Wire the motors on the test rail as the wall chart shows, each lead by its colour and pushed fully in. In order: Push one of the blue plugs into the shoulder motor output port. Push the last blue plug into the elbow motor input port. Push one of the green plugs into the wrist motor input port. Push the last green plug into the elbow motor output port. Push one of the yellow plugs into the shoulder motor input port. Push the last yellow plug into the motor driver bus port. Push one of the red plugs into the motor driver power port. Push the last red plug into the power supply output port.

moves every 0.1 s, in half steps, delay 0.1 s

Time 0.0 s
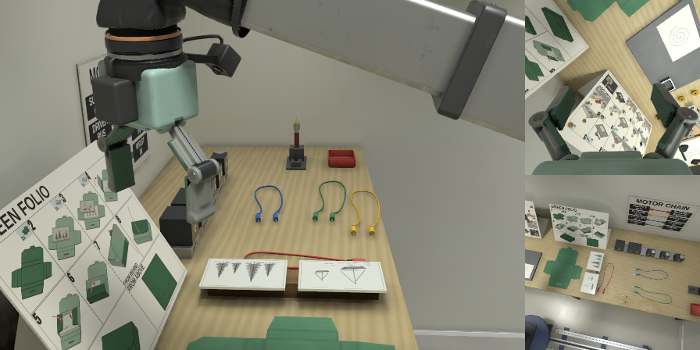C518 R478549377499600509579506438096e501501368

hold
R500494500
R500482500e500482500
R500462500e500462500
R500446500e500446500
R500436500e500436500
R500438500e500438500
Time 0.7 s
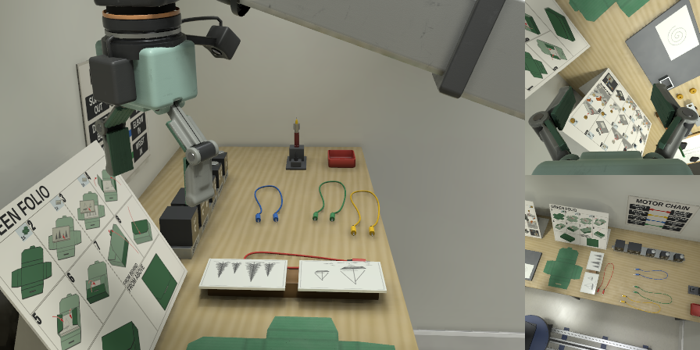C518 R478544377499600509579506438096e501496368

R500442500e500442500
R500456500e500454500
R500474500
hold
hold
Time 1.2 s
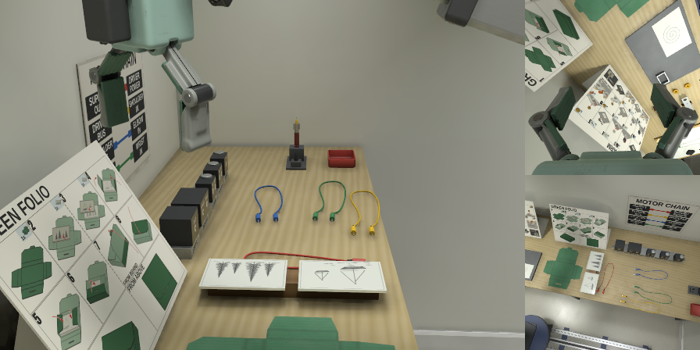C518 R478533377499600509579506438096e501484368

hold
hold
R500498500 B502500500
B508500500
B515500500
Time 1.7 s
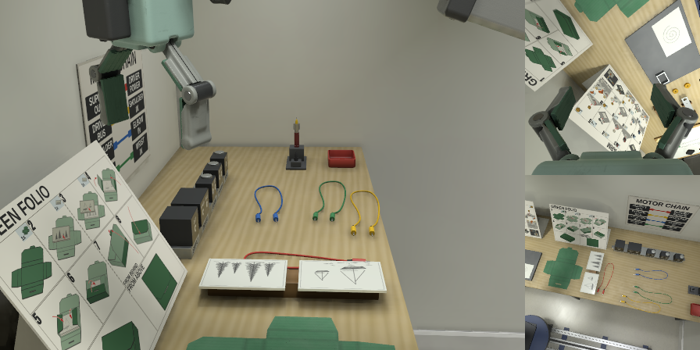C518 R478533378499600509579506438096e501484368

B522500500
B528501500
B534501500
B540500499
B545500499
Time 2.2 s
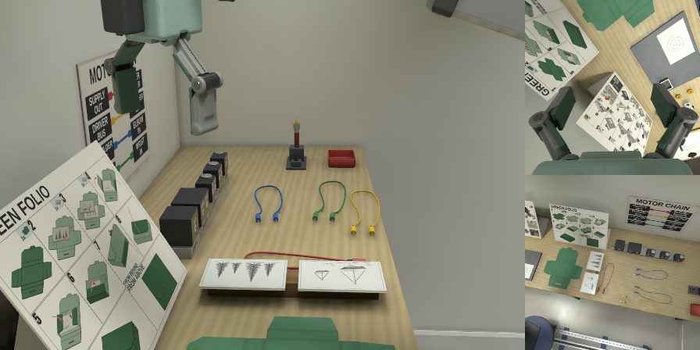C518 R478532390499600509579506438096e502484381

B550501500
B555501500
B559500499
B563501499
B566502500
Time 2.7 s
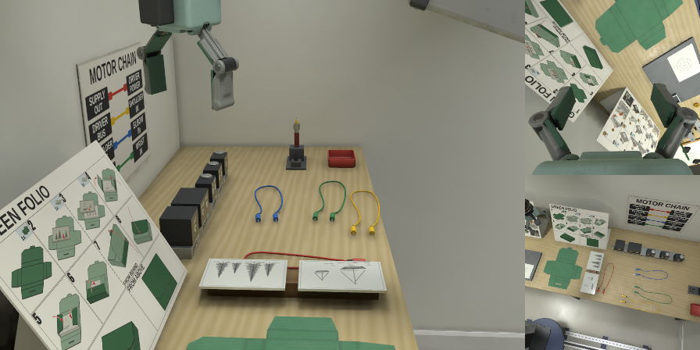C518 R481532419499600509578506438096e505484409

B568501500
B570500499
B572501499
B573502499
B572501500
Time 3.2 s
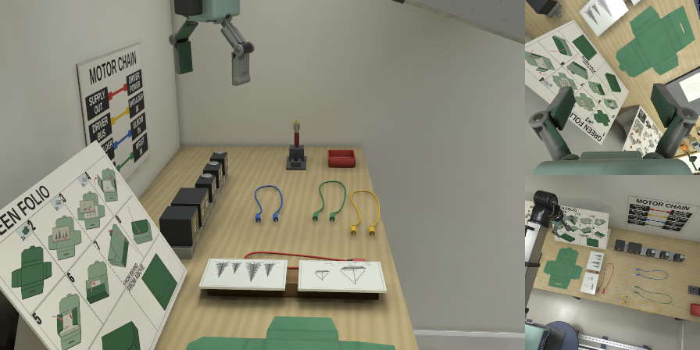C518 R484532457499600509578506438096e507484447

B572501500
B571501499
B569501499
B567502500
B564501500
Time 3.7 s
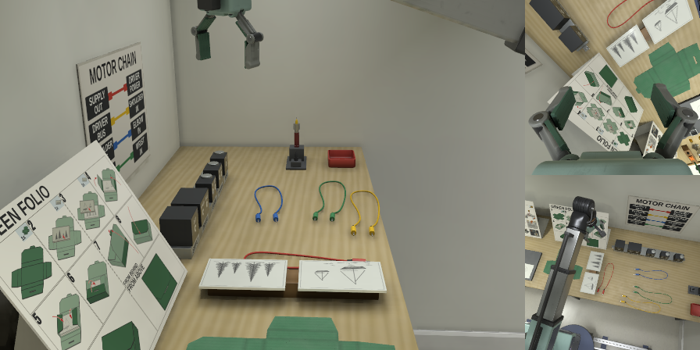C518 R487532496499600509578506438096e510484486

B560501499
B556501499
B552501500
B547501500
B542501500
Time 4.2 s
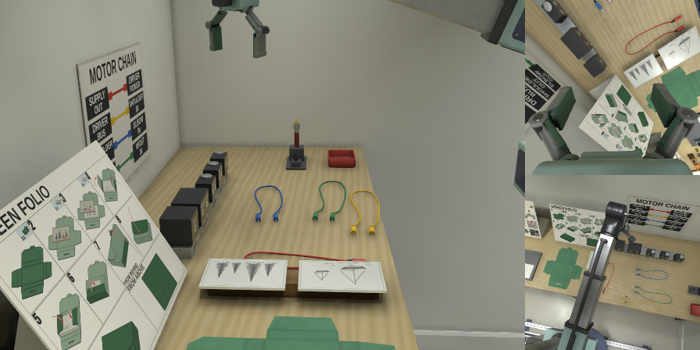C518 R489532529499600509578506438096e513484519

B536501499
B530500499
B524500500
B517501500
B511501500
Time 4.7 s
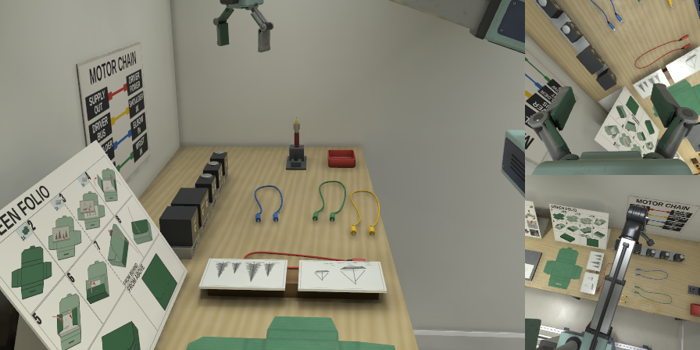C518 R491532548499600509578506438096e514484538

hold
hold
hold
hold
hold
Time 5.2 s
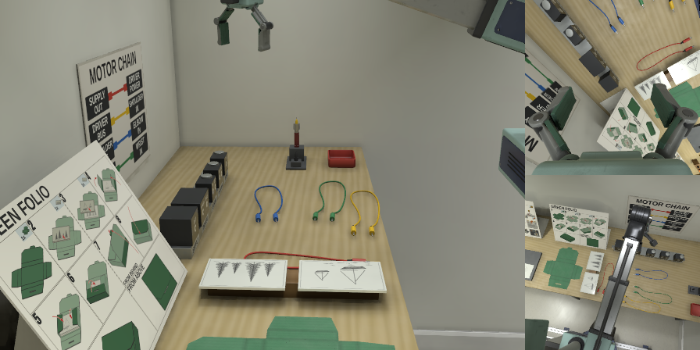C518 R490532550499600509578506438096e514484540

hold
hold
R502508502500508500460
R501518506498516498460
R503532510496526498460
R502542512496534498460
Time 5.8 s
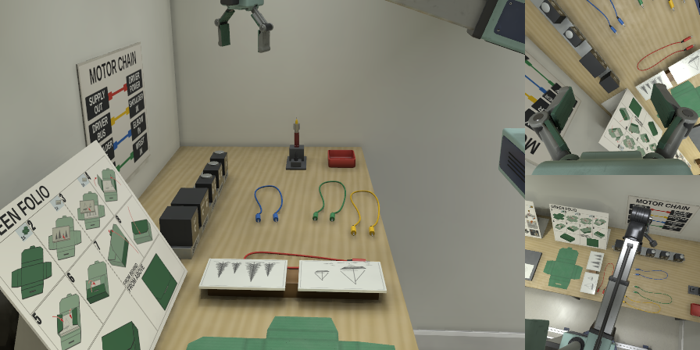C518 R491534551500600509576506435094e514485541

R504550515497540496460
R504554515497544496475
R504556515497546494500
R504556517497548494500
R504558517497548494500
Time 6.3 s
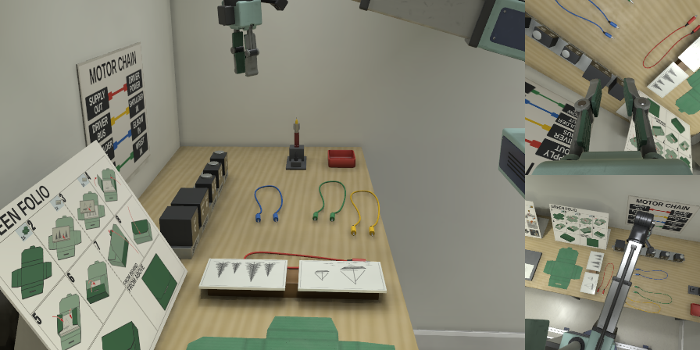C518 R491544554505600505554502416030e512494545

R504558517499548494500
R504558517499548494500
R504556515499548494500
R504556517499548494500
R504556517499546492500
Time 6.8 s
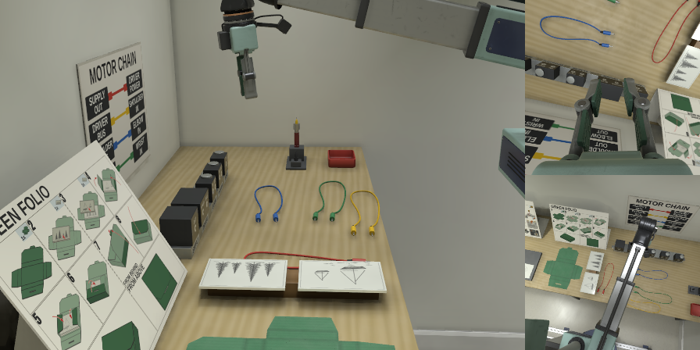C518 R492556557511599501521499402030e510505550

R504556517501546492500
R504556517499546490500
R504556517499548492500
R504554515495548491500
R504552515493546493500
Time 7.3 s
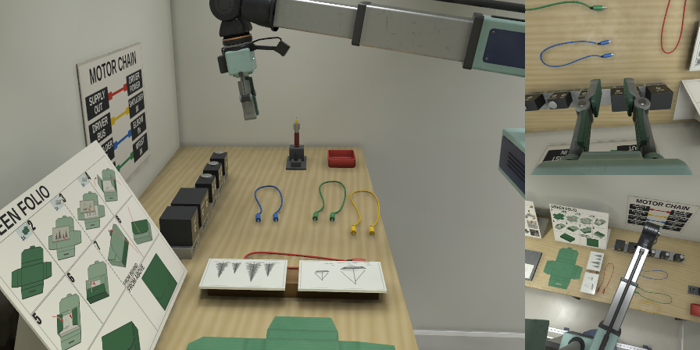C518 R493568561517599496486498401030e507516556

R504550513489544493500
R504548513483544492500
R503546510481544491500
R503544510479542491500
R501542510477542491500
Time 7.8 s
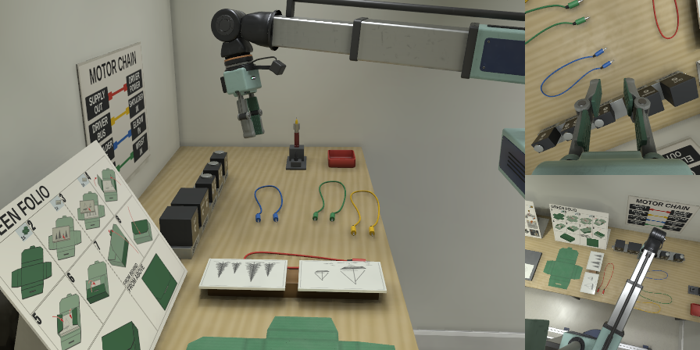C518 R494579563519596481453491412030e507526566

R501540510477540491500
R502542512477540489500
R503540510476540487500
R503540510476540487500
R503540510476538485500
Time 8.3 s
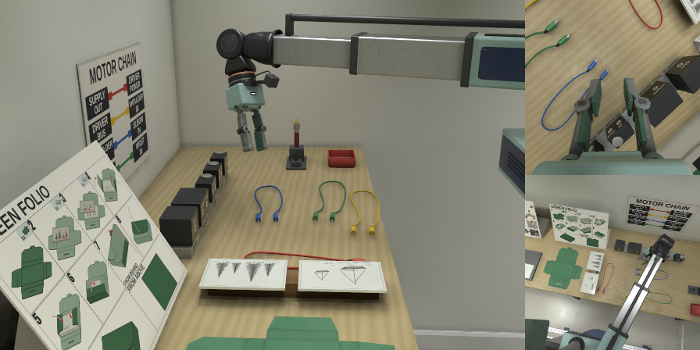C518 R494588566517590460428483433030e508538579

R503540510476538485500
R503540510474538483500
R501540510474536483500
R501540510474536481500
R501540510474534481500
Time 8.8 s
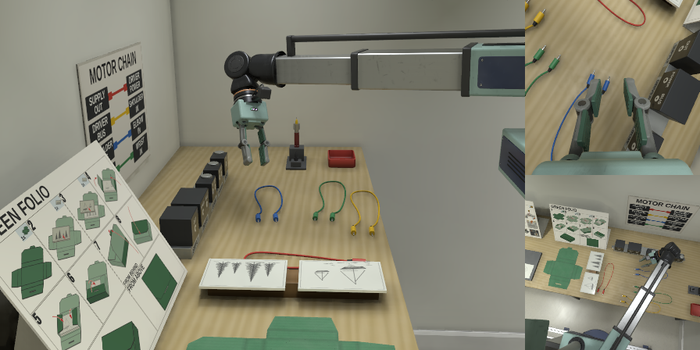C518 R495597568513579439410483459030e510551591

R503540510475534479500
R503538510475532479500
R503536508475530479500
R501532508476526481500
R501526508482522484500
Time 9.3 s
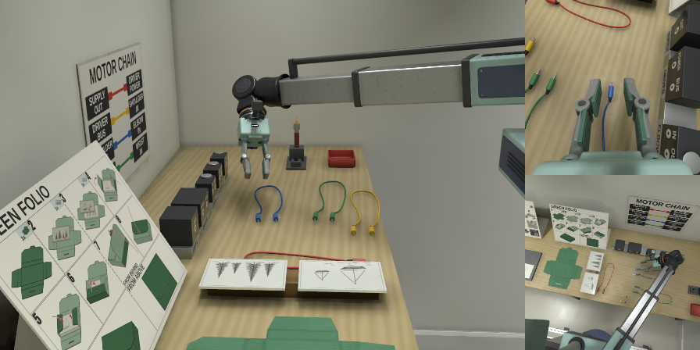C518 R495605570507564423401492485030e513566601

R501520506485516488500
hold
R500506502497504496500
hold
R500500500
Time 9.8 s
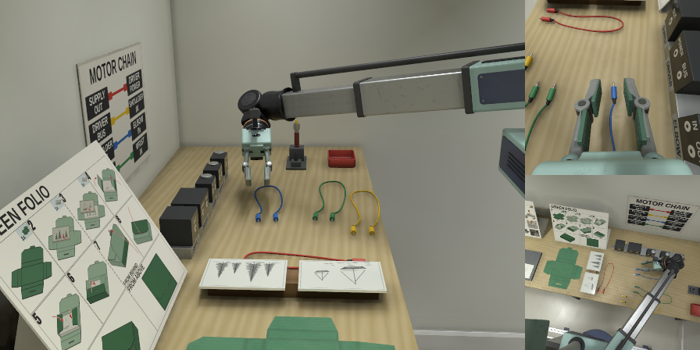C518 R495609571503555417400500496030e515573605

hold
hold
R501516496500498502496
R499534492
R498556486500498500500
R498568482500498500500
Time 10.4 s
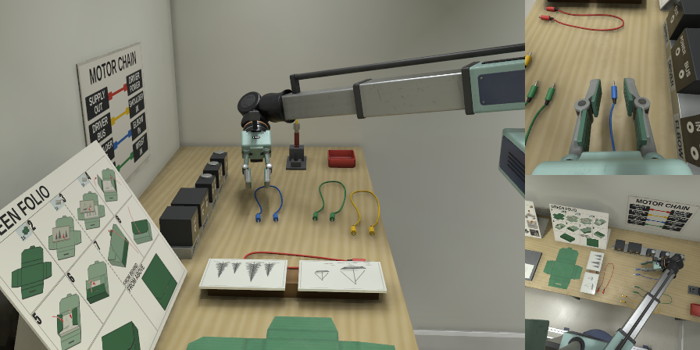C518 R495611570503556417400500496030e514575605

R501572480500496500500
R501566480
R500554482
R500540486
hold
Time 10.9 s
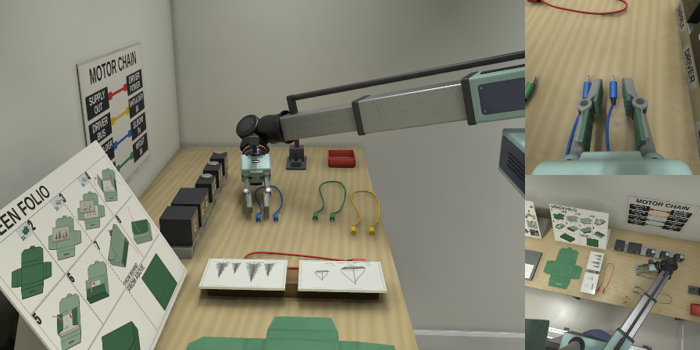C518 R495625566505555417400500494026e513588601

R501512496
hold
R500502500500500500490
R500502500500500500490
R500502500500500500490
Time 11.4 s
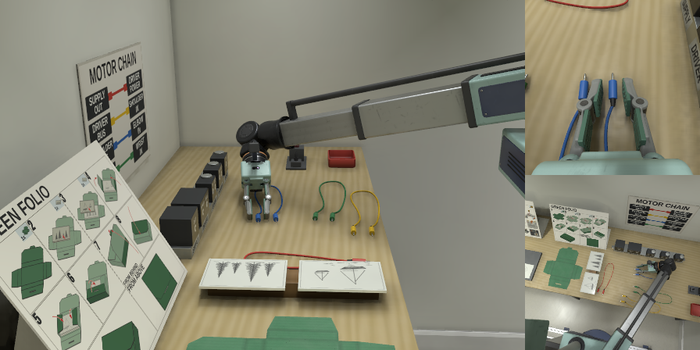C518 R495628565505555417400500494026e513590600

hold
R500502500500500500484
hold
hold
hold
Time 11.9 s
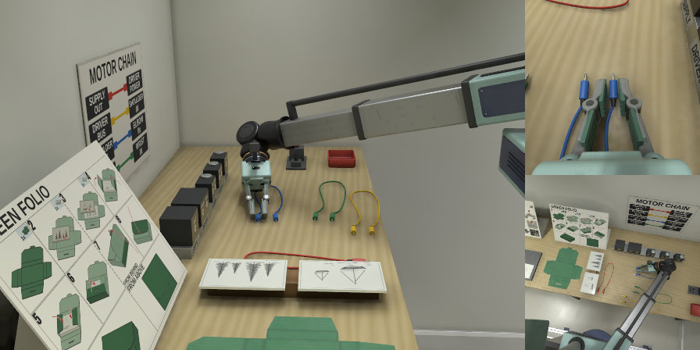C518 R496628565505555417400500494011e513590601

hold
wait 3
R498486500502504500500
R498472500502508500500
R498462504504516502500
R497462506504526502500
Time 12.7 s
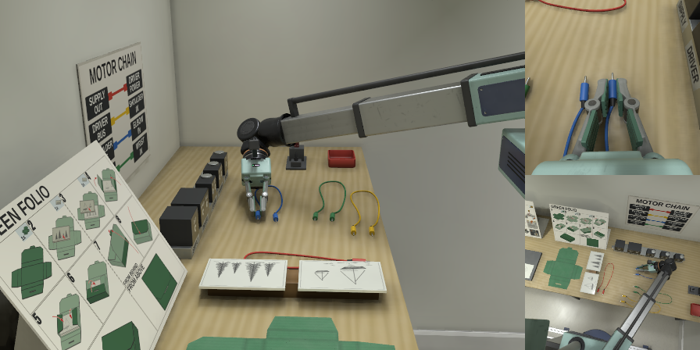C518 R495626565503556417400500496010e514588600

R496462514503538504500
R493462521503544504500
R492468531502548502500
R491476539500550500500
R490486543498550500500
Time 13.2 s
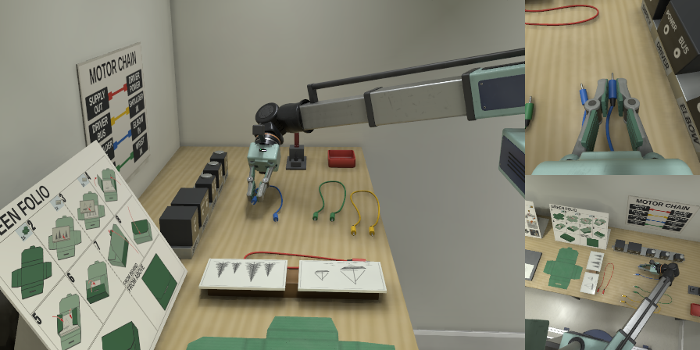C518 R494618570478558421403498525010e525580601

R492490545496550499500
R492494547496548499500
R492494547496548498500
R492496549501550496500
R491498551502550496500
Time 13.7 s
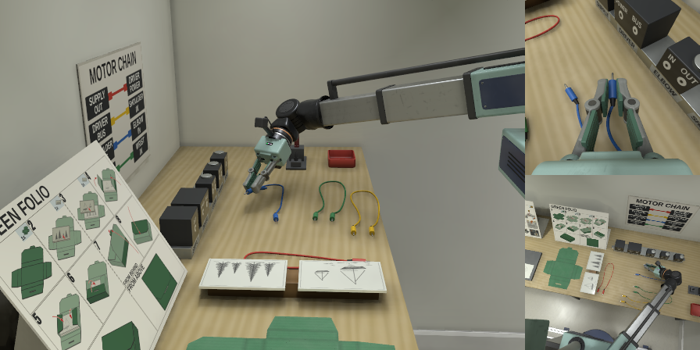C518 R492616579452557433418500558010e538578603

R489500551504550497500
R491500553504548497500
R491500555504550497500
R491498555504550497500
R491500557502550498500
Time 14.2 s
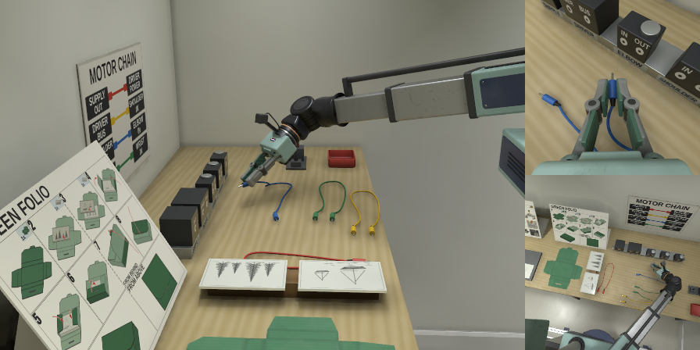C518 R490616591433560455444500583010e547577602

R493500558502550500500
R493500558502550502500
R493498558501548504500
R491498557499548504500
R489500557499546506500
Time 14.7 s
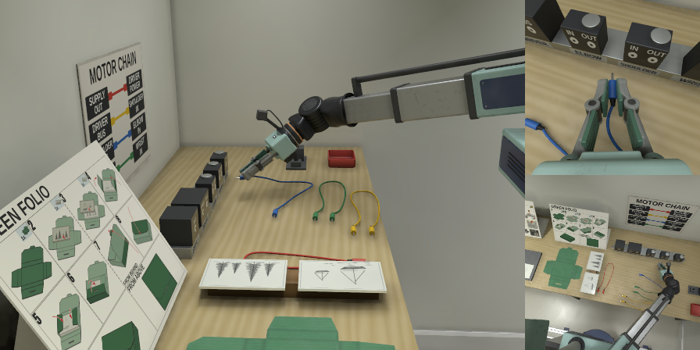C518 R488616603422559482478499597010e552576599

R484502548499542508500
R479504540499536508500
R474508527499528506500
R474510517499518504500
hold
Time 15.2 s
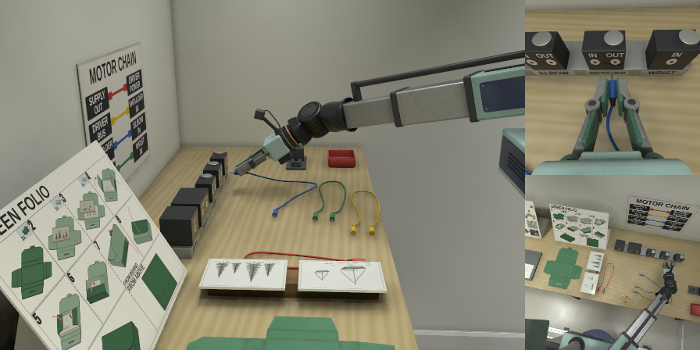C518 R484617612417556504505500600010e551578596

hold
hold
R500500500
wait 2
R492500501
R484500502
R480500501
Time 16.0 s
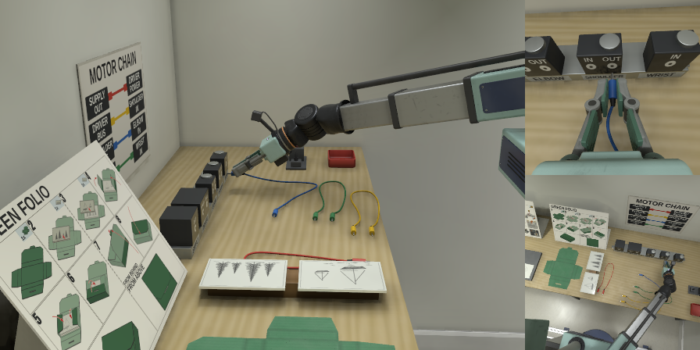C518 R482617613417555506507500600010e549580595

R480500501
R482500502
R482500502
R480500501
R477500503
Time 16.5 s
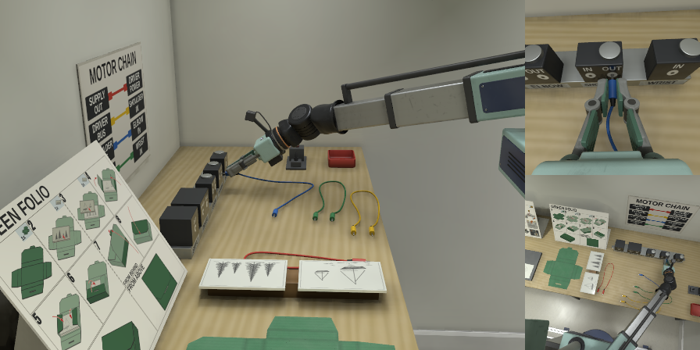C518 R478617613417555506507500600010e545580596

R477500503
R477500503
hold
hold
R496500501
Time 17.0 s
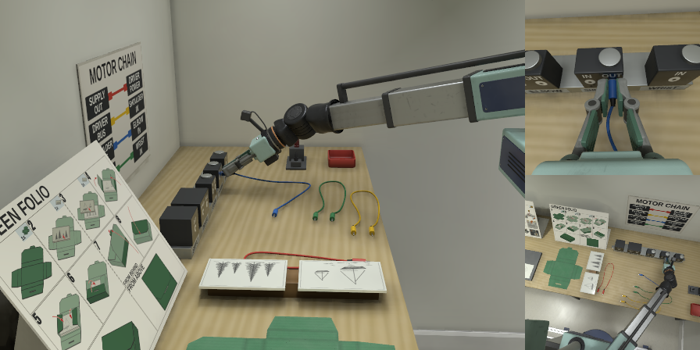C518 R476617613417556506507500600010e543579596

R502500500
R504500501
hold
hold
R502500498500500500510
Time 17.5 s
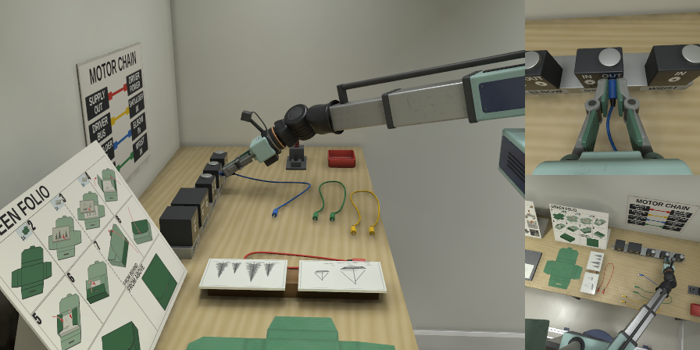C518 R476617613417555506507500600010e543580596

hold
hold
hold
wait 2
R514484500
R527470497
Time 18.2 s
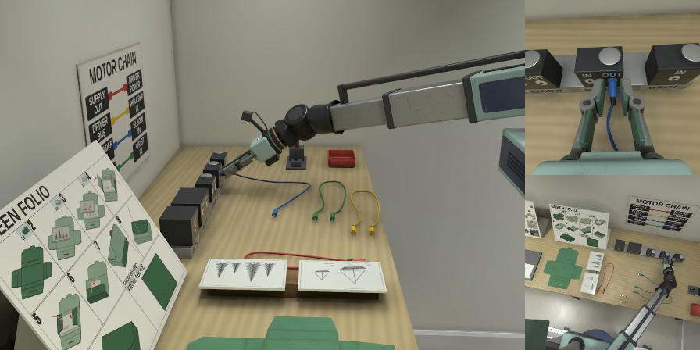C518 R476617613417555506507500600021e543580596

R537458493500490498500
R540460487503480494505
R539470483503468492500
R537482477503460492500
R534490470501456492500
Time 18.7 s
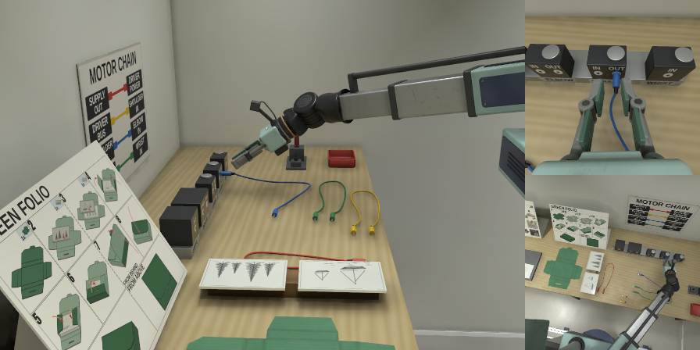C518 R483610611418557499498499600026e549573597

R532498468501454494500
R531502464499452496500
R531502464498452498500
R531502466498452498500
R531500466498452500500
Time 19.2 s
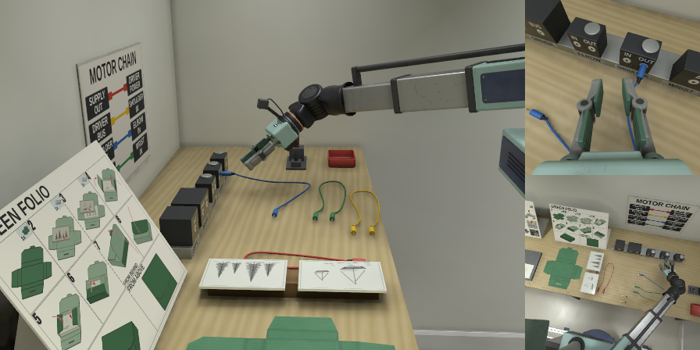C518 R490609604425560472465499594026e552570604

R529502465496452501500
R528502467496452503500
R528504467495452505500
R528506469495452505500
R528508469498452504500
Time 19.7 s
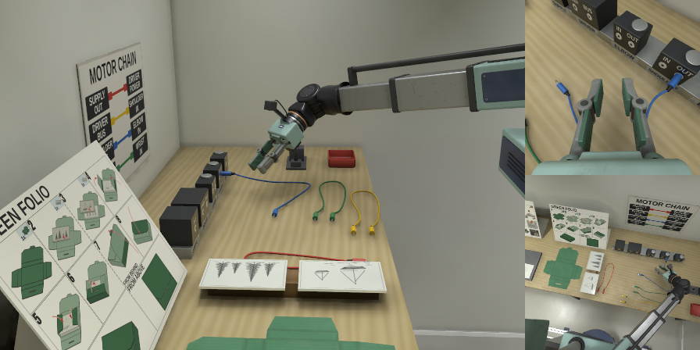C518 R497610597439559447434500576026e550572611

R526512471500452502500
R526514473502452500500
R525516475502452500500
R523518477500452498500
R523520477498454498500
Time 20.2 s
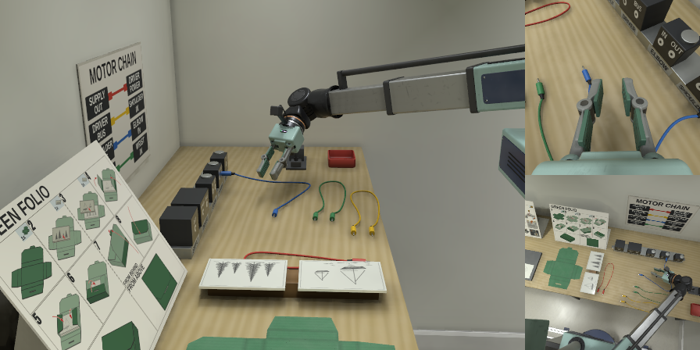C518 R502612591460558429412498548026e544575615

R521520479498458498500
R518518482496462499500
R514514488496468499500
R509510491496476499500
R507506495498486498500
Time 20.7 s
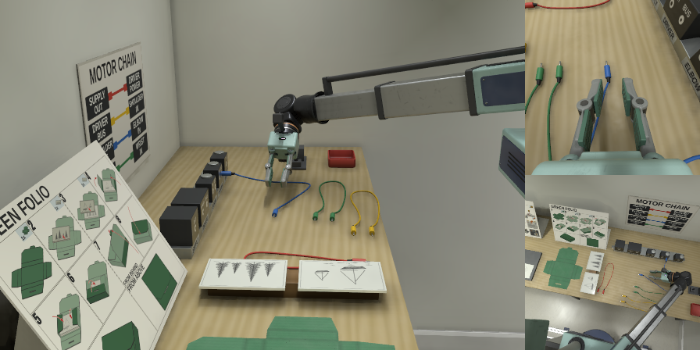C518 R507616587483557419402499520026e535579617

hold
hold
hold
R498508486
R496516471
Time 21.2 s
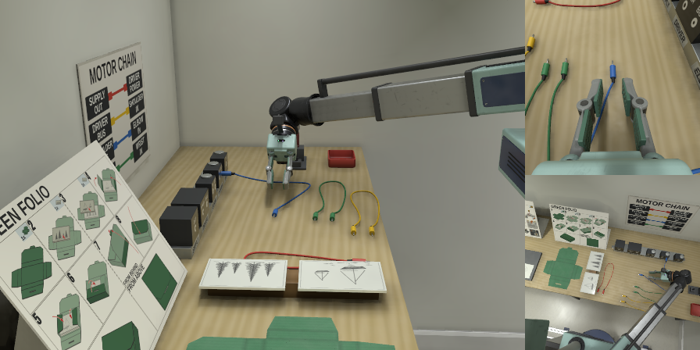C518 R507617586489556418401500514026e533580617

R494526455500498500500
R493532445
R493538447
R494540455
R494538467
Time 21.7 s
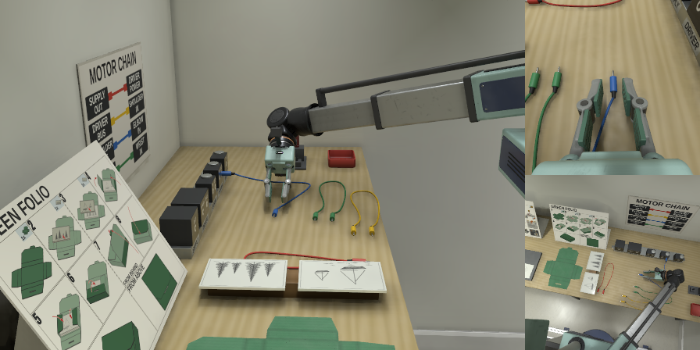C518 R506623576490556418401500513026e532584610

R497532479
R499520490
hold
hold
R500502500500500500474
hold
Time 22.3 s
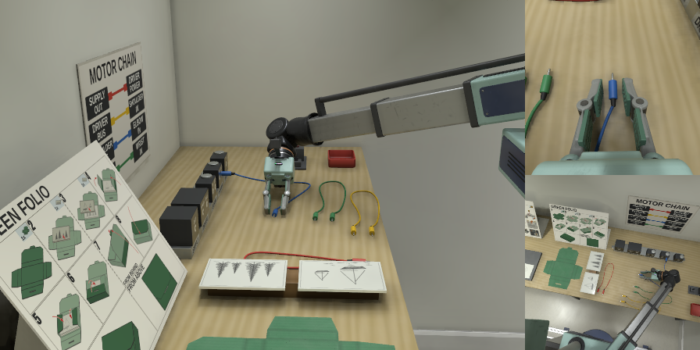C518 R506628572489556418401500513026e531590605

hold
hold
hold
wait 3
R500488500502502500500
R500476500502506500500
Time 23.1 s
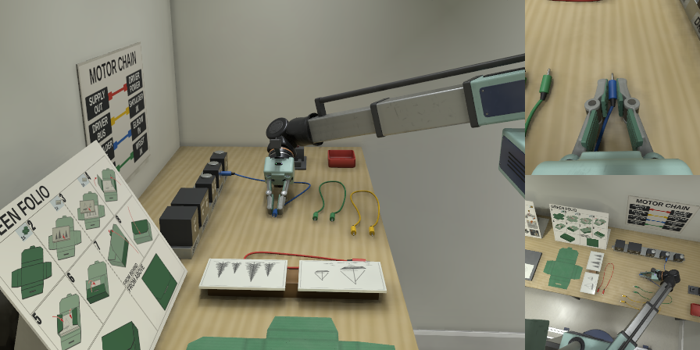C518 R506628573489556418401500513011e531590606

R498468500502514500500
R498470500502526500500
R496472501502536500500
R494472501502542500500
R492470503500546502500
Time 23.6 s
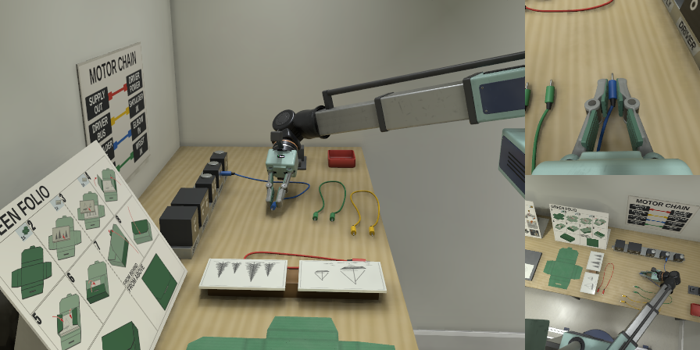C518 R505623573479557421403500526011e537584604

R490470503500548502500
R487470504500548500500
R485470504500548500500
R479472505502548500500
R475474507502548500500
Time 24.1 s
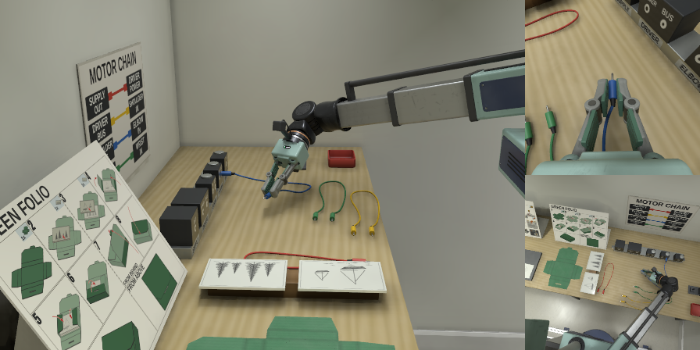C518 R503617573453557433418500557011e549578597

R471480508504548501500
R466484510502550500500
R464490510502550500500
R462494509500550500500
R462498509500548502500
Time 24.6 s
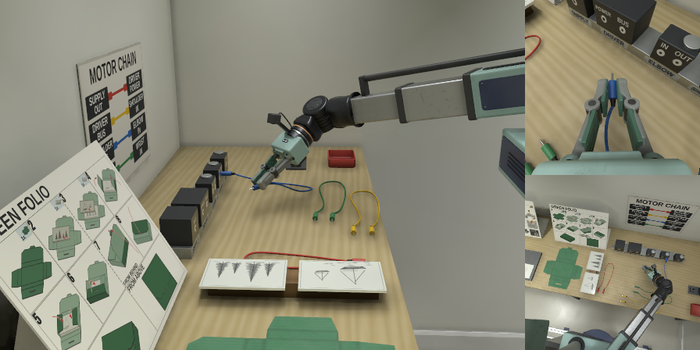C518 R496612575433558454443499582011e555574587

R462502511498548504500
R462506511498548504500
R462512509498548502500
R464516510498548500500
R467518508500546498500
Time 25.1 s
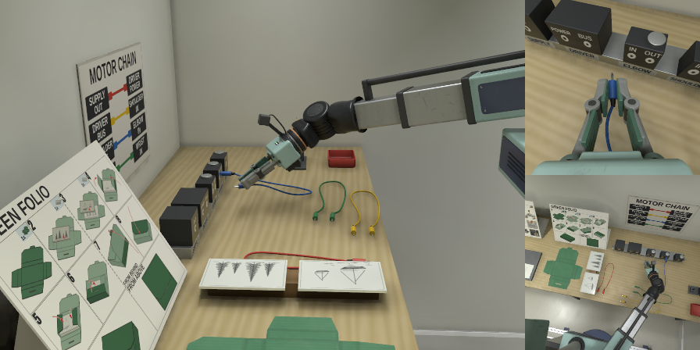C518 R488613577420557480475500597011e554575576

R469516508500540500500
R471514504502534502500
R475512505499526504500
R477510503499516504500
R486506502500508502500
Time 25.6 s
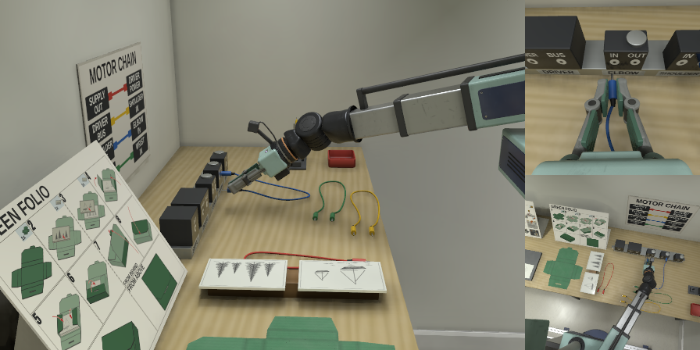C518 R481616579418557503503500600011e550578567

R492502501
hold
hold
hold
R492502501
R486502502500502502500
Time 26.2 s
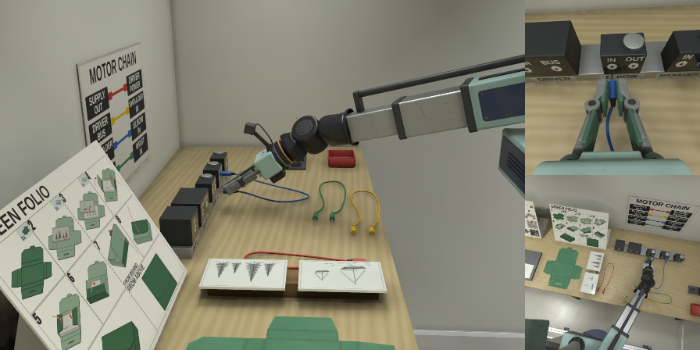C518 R480617579417556506507500600011e548579565

R482502502
R482500502
R482500500
R480500501
R480500501
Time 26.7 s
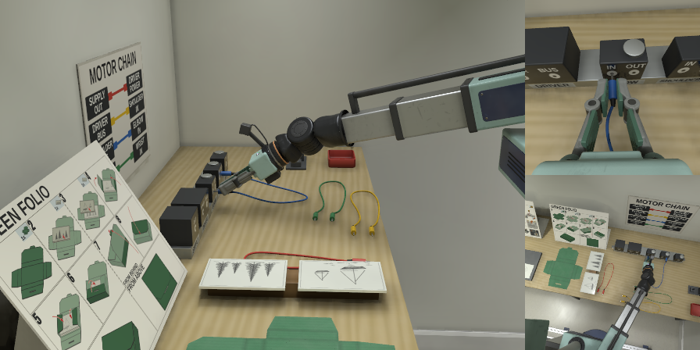C518 R476617579417555506508501600011e545579566

R475500503
R478500501
R477500503
R479500503502500502500
hold
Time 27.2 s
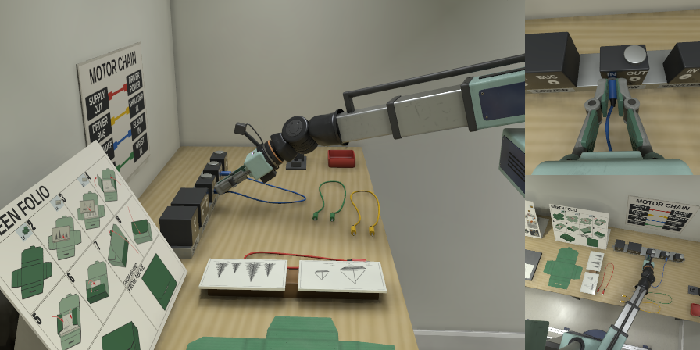C518 R473617579417556506508500600011e542579566

R494502501
R502502500
hold
hold
R502500500
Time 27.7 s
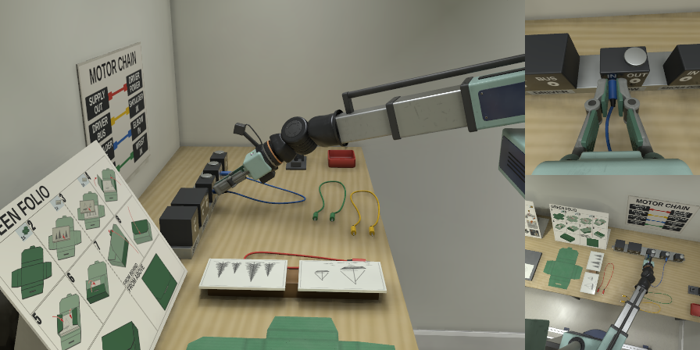C518 R473617579417555507508500600011e543579566

hold
hold
R502500500500500500510
hold
hold
R502500500
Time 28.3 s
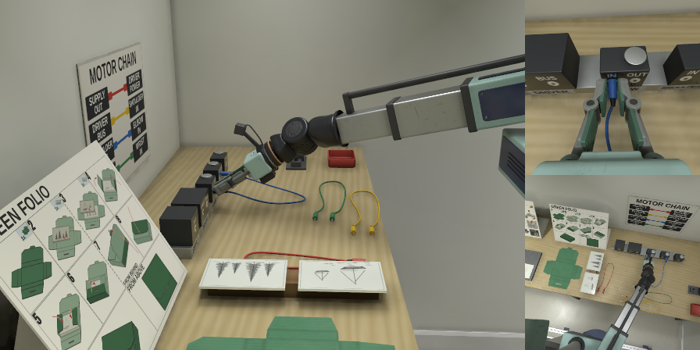C518 R473617580417555507508500600020e543579566

hold
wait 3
R512484500
R527470497500498498500
R543458497500490498500
R553460497501480496505
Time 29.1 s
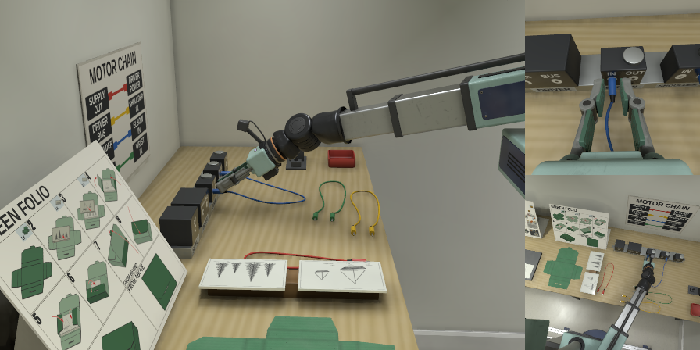C518 R476614579417555506507500600021e545577566

R557470497501468496500
R561480498500460498500
R563490498500454498500
R563498500500452498500
R563500500500452498500
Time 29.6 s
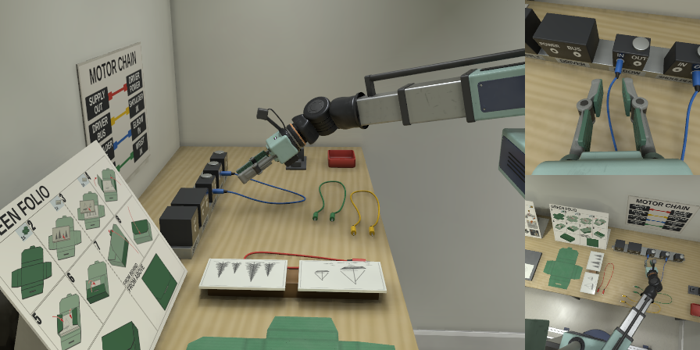C518 R489609579419557485482499598026e555571573

R563502500501452496500
R563502500501452496500
R561502500502452496500
R561502500500452498500
R560502502500452500500
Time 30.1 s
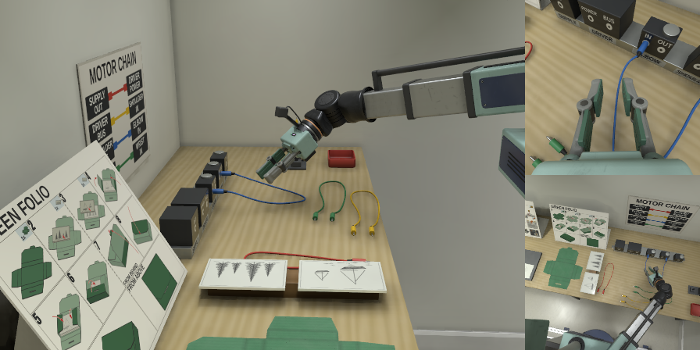C518 R502609579430559459449499586026e561570586

R559504500498452500500
R558506502498452500500
R556510501498452500500
R554512501500452500500
R550514500502452500500
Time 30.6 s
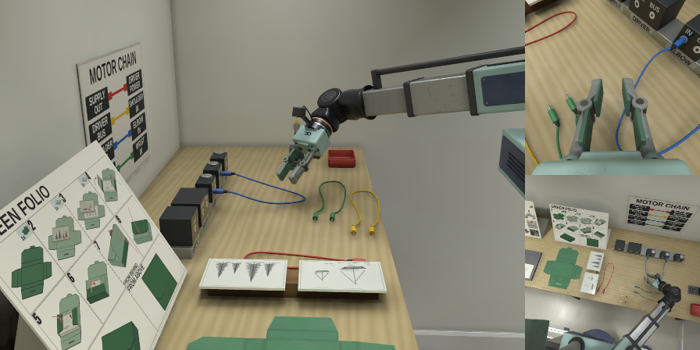C518 R515610579448558437422499563026e563572598

R550516500504452499500
R548520502502452498500
R546520502500454498500
R542520501498456498500
R538518501496462498500
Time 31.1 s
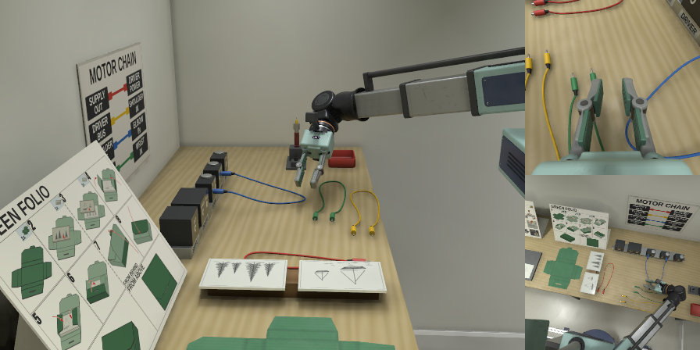C518 R525614579473560424406498533026e560574605

R530516502496470498500
R522512501496478498500
R512506500498486500500
hold
R500502500
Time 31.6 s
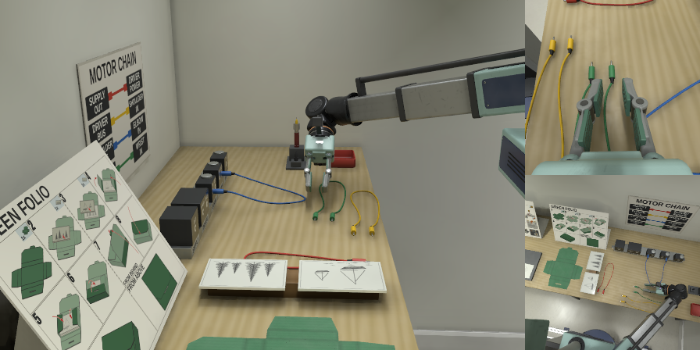C518 R531617579488558419401500515026e556578609

hold
hold
R500500500
R499504492
R497510479
R494520465
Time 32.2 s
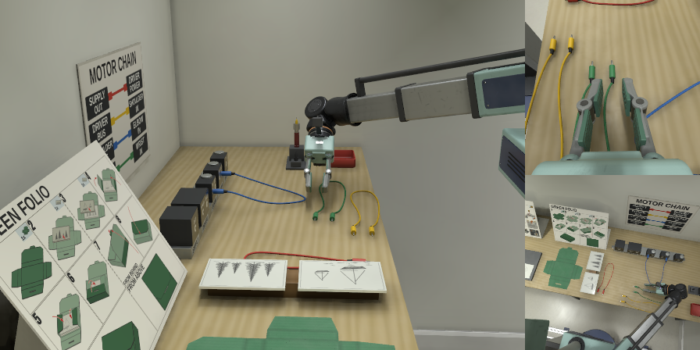C518 R531617579488558419401500514026e556578609

R494528453500500498500
R495536449
R494542453
R495540463
R495534475
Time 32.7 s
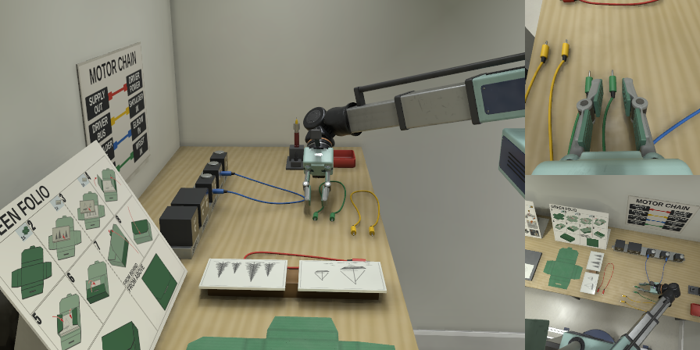C518 R529623570489558419401501514026e554583601

R498524486
R499514494
hold
hold
R500502500500500500474
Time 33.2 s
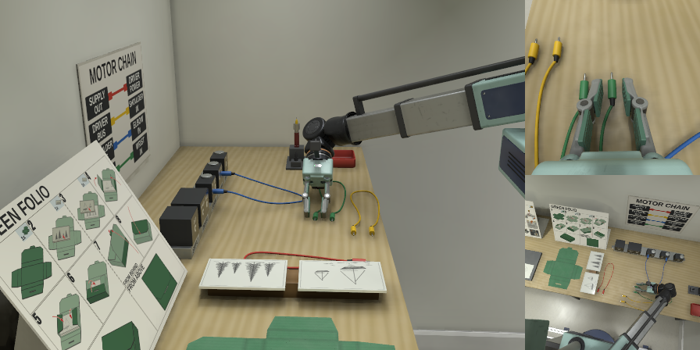C518 R529628567489558419401500514026e554588598

hold
hold
hold
hold
hold
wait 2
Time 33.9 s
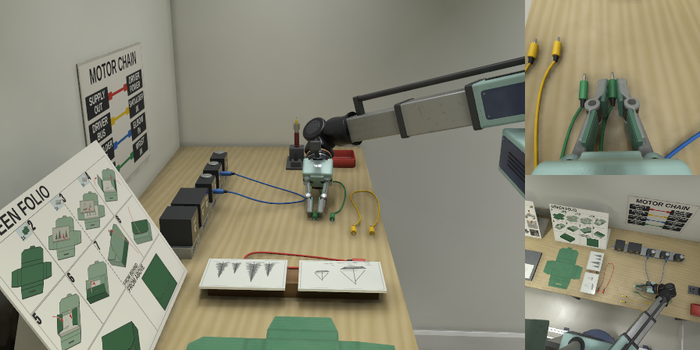C518 R529628567489558419401500514011e554588598

R500486500502502500500
R498470502502504500500
R493454509504514502500
R488448519504526502500
R480448532504536502500
R470452545504542502500
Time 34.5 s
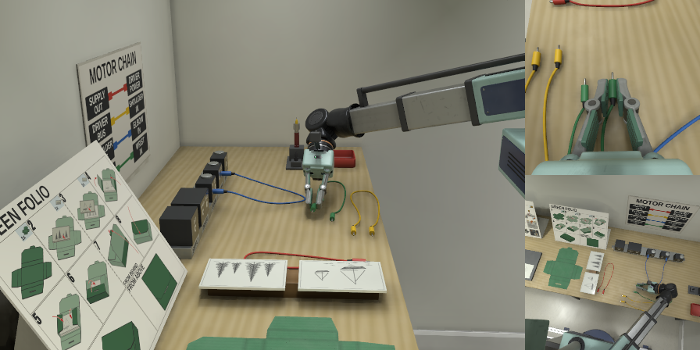C518 R528622568483560422402499521011e557581598

R462460558502546502500
R459470565500548502500
R457478569498548500500
R457482571496548499500
R454488573496548499500
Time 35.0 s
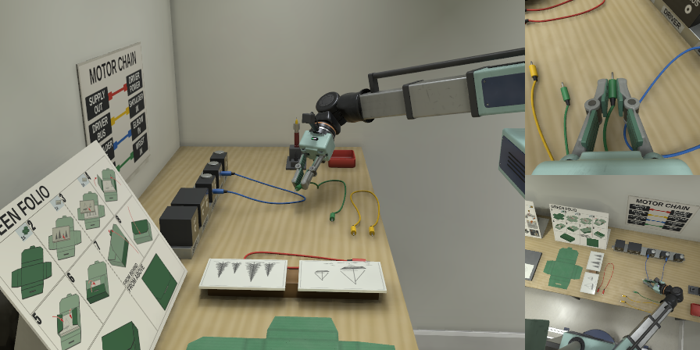C518 R520614580458560432414498551011e563574602

R454492575498548498500
R454496579501548496500
R453498583504548497500
R451500584504548497500
R451500584504548499500
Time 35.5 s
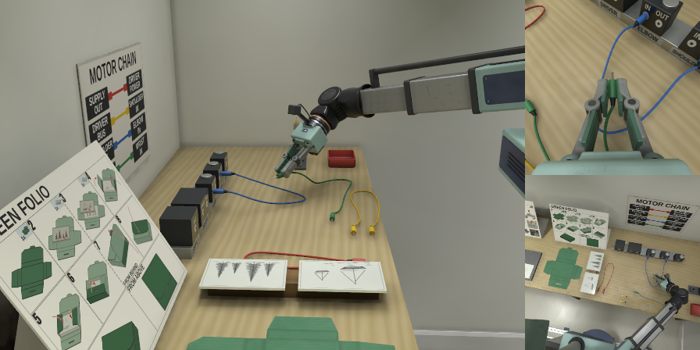C518 R510612596438561450437500578011e563572608

R449500584504550499500
R451502584502550500500
R449504586502548502500
R449506586502548502500
R449510586499548504500
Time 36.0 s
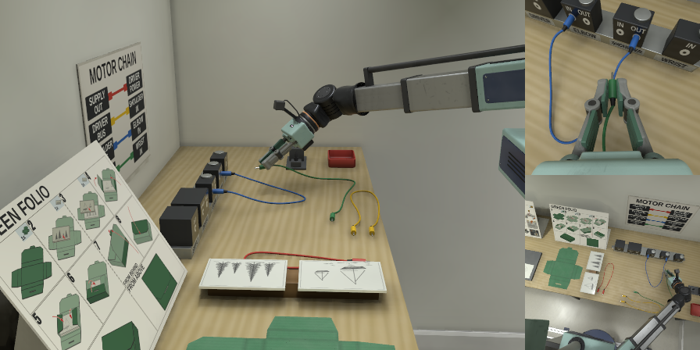C518 R500612614425562476469499595011e560572612

R449512582499546506500
R450516574499542506500
R452518560499534506500
R456518541499526504500
R462516525499516504500
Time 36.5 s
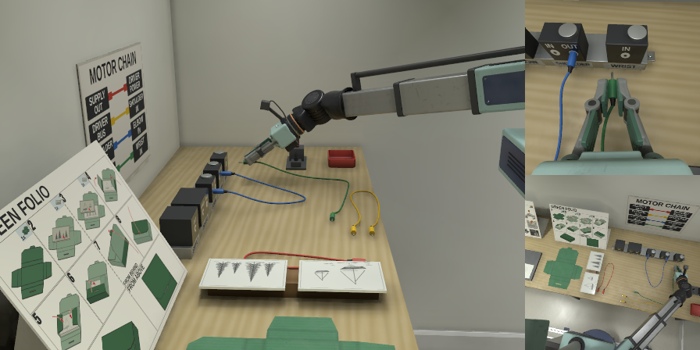C518 R489615631419559500500500600011e553576615

R474510511500508502500
hold
hold
hold
R494500501
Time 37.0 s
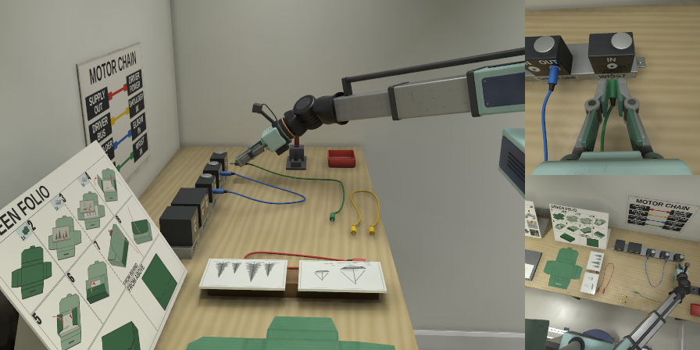C518 R483617634419558506507500600011e548579615

R488500502
R482500502
R482500502
R482500502
R482500502
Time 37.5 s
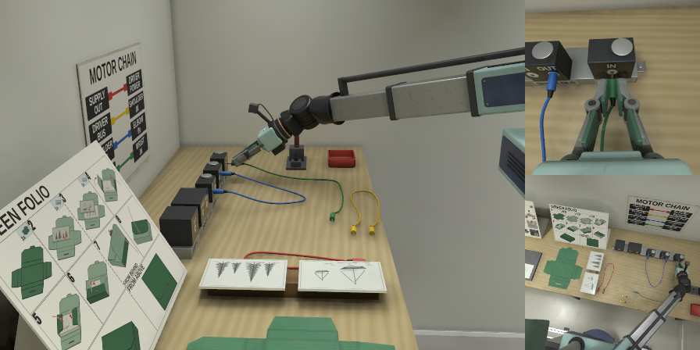C518 R481617635419558506507500600011e546579615

R480500501
R478500501
R478500501
R478502501
hold
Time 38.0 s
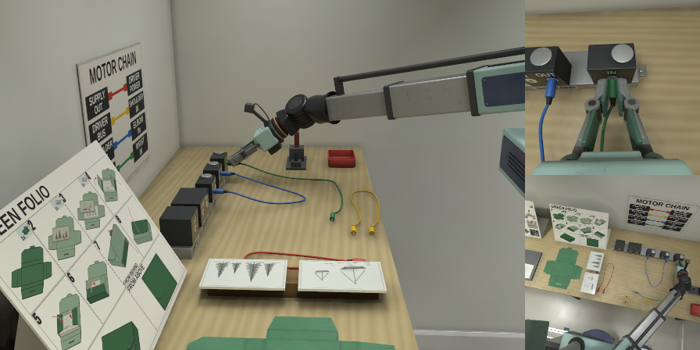C518 R478617635419559506507500600011e543578616

R484502502
R496500501
R502500500
R504500501
hold
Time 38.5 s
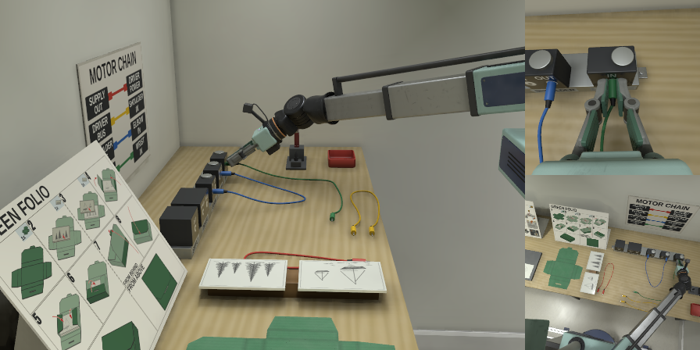C518 R477617635419558506507500600011e542579616

hold
R502500498500500500510
hold
hold
hold
hold
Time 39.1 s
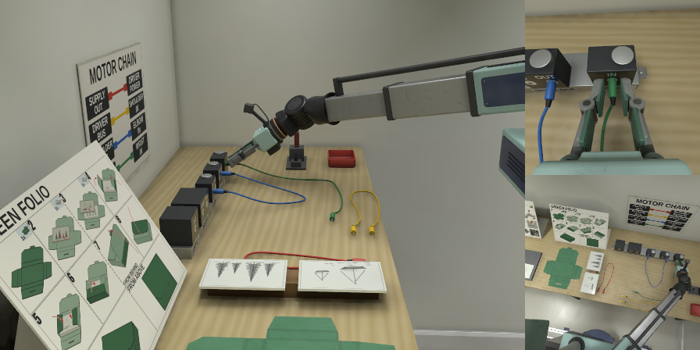C518 R478617635419558506507500600021e543579616

hold
R514484498
R529470494500498500500
R548458484500490498500
R560456471502480496505
R568468456503468494500
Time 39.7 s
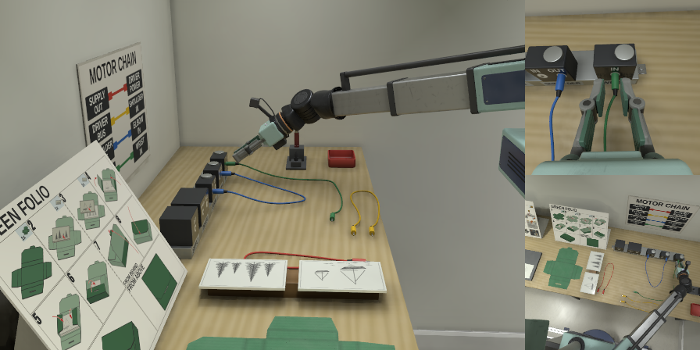C518 R483612633419558504504500600021e547575615

R570482443503460492500
R569496434501456492500
R567500432501454494500
R567502432499452496500
R566502430498450498500
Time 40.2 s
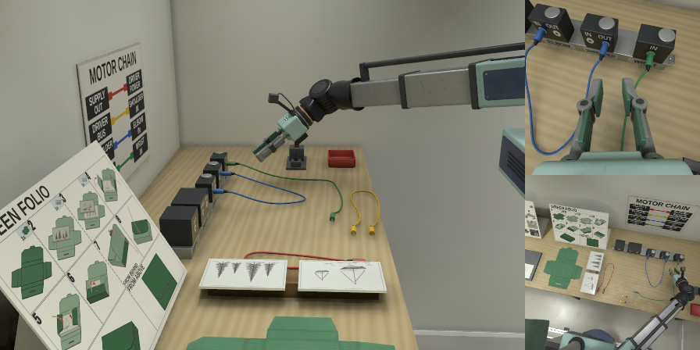C518 R498609621424562481475498597026e558569614

R565502432496450499500
R565500432496452501500
R565500434496452503500
R563500434496452503500
R563502436498452504500
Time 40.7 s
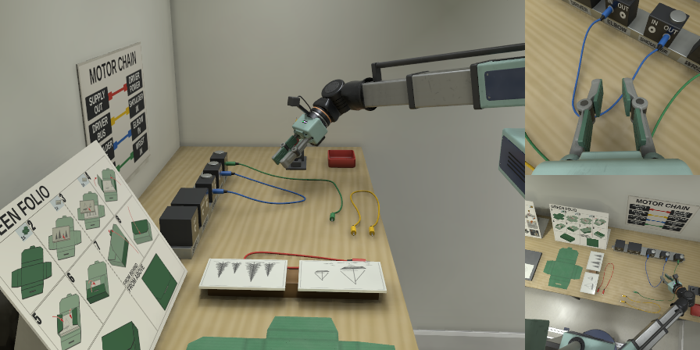C518 R512609606435561455443500582026e566570614

R561504437500452502500
R560506441502452502500
R558508443504452501500
R556512445504452499500
R556516445502452498500
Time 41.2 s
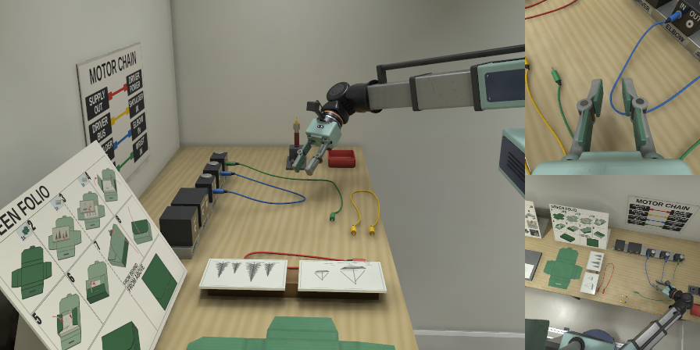C518 R525610593453561436418498557026e569571612

R556520445500452498500
R553522448498452498500
R549522452496456498500
R542522459494460497500
R534518468494470497500
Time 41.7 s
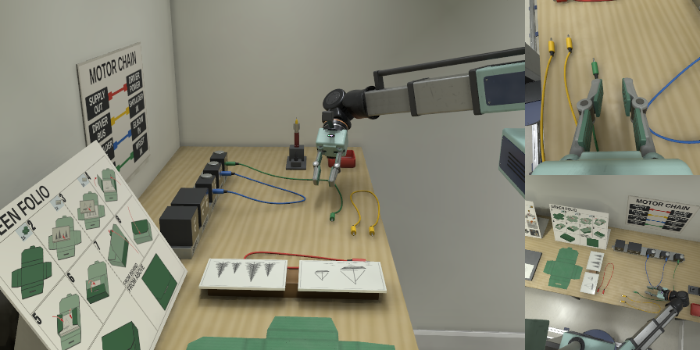C518 R536615582478561424404499527026e567574609

R525514477496478498500
R514506486498486500500
hold
hold
hold
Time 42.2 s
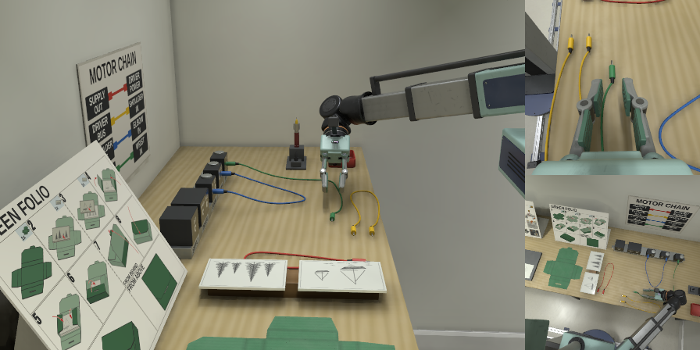C518 R540617578489559420401500514026e564577607

R500508488
R497516473
R495526457
R495534449
R492540451
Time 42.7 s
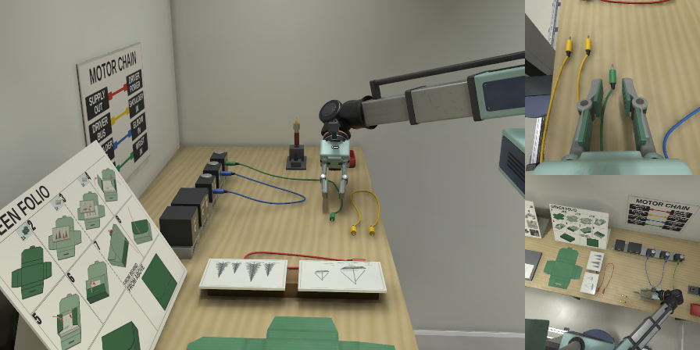C518 R540620573489559420401500513026e564579603

R493542457
R496538469
R499530480
R499518490
hold
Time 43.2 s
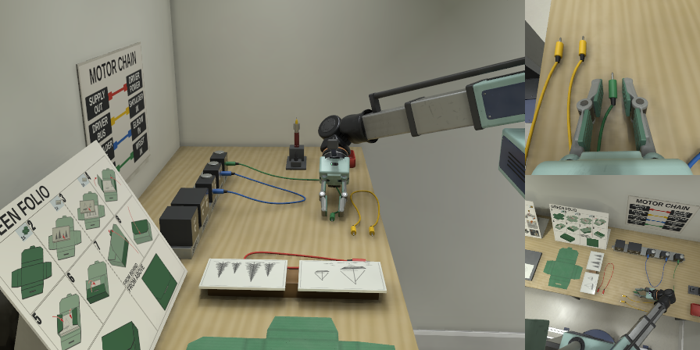C518 R539628565489559420401500513026e563586596

hold
R500500500500500498490
R500500500500500498474
hold
hold
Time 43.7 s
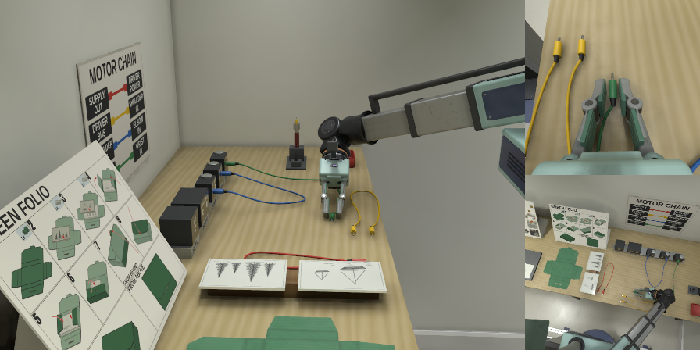C518 R539628565489559420401501514011e563587596

hold
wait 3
R498486500500502502500
R498472502500506502500
R494460503502516502500
R489458505504526501500
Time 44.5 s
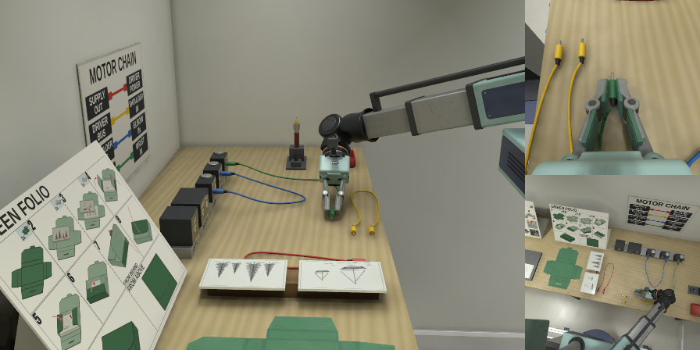C518 R539625565487559420401500516010e564585595

R479456507506536503500
R470456510504542502500
R460458515502546502500
R451464518500548500500
R445472521498548500500
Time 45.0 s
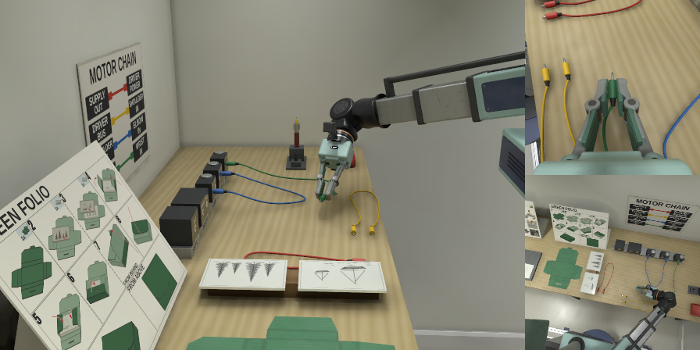C518 R533616567466561429409498542010e570576593

R441480523496548499500
R436486524498548500500
R432490525500548498500
R430492527502548498500
R430494529502548498500
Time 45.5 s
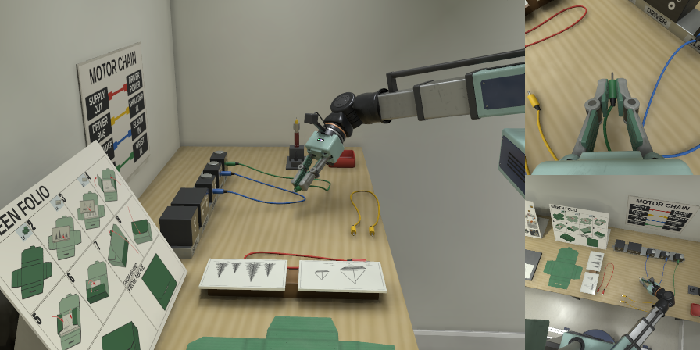C518 R519613572444561444429500571010e571572589

R430496529502548500500
R430500529502548500500
R428502529500550502500
R428504529499550504500
R428506529499548504500
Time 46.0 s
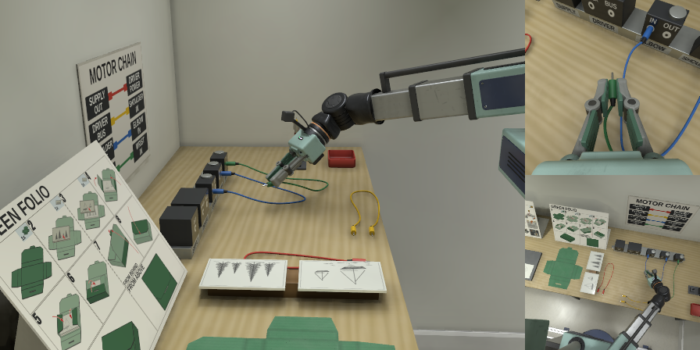C518 R504612579428562467459500591010e565571584

R427508531500548502500
R428510529500548502500
R428514527500546502500
R435516522500540502500
R443516519500534502500
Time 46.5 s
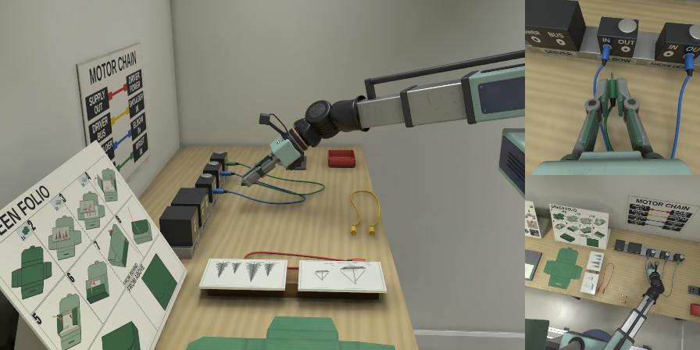C518 R489614585420560493492500600010e556574577

R454516512500526502500
R465514508500516502500
R477510503
hold
hold
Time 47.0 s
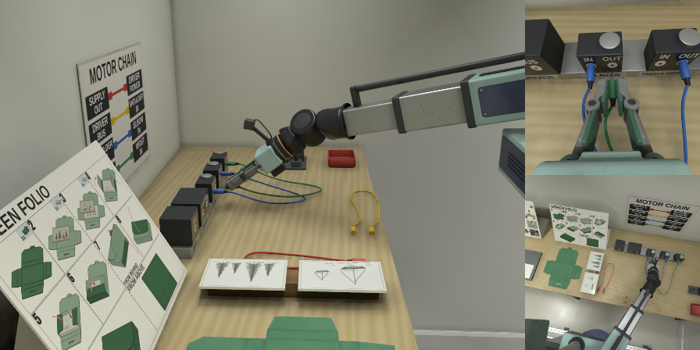C518 R480617587420559505507501600010e547577573

hold
R494500501502502500500
R488500502
R482500502
R482500502
R482500500
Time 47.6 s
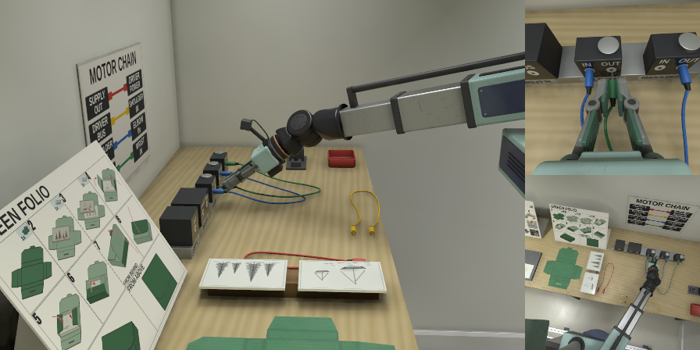C518 R478617587420559506508500600010e546577573

R480500499
R478500501
R475500503
R477500503
R477500503
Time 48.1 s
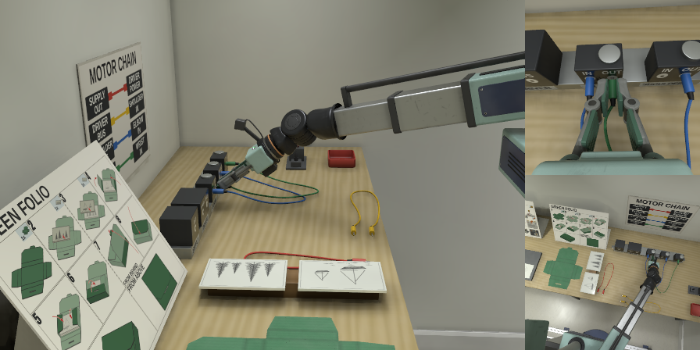C518 R475617587420560506507500600010e542577573

hold
hold
R496500501
R502500500
R504500501
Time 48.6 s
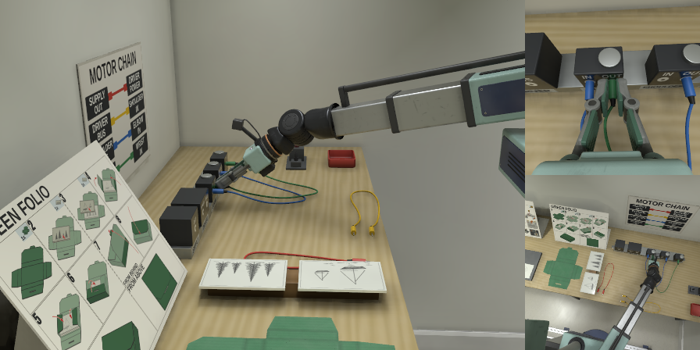C518 R474617587420560506507500600010e541577573

hold
hold
R504500501500500500510
hold
hold
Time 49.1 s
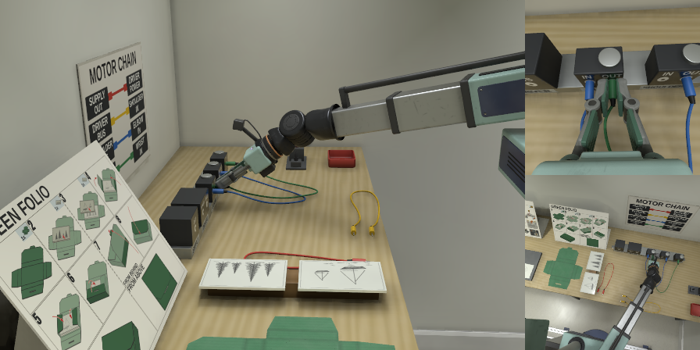C518 R474617588419559506508500600012e541577573

hold
hold
hold
R512484498
R529470496500498500500
R550458490500490498500
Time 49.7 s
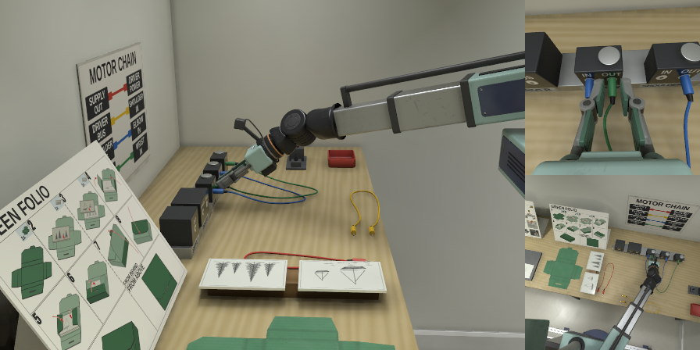C518 R475616587420559506508500600020e542577573

R565458484500478498505
R576468476500466498500
R582482470500458498500
R583492466500454498500
R583500464500452498500
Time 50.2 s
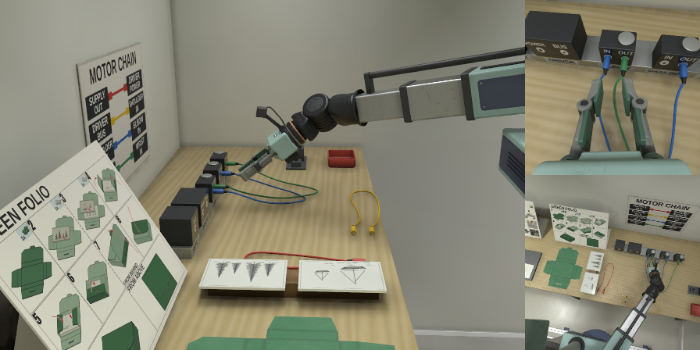C518 R490609583421560490488499599025e555570575

R581502464501452496500
R581502464501452496500
R579502464501452496500
R581502466501450496500
R579502466500450498500
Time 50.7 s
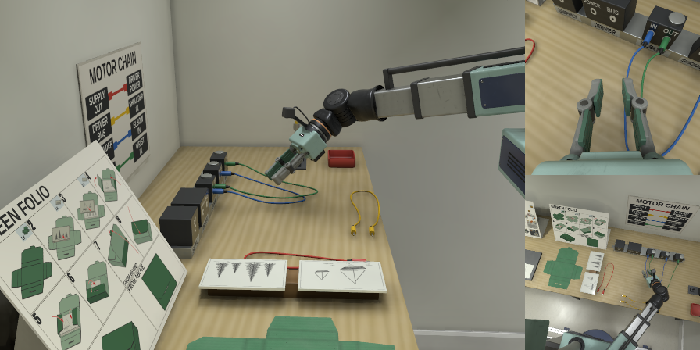C518 R508609575430562464454499589025e566569581

R579502466498450500500
R579502466498452502500
R577504468498452502500
R575506469500452502500
R572510471500450500500
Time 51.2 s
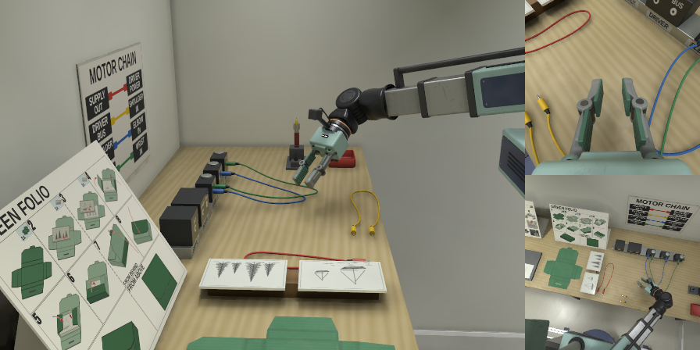C518 R524610568447561442426499567025e573569585

R570514471502450500500
R568518473502452498500
R566520472502452498500
R564522474500452498500
R559522477498456498500
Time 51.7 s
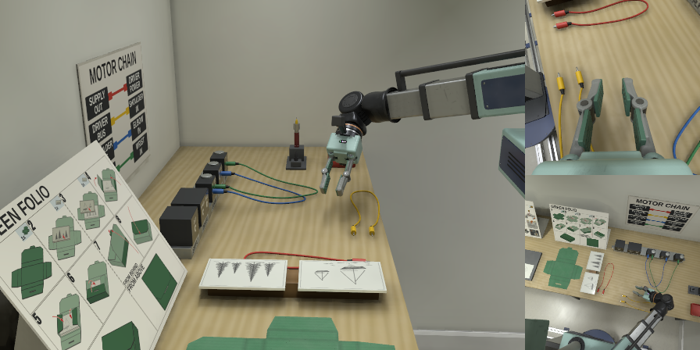C518 R539613562470562428407498537025e575571587

R551522480496460498500
R540518485494468497500
R530514488496476498500
R519506492
hold
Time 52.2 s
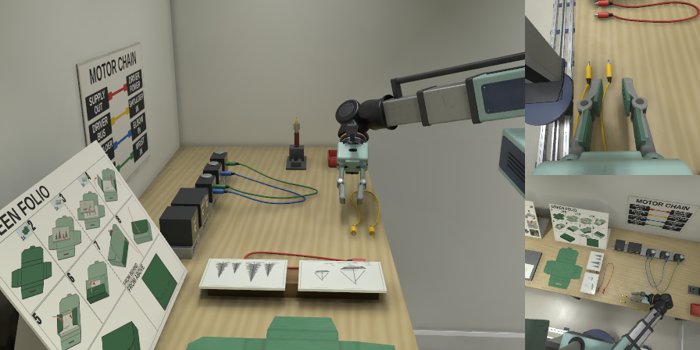C518 R549617558489560421401500513025e574576588

hold
R500500500500498500500
hold
hold
hold
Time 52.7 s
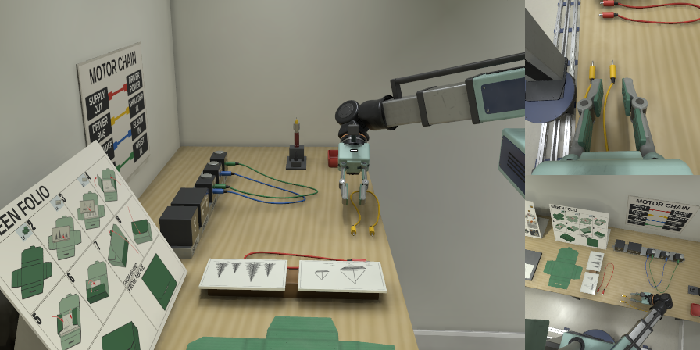C518 R550617558491560421401500511025e573576588

R498508488
R495516473
R495528459
R494534451
R496540451
R495540459
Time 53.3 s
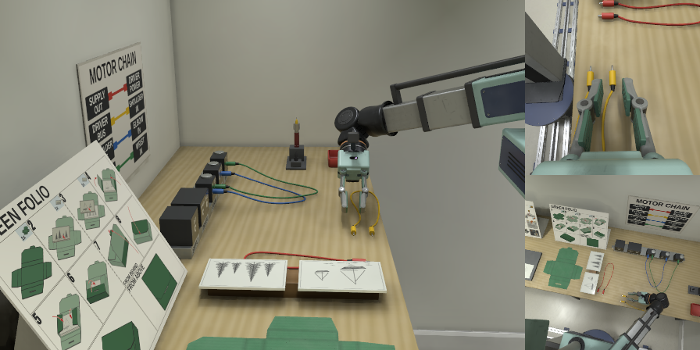C518 R549621552491560421401500511025e573579583

R498536471
R498530482
R499518490
hold
hold
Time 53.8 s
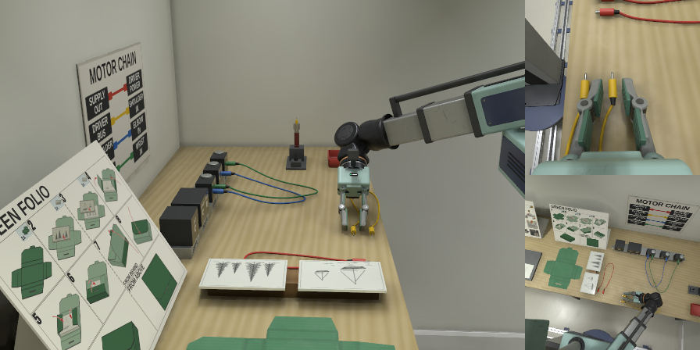C518 R548628546491560421401500511025e572585577

R500502500500500500490
R500502500500500500474
hold
hold
hold
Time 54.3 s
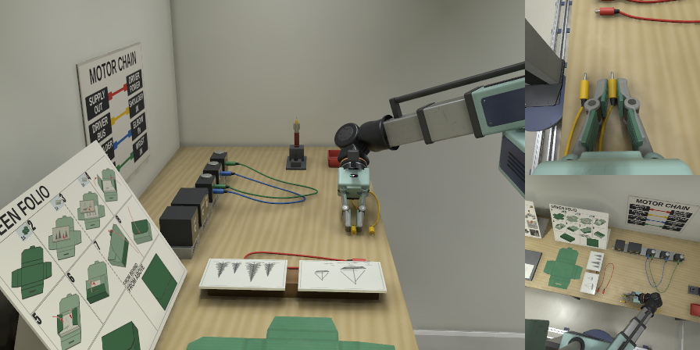C518 R548628546491560421401500511011e572585577

hold
R498486502500502500500
R496468503502506500500
R489452509504516502500
R482448516506526503500
R468448528504536502500
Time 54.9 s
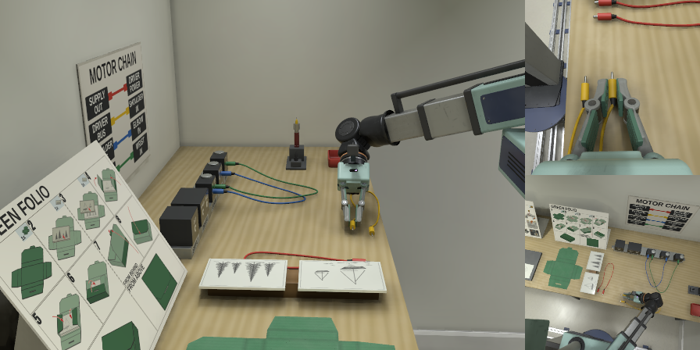C518 R547624546488561422401500514011e573581577

R454454540504544502500
R443462549500548502500
R438472557498550502500
R436478560496550499500
R433482562496548498500
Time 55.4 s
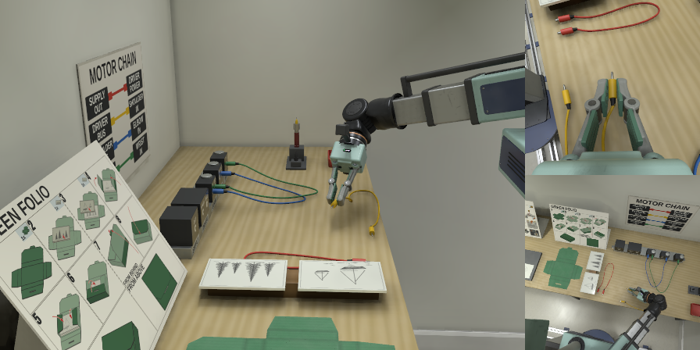C518 R538615555465562430410498544011e577573580

R431488564501548496500
R429492567502548496500
R427496569505550495500
R424498571507550495500
R424500571507550495500
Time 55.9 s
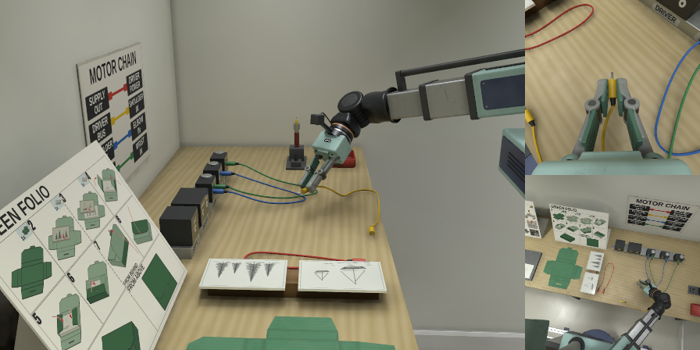C518 R523612569444563446431500572011e574570584

R424500573506548497500
R424502573504548499500
R424502575504548501500
R424504575501550504500
R422506575501550506500
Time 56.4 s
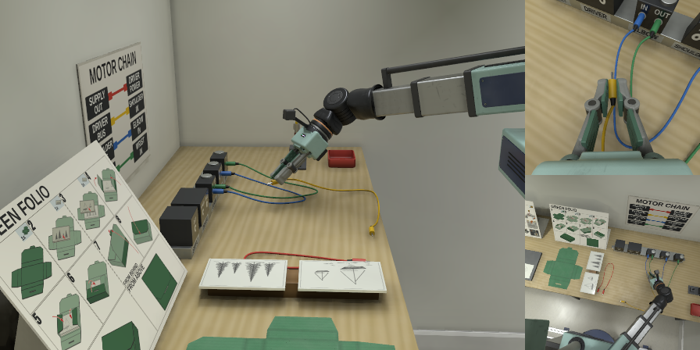C518 R507612584431567471461499592011e565569586

R422512575499548506500
R422514573499546508500
R427516563497542508500
R433518552497536508500
R445518535499526508500
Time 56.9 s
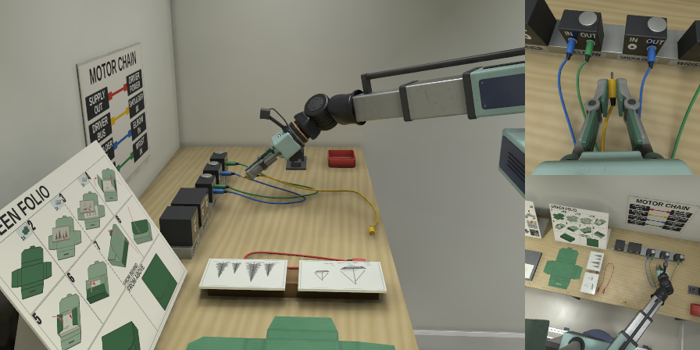C518 R490614600422563496495499600011e554573588

R455516520499516506500
R472508511
R487504504500504500500
R498502502500502500500
R500500500
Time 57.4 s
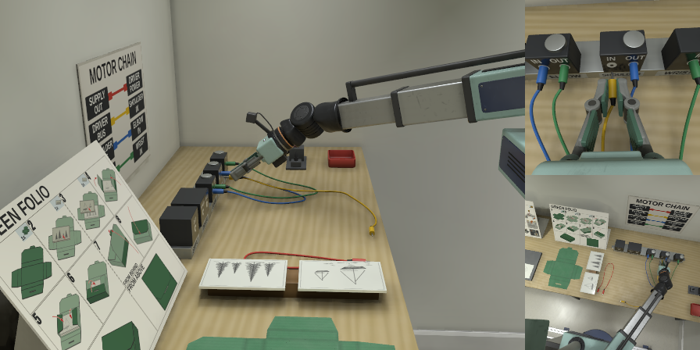C518 R481617605420560505507500600011e547577589

hold
hold
R494500499
R486500500
R482500500
R482500502
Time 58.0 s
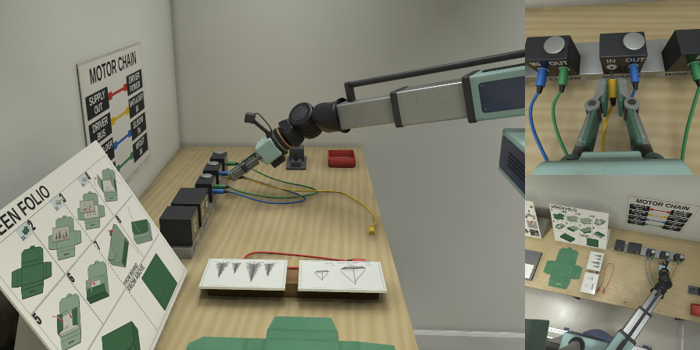C518 R480617605420560506507500600011e546577588

R482500502
R480500501
R480500501
R476500501
R478500501
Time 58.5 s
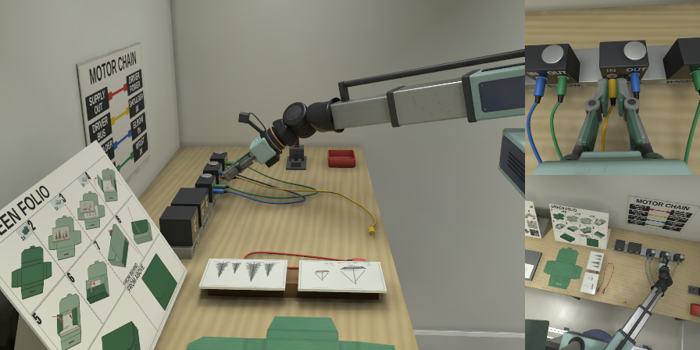C518 R477617605421561506507500600011e543577589

R478500501
hold
hold
R496500501
R502500500
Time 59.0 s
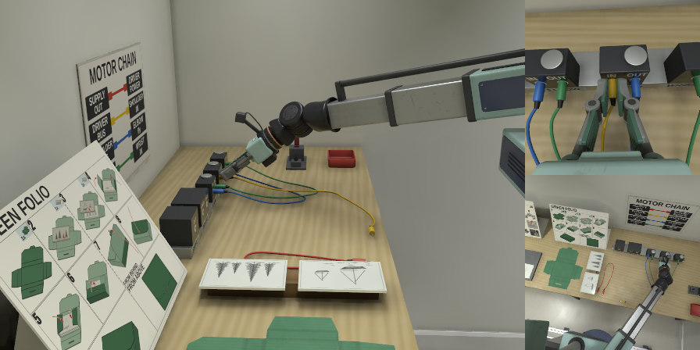C518 R475617605421561506508500600011e541577589

R504500501
hold
R502500498500500500500
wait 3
R504500501500500500510
hold
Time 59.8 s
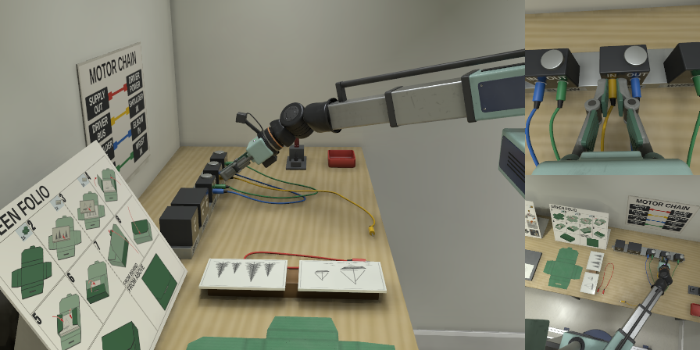C518 R475617605420560506508500600011e541577589

hold
hold
hold
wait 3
R512486498
R527470493500498498500
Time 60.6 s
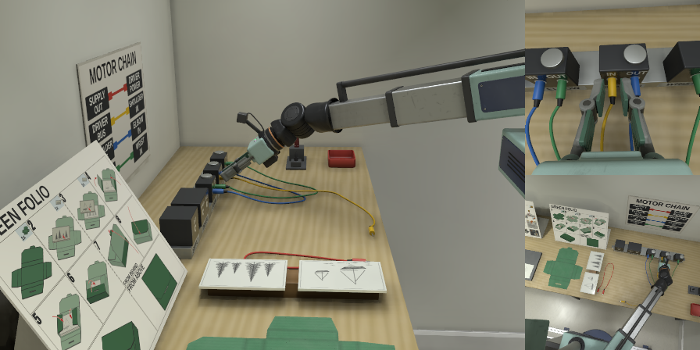C518 R476617605420560506508500600021e542577589

R548458486501492496500
R563458478503482494505
R577470468503470492500
R584480456503462490500
R585492451501458490500
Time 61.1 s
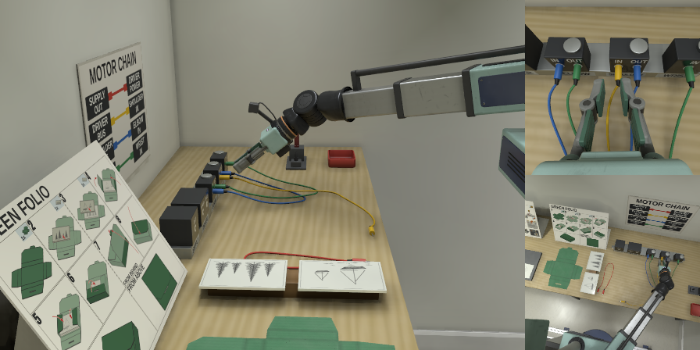C518 R486610602422563500499499600021e551570588

R584500446501456492500
R584504446499454494500
R584504446499452496500
R584502446498452498500
R584502446496454499500
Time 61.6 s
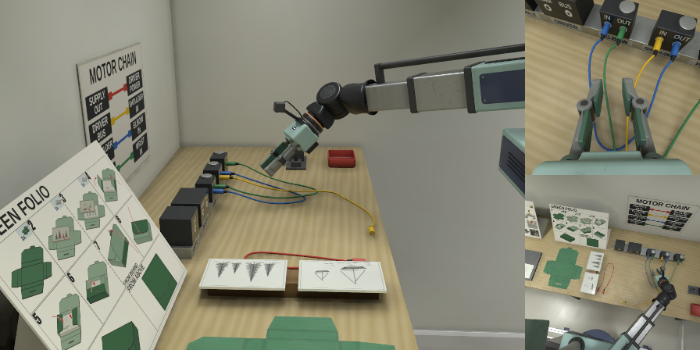C518 R504609591429567476467499594026e564567589

R582502446496454501500
R581500448494454503500
R579500450493454505500
R579500450493454507500
R577502451497454506500
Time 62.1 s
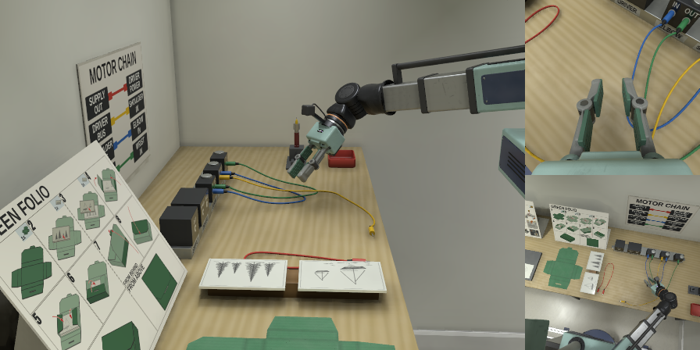C518 R522610579440565452438500578026e574568591

R577504453499454504500
R573506453502452502500
R572510455504452501500
R570514457504452499500
R570516459502454498500
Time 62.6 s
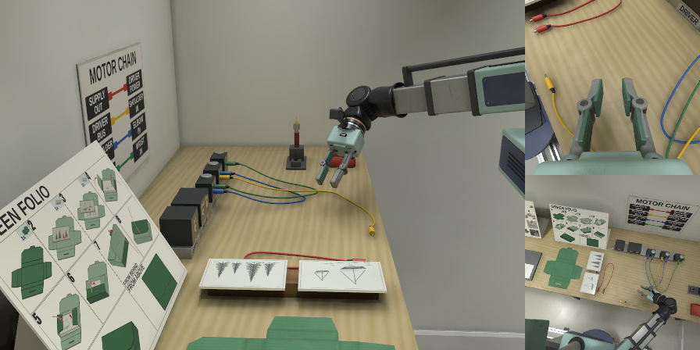C518 R538610569458563435415498553026e580569590

R568520458500454498500
R566522460496454498500
R559522463494458497500
R552520468494464497500
R541516477496470498500
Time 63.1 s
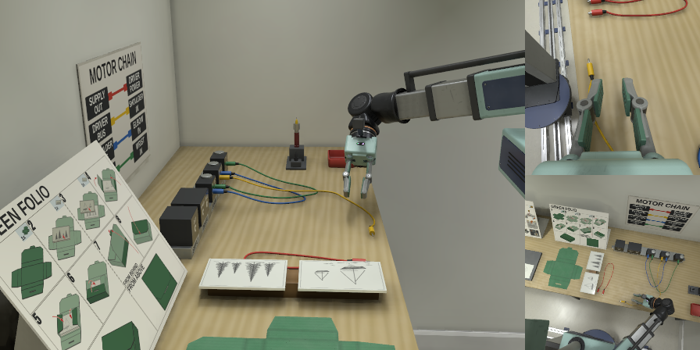C518 R552614560482563424402499522026e581572587

R531510482496478498500
R517506490
hold
hold
hold
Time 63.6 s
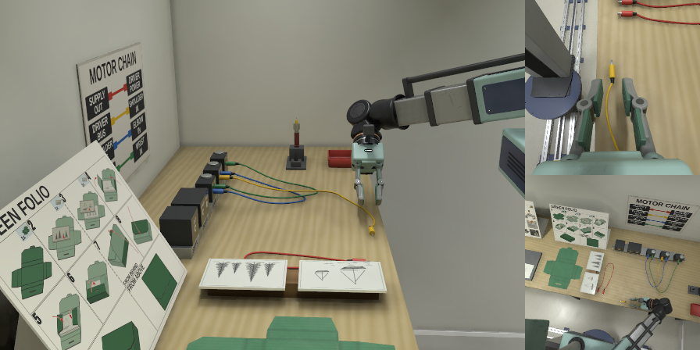C518 R559617557494561421400500507026e580575586

R500508488500498500500
R499516474
R497526457
R497534449500498500500
R498538451
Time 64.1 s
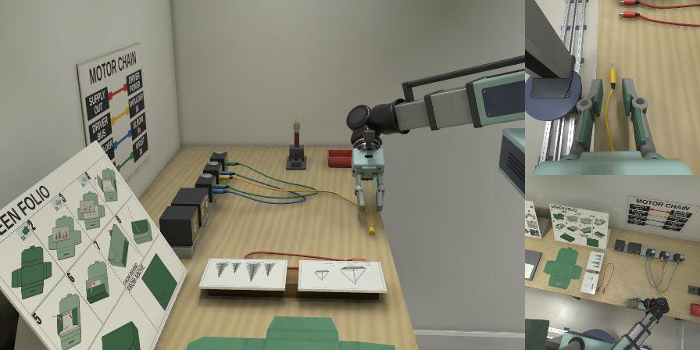C518 R558620552495561421400500506026e580577583

R497540459
R500536472
R498530482
R501520492
hold
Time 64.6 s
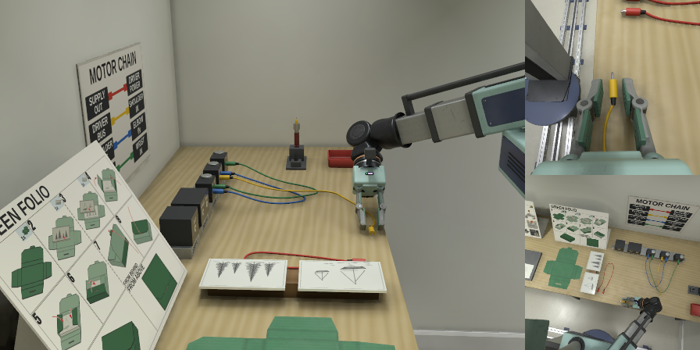C518 R558627545496561421400500505026e579584576

R500502500
R500500500500500500474
hold
hold
hold
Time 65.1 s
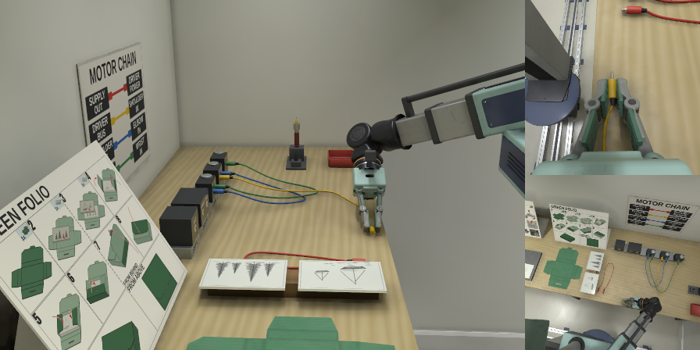C518 R558628545496561421400500505011e579585576

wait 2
R498486500500502500500
R496472499502506500500
R492460501504514502500
R486458502504524502500
R473456505504534502500
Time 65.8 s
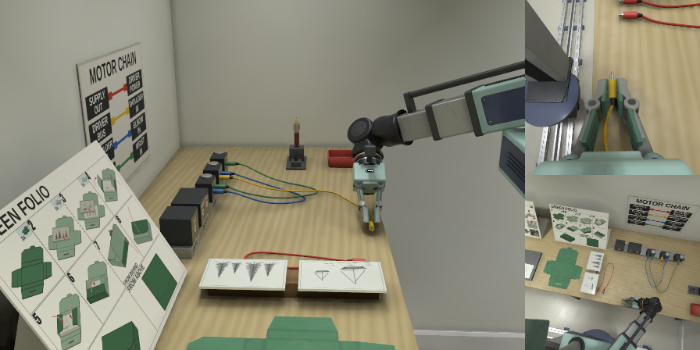C518 R557624545493562422400500509010e580581575

R459454507504540502500
R446460509504544502500
R436466510500546502500
R430474511498546502500
R426480511496546499500
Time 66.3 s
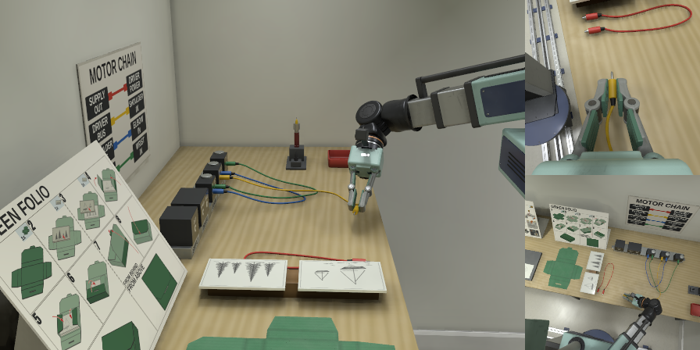C518 R548616546471564429407498536010e584572572

R422486512496548499500
R418488514498548498500
R415492515500548498500
R413494515502546498500
R411498515502546500500
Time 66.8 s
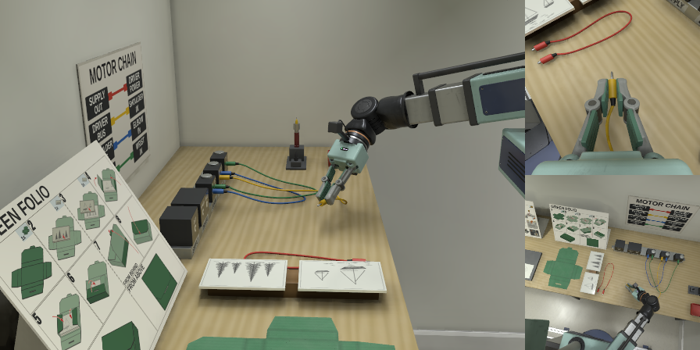C518 R532612549449563441425500566010e581570569

R411500515502546500500
R411500515502548502500
R411500517500548502500
R409502516499548504500
R409504516498546502500
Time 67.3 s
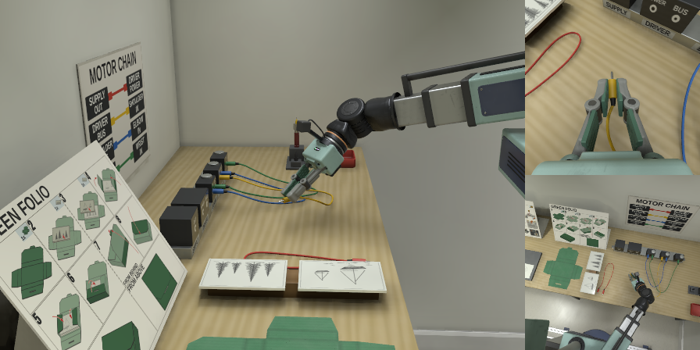C518 R513612552432563462451500587010e572570562

R409508514500546500500
R411510515500546498500
R411512515502546498500
R415514515502544500500
R424514512501540504500
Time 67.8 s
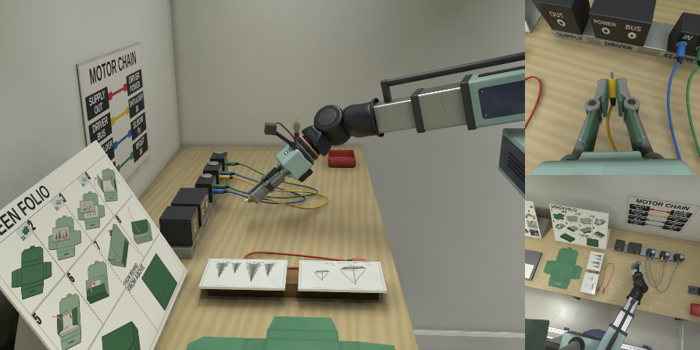C518 R493614556424564487483500599010e559571554

R434514510499534506500
R447514507499524506500
R459514505499514504500
R475510503
R488504500
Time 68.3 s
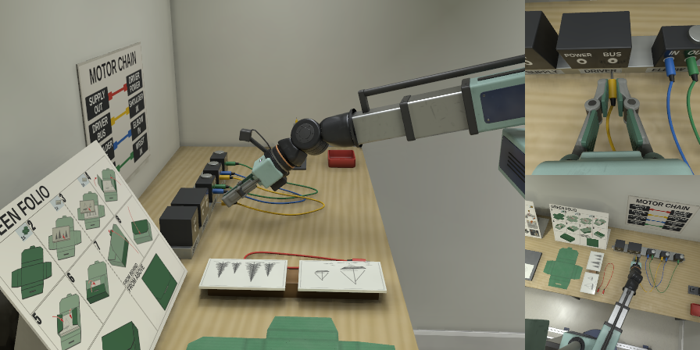C518 R480617558421561504506500600010e547575548

hold
hold
hold
R494500501500502500500
R486500500
R482500502
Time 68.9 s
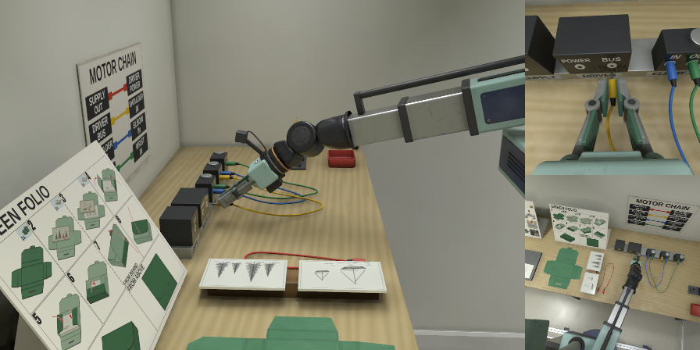C518 R478617558421561506507500600010e546576547

R482500502500502500500
R482500502
R482500502
R480500501
R476500501
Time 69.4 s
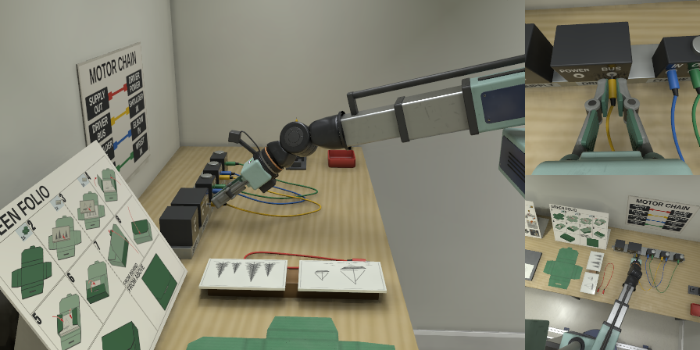C518 R474617558421561506508500600010e542576547

R478500501
R478502501
hold
hold
R496500501
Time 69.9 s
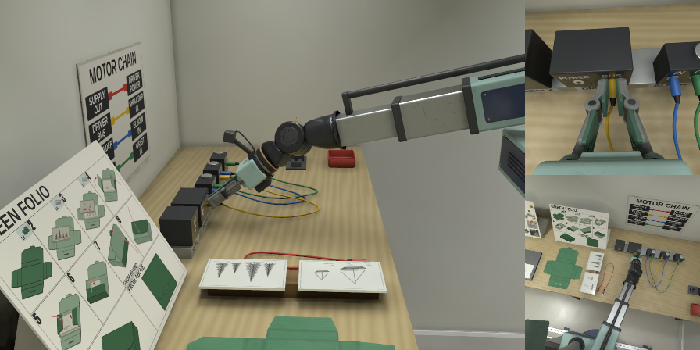C518 R472617558422562506508500600010e539576548

R502500500
R504500501
hold
hold
R504500499500500500510
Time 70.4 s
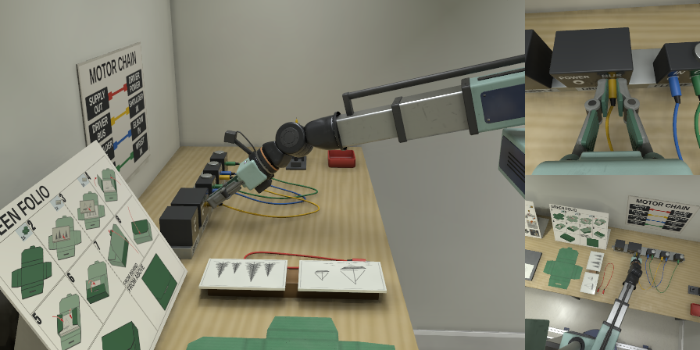C518 R472617558421561506508500600010e540576548

hold
hold
R502500500
hold
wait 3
R514484498
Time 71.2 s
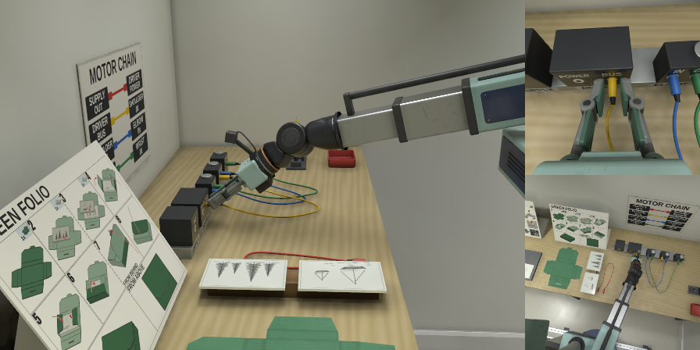C518 R472617558421561506508500600020e540576547

R529468496500498500500
R542460489501488496500
R547462482503478492505
R548470474504466488500
R547480468504458488500
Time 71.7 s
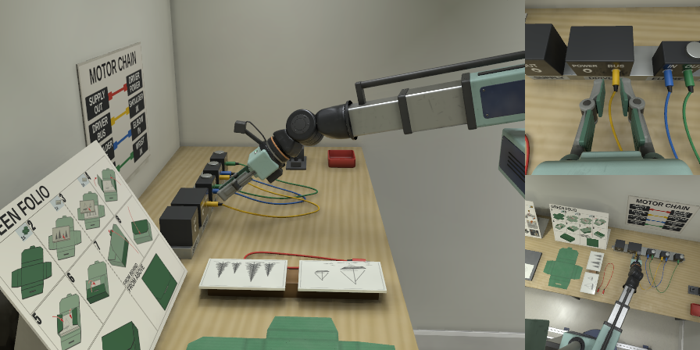C518 R479611556422563501500499600022e546571548

R545490465501452490500
R541496465499450492500
R541500465501450494500
R539502463501450494500
R539502465503450494500
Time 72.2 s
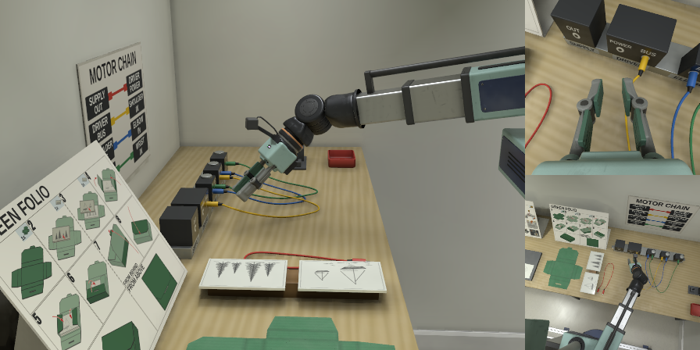C518 R489609549431568476466499594025e550566553

R539502465505452495500
R539502465505452493500
R539502465505452493500
R537502466505450493500
R537502466505450495500
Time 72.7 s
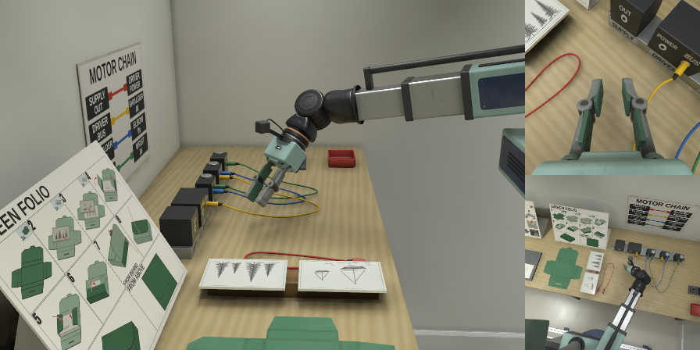C518 R497610541447572457435498576025e550564556

R538500469505450495500
R538500469502450496500
R536500468502450496500
R536502468502450496500
R534500470506452497500
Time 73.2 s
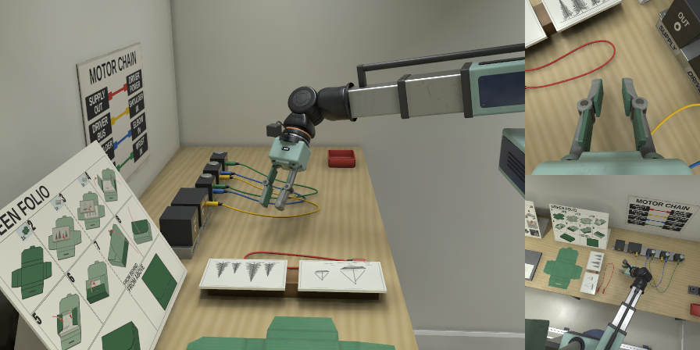C518 R505610534468575443412498547025e547563558

R534500470506452499500
R534500472508452501500
R534502474508450501500
R534500474510450501500
R532500474508450499500
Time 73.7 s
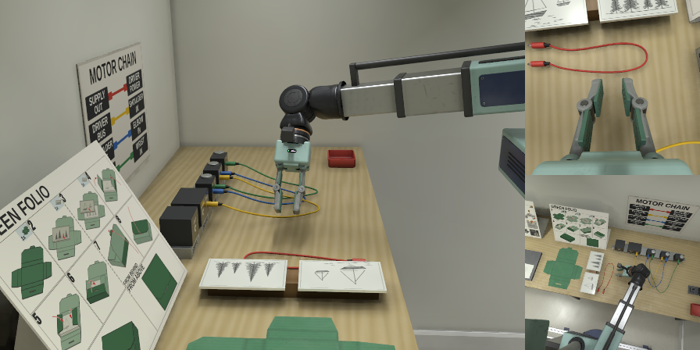C518 R512610528489579439401496513025e542562555

R532500474508452499500
R532502474506452499500
R532504474506452499500
R532504474504450499500
R531504476504450499500
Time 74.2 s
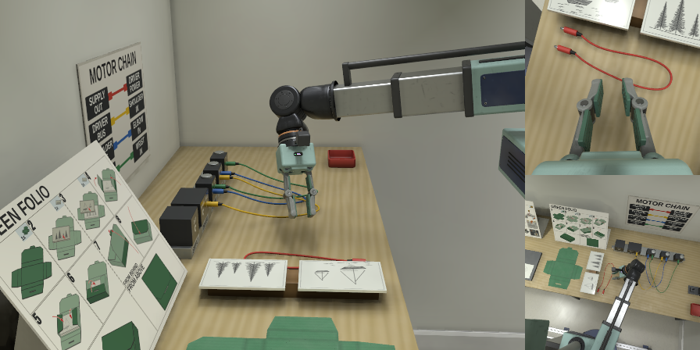C518 R519610522511582444403497477025e537560548

R531504476504450499500
R531506476504450499500
R531508476504450501500
R531508476504452502500
R529508478505452505500
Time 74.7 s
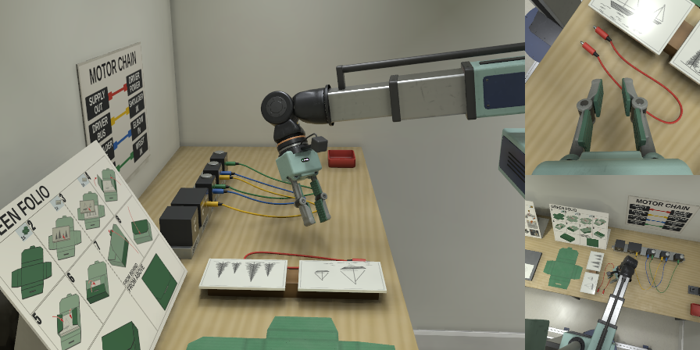C518 R526612517530584454418498443025e533561539

R529510478505452505500
R527510479505450505500
R527510479504450502500
R527510479504450502500
R527512479504452502500
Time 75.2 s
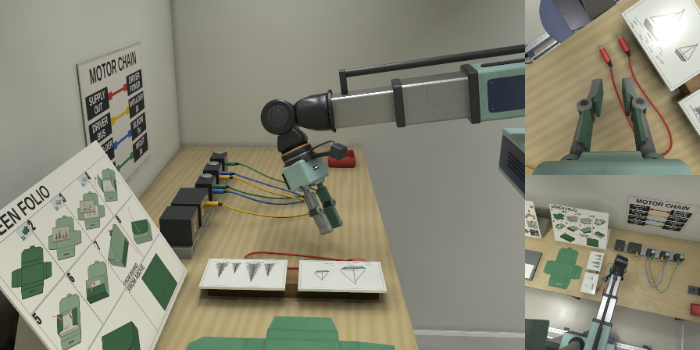C518 R532614513541586470444498417025e533561527

R527512479504452502500
R525512481502454500500
R522510483502458498500
R518508486500466498500
R513506490500474498500
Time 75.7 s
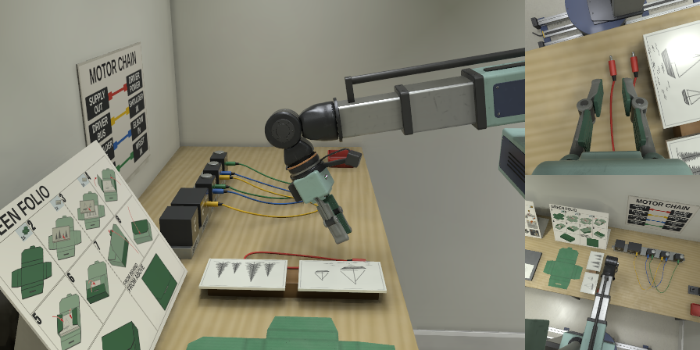C518 R537616508548587487475500403025e535563515

hold
hold
R500502498500498500500
hold
hold
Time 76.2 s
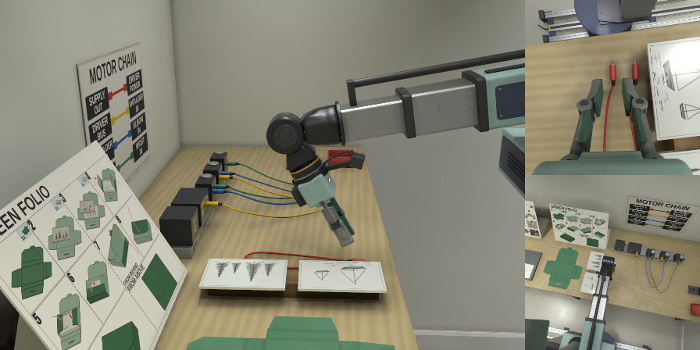C518 R539617507549587492484500401025e535563511

R500500500
R504506499
R512520498
R519536496
R523548495
R523550495
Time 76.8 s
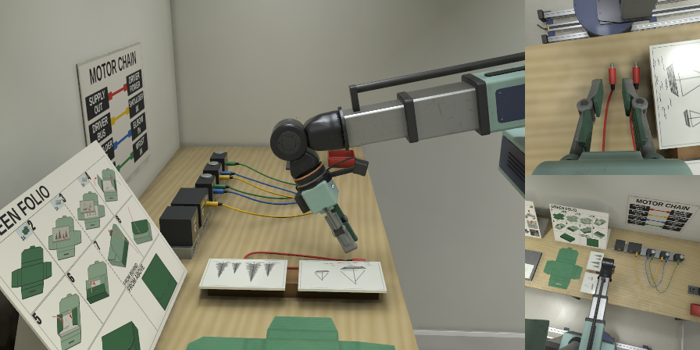C518 R541621507549587492484500401025e537566511

R519544496
R512530498
hold
hold
hold
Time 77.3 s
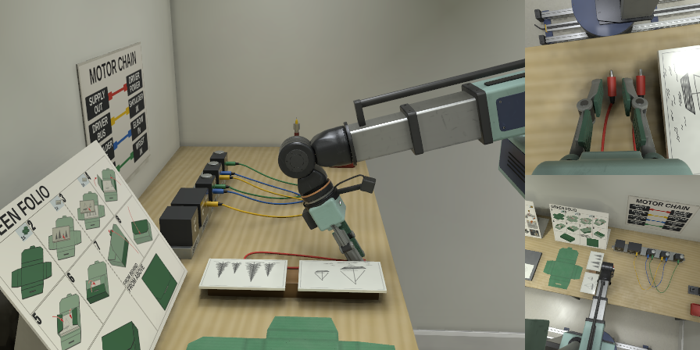C518 R544628506549587492484500401025e540573510

R500500500500498500474
hold
hold
hold
hold
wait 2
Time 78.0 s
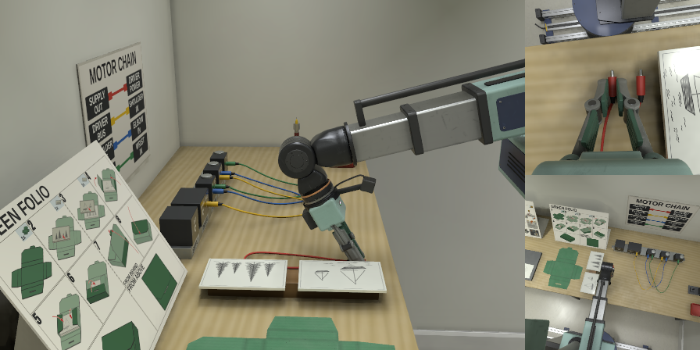C518 R544628506549587492485500401010e540573510

hold
R500484502502500502500
R499466504501496504500
R498450512501486508500
R499444526501476510500
R495444552500466512500
R494448580502460512500
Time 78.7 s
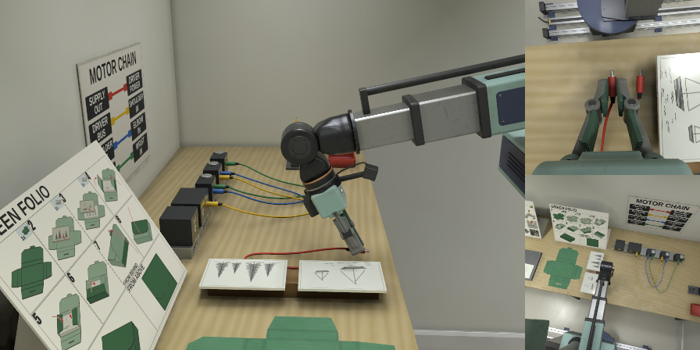C518 R544621508546589496491500400010e542566510

R491462604503456508500
R489476620504454502500
R488488627504452497500
R487492631505452493500
R489494632505452491500
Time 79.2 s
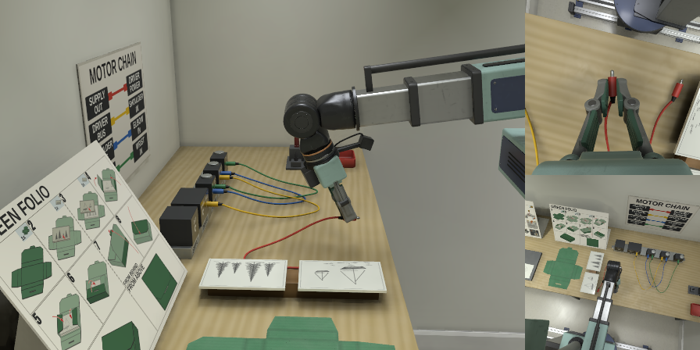C518 R542613529541591510523501403010e543558521

R489494632505452491500
R488492636505452493500
R486492637503452494500
R486492639502452496500
R486494639502452498500
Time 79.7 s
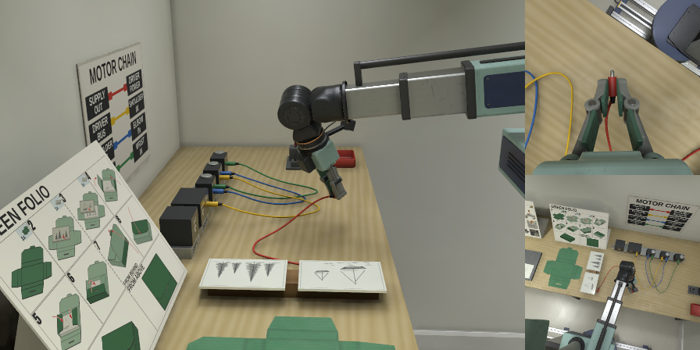C518 R539612558539588527555501416010e541558537

R486494639502450498500
R486494639504450501500
R484494639504450499500
R482494637504452499500
R471494629504452499500
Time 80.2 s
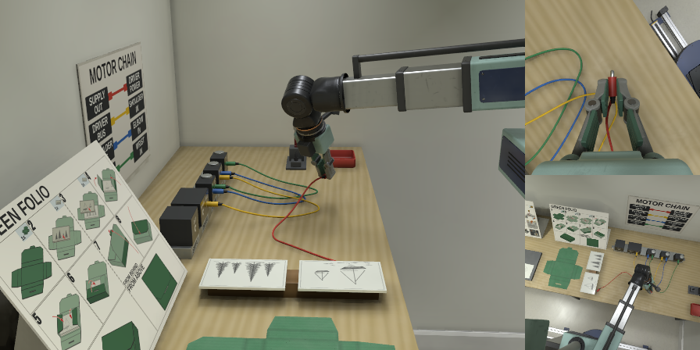C518 R536610588528587540581501441010e543557556

R459494618502452498500
R437496597502450500500
R422498573500452500500
R411498547500452502500
R406498526502452502500
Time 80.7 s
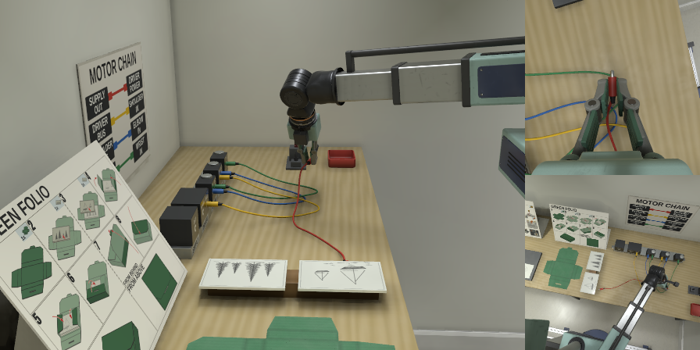C518 R526609611513587548596500473010e541557573

R406498508504452502500
R409498490506452503500
R419498473509452505500
R429496458515454506500
R443494444521458511500
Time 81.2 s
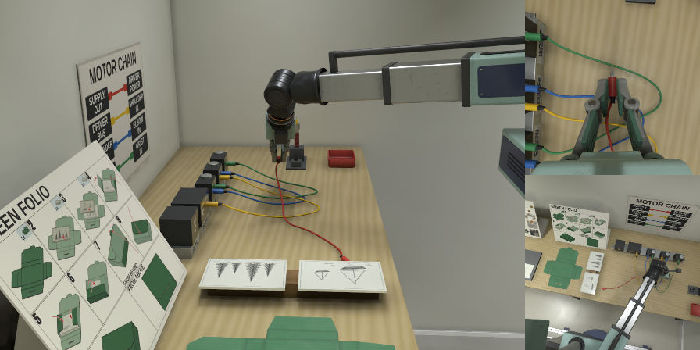C518 R507609613494585552600501508010e532557573

R456494438524462513500
R470494436528466518500
R480494439532470520500
R486494440531472524500
R487492444531472526500
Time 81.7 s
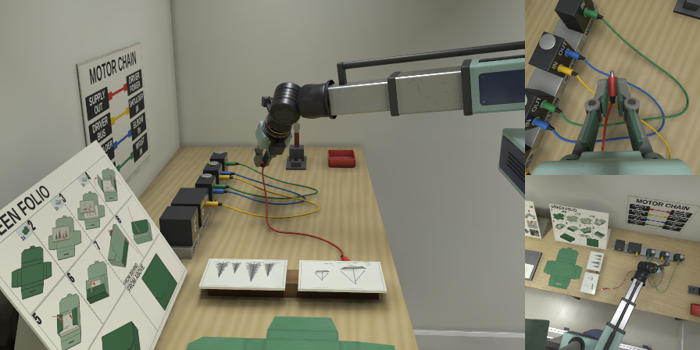C518 R497607600471573562593506536010e537562556

R489494446529472528500
R489492448524470529500
R489494446520468529500
R489494446518466529500
R489494446515464528500
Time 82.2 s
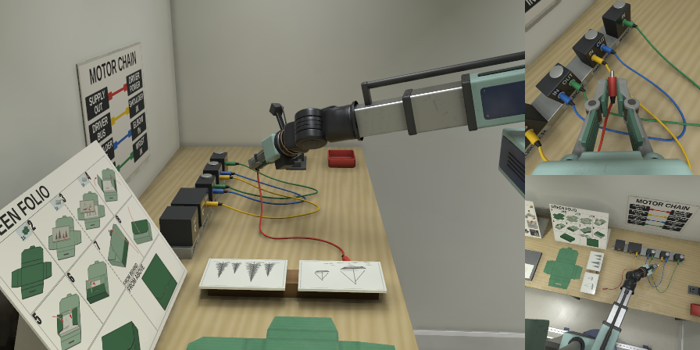C518 R495606589445551566581515557010e550571544

R489494446511460526500
R489494444507458523500
R491496444504456519500
R491498442498454512500
R491498442495452507500
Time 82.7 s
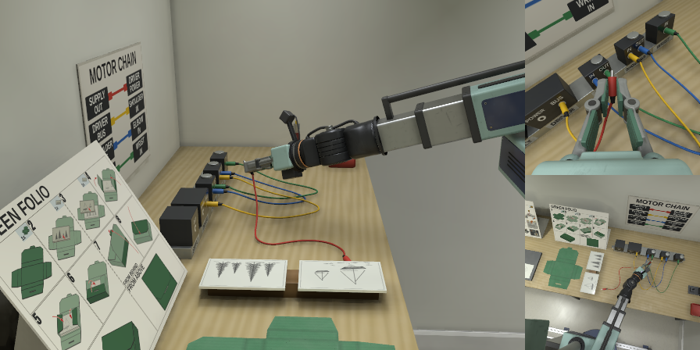C518 R492604577420533550558523578010e561578542

R490498440494452503500
R490498440492452499500
R491500442491454493500
R491504444490456485500
R493510445489460476500
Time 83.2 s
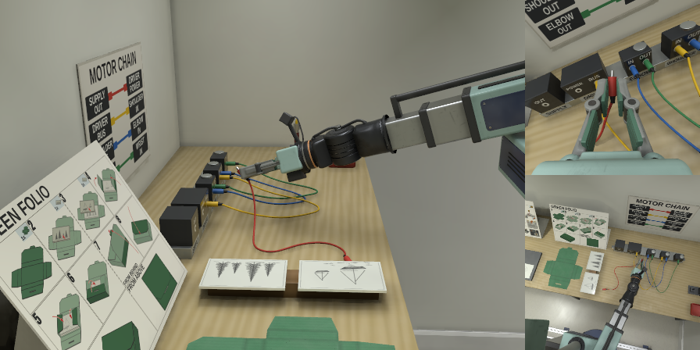C518 R490604564407533518528527592010e565577546

R493514447490462470500
R492518451492466467500
R492522457495470463500
R491528462495474459500
R492532467497478457500
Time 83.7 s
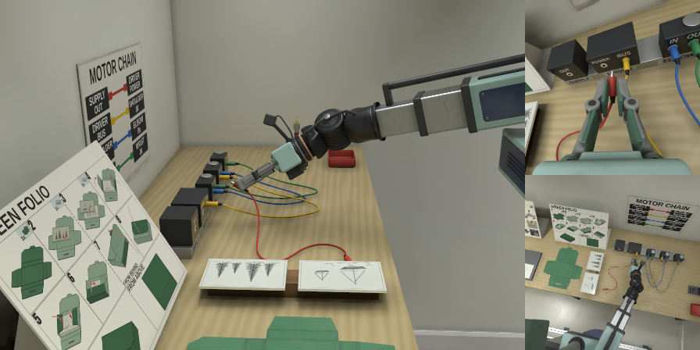C518 R488607553415552490508530595010e559571550

R491534473500482456500
R491534479502486456500
R488530484503490458500
R485526490505494464500
R483520494504498472500
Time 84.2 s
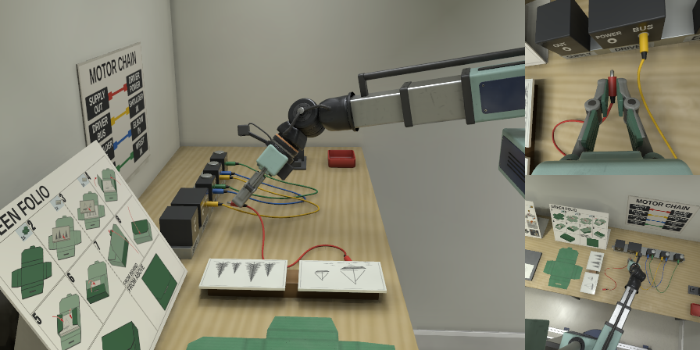C518 R486614547437575480505529596010e545566550

R482516496502498482500
R486508498
R492504499
hold
hold
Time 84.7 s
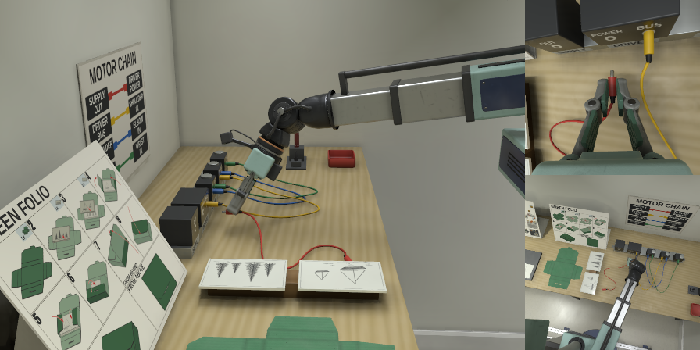C518 R483617546448583481507526596010e536565550

hold
R482500502
R465500504
R449500503
R449500503
R459500503
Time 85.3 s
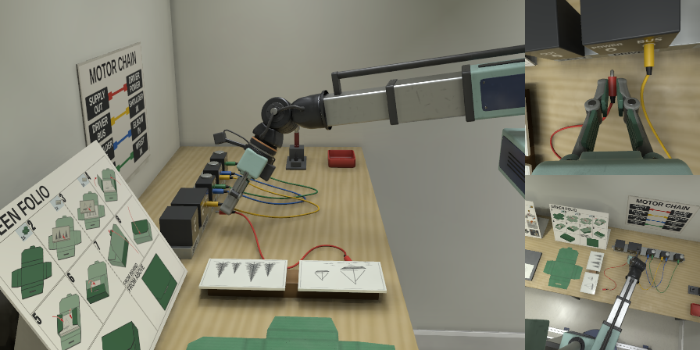C518 R479617547448583481507526596010e532565550

R471500502
R480500501
R484500500
R484500502502500500500
R482500502
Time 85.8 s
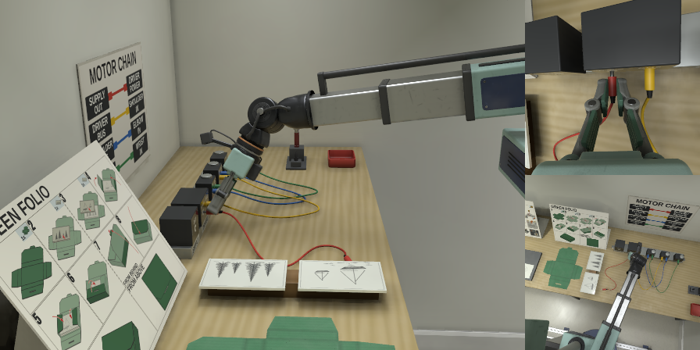C518 R473617547449584481507526596010e525566551

R480500501
R478500501
hold
hold
R496500499
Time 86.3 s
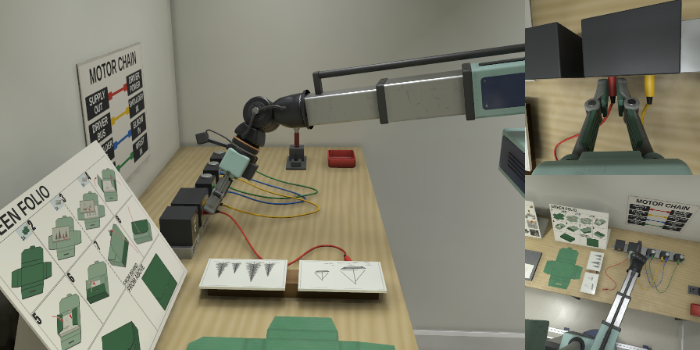C518 R471617547450584481507526596010e523565551

R502500500
R504500501
hold
hold
R504500499500500500510
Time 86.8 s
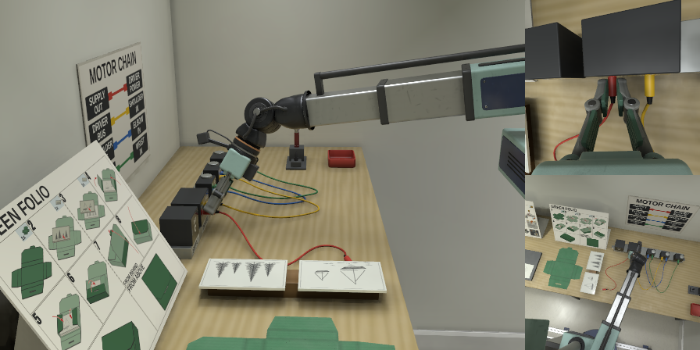C518 R471617547448583481507526596010e524566551

hold
hold
hold
hold
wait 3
R512486504
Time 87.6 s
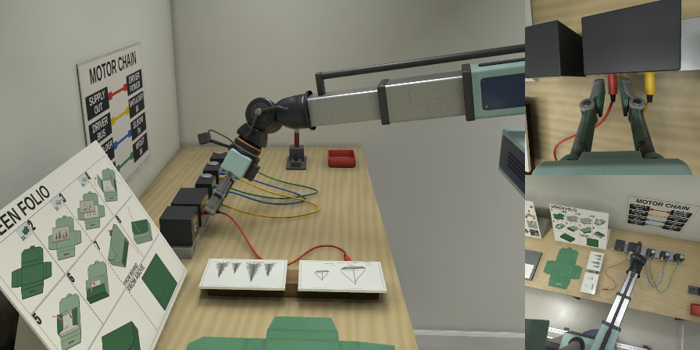C518 R471617547448584481507526596021e524566551

R525470507
R539460507504492502500
R546462504507484507505
R547470498513474512500
R549480492514466514500
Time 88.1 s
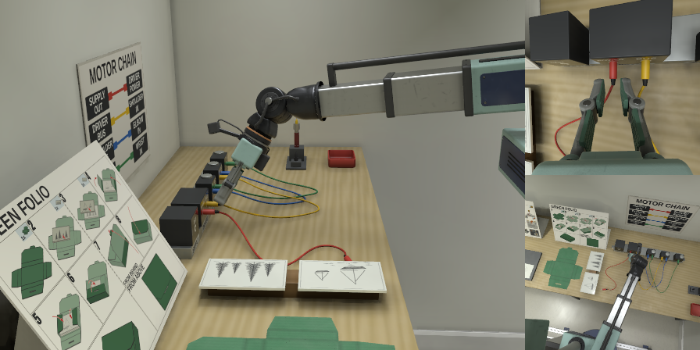C518 R478611548447583481501523597022e530561551

R550490484516462516500
R549498480518460516500
R549502478518460516500
R551502476518458514500
R554502475515458512500
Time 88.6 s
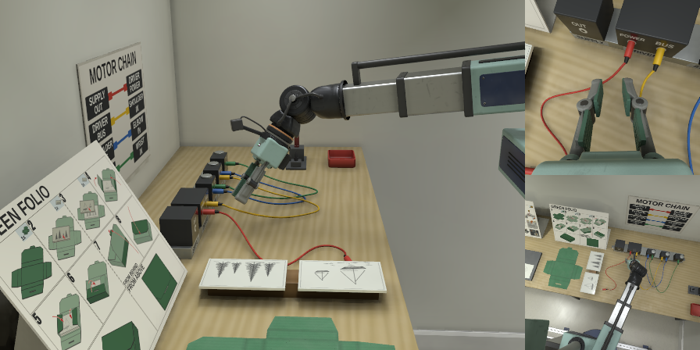C518 R488609544444579476471509595026e542560551

R556502473511456509500
R558502473505454507500
R558502471501454504500
R558502471498454504500
R558500471496454503500
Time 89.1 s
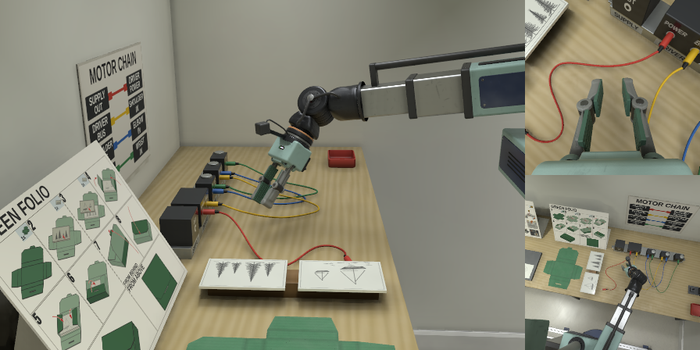C518 R501610539449578463442501581026e552561551

R558500473493454505500
R558500473491454505500
R556500473489454507500
R556502473489454509500
R556504475489454509500
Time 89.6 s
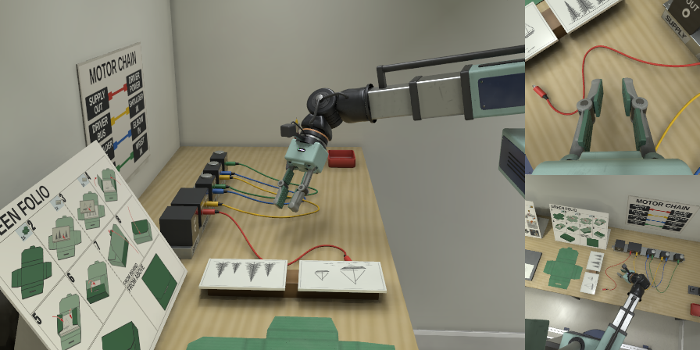C518 R513610533462573443418501557026e557563555

R556506475491454507500
R552508474493454505500
R552510474494454503500
R549514476494454501500
R549516478494454499500
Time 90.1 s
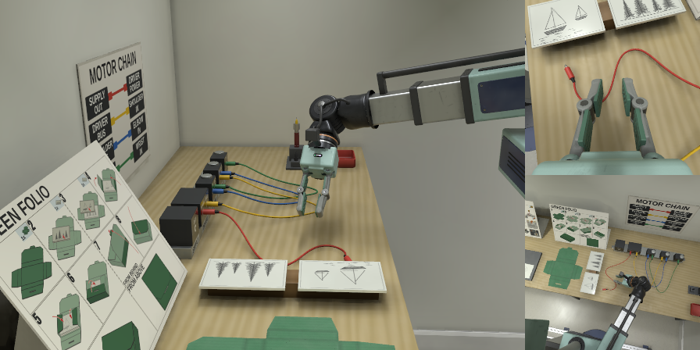C518 R524611527480568429404500526026e558567557

R547518480492454499500
R547518480490454499500
R543518481490458499500
R539516483490464499500
R530512488492470499500
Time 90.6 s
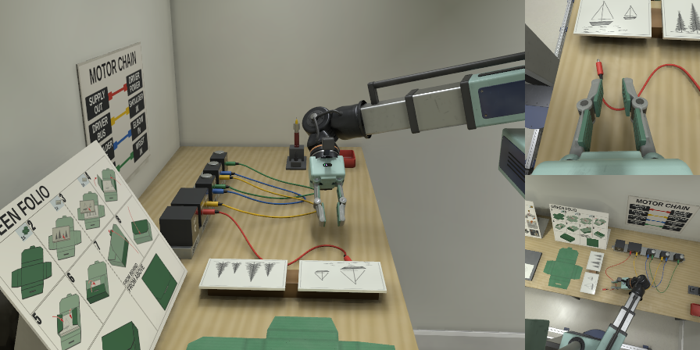C518 R534615523505563423400500494026e554573557

R521510491492478499500
R513506496
R506504499498494500500
R502500500
hold
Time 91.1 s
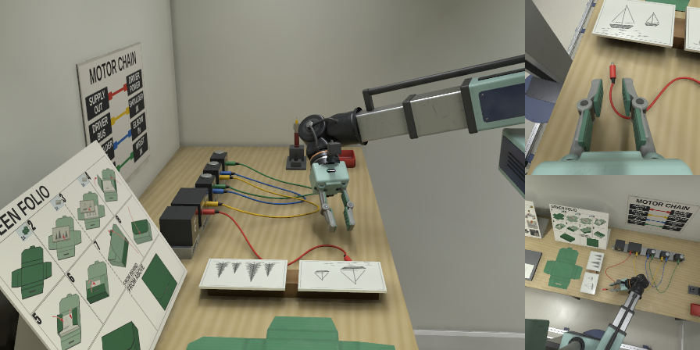C518 R538617521515560421402500481026e552576557

hold
R502508486
R506516472
R507526459
R508534451500498500500
R508540453
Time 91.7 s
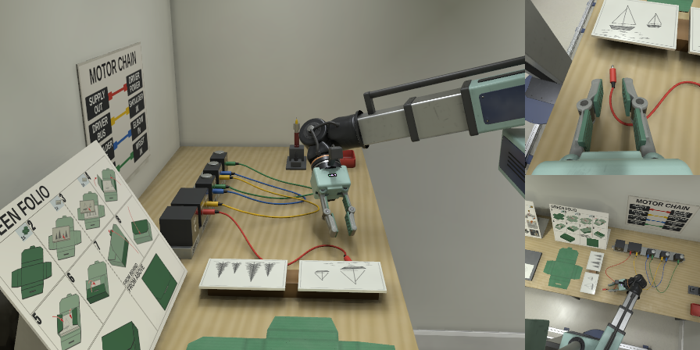C518 R539619518515560422402500481026e553578554

R507542461
R506536471
R504530482
R501518490
hold
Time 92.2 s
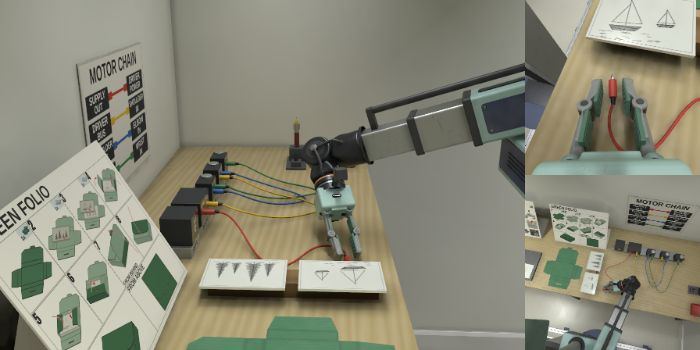C518 R540627510516560422402500480026e554585547

hold
R500500500500500500474
hold
hold
hold
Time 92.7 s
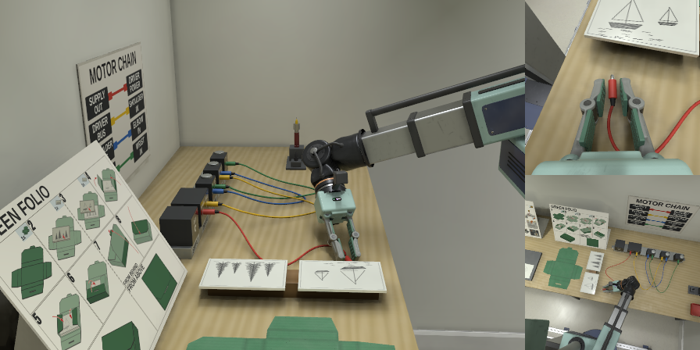C518 R540628509516560422402500480011e554585546

hold
hold
R500486500500502500500
R498472500502506500500
R496462501502516502500
R490462503504526502500
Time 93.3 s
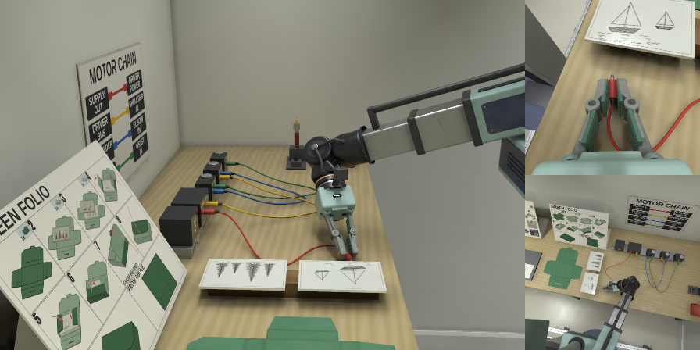C518 R540625509514561422402500482010e554584546

R483462504501536504500
R475462505502542502500
R467462508500544502500
R459466509500546502500
R452472510498546500500
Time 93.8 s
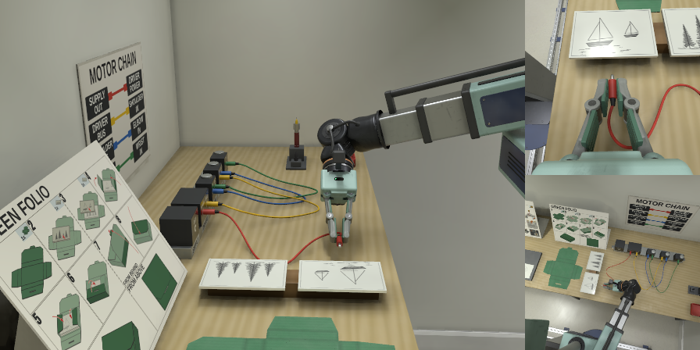C518 R535617510492562422400499510010e562576547

R448478511496548499500
R444482513498548500500
R442486515500548500500
R440490514502548500500
R438492514502548500500
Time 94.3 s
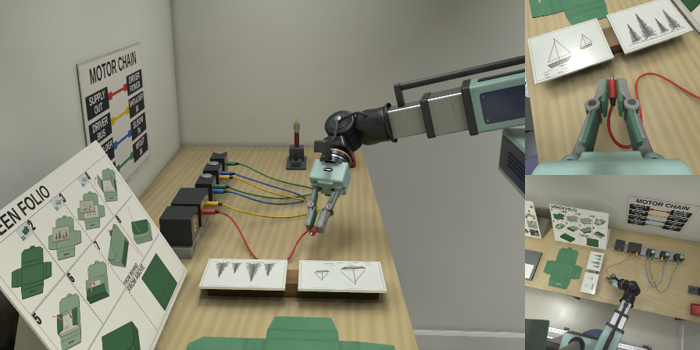C518 R524613513466561429410499543010e566572546

R437494516502546500500
R437496516500546500500
R435498518500546502500
R435498516498548502500
R433500516496548501500
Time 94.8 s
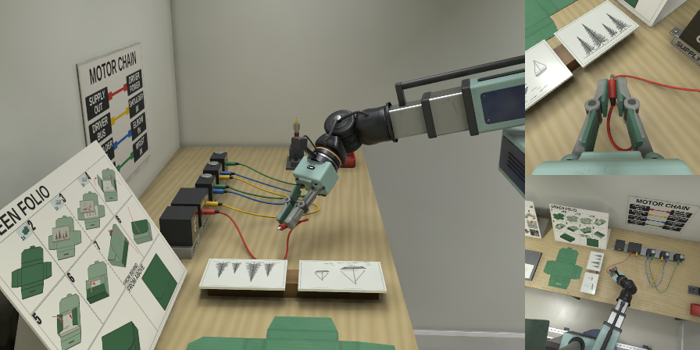C518 R510612516444561445429499571010e565570541

R435500518494548501500
R435502518492546499500
R437502516491546495500
R439504516489544493500
R440506514487544492500
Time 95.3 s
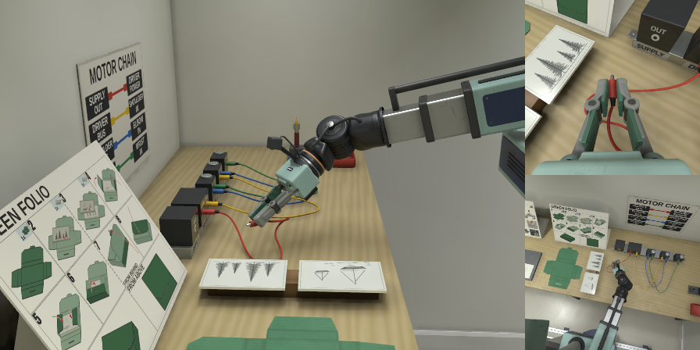C518 R496612520429560464458505591010e561572535

R441508517485544494500
R442510515484544496500
R444512513484542498500
R446512513482540498500
R450514512484536500500
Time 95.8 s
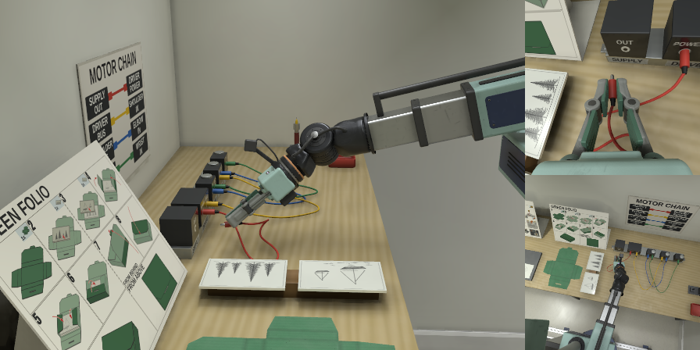C518 R484614523422560481489517598010e552573530

R457512508486530502500
R465512506490522503500
R471510504492514501500
R482508502
hold
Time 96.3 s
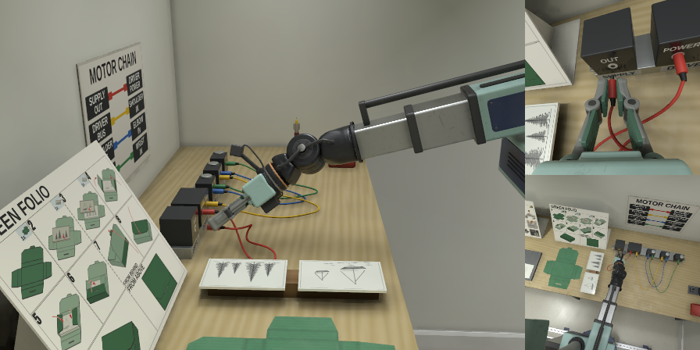C518 R475617525419558490506526596010e545577527

hold
hold
R494500501
R486500502500502502500
R482500502
R482500502
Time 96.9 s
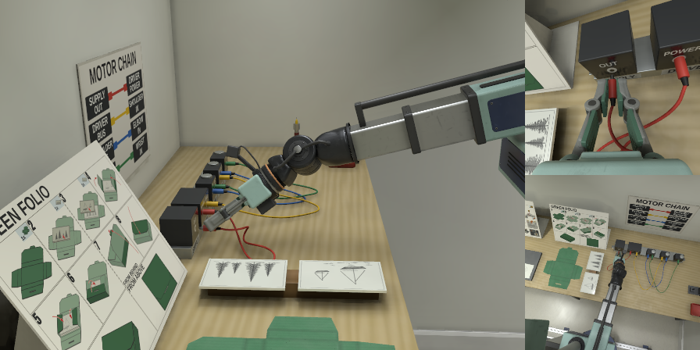C518 R473617525419558490507526596010e543577527

R484500500500500500500
R484500500
R484500500
R482500502
R480500501
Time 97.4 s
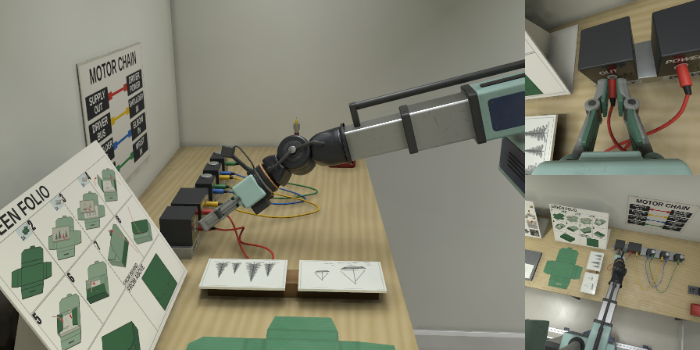C518 R471617525419558490507526596010e541577527

R478500501
hold
hold
R496500501
R502500500
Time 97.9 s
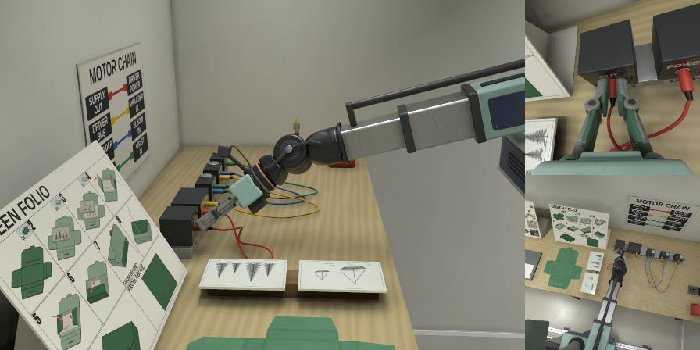C518 R469617525420559490507526596010e539577527

R504500501
hold
hold
R504500499500500500510
hold
hold
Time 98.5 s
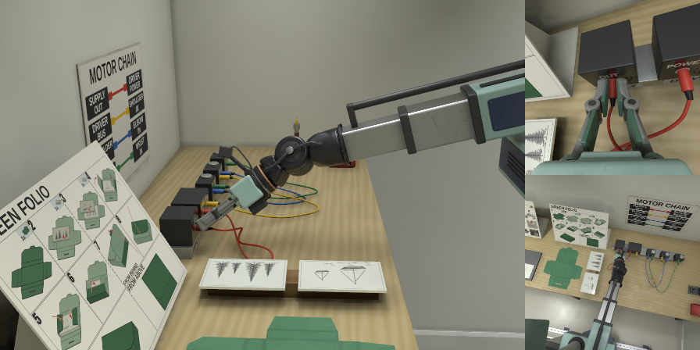C518 R469617525419558490507526596010e540578527

hold
hold
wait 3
R510486501
R522470503
R540448505
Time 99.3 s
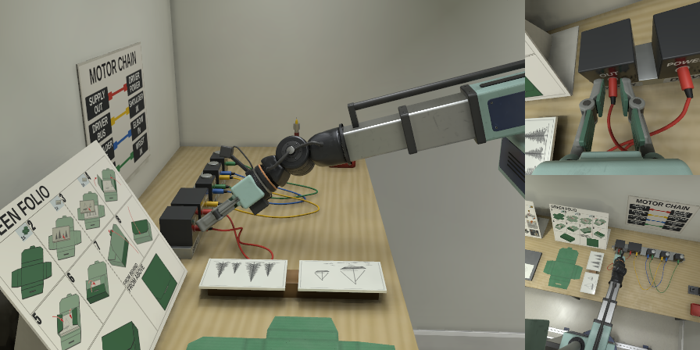C518 R470617525419558490507526596021e540577527

R554434507500500500540
R563424508500500500540
R567416509500500500540
R568418507500500500540
R563424508500500500540
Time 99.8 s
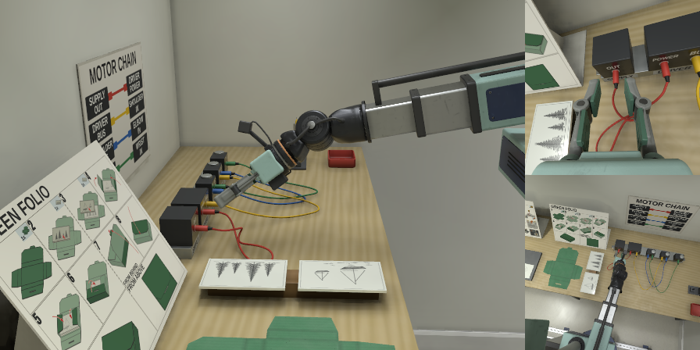C518 R481603526419558490507526596043e552565528

R552438507500500500535
R540452505
R524472503
hold
R502496500
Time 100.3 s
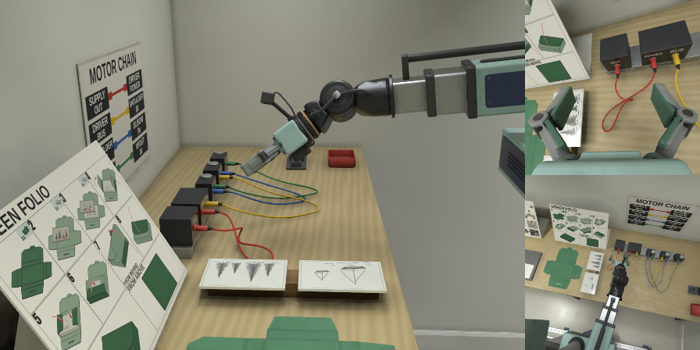C518 R492590528419558490507526596096e562554528

hold
hold
hold
hold
hold
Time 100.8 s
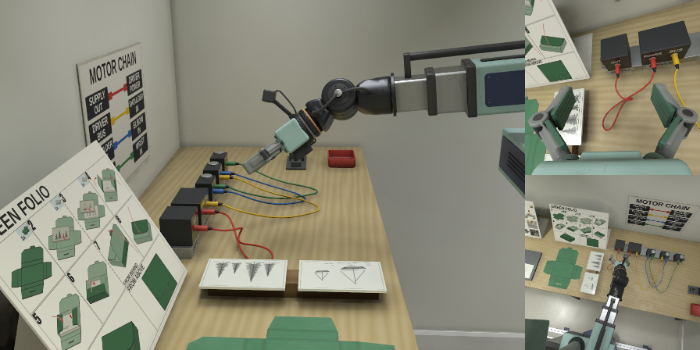C518 R492590528419558490507526596096e563554528

hold
hold
hold
hold
hold
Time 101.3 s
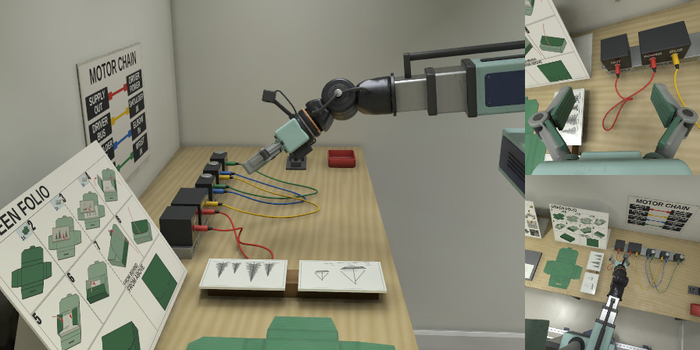C518 R492590528419558490507526596096e563554528

done
